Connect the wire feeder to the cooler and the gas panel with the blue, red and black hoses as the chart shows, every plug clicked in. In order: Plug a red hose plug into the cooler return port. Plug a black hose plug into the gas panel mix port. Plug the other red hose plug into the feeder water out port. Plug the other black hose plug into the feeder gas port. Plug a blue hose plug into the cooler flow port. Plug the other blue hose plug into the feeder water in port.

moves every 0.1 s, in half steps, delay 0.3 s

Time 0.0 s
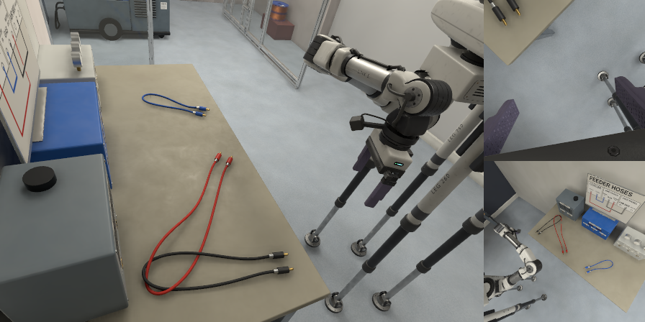C542 R589614367493600495510505599110e570575456

hold
B503499500
B511495500
B523490500
B534485500
B544481500
B551478500
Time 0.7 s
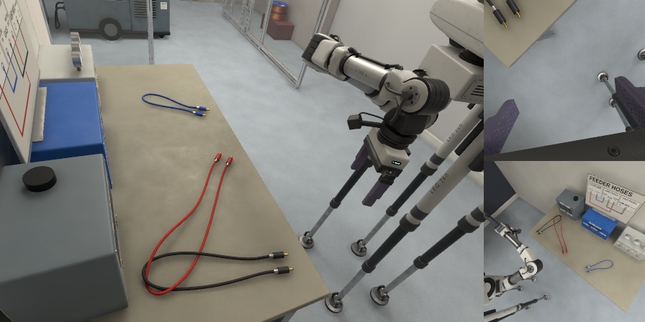C542 R585614369493600495510505599110e565575458

B556476500
B558475499
B559475499
B557475500
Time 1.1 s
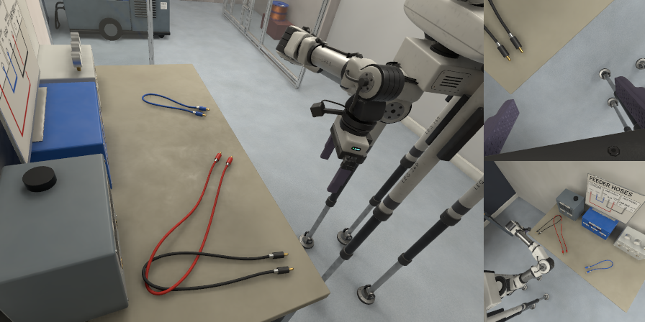C542 R566614376493600495510505599110e550575464

B553477500
B547480500
B539483500
B530487500
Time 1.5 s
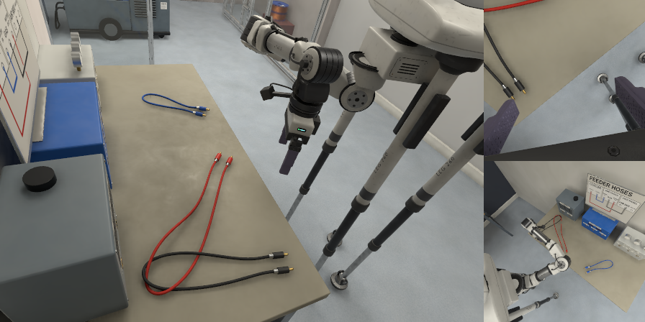C542 R538614388494600495510505599110e518575476

B519492500
hold
hold
hold
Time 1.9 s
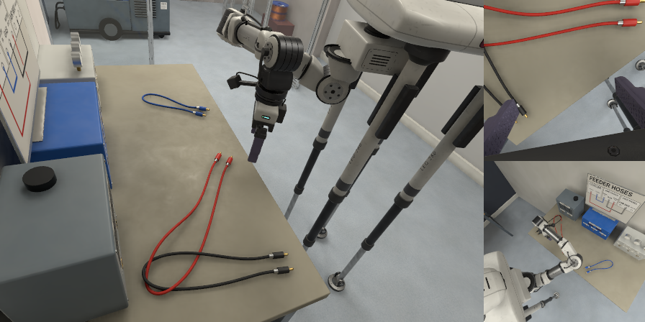C542 R524614393494600495510505599110e506575481

hold
hold
hold
hold
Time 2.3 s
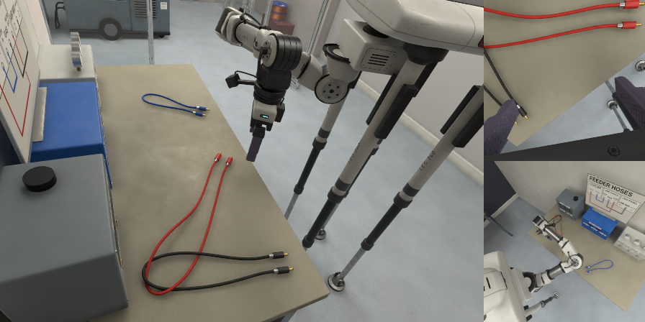C542 R524614393493600495510505599110e505575482

R490516514502514506460
R478530527503528514460
R477534530504532518460
R479530529506534517500
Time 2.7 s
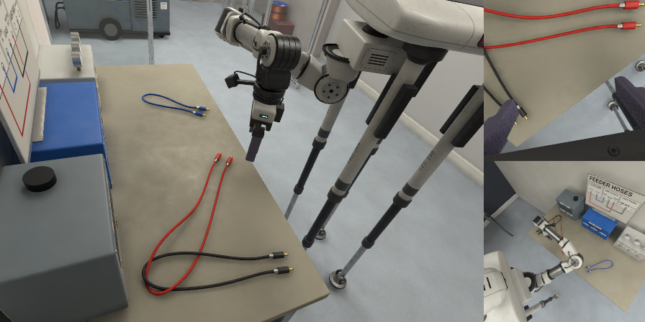C542 R524614393493600495511505599110e505575482

R480528527508534516460e510476503
R482526526507532514460e511474500
R482524526509532514467
R484524527511534513500
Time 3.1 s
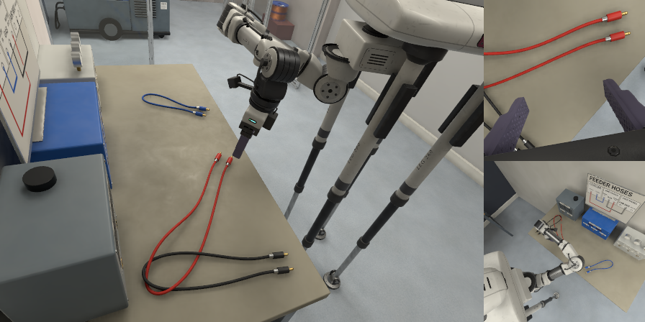C542 R518622400479598504538504593071e506571486

R486524526511534513500
R486524524511532513500
R486524524513532512500
R486522526513534512500
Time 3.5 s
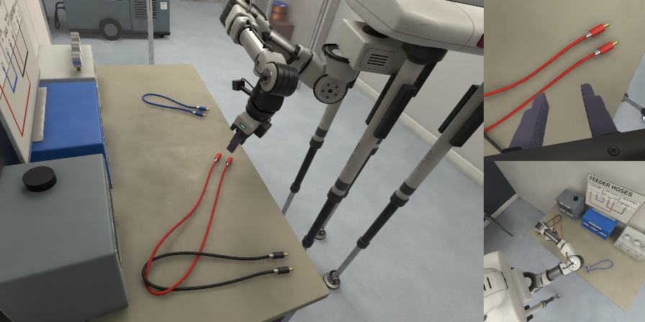C542 R515627406472594517559503581038e508568484

R488522526512534510500e503488480
R488522526514534510500e502490476
R488524526516532509500e499498475
R489526528515532507500e497504475
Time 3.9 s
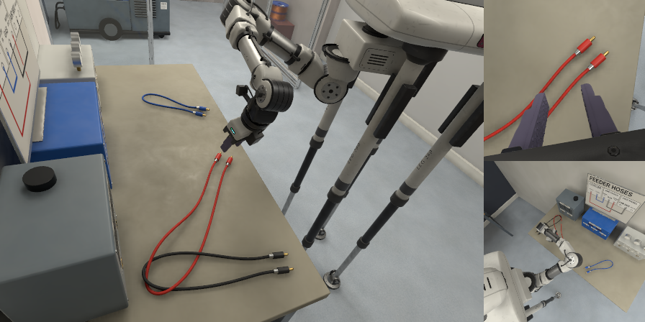C542 R512632411470590531575502566038e508566481

R489524528515534507500
R491524529517534506500
R491528529517532505500
R491530529516532503500
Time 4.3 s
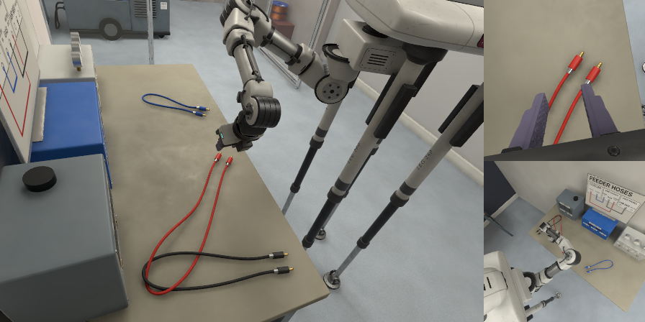C542 R509637416474584548589501546038e508565476

R492532531516530503500
R495530527513526501500
R497518516509516501500e498508494
hold
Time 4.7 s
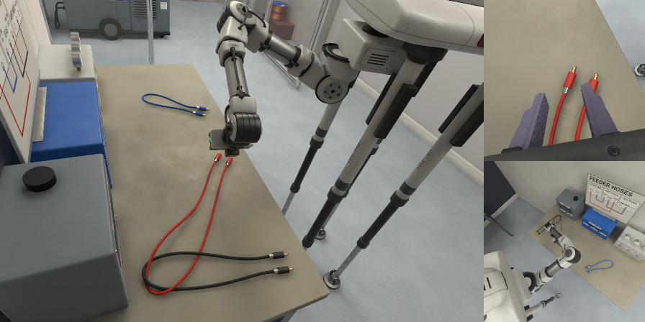C542 R507644424487575565598500520038e506571471

hold
hold
R498520511
R495538521
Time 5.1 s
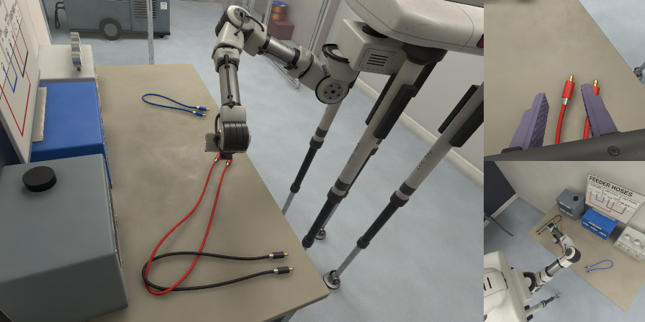C542 R507646426491572568599500513038e505572470

R496544525
R498542522
R498538518
R499532515e496510508
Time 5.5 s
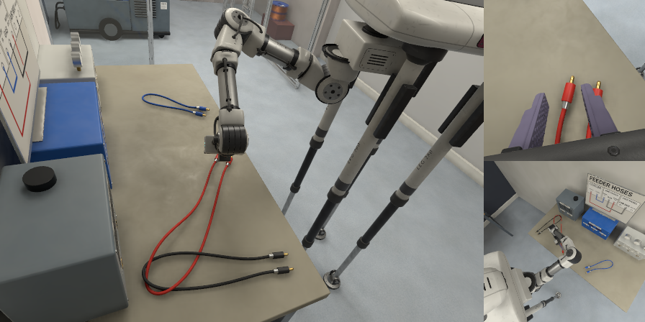C542 R506651428491573568599500513038e504574472

R500526511e498506501
R501522508
R502518506
R501514504
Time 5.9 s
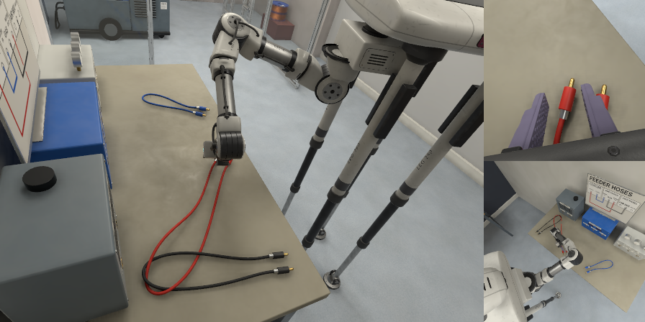C542 R506659432491572568599500513038e503578474

hold
hold
R500500500500498500462
hold
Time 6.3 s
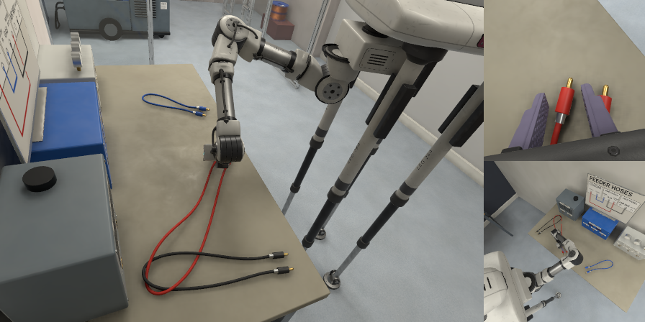C542 R506663433491573568599500513038e503580475

R500500500500500500500
hold
hold
hold
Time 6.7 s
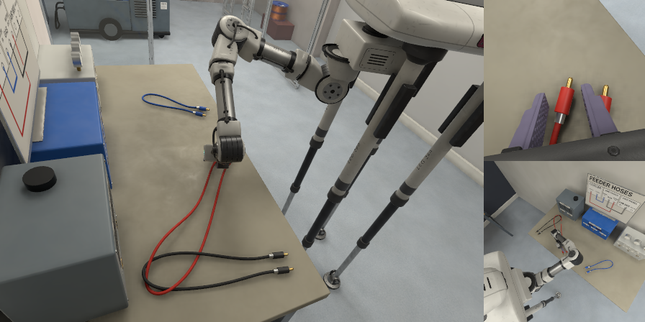C542 R506663433491573568599500514027e503580474

hold
hold
R495478493500496500500
R490458484500490500500
R482448475500480500500
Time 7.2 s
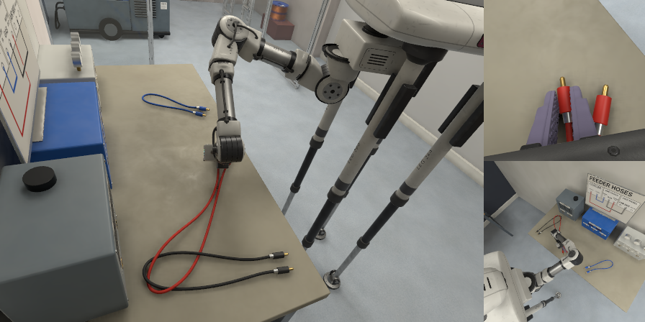C542 R506663433491573568599500513015e503580474

R475448467500468500500e511464483
R468452460500462500500e512464481
R465460457500462500500e510472481
R462468454500464500500
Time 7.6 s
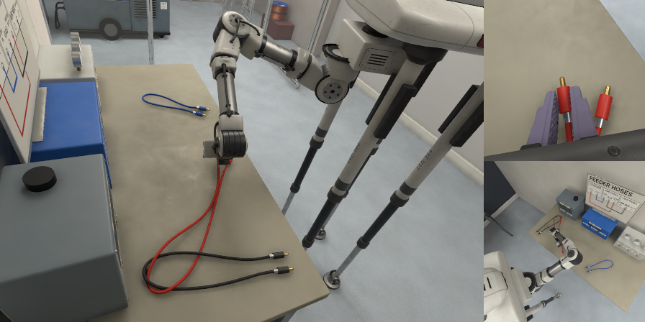C542 R503654429484573567597500524015e504574473

R462470454499464503500
R461474452499462503500
R463476452500462500500
R463478452500462500500e509484488
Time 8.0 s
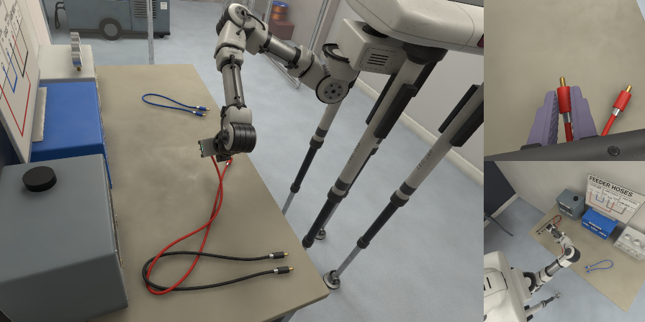C542 R497647421468573561588499547015e506570469

R464478449498462501500e509482490
R467480446498462501500
R470482443500462500500
R475486439500462500500e493518492
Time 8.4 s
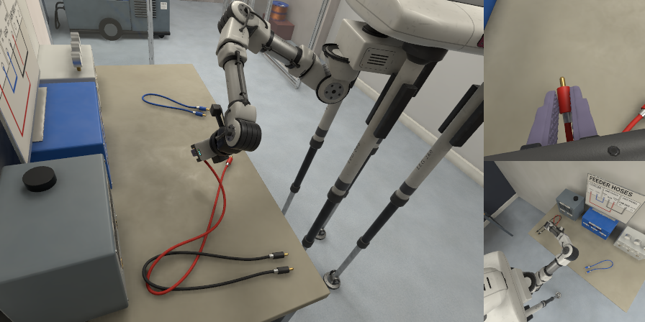C542 R489641411452573550572500570015e507567467

R478490434498464501500e490526491
R483494432498464501500
R488496428501462502500
R494500426501462502500e491528480
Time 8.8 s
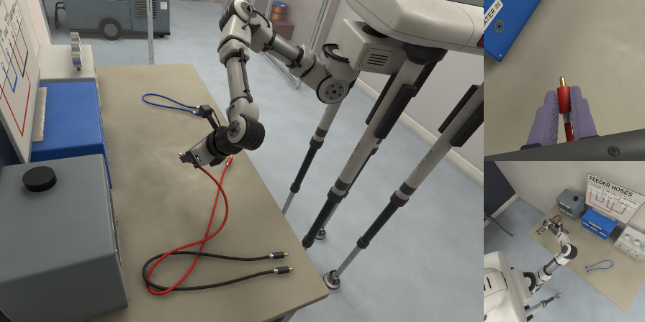C542 R483637398441573534549500587015e507567465

R498506424500462500500e489538481
R503510420497462499500e494528477
R509512416498462501500e500518470
R516516411498462501500e503514463
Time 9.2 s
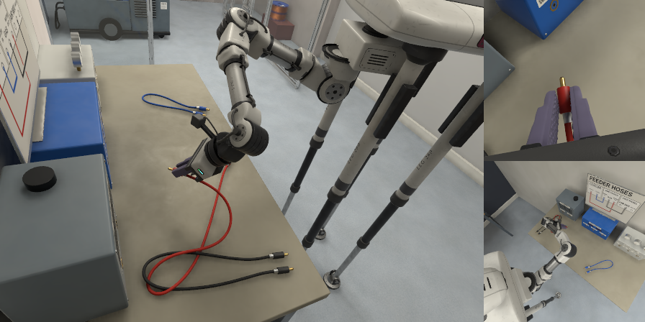C542 R480637383433572517524499597015e506572460

R516520409500464500500
R514522405500464500500
R509524403498466501500
R494524413498472501500e506526459
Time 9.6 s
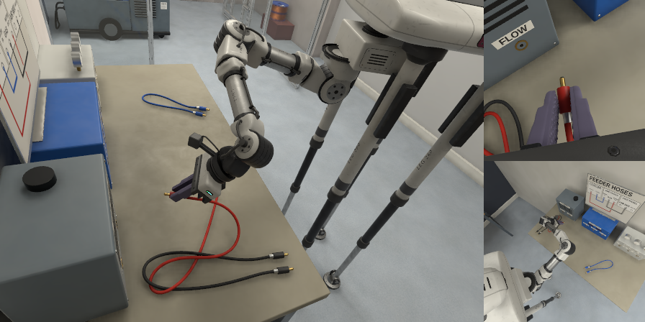C542 R482640362431573495493500600015e506578451

R478526427500476500500e505524468
R465524447500480500500e502524478
R460520461498486501500e500524487
R461516476497492499500e499518492
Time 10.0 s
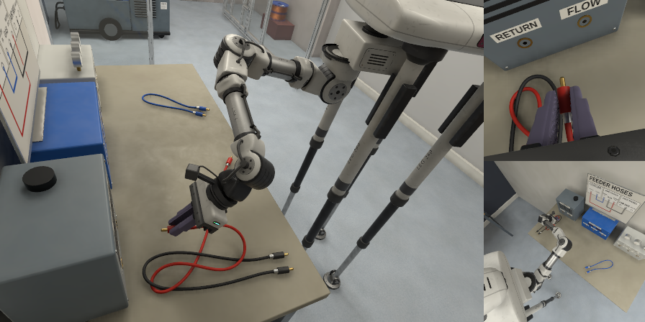C542 R483644345434573481472500596015e507582444

R469512484
R482506492
hold
hold
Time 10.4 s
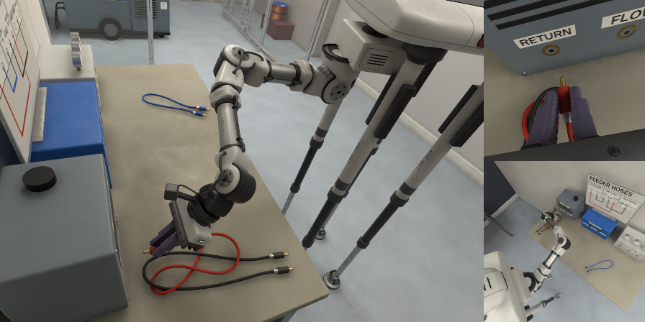C542 R475649335437573474462500592015e507587440

hold
R498500501
R495500498
R492500496
R493500494
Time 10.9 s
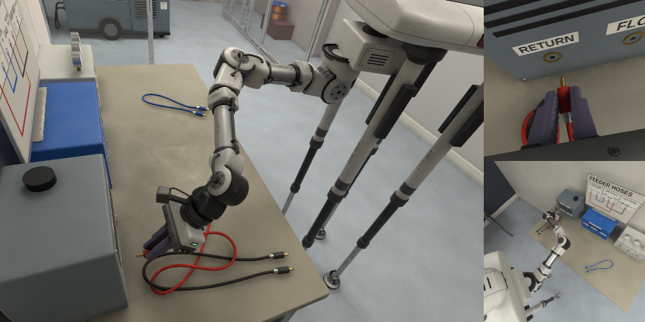C542 R473650334437573473462500592015e507588439

R492500495500498500500
R492500495
R492500495
R492498495
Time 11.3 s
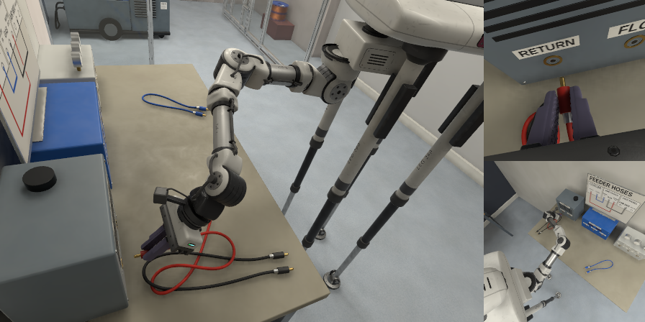C542 R471650333437573473462500592015e507589438

R490498495500498500500
R492500495
R492500495
R490500495
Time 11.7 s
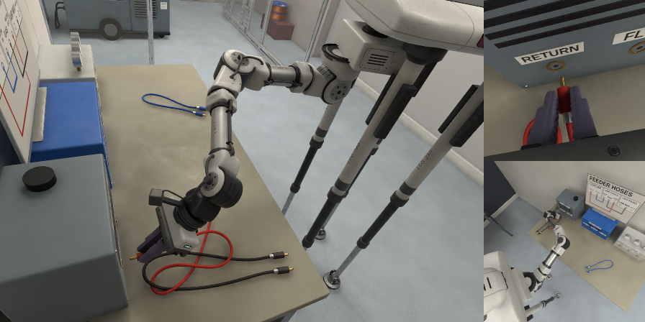C542 R470650332437573473461500592015e508589438

R490500495
R490500495
R490500495
R490500495
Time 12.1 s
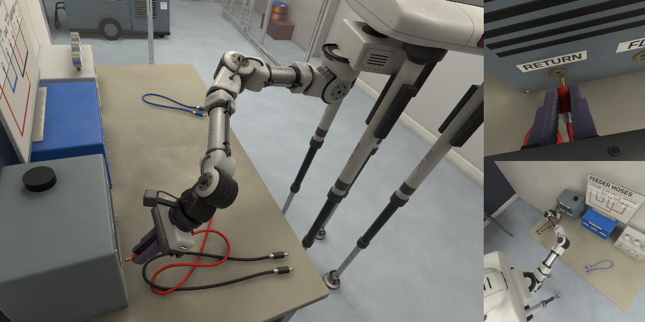C542 R467650331437573472460500592015e508590437

R488500496
R484500497
R483500500
R482500498
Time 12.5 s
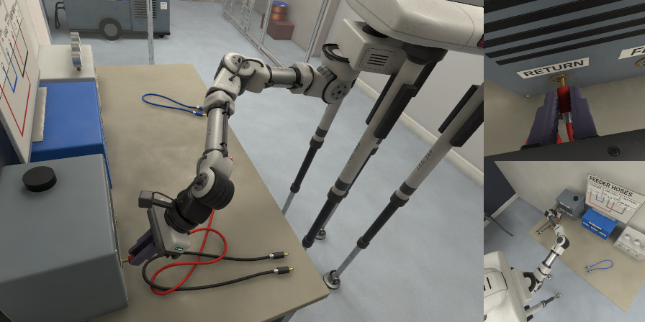C542 R466650330438573472459500591015e508591436

R482500498
R478500498
R476500498
hold
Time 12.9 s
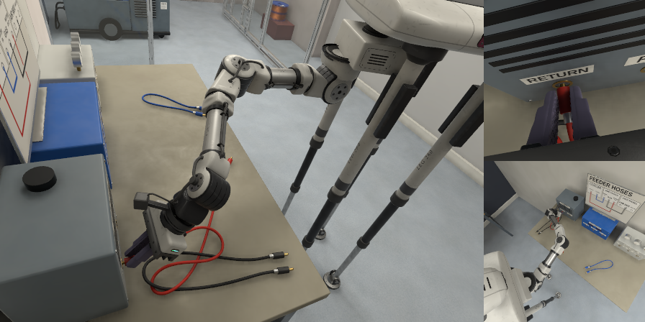C542 R465650329438574472459501591015e508592435

R483500500
hold
hold
R493500505
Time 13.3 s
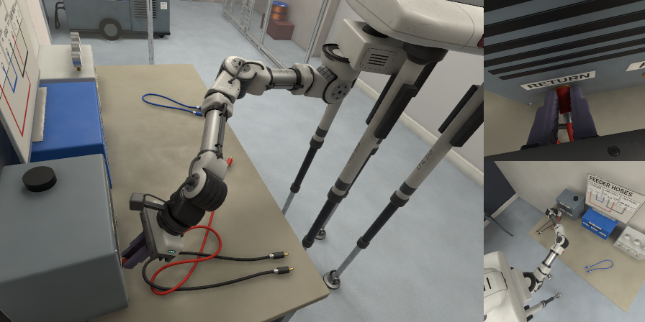C542 R463650329439574472459501591015e509592434

R501500508
hold
R501500508
hold
hold
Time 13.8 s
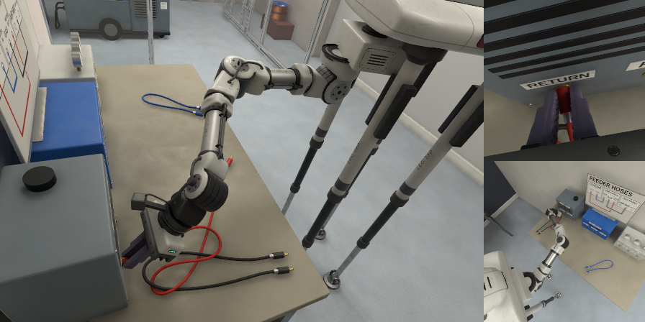C542 R463650329438573471459501591015e508592435

R500498500500500500500
hold
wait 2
R501500502500500500524
hold
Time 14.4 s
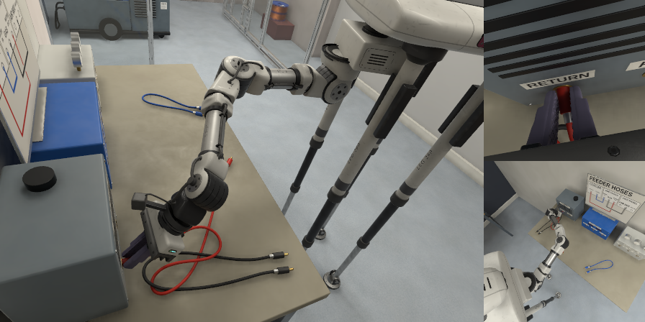C542 R463650329438573471459501591015e508592435

hold
hold
hold
hold
R506492504
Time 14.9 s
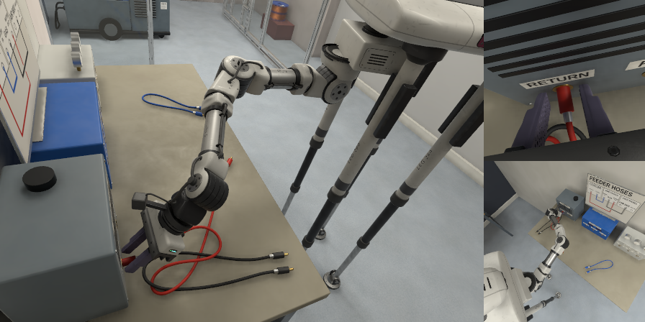C542 R464650329438573471459501591039e508592435

R521474511503500501500
R535460515501494502500
R542460510498480505500
R540466504495470508500
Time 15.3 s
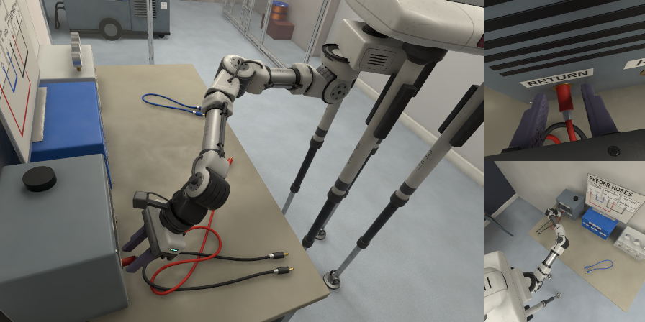C542 R465649329438573471459501591039e508592436

R538474499491466512500
R537476495490466514500e491480544
R538480493488468515500e492486541
R537482491487468516500
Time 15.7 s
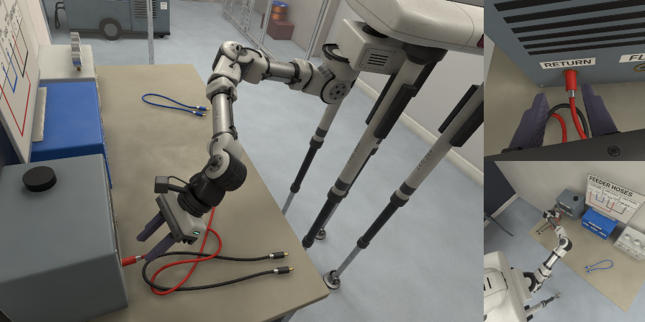C542 R473640331439569460445500583039e506586444

R537486491484470514500
R535486491482470515500
R537488491481470513500
R537490491481468511500
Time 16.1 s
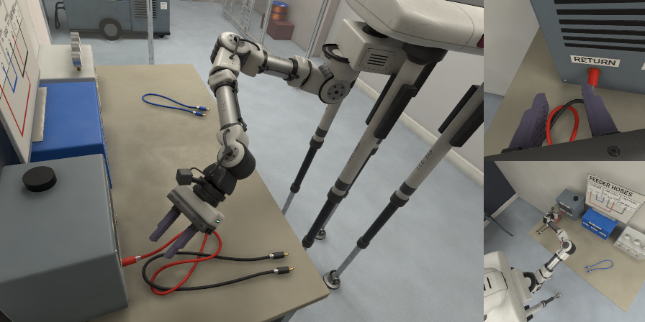C542 R482636330445555437425500566039e503584455

R537490491481468511500
R536492493480468509500
R538492493482468509500
R538490494481468507500
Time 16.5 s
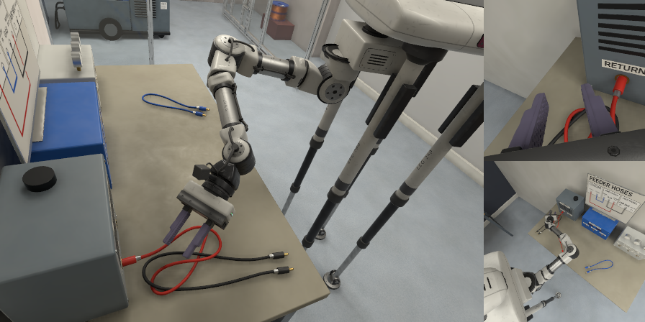C542 R490633328457540419412500547039e501591463

R541490496482466504500
R538494499484464504500
R539494501488464502500
R539496503490464502500
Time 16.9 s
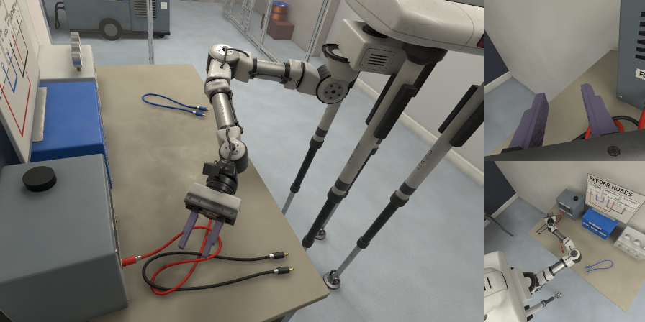C542 R498631326477527407403500524039e500601471

R541498506494462500500
R539500509496462500500
R538500512499462498500
R539502513504462500500
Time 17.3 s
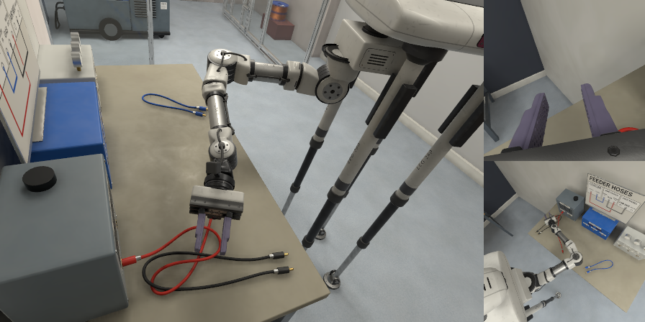C542 R506630327499520402400500501039e500604474

R538504516507462502500
R537506519510464503500
R534508522512464504500
R532510522515464507500
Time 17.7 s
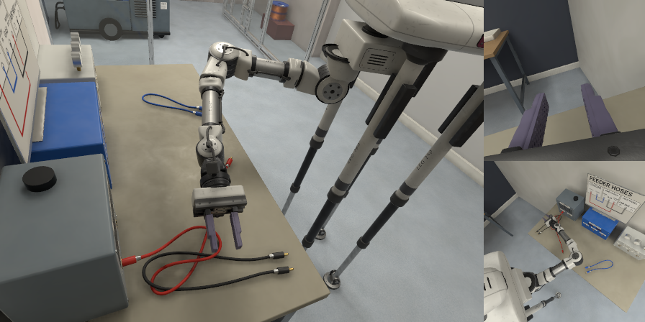C542 R515631330530521407405500469039e500596473

R530510523516466509500e511444466
R530512523516468509500e513448465
R528514524517468511500
R526516525516468513500
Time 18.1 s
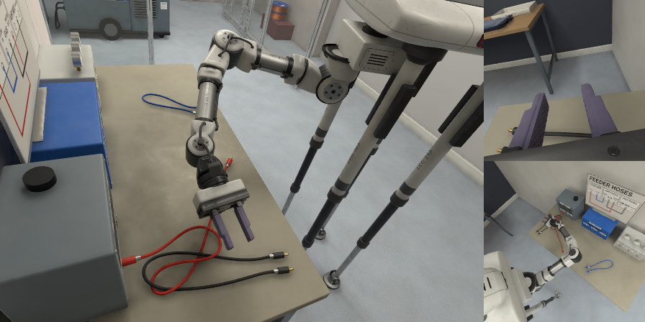C542 R523633335551532420416500446039e501585468

R525518527516468515500
R525518527516470515500
R524518525515470518500e511482471
R526522525513468519500e508492469
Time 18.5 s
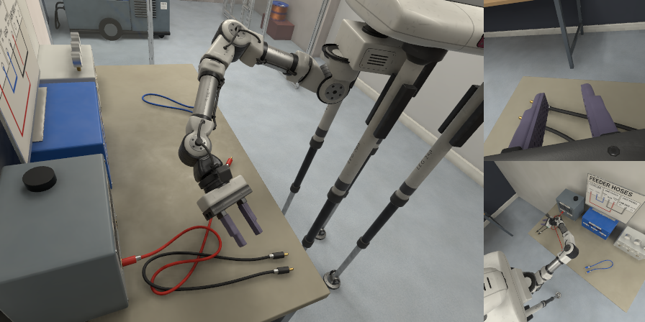C542 R528636340564546439431500427039e504577460

R524526525511468519500e506498470
R525528523511468517500e504506471
R525530521510468516500
R523534517507466514500
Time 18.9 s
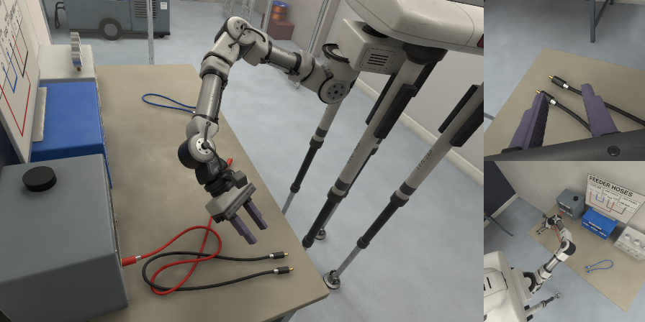C542 R534641346569560460450499413039e506574454

R522538513504468511500
R518534508502474506500
R510520503501486502500
R503506501501494502500
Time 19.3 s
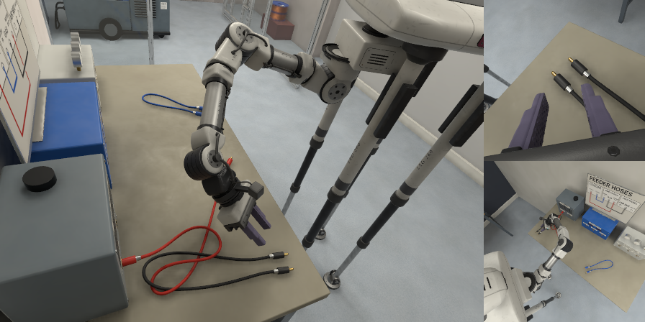C542 R538647349569569478470500405039e507576449

hold
hold
R514512491
R529524485
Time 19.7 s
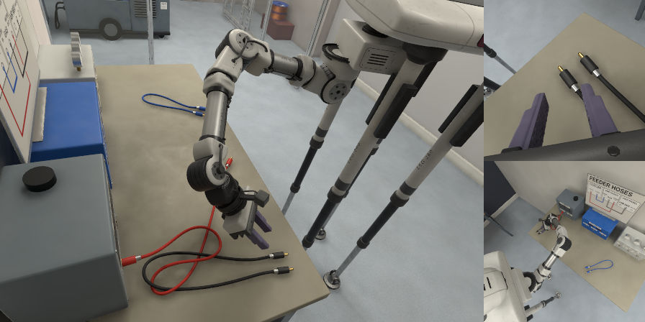C542 R540651350570570485479500402039e508578444

R535530485
R529530487
R523528492499500498500e504512482
R519526493e503510486
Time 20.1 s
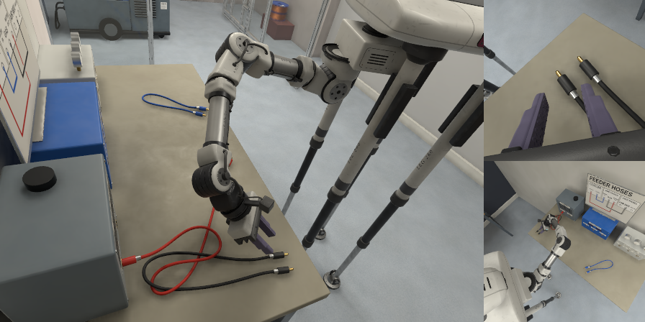C542 R544654348570570485479500402039e508580442

R514522497
R510520498
R506516500
R504512500
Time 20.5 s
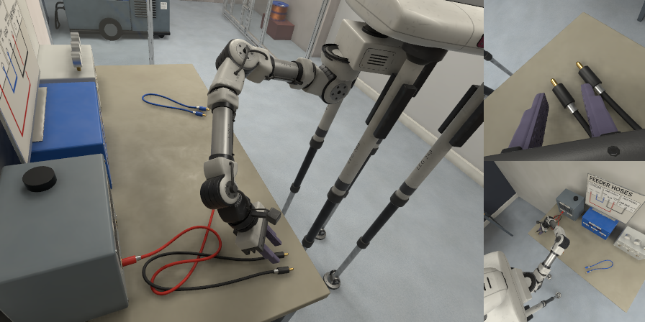C542 R549660346570570485479500402039e509583438

hold
R500502500
R500500500500500500461
hold
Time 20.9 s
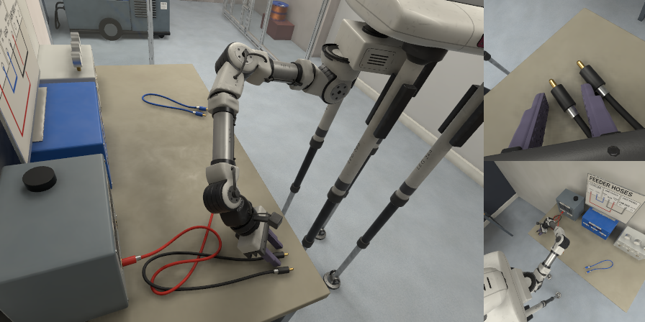C542 R550663346570570485479500402039e508584438

R500500500
hold
hold
hold
hold
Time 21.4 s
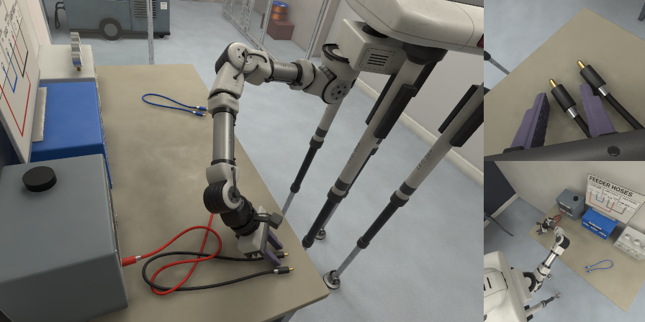C542 R550663346570570485479500402022e508585438

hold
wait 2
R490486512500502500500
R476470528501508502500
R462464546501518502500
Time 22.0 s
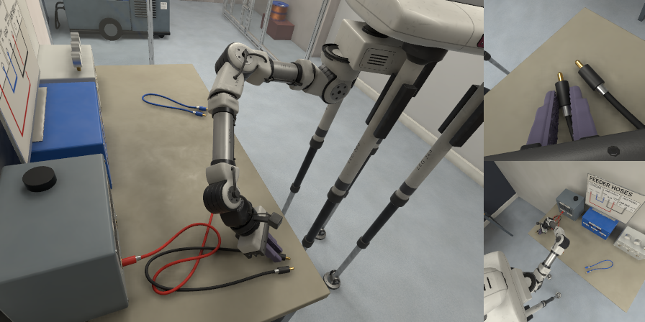C542 R550663346570570485479500402015e508585438

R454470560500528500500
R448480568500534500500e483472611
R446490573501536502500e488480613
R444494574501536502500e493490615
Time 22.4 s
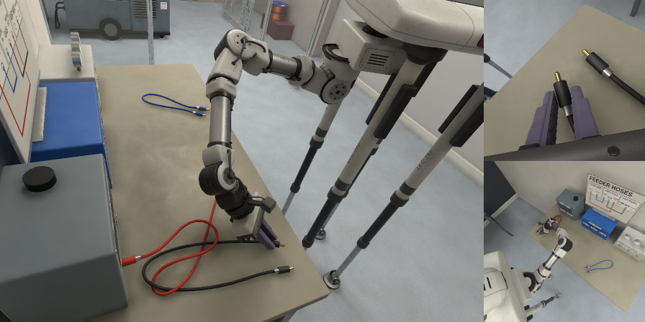C542 R543657355567570476467500406018e506577452

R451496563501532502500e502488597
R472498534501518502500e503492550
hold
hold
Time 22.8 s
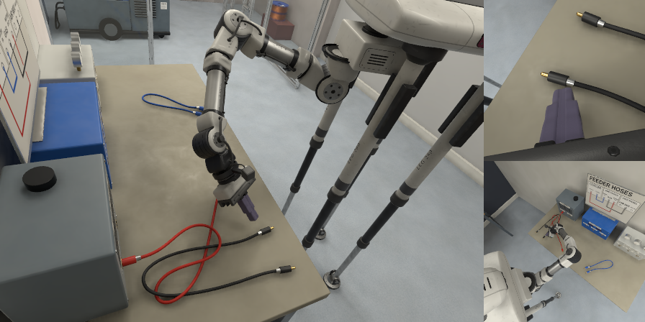C542 R531655370558571460443499418000e504574476

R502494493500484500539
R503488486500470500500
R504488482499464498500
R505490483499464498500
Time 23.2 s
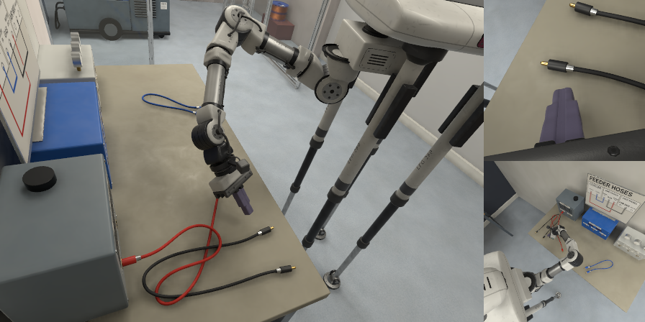C542 R530654371558572461445499416000e504574476

R503492486502464499500
R504492488502464499500
R503492486500464500500e504514441
R503492486499464498500e507512438
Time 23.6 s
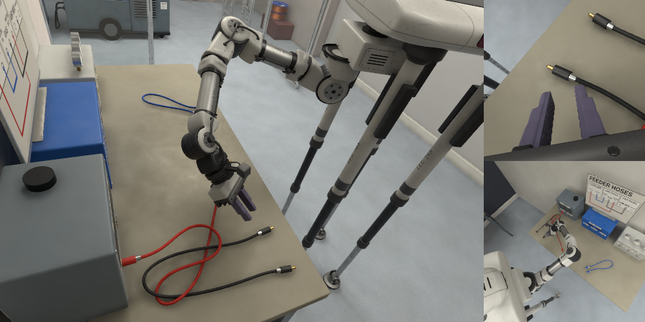C542 R531652368566571476466499406032e503579468

R505496485501464497500
R508500486502466499500
R505500492500478500500
hold
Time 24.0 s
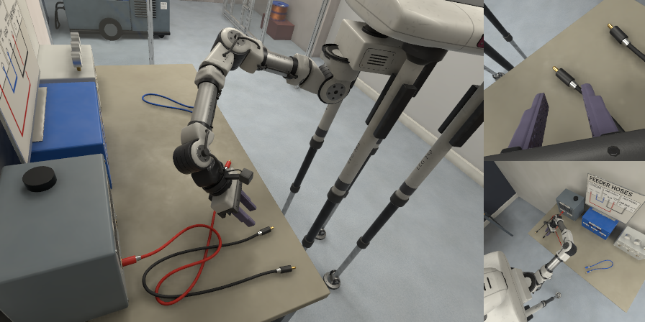C542 R532651364571570497496500400039e504583452

R500500500
hold
hold
hold
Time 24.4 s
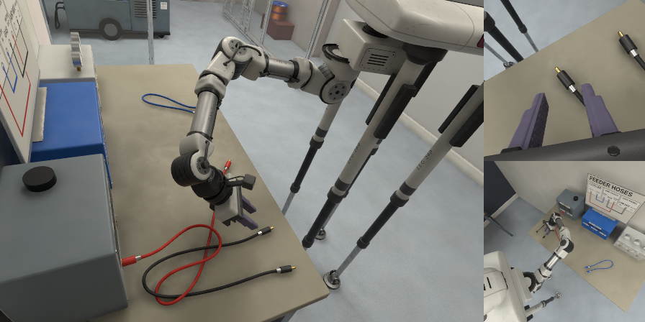C542 R533651363571570504506500400039e505585448

R516512498
R531524497
R535530498
R533530498
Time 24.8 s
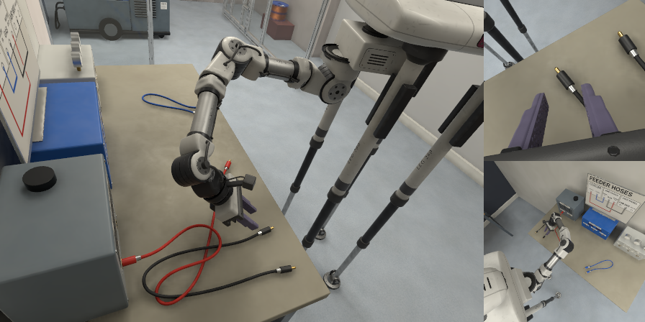C542 R533651363571571504506500400039e505585448

R527528499
R520526501
R513524501
R510520503e500504496
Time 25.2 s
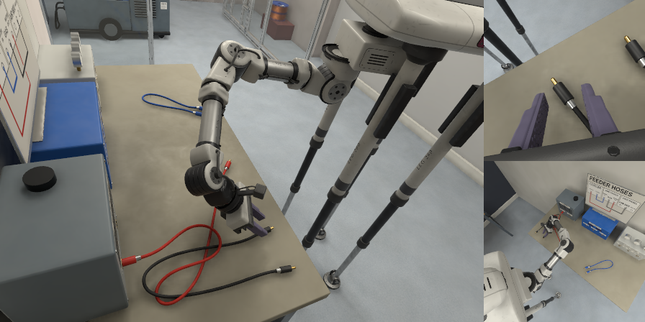C542 R541658363571570504506500400039e505588447

R507516502
R504512500
hold
hold
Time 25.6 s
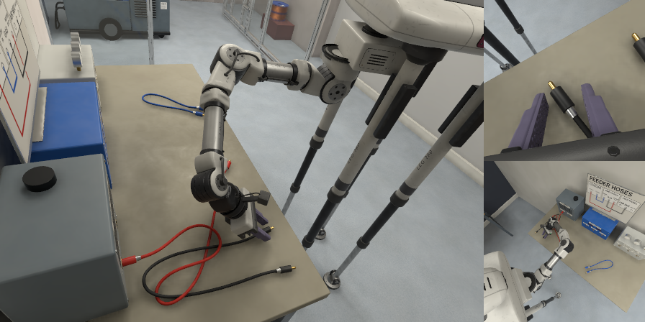C542 R543662363571570504506500400039e505589446

R500500500500500500461
hold
hold
hold
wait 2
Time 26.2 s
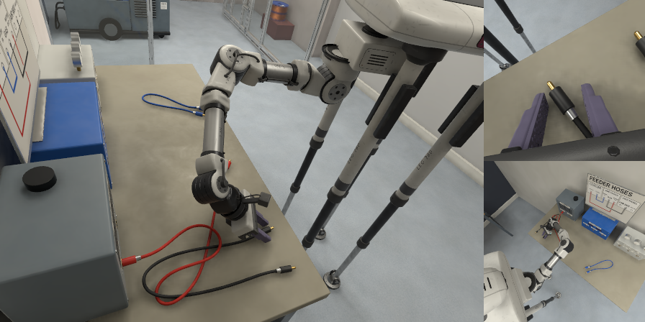C542 R544663363571570504506500400039e505590446

hold
hold
R490484512500504500500
R477470525500510500500
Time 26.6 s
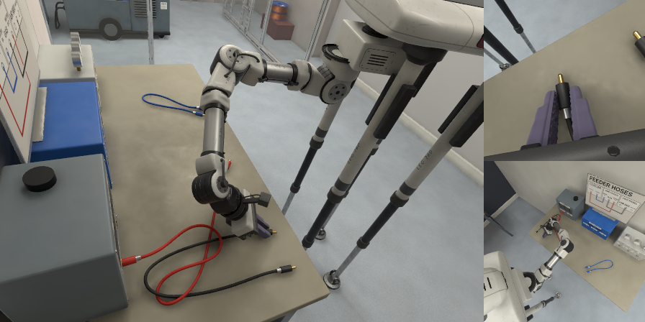C542 R544663363571570504506500400015e505590446

R467468533500522500500
R464474537500534500500
R461482540501538502500e495464585
R460488542501538502500e500464587
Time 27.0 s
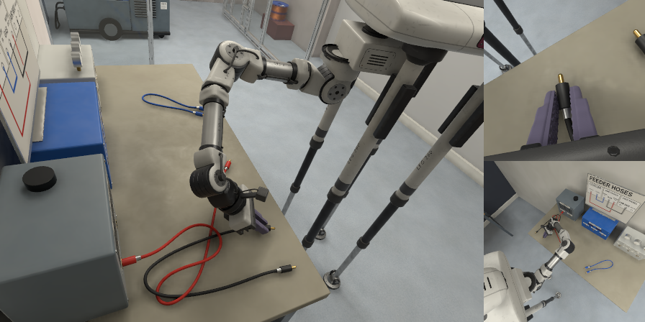C542 R540659367571571500500500400015e503586454

R460494542501538502500e504470586
R458496543501538502500e508474580
R456496544501538502500e513472576
R456494542501538504500e514482578
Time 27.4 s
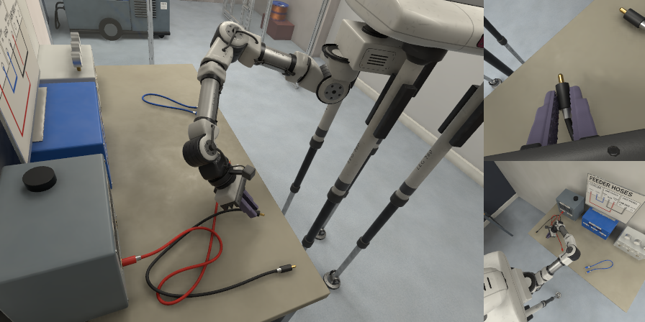C542 R533656374568571483476500403015e503580468

R455490540501538504500e514492580
R455486540503538503500e518496579
R453482541503538503500e522492573
R452478539503538503500e525488569
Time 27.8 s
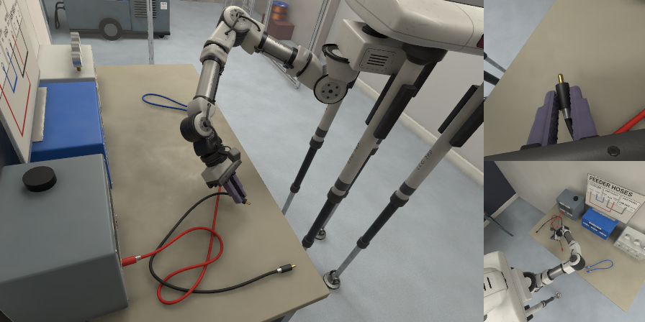C542 R524655383559573465449500414015e505575485

R450474538503538503500e527492567
R449472536506538504500e527498562
R449468536506538504500e530496559
R447466536505538502500e531494555
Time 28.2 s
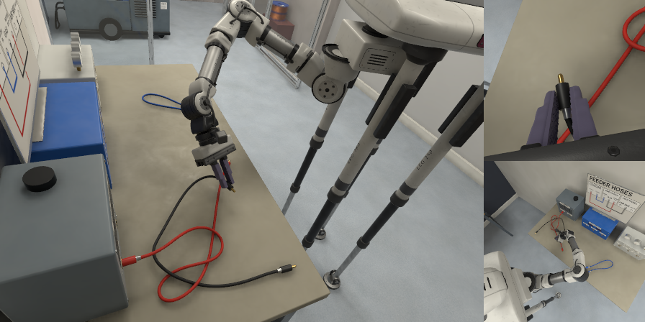C542 R513651392546575452427500431015e510574502

R446464539505538502500e529498551
R446462539505538502500e529496545
R445458537505538502500e529494538
R444456538505538502500e527494533
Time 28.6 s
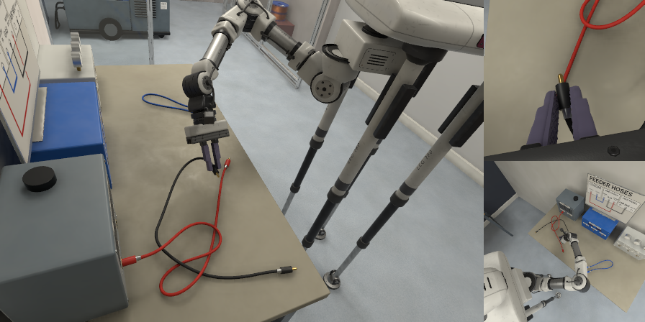C542 R502644400529577444411500455015e516573514

R442454538507538502500e524496530
R440452541507538502500e520500527
R439450542505538502500e517504524
R437448544504538500500e516504520
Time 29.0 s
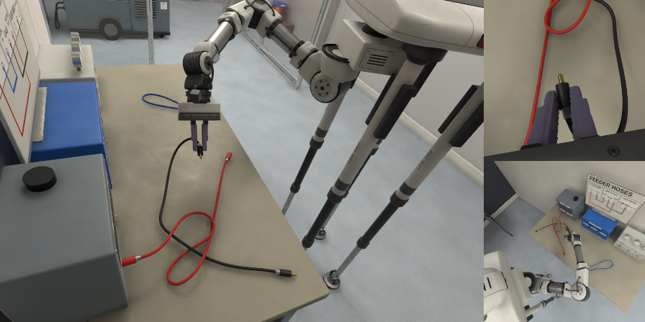C542 R490635408511580441402500481015e522572523

R435448549504538500500e516496515
R432448553504538500500e514498514
R428452560502538499500e514498514
R427458569502538499500e517490513
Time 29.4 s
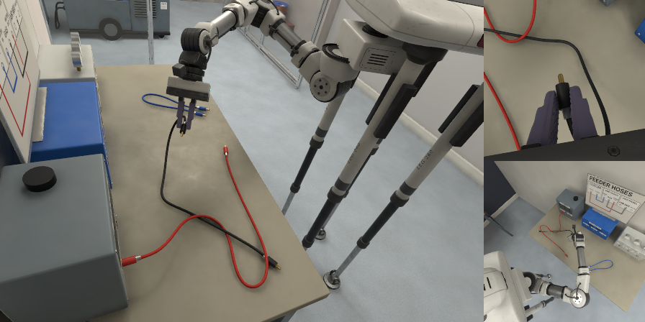C542 R475623418493582444401500513015e527572530

R426468578501536502500e513508517
R428478582501534502500e514514520
R431492589499534503500
R434502592497532503500
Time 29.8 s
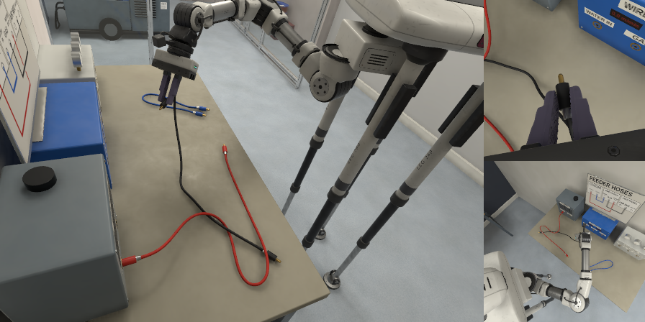C542 R462614430480583448407501537015e530572532

R439514595497530503500
R445526595495528504500
R450534595496526506500
R453540594496526506500
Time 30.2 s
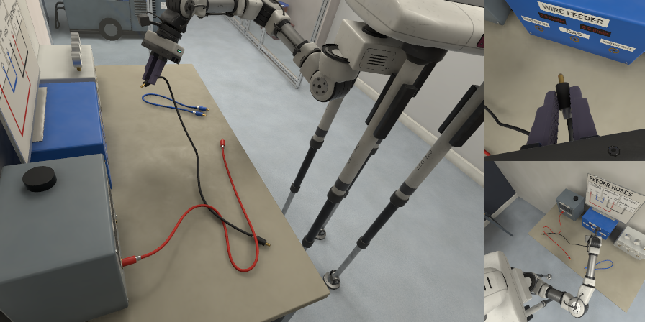C542 R445612451465582454421500562015e535575538

R455544593496524508500
R457546592496522508500
R460548594496520508500
R459546592496518508500
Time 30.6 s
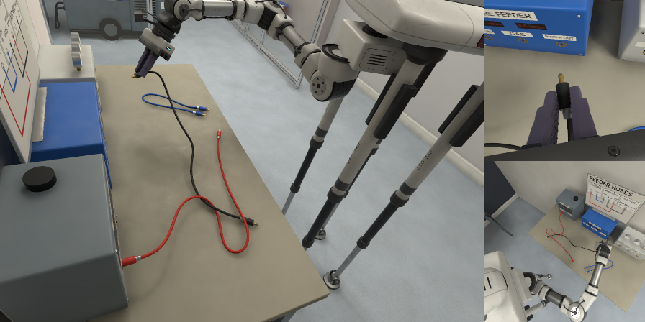C542 R434620471453579460435500576015e539581544

R458546594496518508500
R457546592496516506500
R457548586498516505500
R454546577500514504500
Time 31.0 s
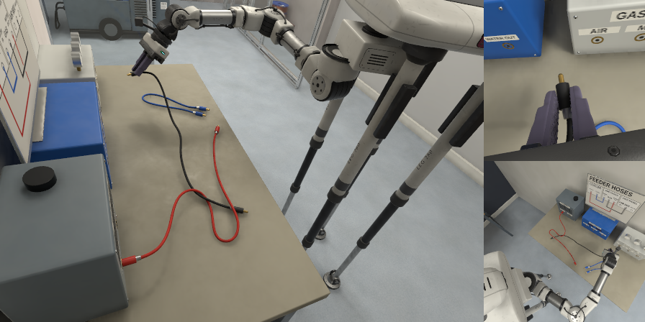C542 R425630491443574464447500585015e542589548

R449546557500512504500
R443546536499510503500
R443538514501508502500
R447530500503506501500
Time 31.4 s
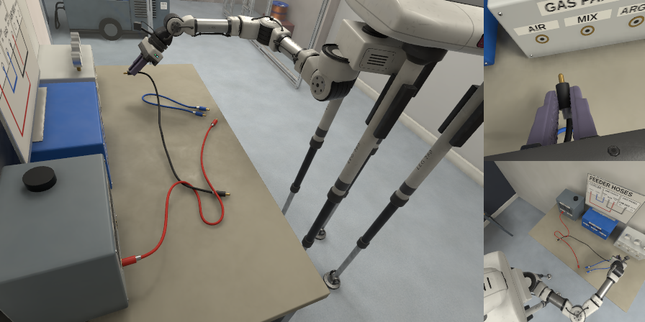C542 R414640509437572470457500590015e539598547

R457524492
R467518491
R483508494
R495502498
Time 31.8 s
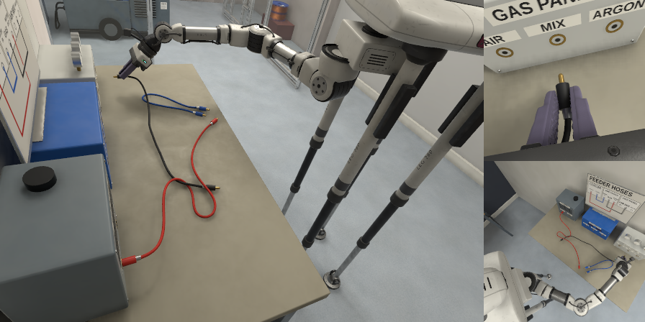C542 R404647512435571473461500592015e532602542

hold
hold
hold
R498498501
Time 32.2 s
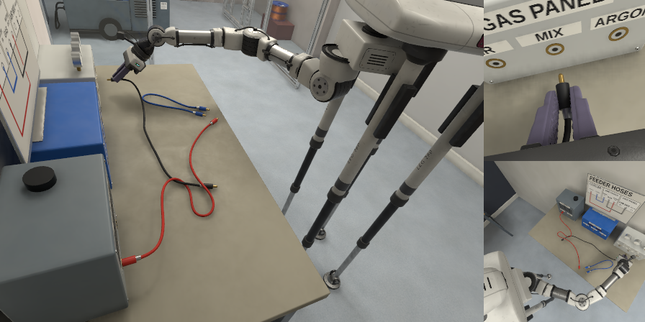C542 R399650510435571473462500592015e528604538

R493498498
R490498497
R490500495
R490498497
R490498497
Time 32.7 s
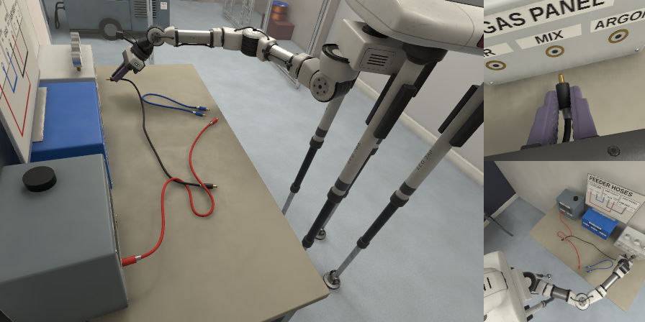C542 R398650510435571473462500592015e527604537

R489498498
R489500498
R490500497
R490498497500498500500
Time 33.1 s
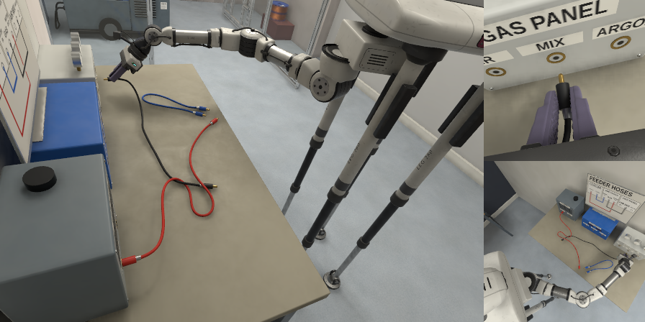C542 R396650509435571473462500592015e525604535

R490498497
R490500497
R489498498
R488498496
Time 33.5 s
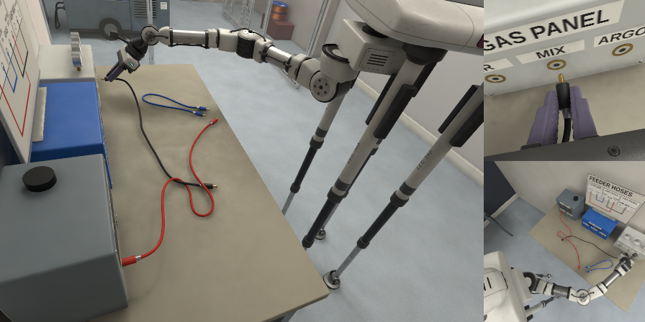C542 R394649509435571473461500592015e523605533

R490500495
R490500495
R488498496
R488498496
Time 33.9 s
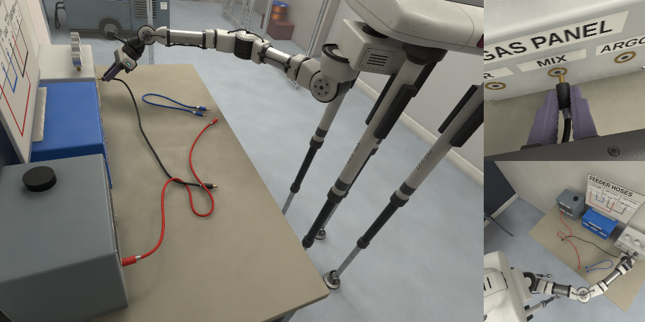C542 R392649508435571473461500592015e521605530

R485500495
R481500494
R476500492
R472500489
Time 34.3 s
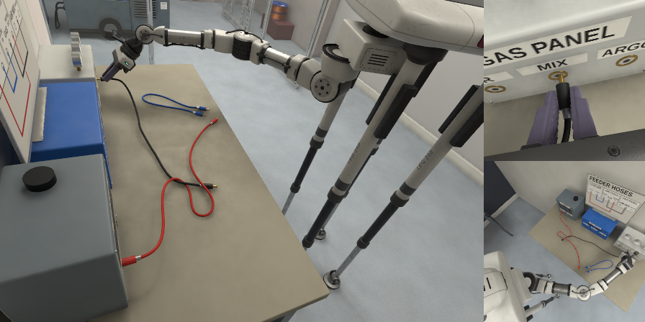C542 R391649507436572473461500592015e519605528

R497502499501500502500
R498502501500502504500
R496504501500502504500
hold
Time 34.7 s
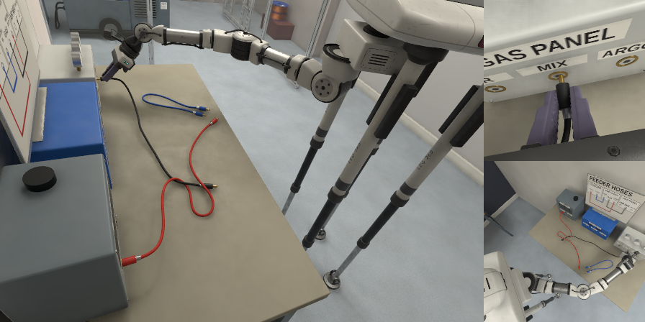C542 R391649507438573473460501592015e518605526

hold
hold
hold
R507498508501502502500
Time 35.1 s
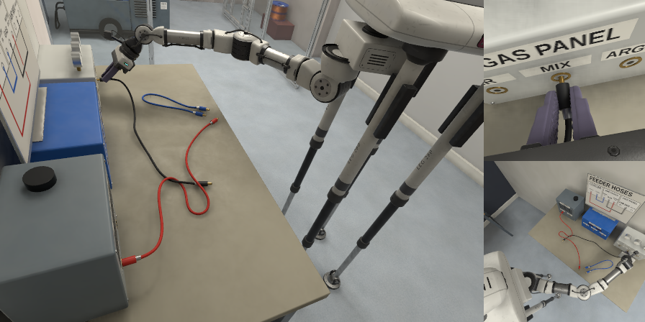C542 R390650507436572472460500592015e519605528

R515498512
R520498514
R520500508
R512502504
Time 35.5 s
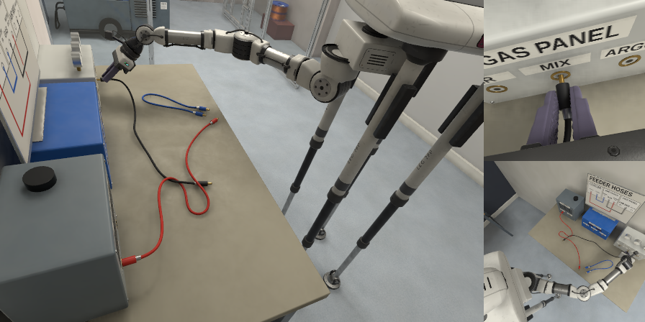C542 R391649507436572473461500592015e519605529

R504500500
hold
hold
hold
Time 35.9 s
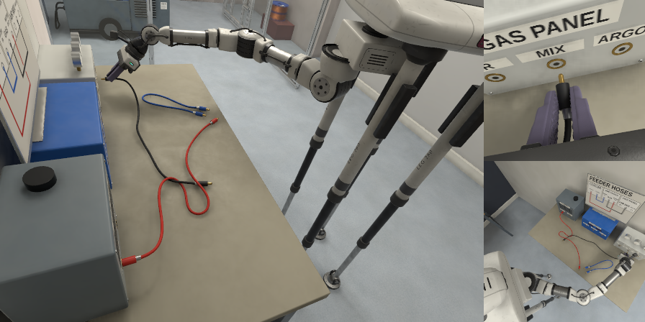C542 R395649509435571473461500592015e523604533

hold
R501500502
hold
R501500502
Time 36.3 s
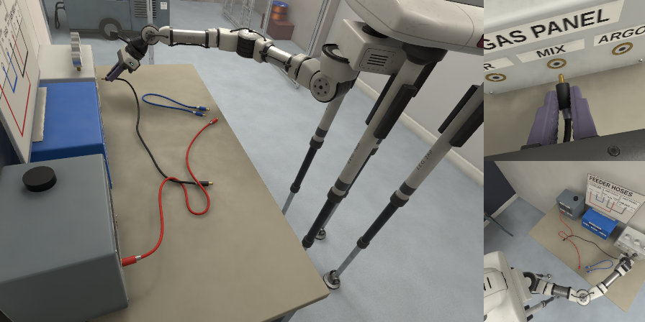C542 R395649509436572473461500592015e523604533

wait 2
R498500501
R493502498
R490502497
R490502497
R492500495501498502500
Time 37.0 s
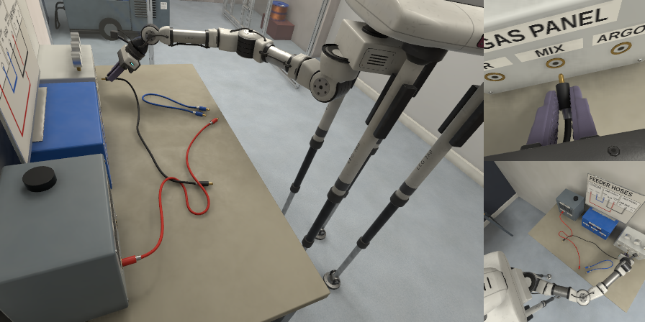C542 R395649509436572473461500592015e523605533

R490500495
R489500498
R490500495
R490498495
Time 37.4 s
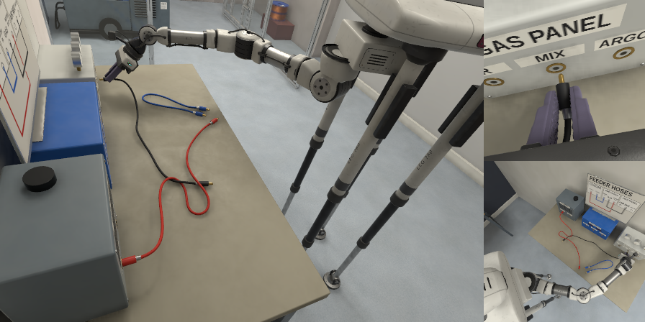C542 R393650508435571473461500592015e521605531

R490498495
R485498495
R482498492499500503500
R478498491
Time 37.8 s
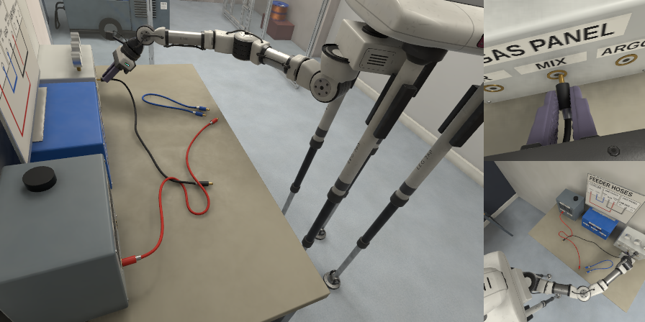C542 R391650508436572473461500592015e519606529

R472500489
R497502499501500502500
R497502499500502504500
hold
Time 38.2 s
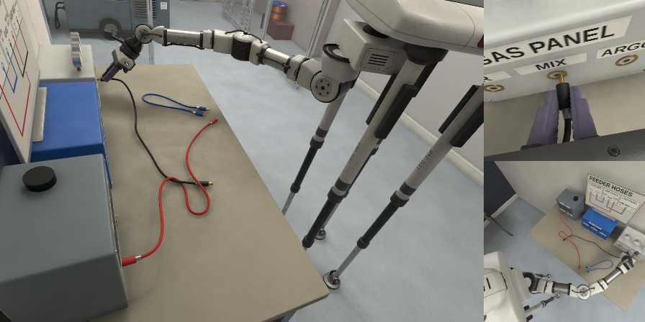C542 R391650508438573472460501592015e517605526

hold
hold
hold
hold
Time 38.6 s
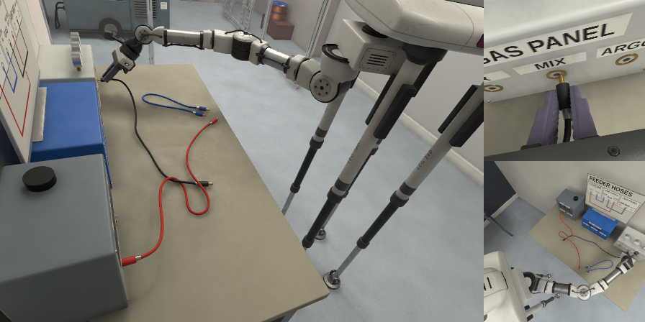C542 R391650508437573473461500592015e518605528

R504496500500500504500
R511496502
R518500508
R518500508
R511500507
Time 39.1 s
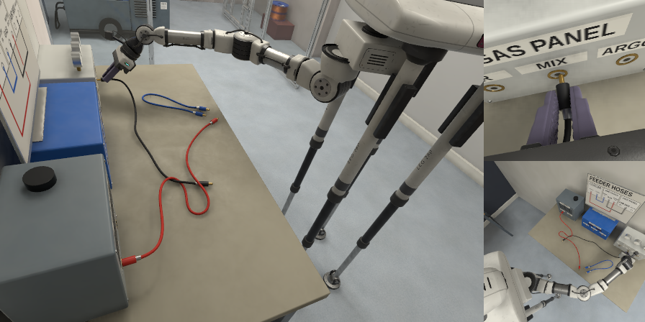C542 R392650508436572473461500592015e520605530

hold
hold
hold
R497500499
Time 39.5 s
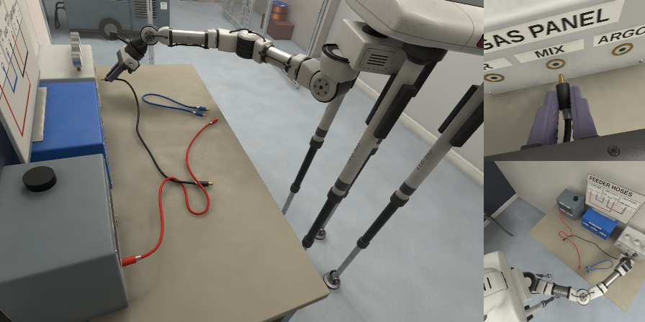C542 R394650509436572473461500592015e523605533

R494500496
R492498495499498503500
R492498495
R490500495
R490500495
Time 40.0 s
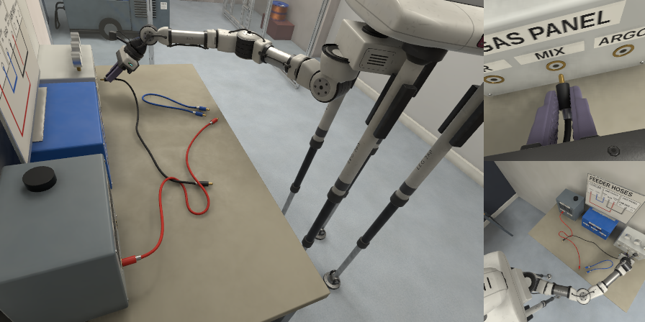C542 R393650509436571473461500592015e522605532

R490500497
R490500497
R490500495
R487500494
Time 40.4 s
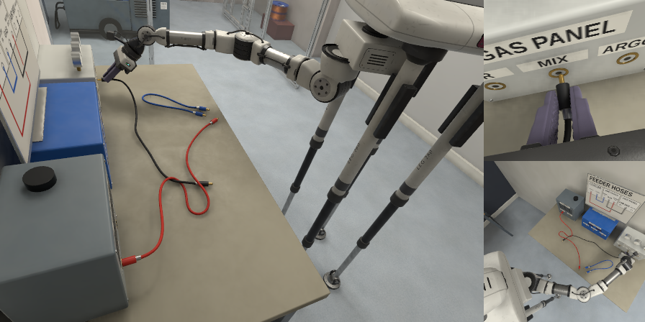C542 R391650508435571472460500592015e520606530

R485500493
R479500490
R477500489
R497504499500500500500
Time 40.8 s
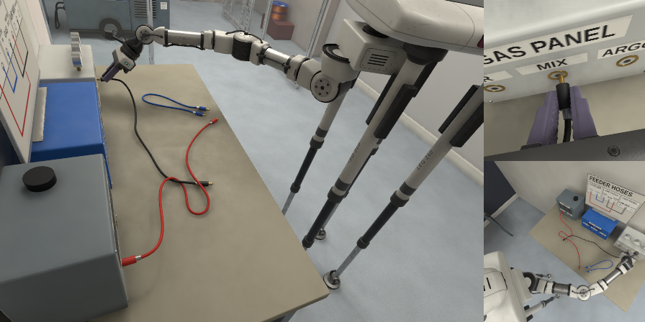C542 R391650508436572472460501592015e519606528

R497502499500500504500
hold
hold
hold
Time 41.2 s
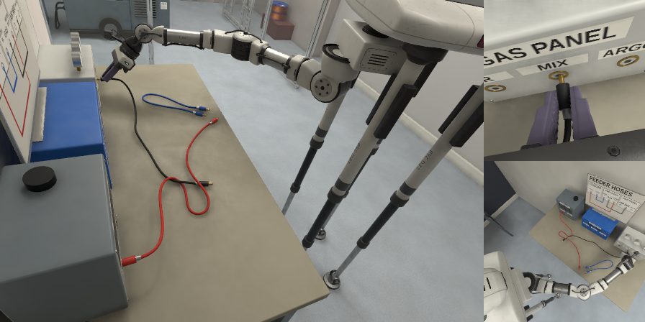C542 R391650507437572472460501591015e519606528

hold
R499502503501502502500
R507502506
R514502510
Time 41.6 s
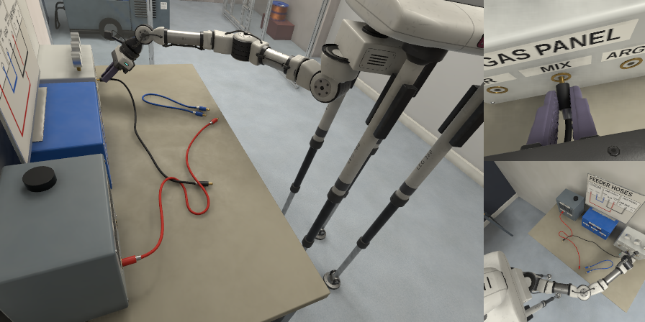C542 R390650507436571471459501591015e519606528

R520502514
R520500508
R513500506500500500500
hold
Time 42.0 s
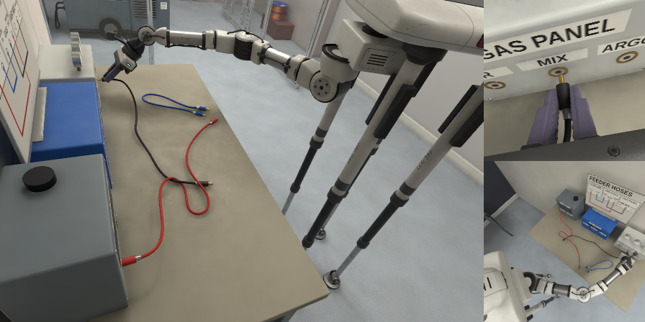C542 R392650508435571472460500592015e521606530

hold
hold
R497498499
R495498498
R493500498
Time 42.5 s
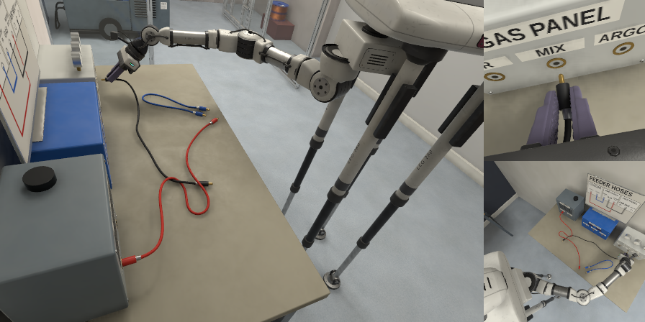C542 R394650509435571472461500592015e523605533

R491500499
R490500497
R490500495
R490500495
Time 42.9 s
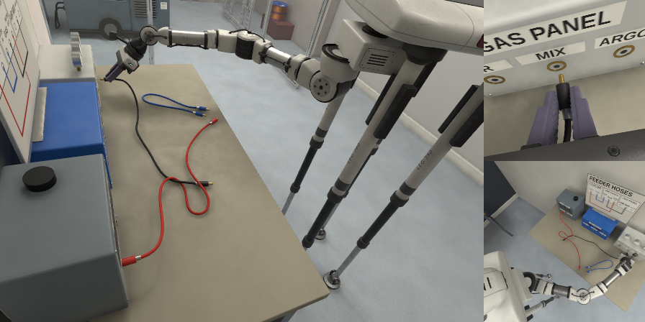C542 R393650509435571472461500592015e522605532

R490500495
R490500497
R490500495
R485500495
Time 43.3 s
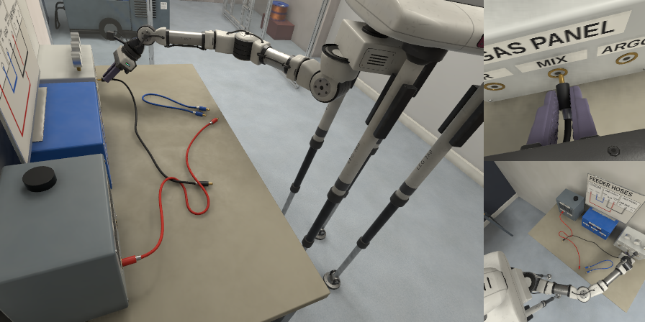C542 R391650508435571472461500592015e520606529

R481500494
R478500491
R472500489
R498504501501500502500
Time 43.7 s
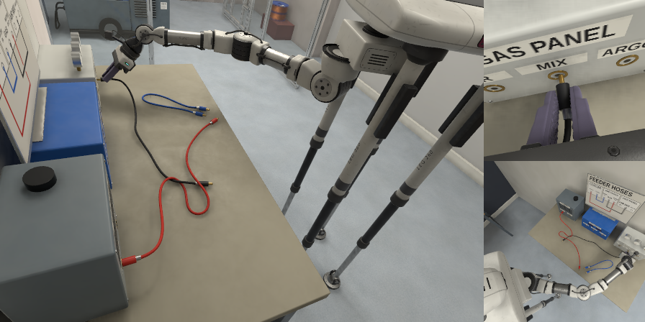C542 R391650508437572472460501592015e519606528

R498502501500502504500
hold
hold
hold
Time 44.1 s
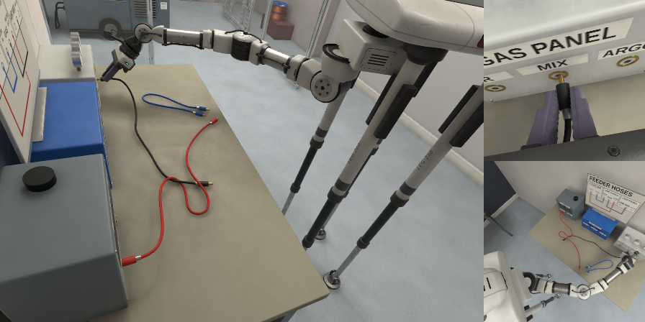C542 R391650508437573472460501592015e519606528

hold
hold
R504498499500500504500
R511498502
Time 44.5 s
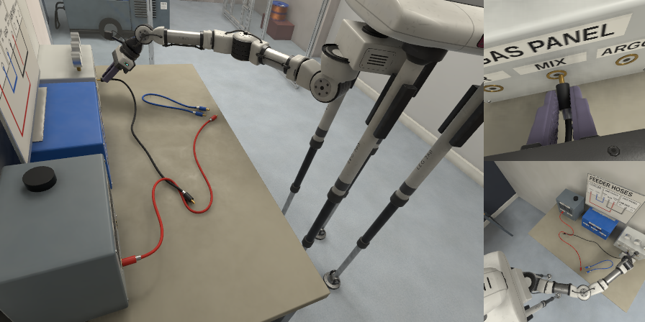C542 R391650508437573472461501592015e519606528

R518498508
R518498508
R510500505
hold
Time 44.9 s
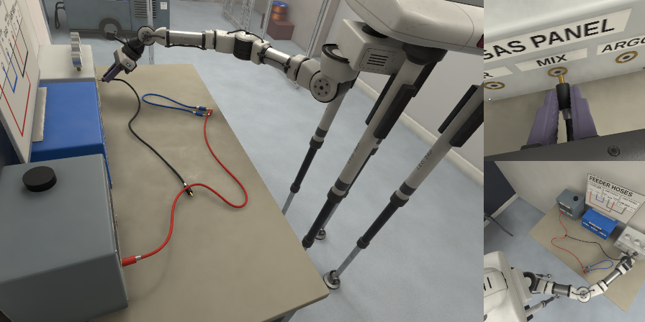C542 R393650508435571473461500592015e521605531

hold
hold
hold
R499498496
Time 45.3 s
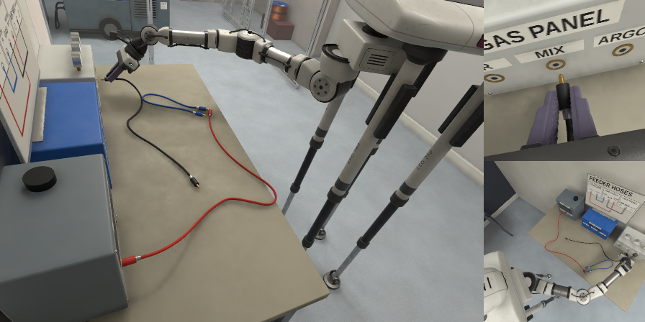C542 R394650509436571472461500592015e523605533

R495498493
R492498490
R492498490
R491498493
R490500497
R490500497
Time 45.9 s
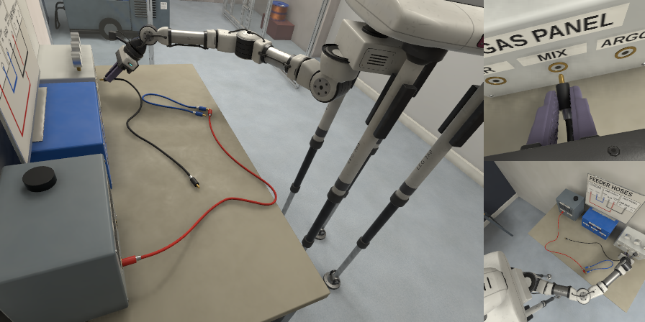C542 R393650508436571472461500592015e522605531

R490500495
R490500495
R490500495
R487500494
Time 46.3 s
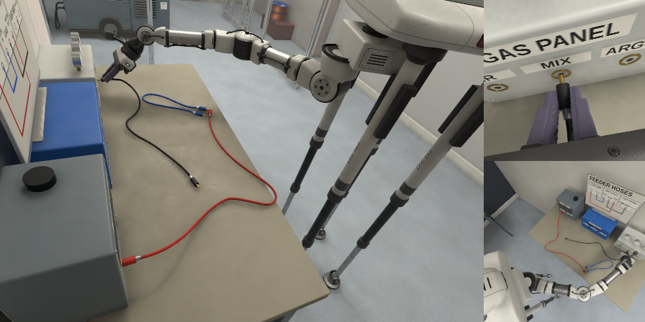C542 R391649507436571472461500592015e519605528

R486500492
R487500494
R485500493
R481500490
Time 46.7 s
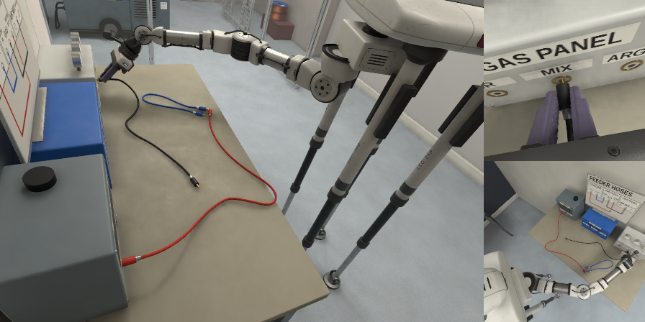C542 R389650506436572472461500592015e518606527

R481500490
hold
hold
R497500497
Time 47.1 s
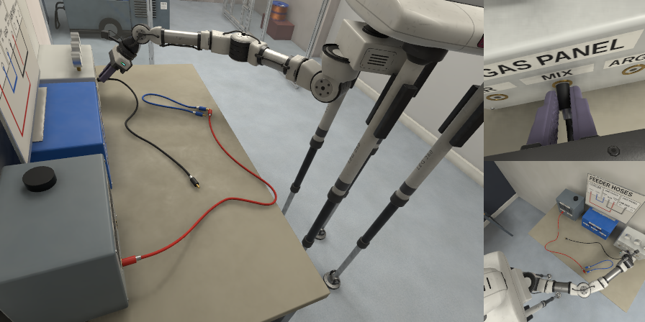C542 R388650505437572472460500592015e516606524

R504500500
R507500502
hold
hold
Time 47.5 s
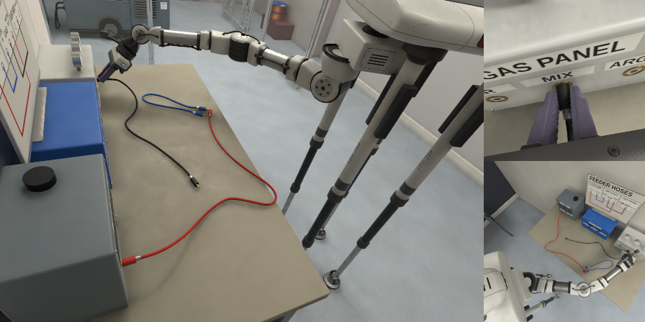C542 R388650505436572473461500592015e516606524

R500498500500500500500
hold
hold
hold
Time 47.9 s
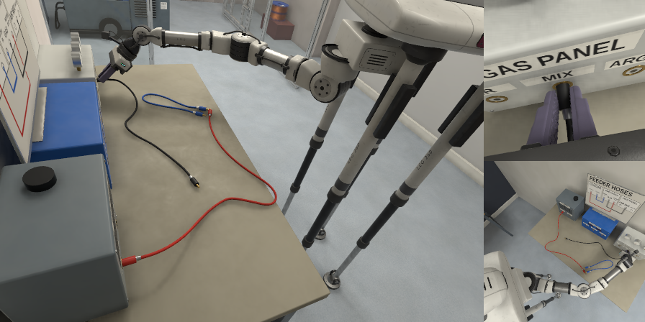C542 R388650505435571473461500592015e517606526

R503498501500500500515
R503498501500500500512
hold
hold
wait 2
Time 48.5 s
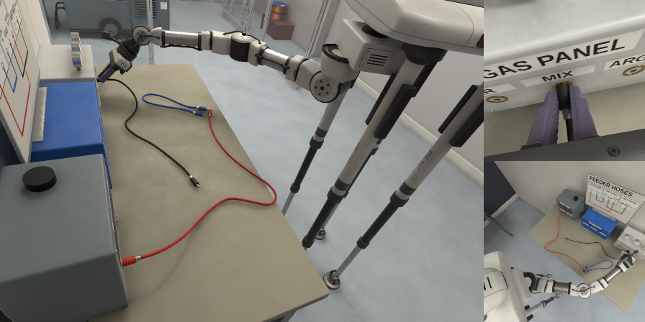C542 R388650505435571473461500592015e517606526

hold
R515484507
R537462514500502500500
R559448515500514500500
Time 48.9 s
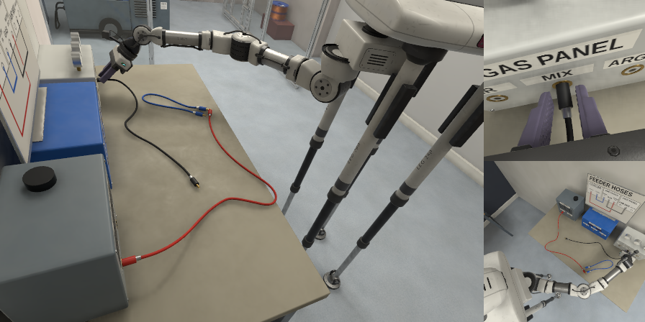C542 R388649506435571473461500592027e517606526

R575450507500526500500
R585468494500534500500
R590488484499538498500
R588500478499540498500
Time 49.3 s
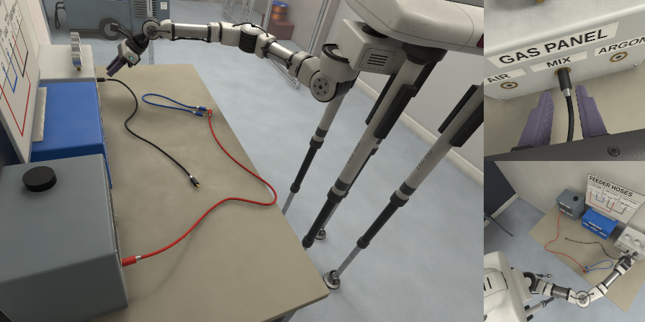C542 R398641508433571478468500595027e525600535

R582502479499540498500
R577502478499540498500e525464506
R575502479500540500500e519498512
R573500479500540500500e509504507
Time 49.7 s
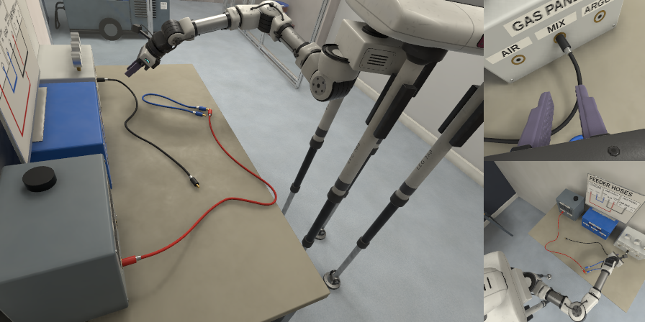C542 R417639504430571497495500600027e538580543

R572500480500540500500
R571500478500540500500
R571502478500540500500e488512496
R572500480499540498500e483520495
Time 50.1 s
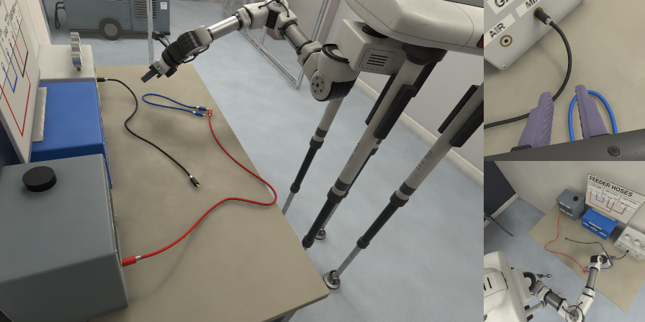C542 R433639500432572517524500597027e543577545

R573502479499540498500
R573500479502540499500
R575500477502540499500
R576502476499540498500
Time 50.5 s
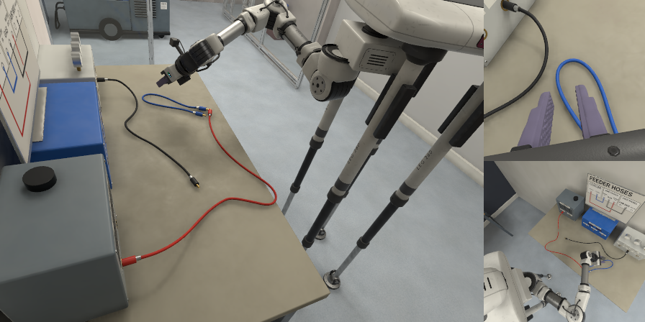C542 R451640496441572537554501584027e541577544

R578502476499540498500
R580502475499540498500e469484469
R584502473499540498500e471482466
R587504475499540498500e469496469
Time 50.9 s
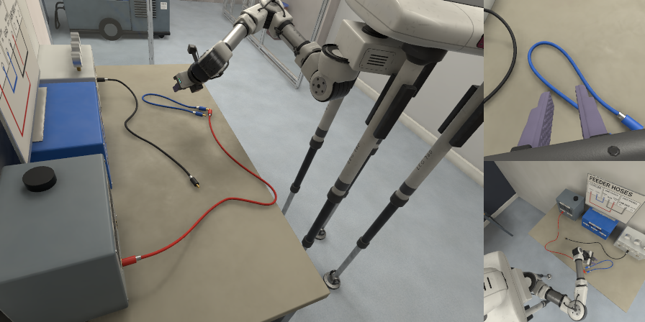C542 R468640491454572552576501565027e536576539

R588510474499540498500e472484465
R580522481501536497500e475482467
R567532490502530499500
R544540503499524498500
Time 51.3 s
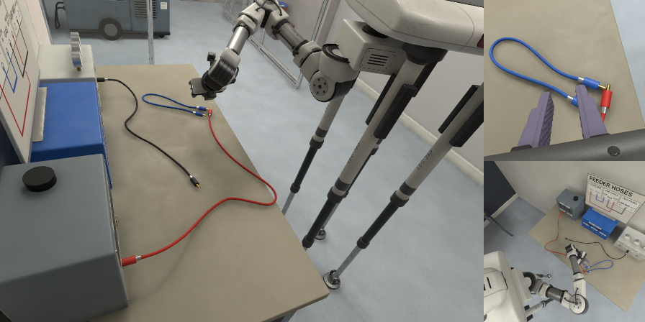C542 R484641487469573561590501544027e531574535

R521542511499518498500e490512497
R508530510499510498500e496498495
R501512504500504500500
hold
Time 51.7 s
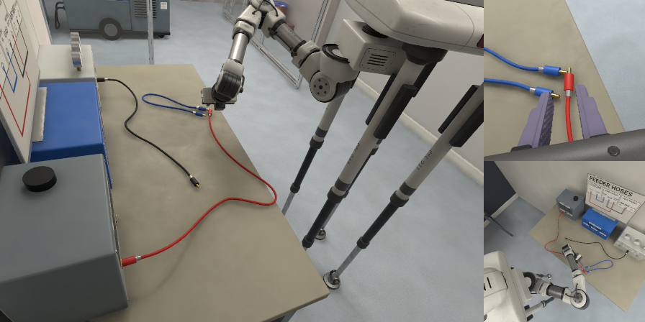C542 R496648486483573566597500525027e527574530

R500498500
hold
hold
R499500498
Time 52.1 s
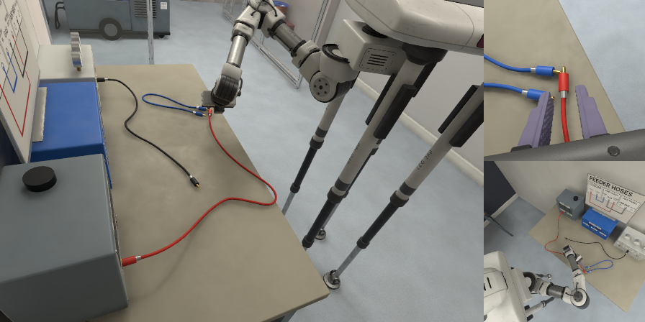C542 R497651487485573567598500521027e526574529

R497500497
hold
hold
hold
R497516516
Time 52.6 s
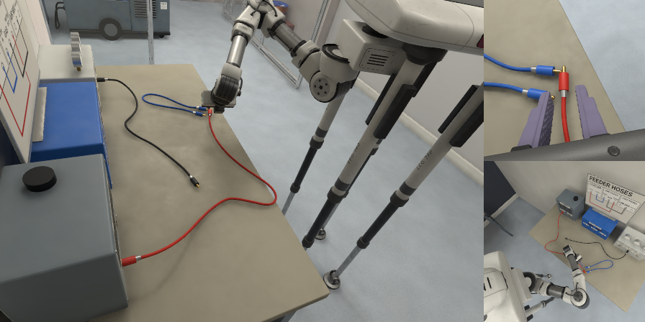C542 R496651487485573567598500522027e526574529

R492534531
R492540535497500499500
R493536528
R495532521
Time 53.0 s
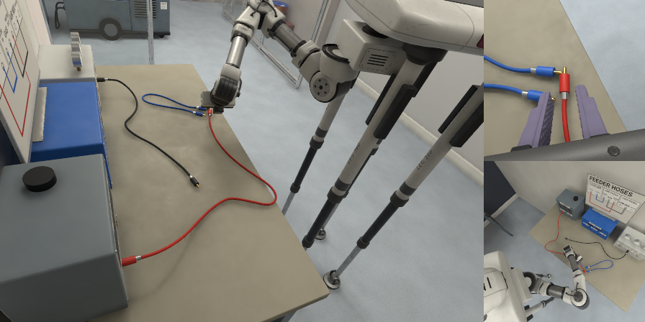C542 R496653489485573567598500521027e527574530

R497528514
R500520511
R500514506
R501508502
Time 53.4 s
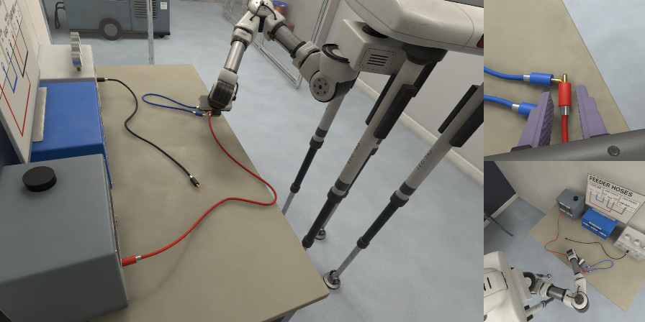C542 R494661495486574566598500521027e529578534

hold
hold
R500500500500500500473
hold
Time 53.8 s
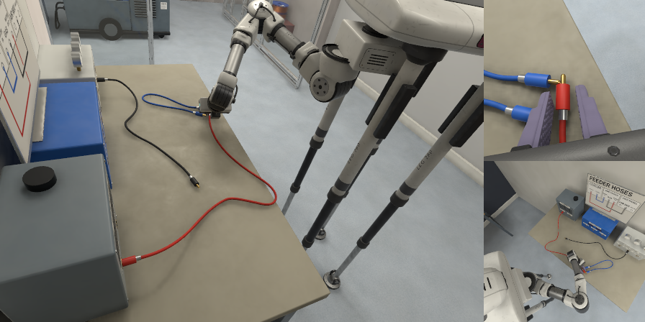C542 R494663496485574566598500522027e529580534

hold
hold
hold
hold
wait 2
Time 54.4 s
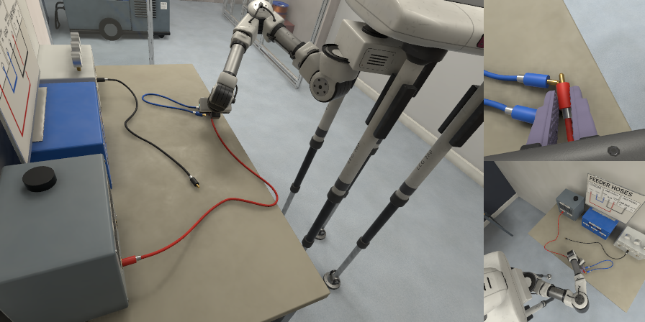C542 R494663496486574566598500521015e529580534

R500478500
R497454499500496500500
R489438493500484500500
R476436486500472500500
R459448477500466500500
R448466470500464500500
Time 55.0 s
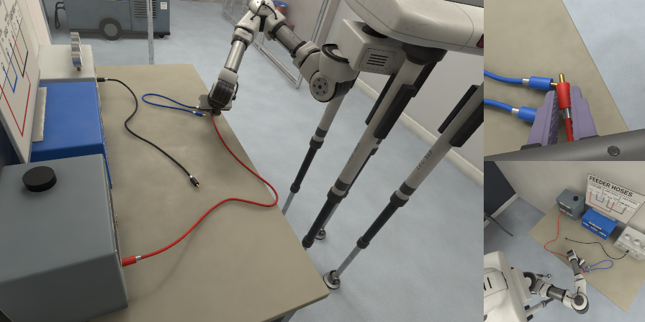C542 R494659496485574566597500523015e530576535

R445482467500462500500
R445492465500462500500e492514501
R445498467500462500500e491534510
R448502468500464500500e493530509
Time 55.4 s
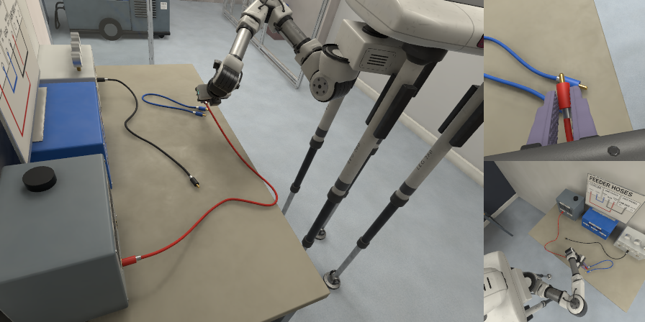C542 R486648491470574560589500545015e533569534

R450502467501464502500e495518504
R451500465501462502500e499520509
R452502467498462501500e501534515
R452502469498464501500e504526516
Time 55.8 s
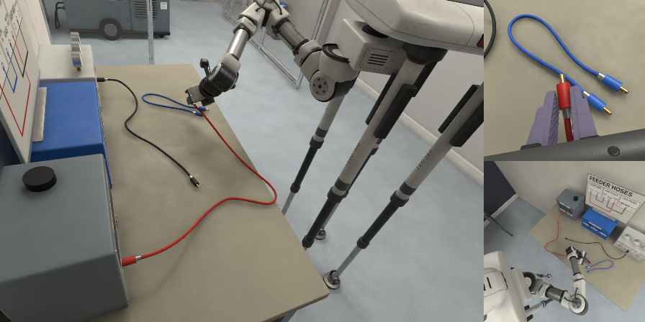C542 R473647483453574549571500570015e531574534

R454502468500464500500e501516508
R454502468500462500500e501510504
R454502468500462500500e504504505
R454500468498464501500
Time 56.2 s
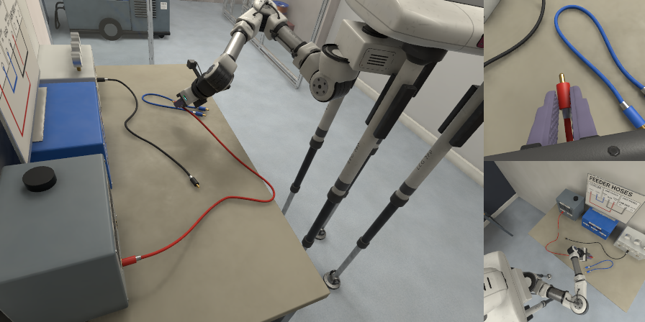C542 R464647476442573535552500585015e531578536

R455500465498464501500
R455502465500462500500
R453504466500462500500
R451502465498464501500
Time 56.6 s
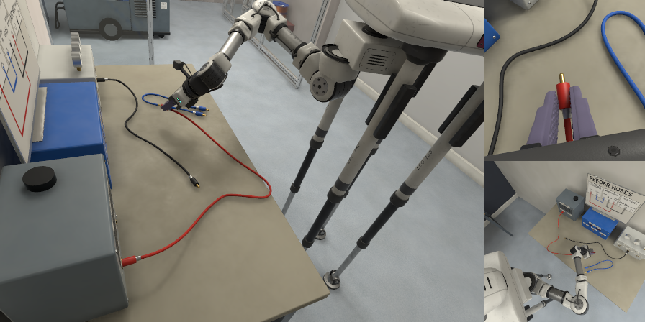C542 R454647469434573518527500596015e531580537

R451502465498464501500
R450504463500462500500
R446506462500462500500e481504483
R444506463499464498500
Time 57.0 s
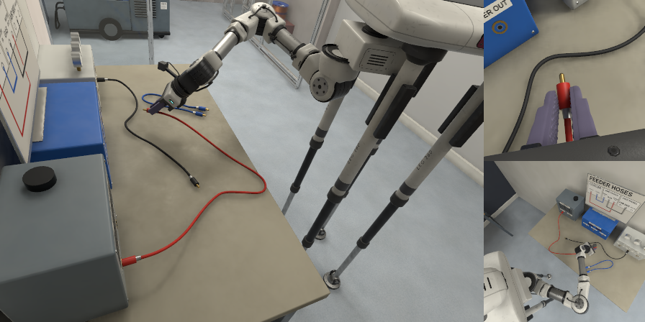C542 R443647460432573498496500600015e530583536

R445504467499468498500
R451504471498474501500
R458506477498486501500
R467506485500494500500
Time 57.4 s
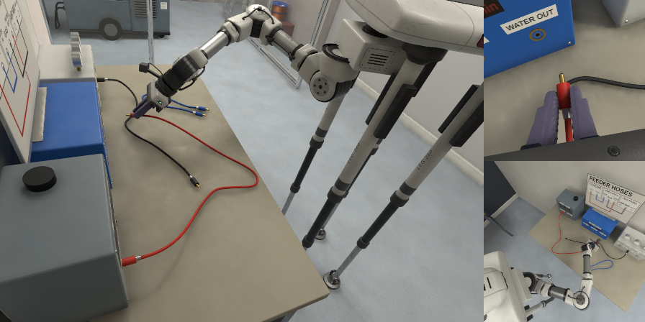C542 R431649452435573479470500595015e525584532

R482504492
hold
hold
hold
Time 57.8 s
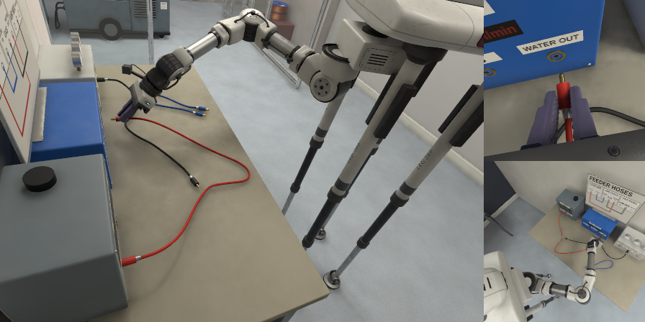C542 R423649448437573473461500592015e521587529

R492498495500498500500
R481498488500496500500
R481498488
R485500493500498500500
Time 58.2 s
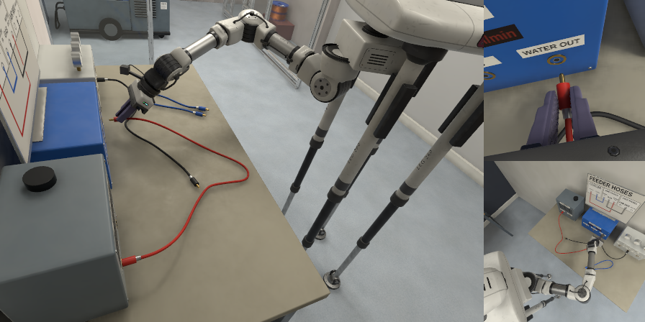C542 R422650448437573473460500592015e521587528

R488500496
R488500496
R489500493
R487500494
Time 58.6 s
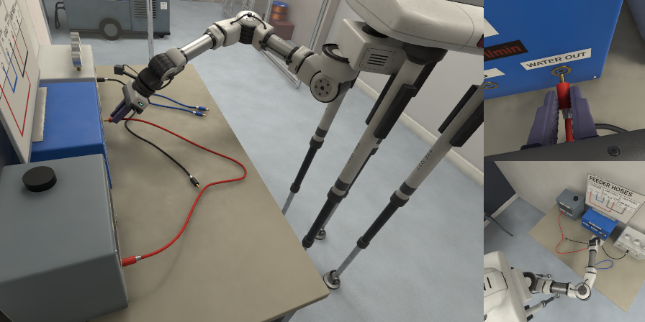C542 R419649446438573472459500591015e518588525

R485498495
R485498493
R483500494
R480500492
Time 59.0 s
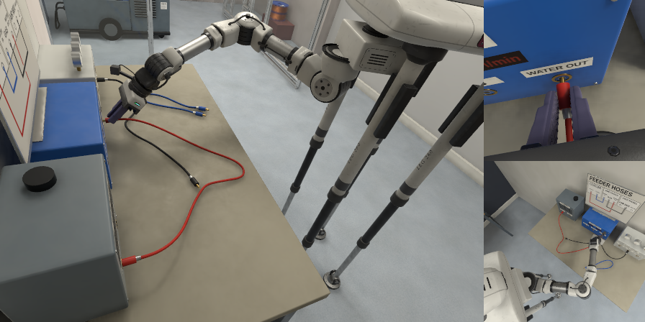C542 R416649445438573472458500591015e517588524

R483500494
hold
hold
R497498499
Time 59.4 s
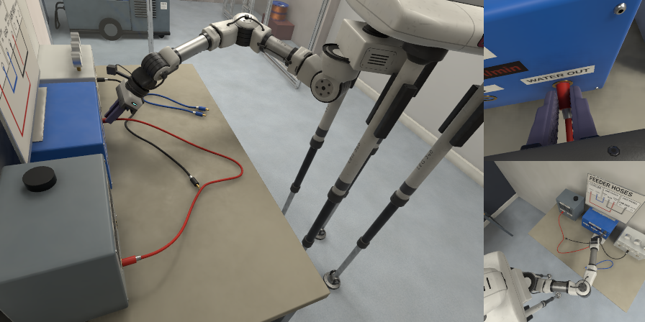C542 R415649444439574472458500591015e516589522

R504498500e507490506
R505498502
hold
hold
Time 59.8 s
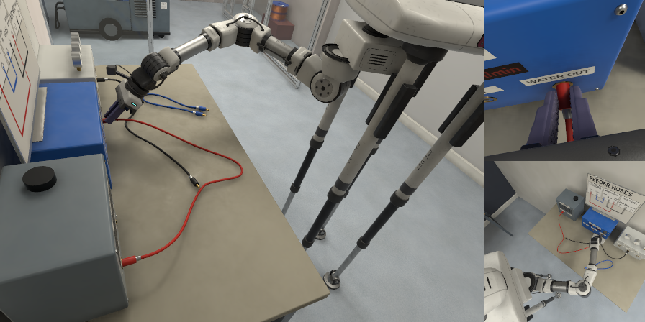C542 R415650444438573472459500591015e516588522

R500498500500500500500
hold
hold
hold
R503498501500500500524
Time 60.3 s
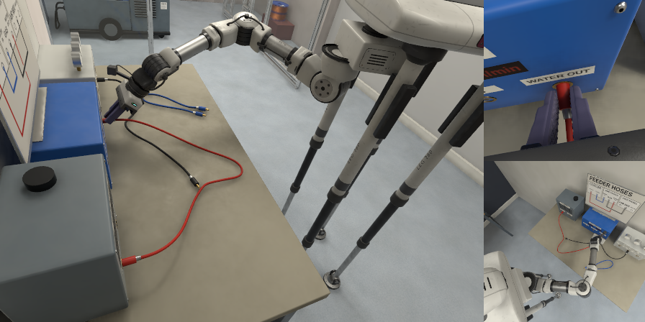C542 R415650444438573471458500591015e516588522

hold
hold
hold
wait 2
R505494502
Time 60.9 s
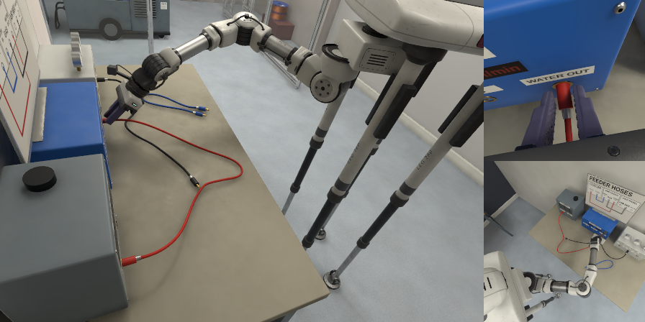C542 R415649444438573471458500591029e516588522

R522476507
R539458507500494500500
R558452500500480500500
R569460490499470498500
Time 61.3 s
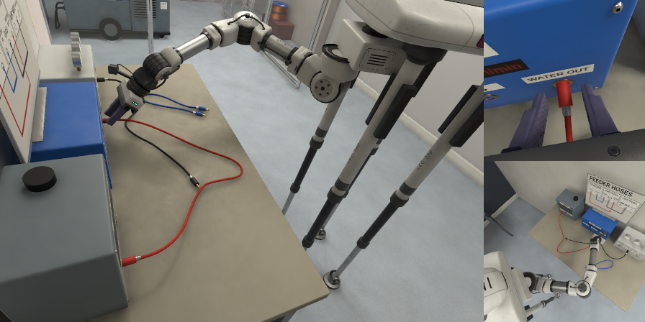C542 R417647445438573471458500591039e518586524

R573476478499466498500
R571492467500464500500
R567500463500462500500
R565504463499462498500
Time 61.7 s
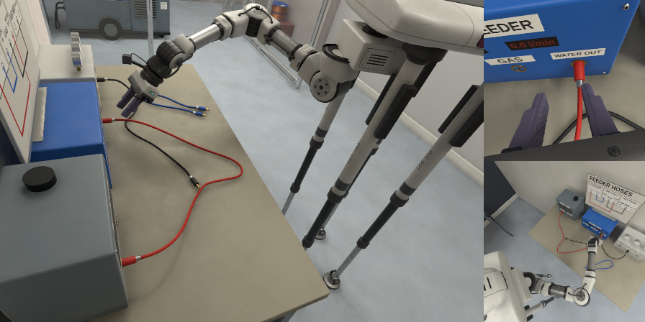C542 R431639443444573461442500582039e525582532

R563504464499462498500
R562504466499464498500
R560502467498464501500
R560504467498464501500
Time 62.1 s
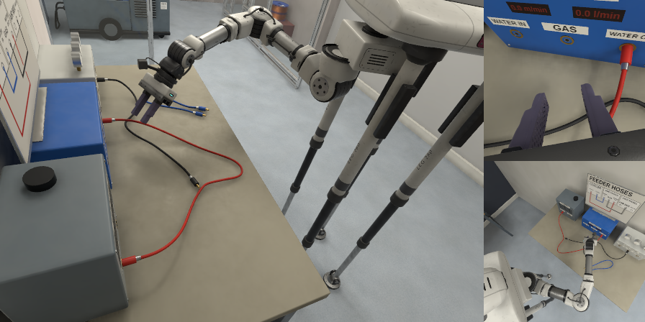C542 R443639437455573448424500565039e528585536

R559502468499464498500
R559502470499464498500
R561502469499462498500
R561504469500462500500
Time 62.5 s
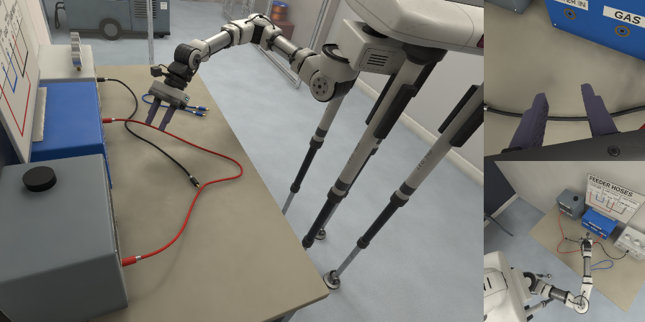C542 R457639430470572438410500543039e530591538

R562506466498464501500
R564508466497464499500
R565514463499464498500
R561520463500466500500
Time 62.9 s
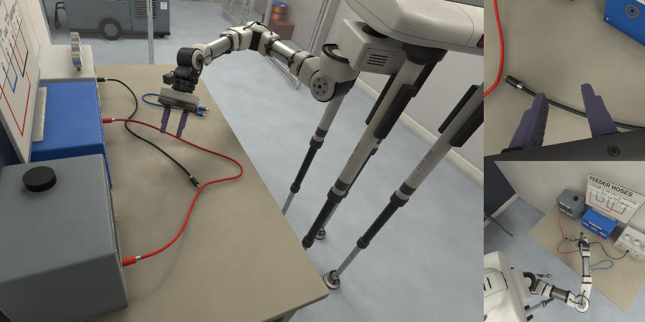C542 R470640423488572432401499517039e529598538

R552528466500470500500
R541534468499474498500
R526538473499478498500
R514532480500484500500
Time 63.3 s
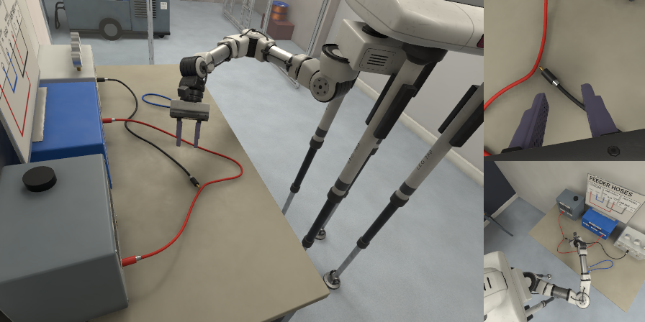C542 R483644416505572431400499491039e526604536

R505516492
hold
hold
R501512485497500499500
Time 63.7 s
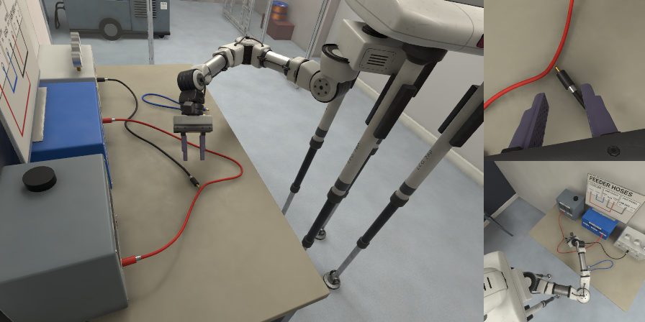C542 R488651410516572432403500477039e522611531

R502526470495500498500
R504530464495500498500
R503528469494500500500
R504526475494500500500
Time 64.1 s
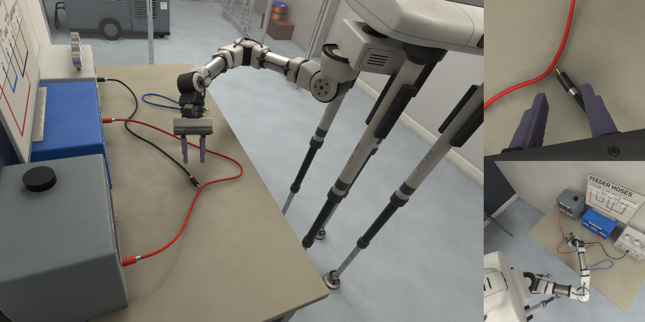C542 R488653407516571431403500477039e520613529

R505526479
R505522485
R503520490
R502514495
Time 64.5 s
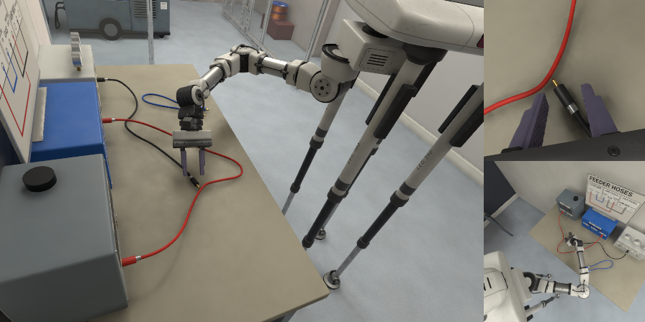C542 R489658402517568429403500477039e519617527

R503510497
R502506499
hold
hold
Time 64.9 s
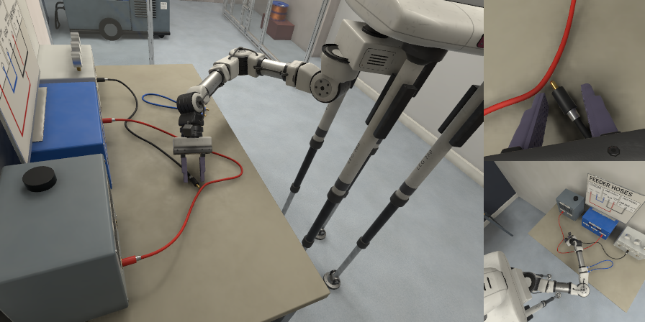C542 R490662400517568428403500477039e518619525

R500500500500500500461
hold
hold
hold
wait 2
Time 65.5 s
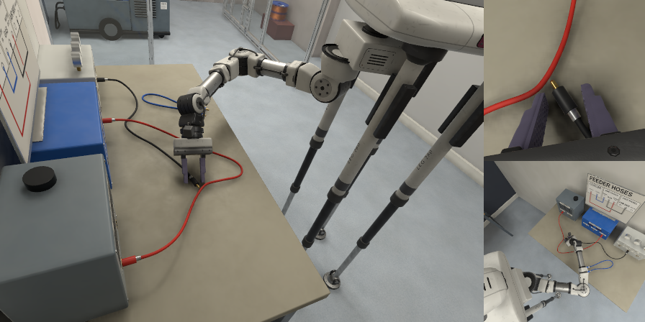C542 R490663400517568428403500477035e518620525

hold
hold
hold
hold
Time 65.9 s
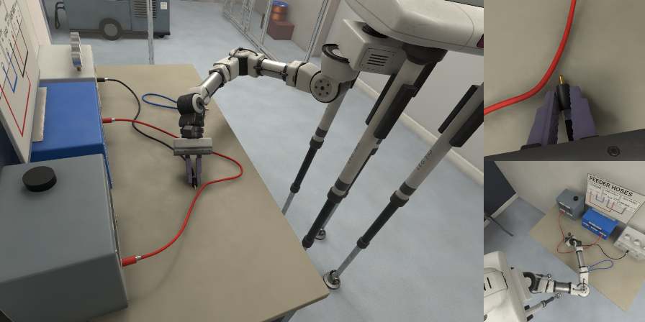C542 R490663400517568428403500477015e518620525

R491480503500504500500
R480460509500510500500
R466452519500522500500
R456458525500532500500
R451468529500536500500
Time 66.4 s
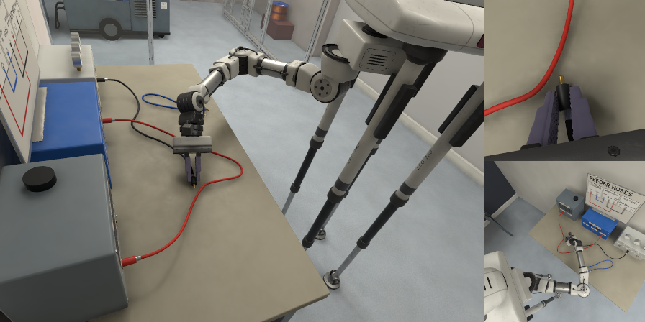C542 R489660401515568428402500479015e518619525

R449478529500536500500
R452486531500536500500
R452490531501538502500
R453494530501538502500
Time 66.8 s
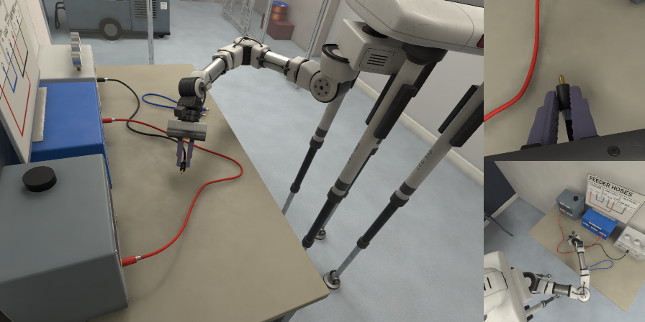C542 R479652406499568427400500502015e521611530

R454496532503538501500
R456498531502538499500
R456496531500538500500
R457496533500538500500
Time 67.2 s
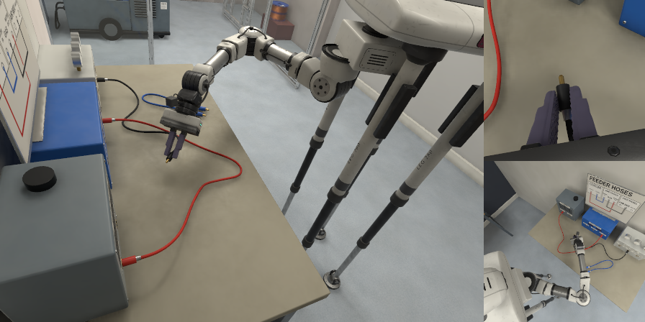C542 R469650412479568430404500529015e524602534

R457498533502538499500
R454498532502538499500e499486498
R453496530501538502500
R451496529501538502500
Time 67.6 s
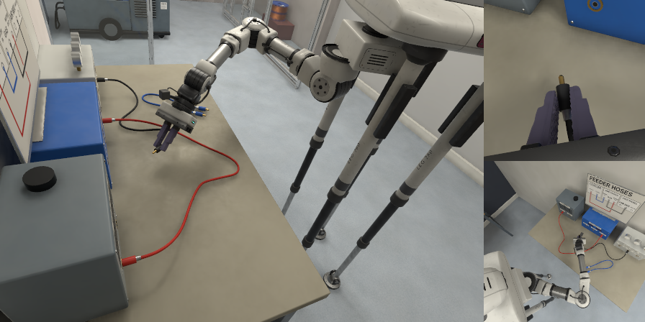C542 R459649420459569440418500557015e525593534

R448498526500538500500
R443500519500536500500
R441502513502536499500
R441502507502534499500
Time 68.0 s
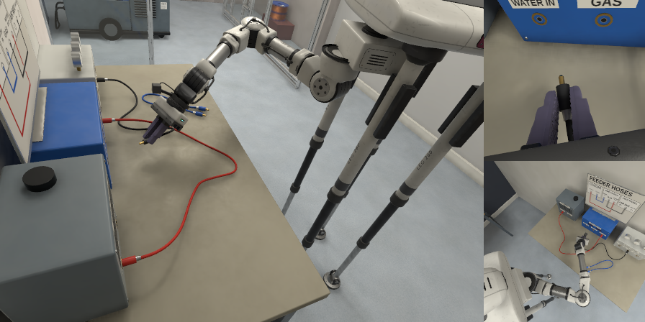C542 R449649425445569452435500576015e524594533

R444502499501530502500
R452504492501518502500e474504465
R464504490
R480500492
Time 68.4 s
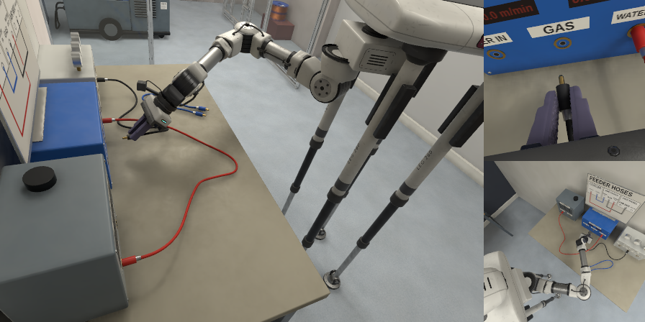C542 R435649427435569470458500591015e517598525

R495500498500500500500
hold
hold
R492500496
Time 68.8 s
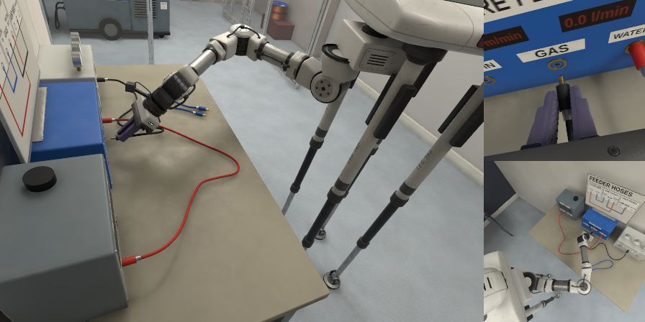C542 R430650426434569472461500592015e514598521

R486500492
R486500490
R486500492
R488500496
R488500496
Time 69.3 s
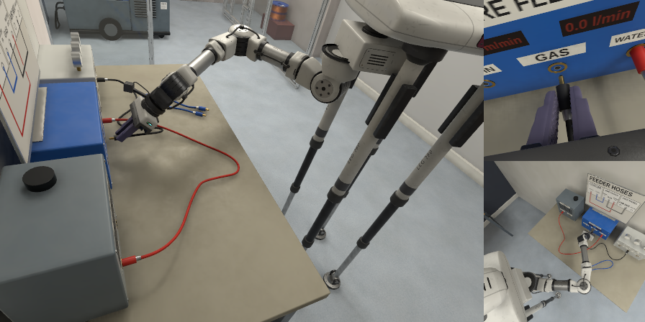C542 R429650425434569472461500592015e513598519

R487500494
R486500497
R485500495
R483500495
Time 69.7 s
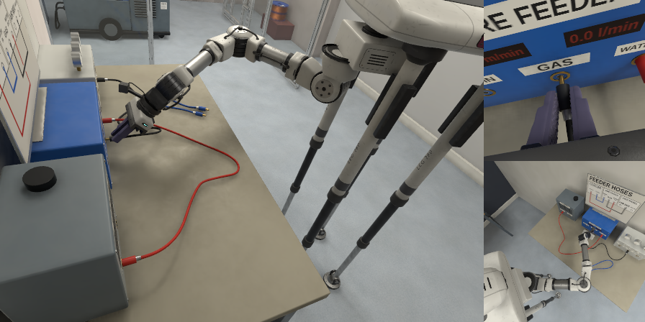C542 R426650423434569471460500592015e512598518

R481502494
R478502493
hold
hold
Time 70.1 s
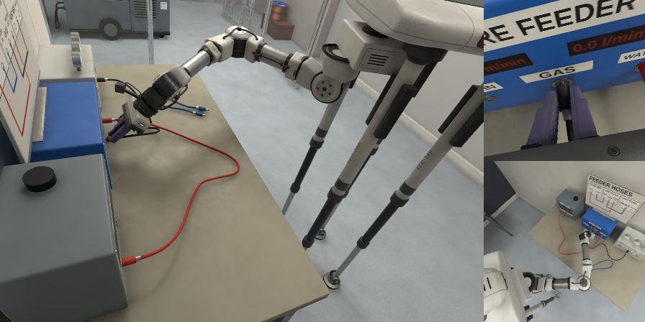C542 R424650423434570472461500592015e511598516

R496500501
R504500505
R506500504
hold
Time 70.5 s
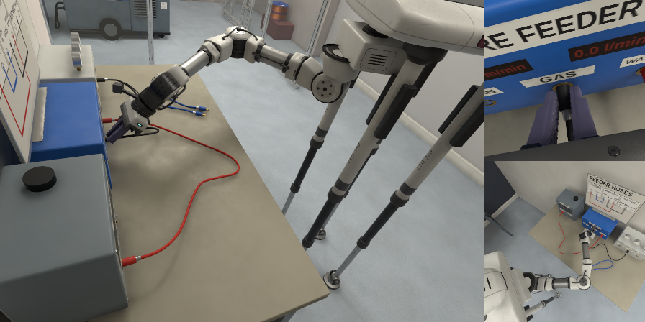C542 R424650422434570472461500592015e510598515

hold
R501498502500500500500
hold
R501498502
hold
R500500500
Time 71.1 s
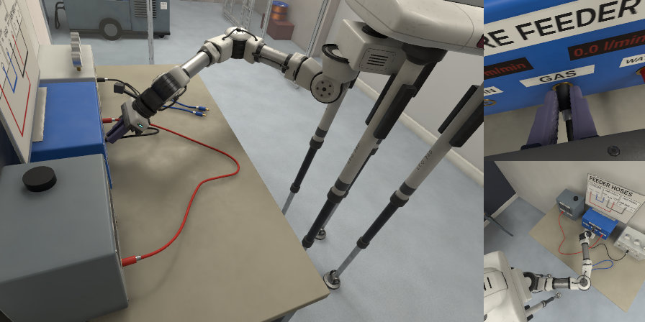C542 R424650422433569471460500592015e511599516

hold
hold
hold
R500500500500500500524
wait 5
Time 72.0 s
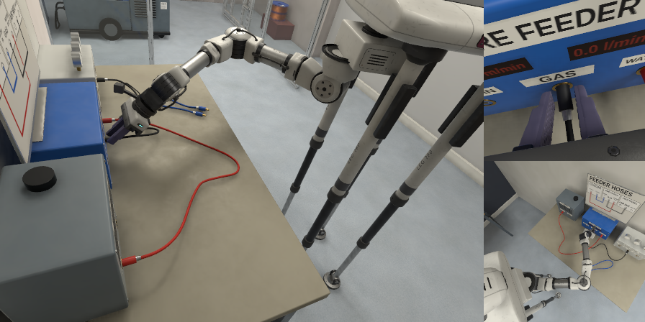C542 R424650422433569471461500592032e511599516

R505496502
R519478510
R535460519500496500500
R543454531501482497500
R547460540502470495500
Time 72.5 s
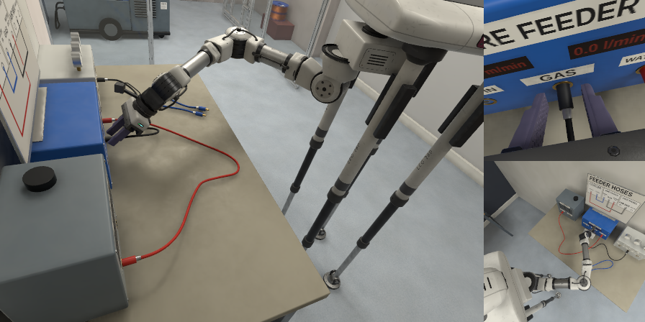C542 R425648423433569471460500592039e512598517

R541474549500464496500
R536488553500462496500
R532496552502462495500
R529500551503460497500
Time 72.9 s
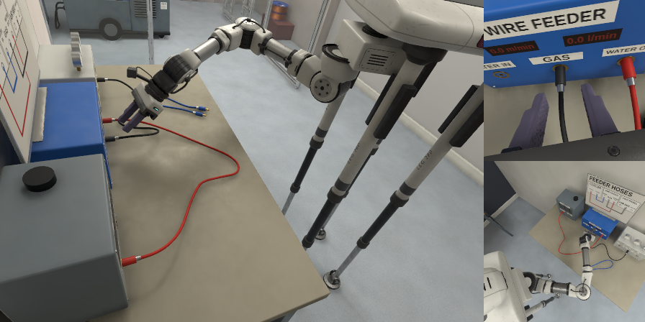C542 R434640430439570462447500585039e518593526

R527502550503460497500
R526502548502462495500
R526504548502462495500
R526504548503462497500
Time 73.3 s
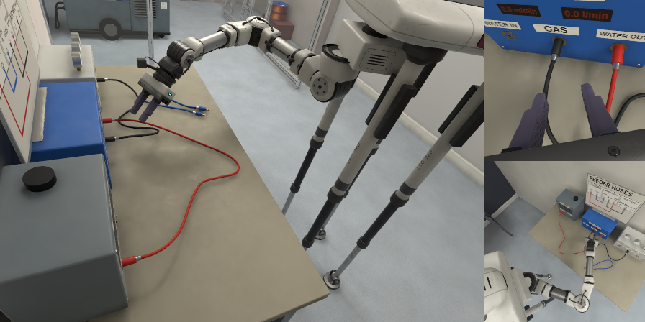C542 R441639443456572447423500564039e530595540

R525502546504462499500
R525502546504462499500
R527502545504462499500
R525502546504462499500
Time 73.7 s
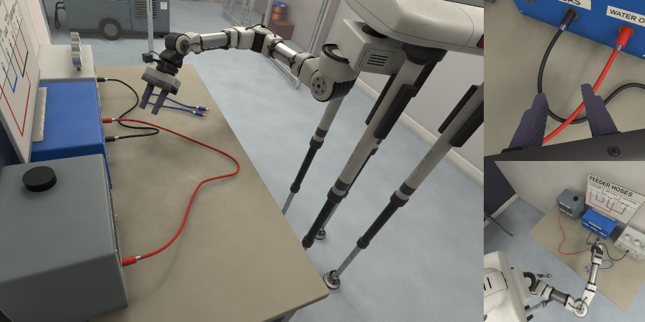C542 R446640452471574440410500544039e534602543

R525502546501462497500
R525502546501462497500
R524502547500462500500
R524500547500462500500
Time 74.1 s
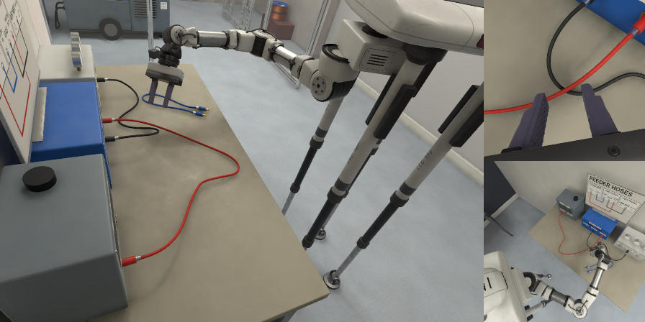C542 R452640463491576436401500514039e536608545

R526500548500462500500
R526500548500462500500
R525502551499464498500
R525502551499464498500
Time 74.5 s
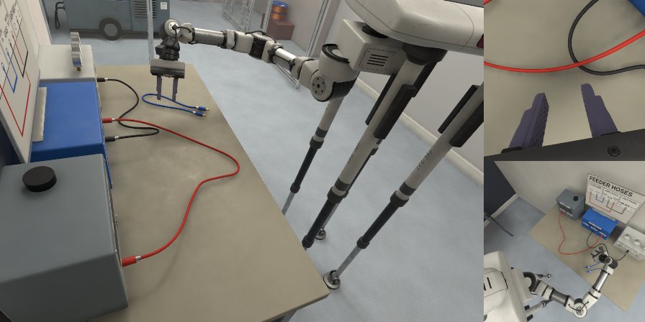C542 R457640474509576436401500485039e536609544

R526500552499462498500
R526500554499462498500
R527502556499462498500e494476496
R530504557499462498500e496454500
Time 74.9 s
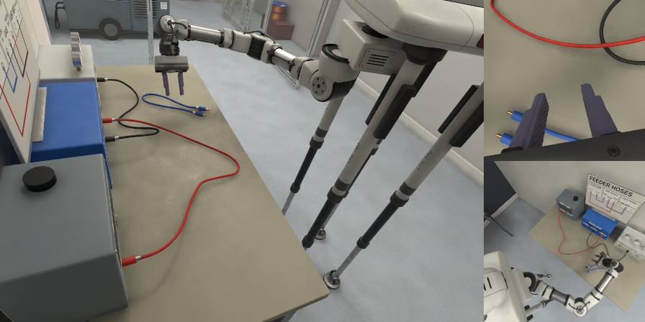C542 R462641483525576439407500462039e535610544

R532506559497464499500
R532514559497464499500
R534526552499464498500
R536534540501466497500
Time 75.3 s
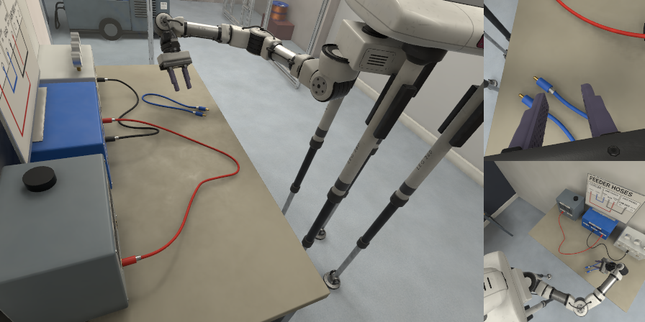C542 R469641497543575449424500435039e534604543

R532538522502472499500
R522534507500480500500
R511522502500490500500
Re492406490
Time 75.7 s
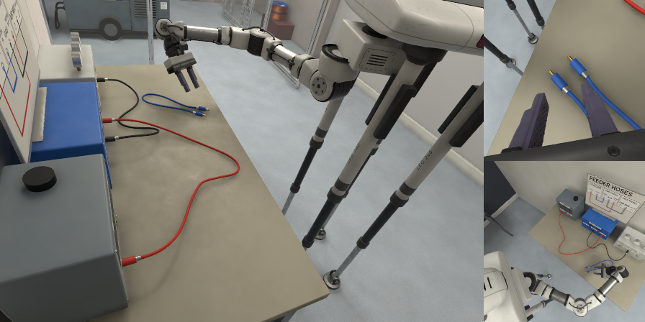C542 R476648506554574461442500419039e534605544

hold
hold
R499502498
R501504497
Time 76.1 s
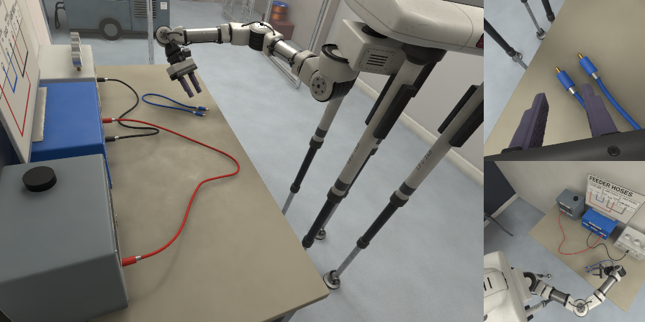C542 R478651506557574464446500416039e534599543

R512512487500500500500e505488502
R522522479e508480504
R524528478499500498500e508492505
R521528482
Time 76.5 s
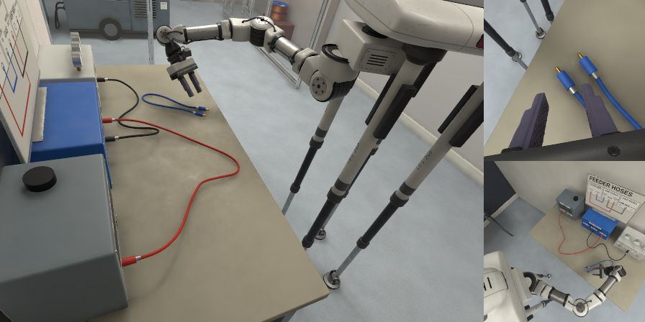C542 R478652505556574463446500416039e534594543

R518528485499502498500
R516526490
R512522493
R507518495
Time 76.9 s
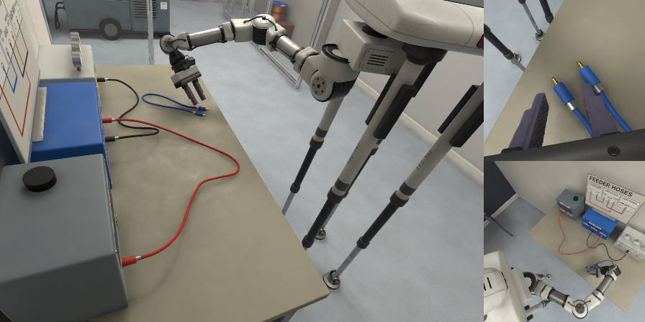C542 R483657501557573463446500416039e536593544

R506514498
R504510499
R502506499
hold
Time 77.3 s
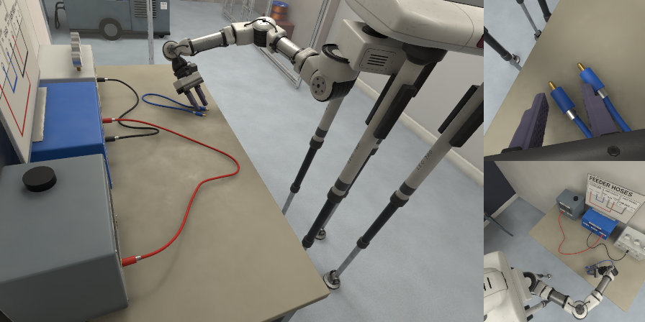C542 R486662499557573463445500417039e537595545

R500500500500500500461
hold
hold
hold
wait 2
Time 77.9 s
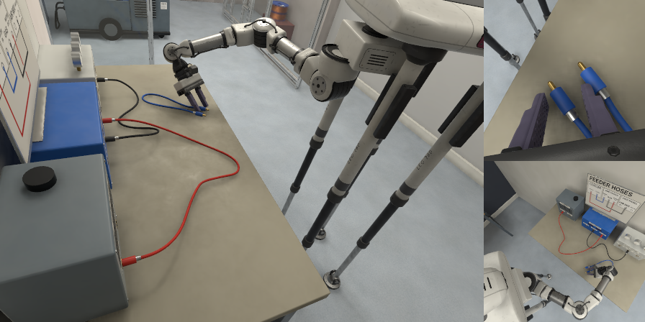C542 R486663499557573463445500417039e537596545

hold
hold
hold
hold
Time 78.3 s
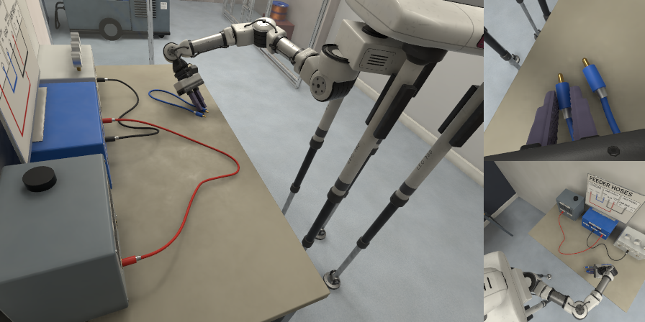C542 R486663499557573463445500417015e537596545

hold
R501500502
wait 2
R500498500
R500478494500504500500
R498456490500512500500
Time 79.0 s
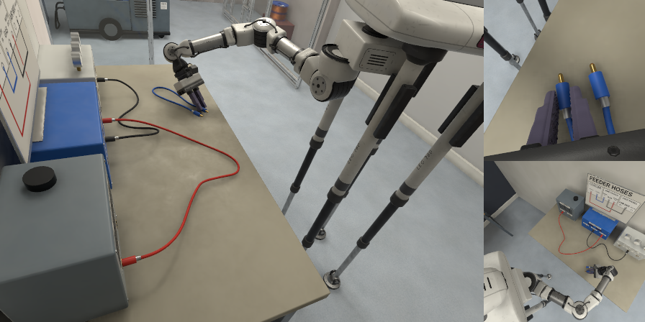C542 R486663500557573463445500417015e537596545

R494446485501524502500
R492444479501532502500e531464514
R490446474501536502500e533462514
R490448467501540502500e533466514
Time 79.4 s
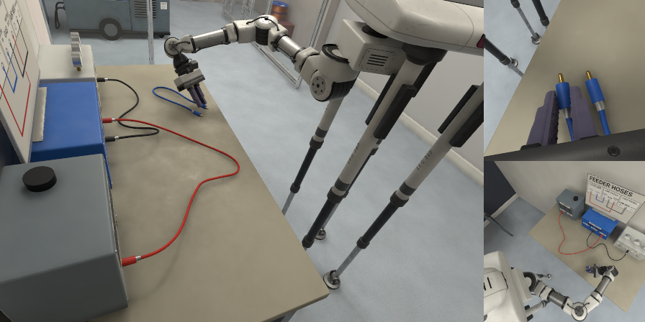C542 R486657498554573459440500420015e538593546

R488454462501540502500e532468512
R486458456503538501500e525464506
R484466450503538501500e522464502
R483472447503538503500
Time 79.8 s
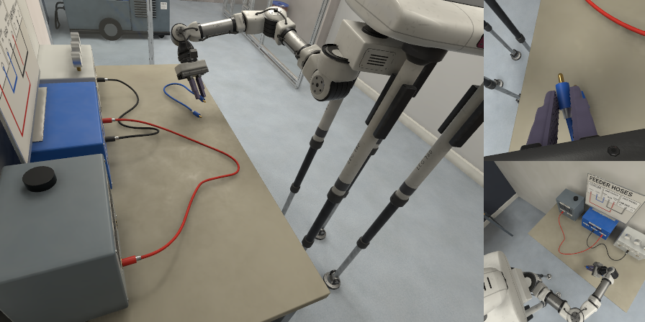C542 R484645492540575447420500440015e545586549

R482478445505538502500
R481484441505538502500e512478498
R480488439505538502500e508488499
R482488439507538502500e504492499
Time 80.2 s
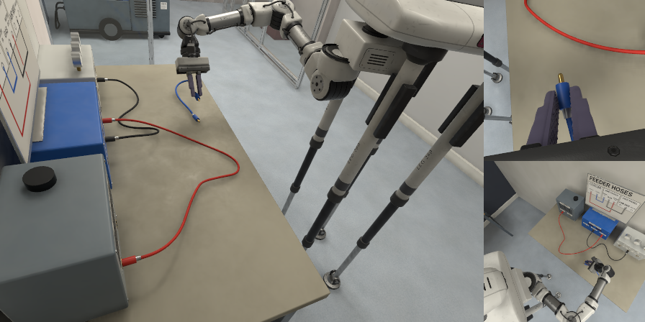C542 R480638479521577440405501468015e551576549

R481488437507538502500e497494497
R480488435507538502500e489496493
R479490431507538502500e483492487
R480490428506538500500e475486479
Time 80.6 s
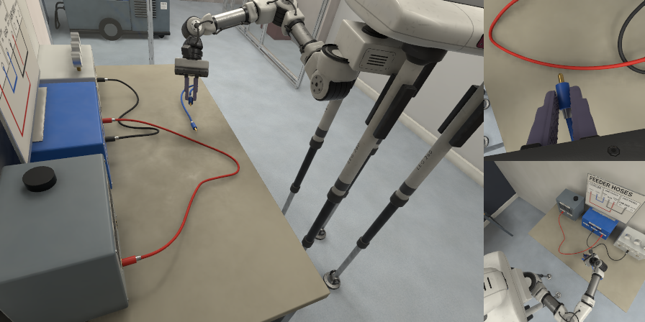C542 R476636468505579440400501492015e551574549

R484490427506538500500e469480473
R484492423506538500500e465476468
R487494418506540500500e457474458
R489498412504540499500e449484453
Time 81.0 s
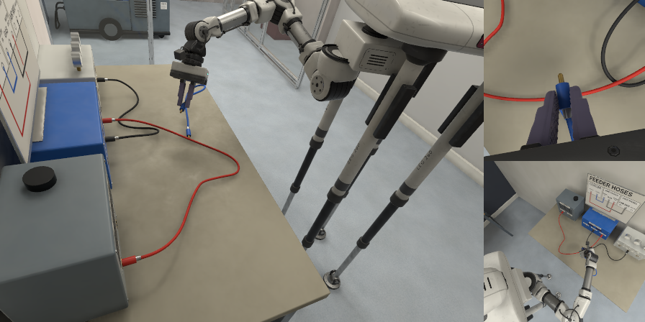C542 R472633450487583445403500524015e546571544

R491498405502540499500e439492444
R493502400500538500500e432502436
R496504395499538503500e428514433
R501508393497536503500e423534428
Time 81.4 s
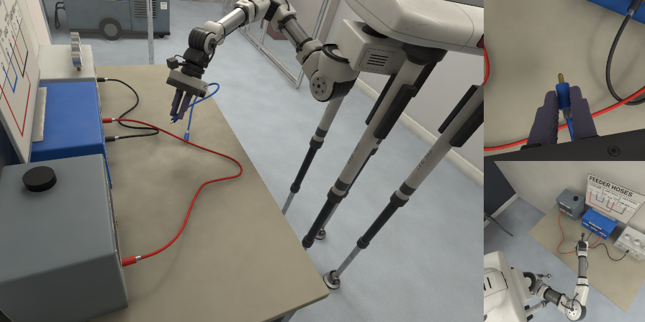C542 R470633431473584454414500550015e534568534

R503510392496534506500e422548422
R505514392494532507500e431532410
R508516393493530509500
R510516394493526509500
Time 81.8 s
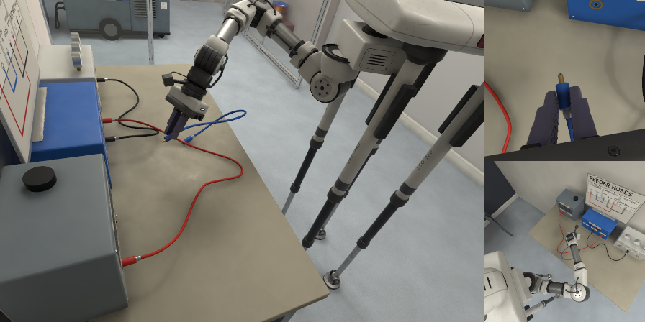C542 R470634411462583460427500569015e522571523

R511516396495524508500
R511518396495522508500
R507520397496518508500
R500522402496516508500
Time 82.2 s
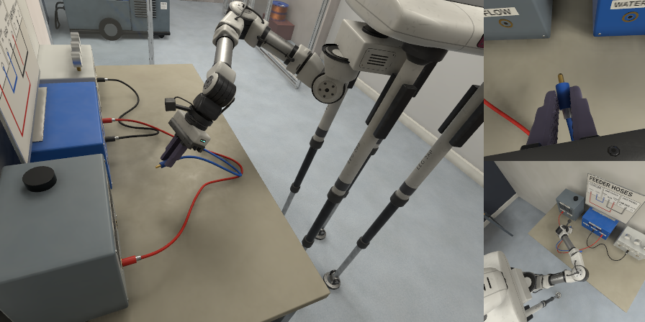C542 R472638385449579466445500583015e507576495

R484524416498514505500
R471528432497512503500
R462528450499508503500
R460528466501506502500
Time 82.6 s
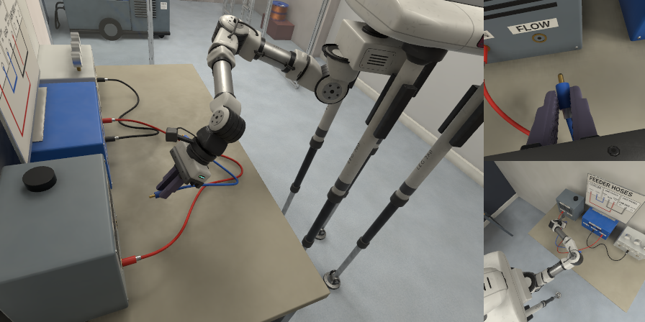C542 R473642366442575470455500589015e503580476

R460522478
R467518485498502501500
R482508492
hold
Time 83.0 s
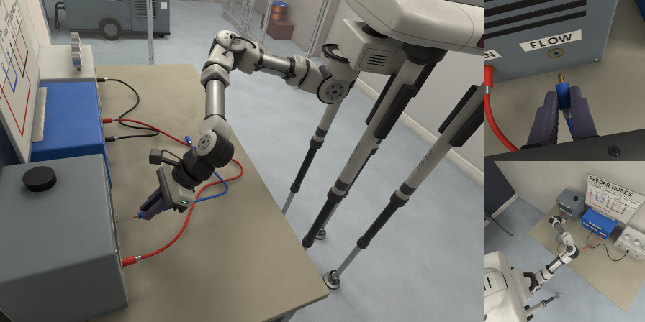C542 R464649355439575474460500592015e502587460

R499500503
hold
hold
hold
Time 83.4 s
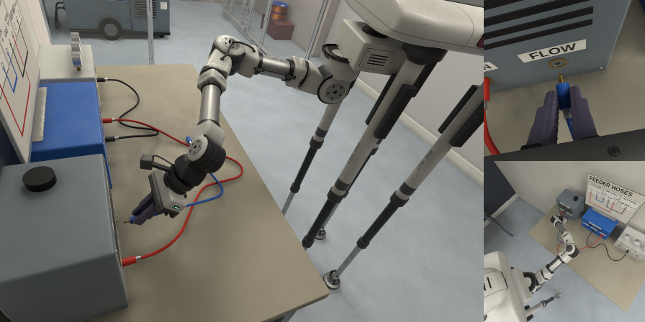C542 R462650354438574473461500592015e502588459

R502500499
hold
R497500497500502500500
R491500493501504502500e503496486
R488500490e503496486
R486500492
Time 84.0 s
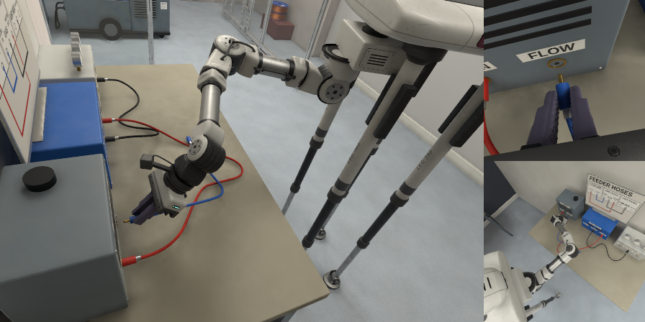C542 R461650354438574473461500592015e502588459

R487500494498502501500
R488500496
R487500494500500500500
R487500494
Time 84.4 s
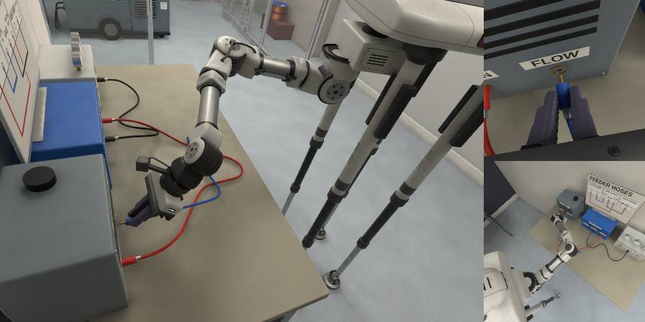C542 R459650353437574475462500593015e502588457

R485500495
R485500493
R483500494
R480500492
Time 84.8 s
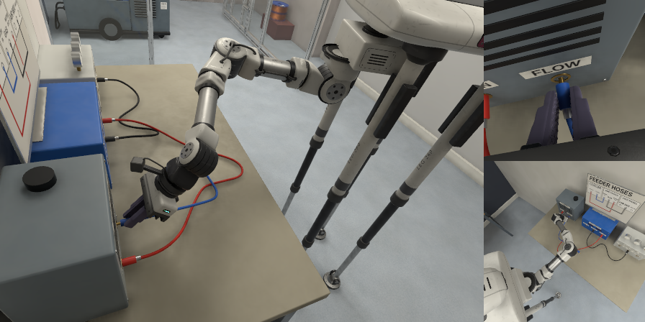C542 R456650352437574475463500593015e502589455

R478500493
hold
hold
R496500500
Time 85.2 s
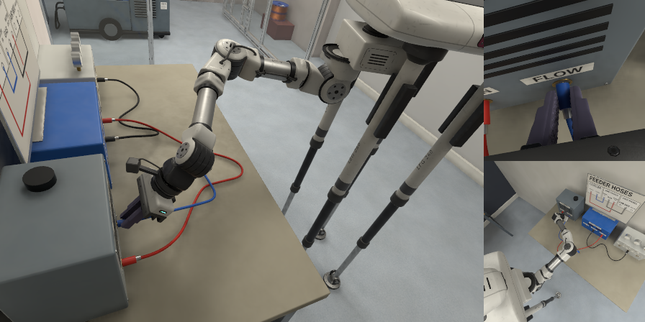C542 R455650351438574475463500593015e502590455

R503500503
hold
R503500503
hold
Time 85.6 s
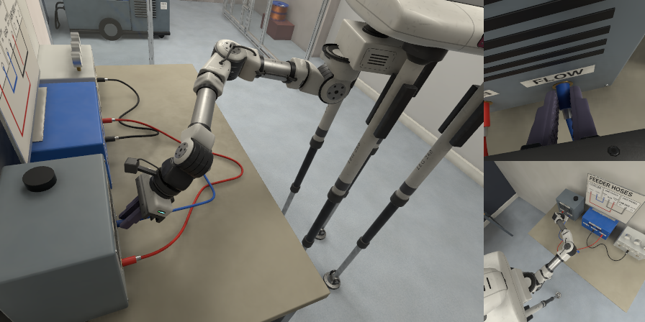C542 R455650351438574475462500593015e502590455

hold
R500500500500500500500
hold
hold
hold
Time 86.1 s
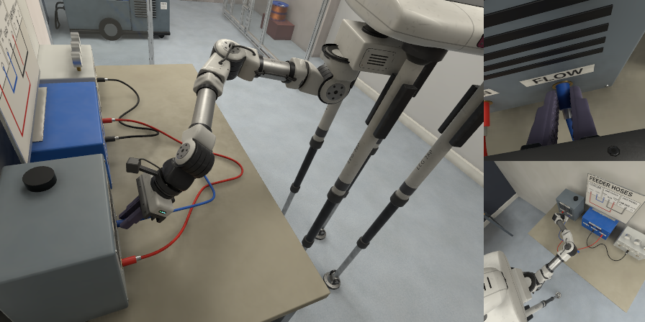C542 R455650351437573474462500593015e502590455

R501500502500500500515
R501500502500500500512
hold
hold
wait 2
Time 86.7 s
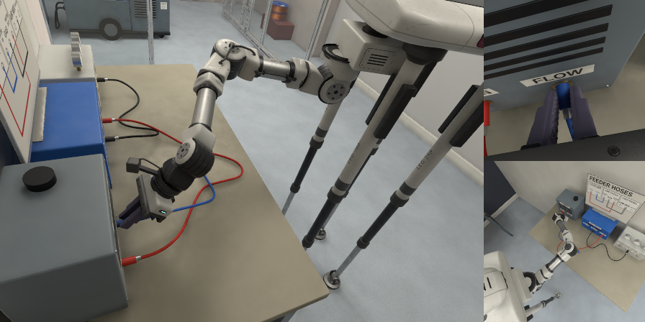C542 R455650351437573473462500592015e502590456

R507492502500502500500
R521474510
R534458524502508499500
R541454542502520499500
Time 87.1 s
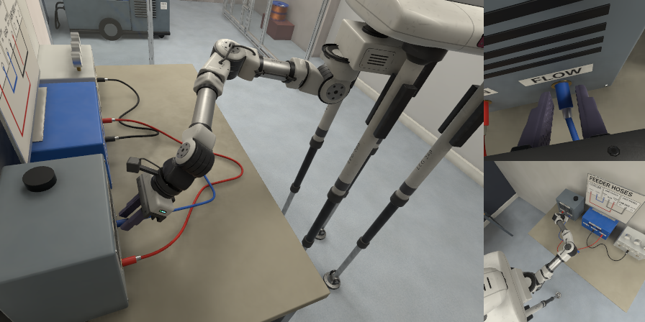C542 R455650351437573474462500592027e502590456

R538458556500530500500
R531474567500536500500
R524490572500538500500
R520498572501538497500
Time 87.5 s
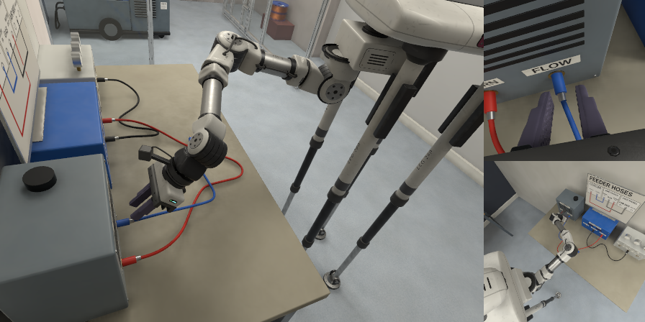C542 R463641358435573480471500596027e503582460

R517500570501538497500
R517502568500538500500
R516502567500538500500
R515502565502538499500
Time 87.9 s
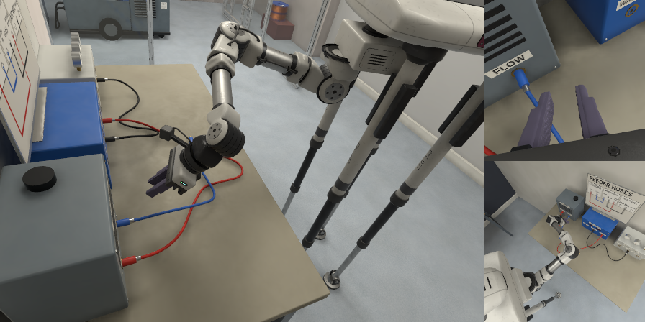C542 R467639371433574496495500600027e503579463

R516502562502538499500
R518502561500538500500e502494510
R516502562500538500500
R516502562501536497500
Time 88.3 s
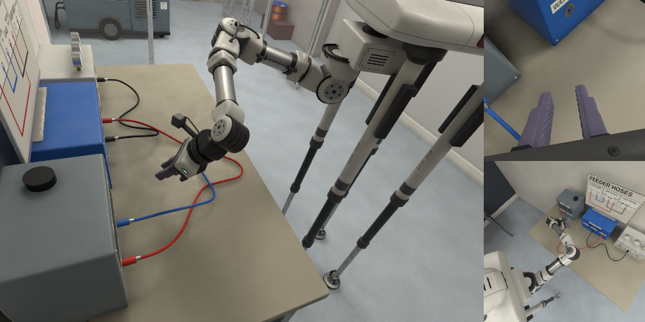C542 R471639387435574517525500597027e503578467

R518502561501536497500
R518502560500536500500e504486516
R518502560500538500500e507472514
R520500561500538500500e506480521
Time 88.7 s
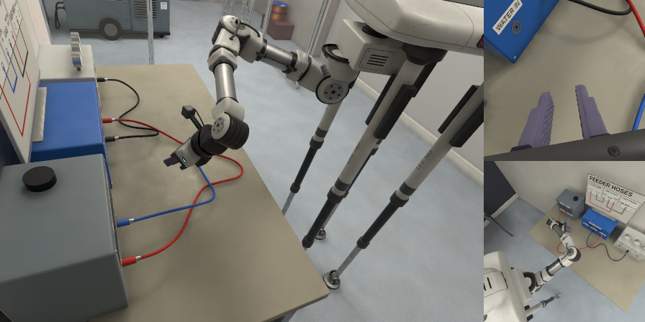C542 R475640400443575534551500586027e503578471

R521502563500536500500e503494525
R520506565499536498500e506486523
R520508565499536498500e511474524
R520510565500536500500e508482529
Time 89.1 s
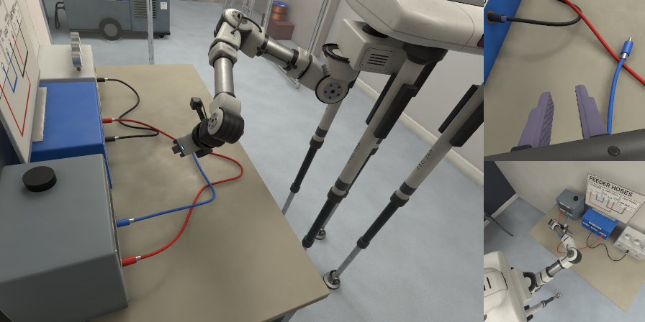C542 R478640412452575546570500571027e504574473

R518518566500536500500e502502535
R514528561500534500500
R509534552499528498500
R506536538499522498500
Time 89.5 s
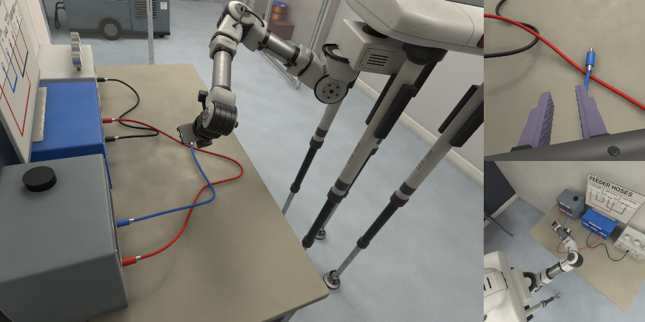C542 R482642426467575557587500550027e506571480

R503530525500516500500e500504504
R500516511e501496497
R499504503500502500500e501496497
hold
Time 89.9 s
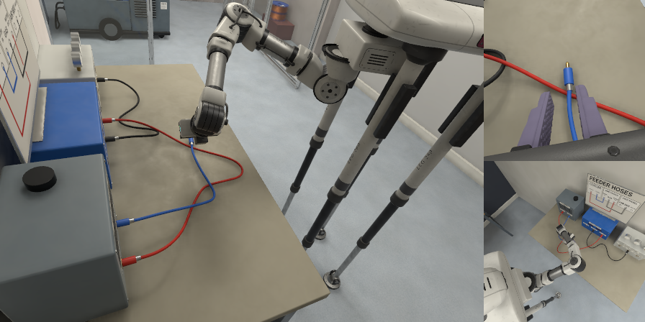C542 R485649438481576563596500529027e506574486

hold
R497518516
R494534530497502499500
R492540535
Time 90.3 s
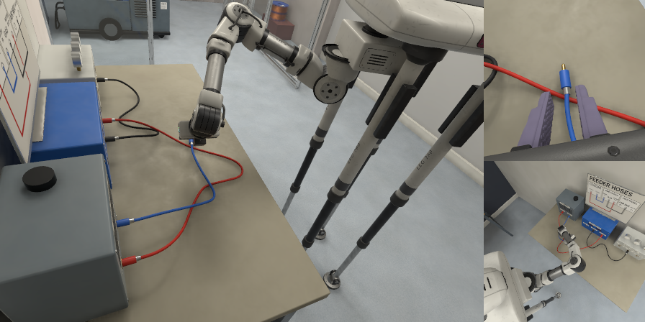C542 R484651439482576563596500527027e506574486

R493536528497502499500
R496532523
R497526516
R497520510
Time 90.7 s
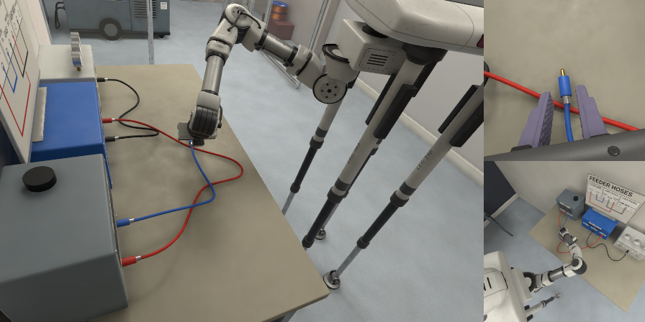C542 R483656444483576562597500526027e506576490

R498514507
R500508504
hold
hold
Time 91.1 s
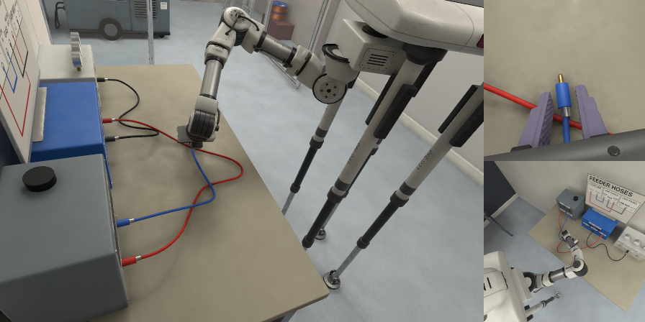C542 R482662447484577562597500525027e505579493

R500500500498500501473
hold
R500498500500500500500
hold
R499500498
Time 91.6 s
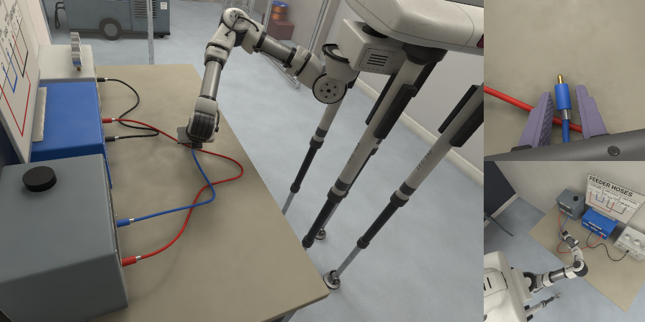C542 R482663448484577562597500525027e505579493

hold
hold
hold
R497478499500496500500
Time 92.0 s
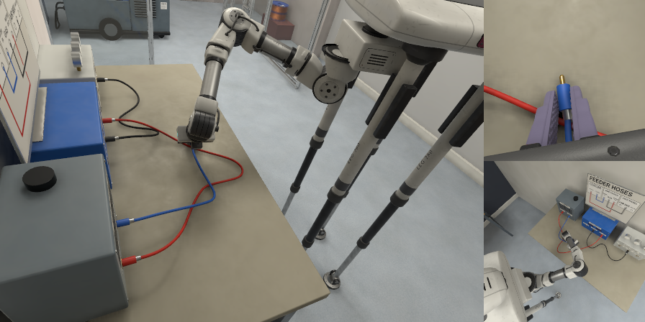C542 R482663448484577562597500525015e505579493

R493456494500490500500
R488448490500478500500
R483450483502468499500
R477458479503464501500
R475466473503462501500
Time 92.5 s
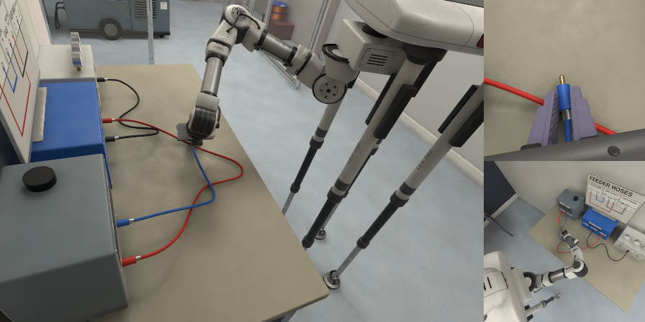C542 R481657447480577561595500531015e507574494

R473474472503462501500
R471480468501462502500
R471486466500462500500e497516514
R472490465500462500500e493526515
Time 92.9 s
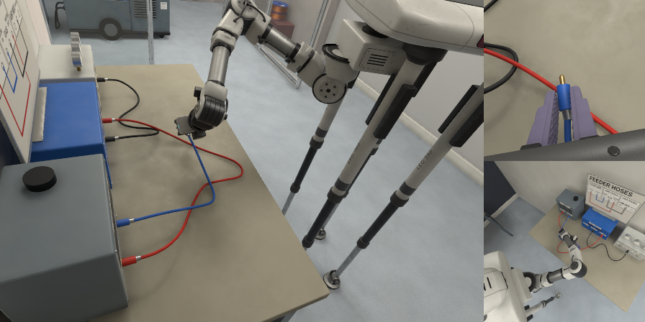C542 R477649443466576555585500552015e509569493

R471496468501464502500e496514508
R472498465501464504500e500502504
R474500465501462502500e497522514
R474500465500462500500e496528518
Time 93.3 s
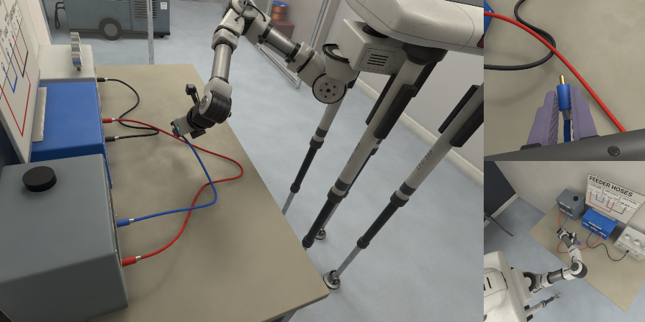C542 R470646435450576542565500576015e509571495

R472502465501462502500e499516515
R472500465501462502500
R475500467501462502500
R475502467499464503500
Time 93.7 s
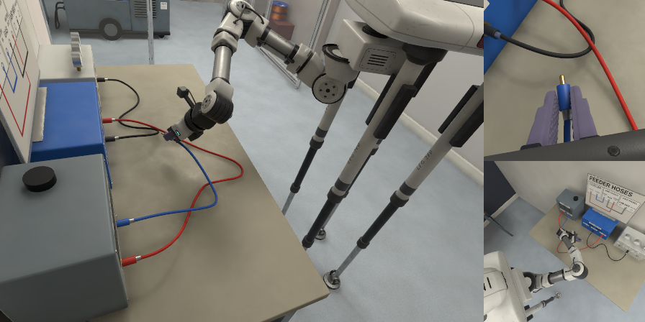C542 R464646427439575528541500591015e508574498

R472504465498464501500
R471504466500462500500
R469504467501462502500
R469504467499462503500
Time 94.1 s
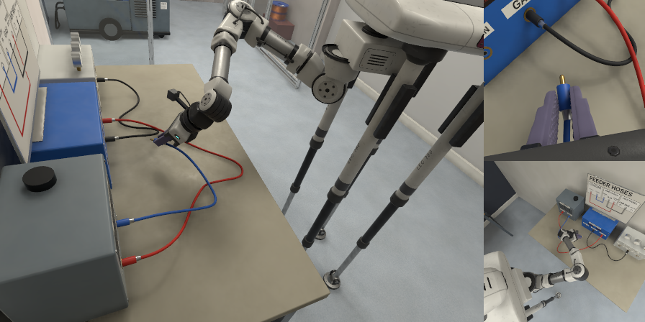C542 R459646419433573510515500599015e509575500

R466506466498462501500
R462508467498462501500
R459510468499464503500
R457510471499468503500e496512501
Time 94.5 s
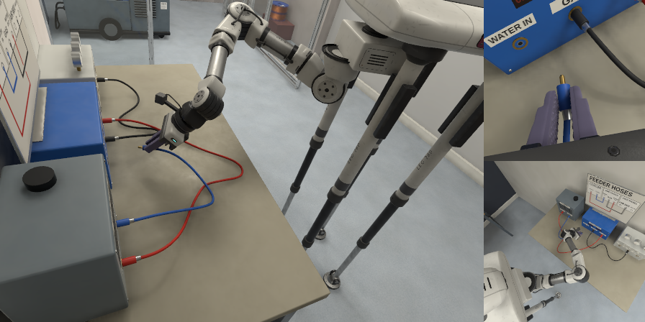C542 R452647412432572491486500599015e509578503

R461510476500478500500
R468508482
R480506492
hold
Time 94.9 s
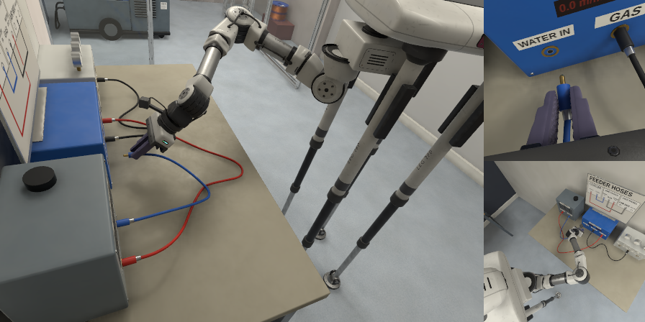C542 R444649406435572475464500593015e508580504

hold
hold
hold
hold
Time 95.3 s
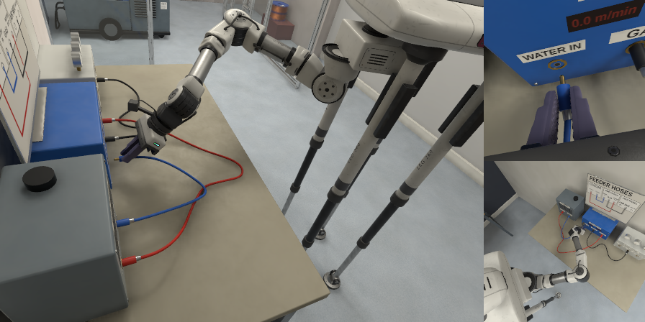C542 R440650404436572473461500592015e507582502

hold
R493500494498496501500
R488502490498494501500
R486502490500494500500
R486500492
R487500494
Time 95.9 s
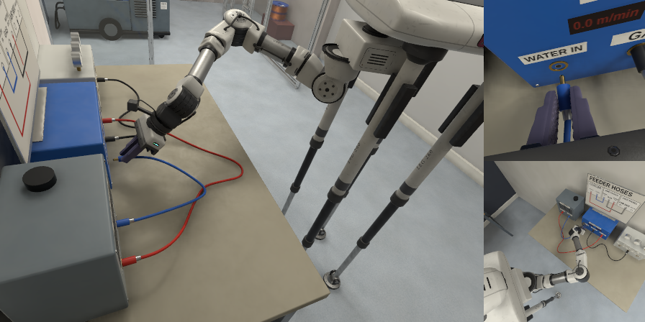C542 R439650403436571471459500591015e507583502

R488500496
R488500496
R485500495
R485500493
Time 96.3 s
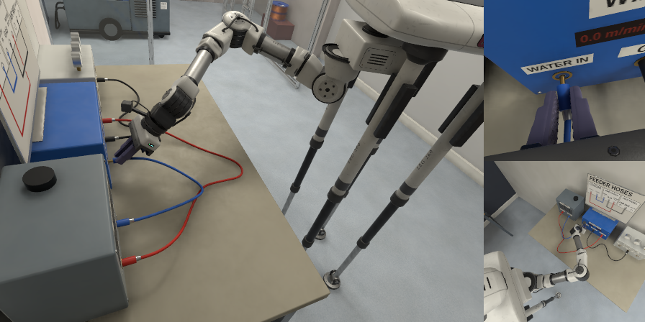C542 R436650401437571470458500591015e506583500

R485500493
R480500492499500503500
R478502491
hold
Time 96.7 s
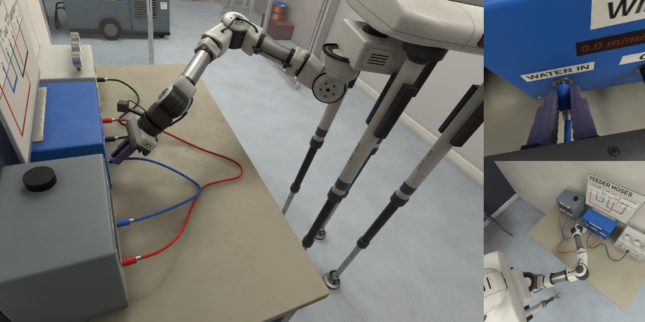C542 R434650401437572471458500591015e506584499

hold
R495500498
R503500501
R505500502
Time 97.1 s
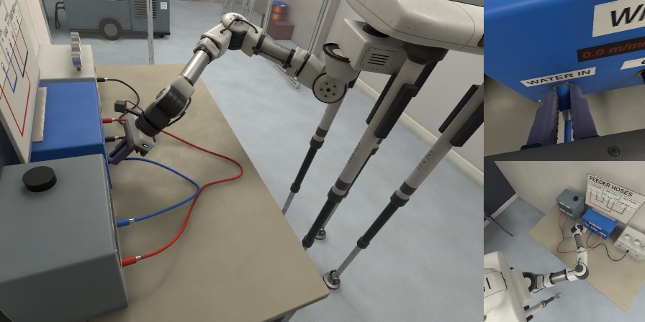C542 R433650400437572471458500591015e505584498

R504500500
hold
hold
R500500500500500500500
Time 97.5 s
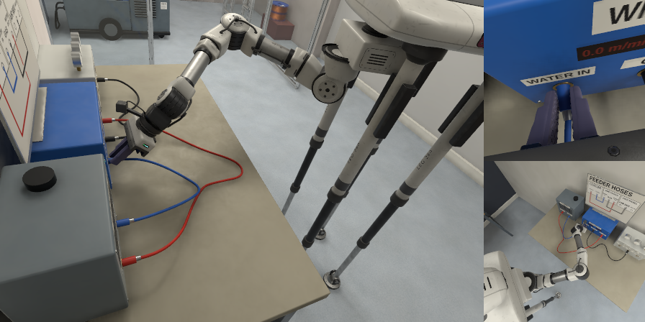C542 R433650400436571470458500591015e505584499

hold
hold
hold
R501500502500500500516
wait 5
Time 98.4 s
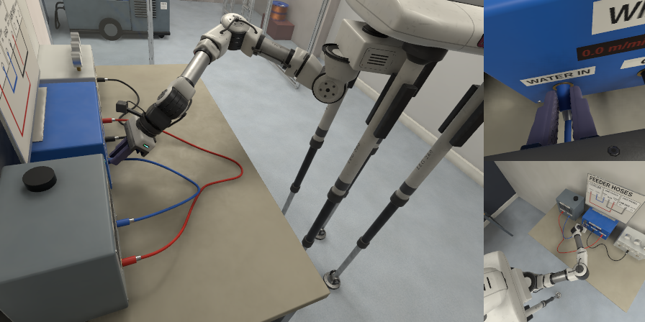C542 R433650400436571470458500591015e506584499

R506492500
R519474506
R533456514499500498539
R544440520
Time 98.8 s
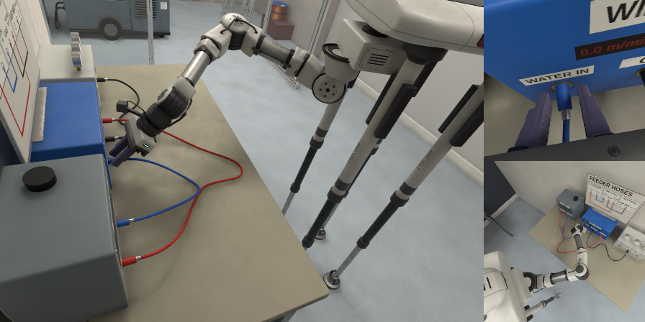C542 R433650401436571470458500591031e506584499

R550430520
R553428521e525476540
R553430521e521492541
R547434519e518502538
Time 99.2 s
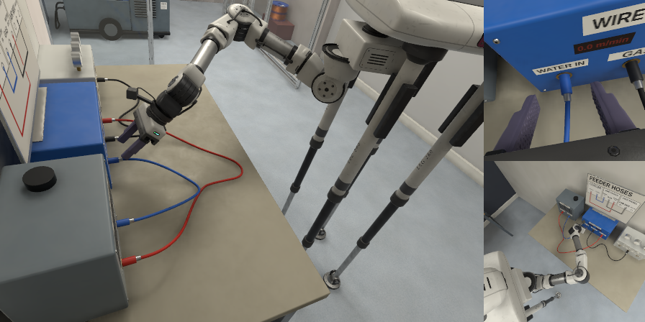C542 R443637404436571470458501591070e510576506

R540438517e517494530
R536448517e519484523
R528460513e513494517
R515480505e503506509
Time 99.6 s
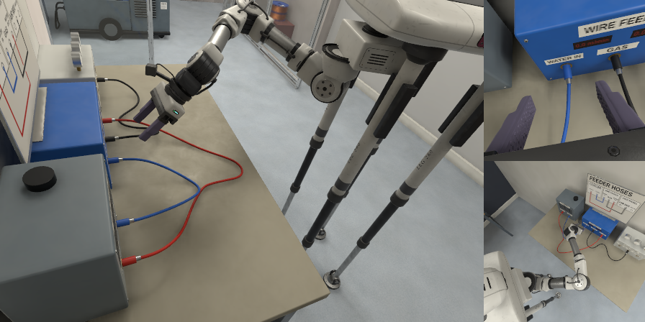C542 R452624408436571470458501591070e514575512

R503494501e499506503
hold
R500500500
hold
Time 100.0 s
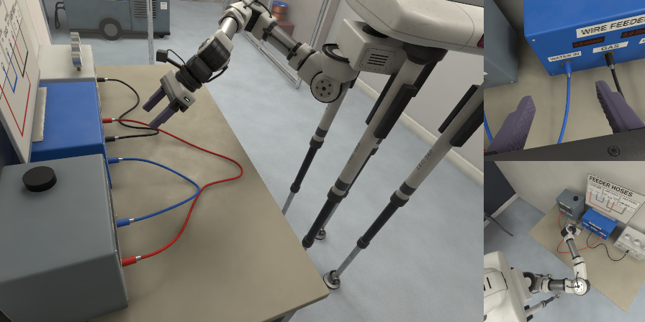C542 R457617410436571470458500591070e517574516

hold
hold
hold
hold
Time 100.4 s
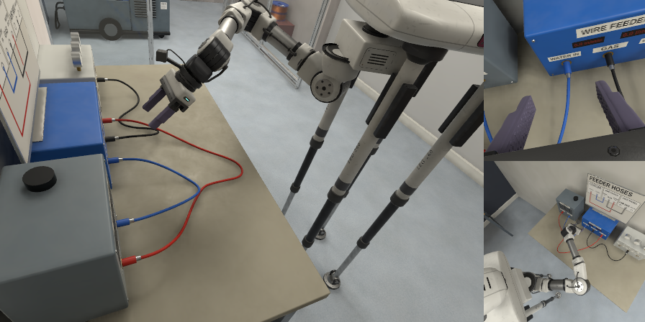C542 R457617410436571470458500591070e517574516

hold
hold
hold
hold
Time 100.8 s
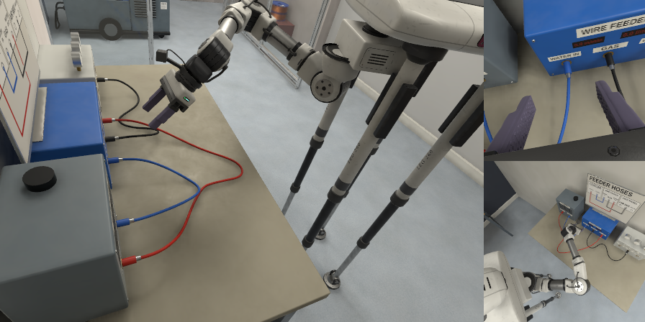C542 R457617410436571470458500591070e517574516

done
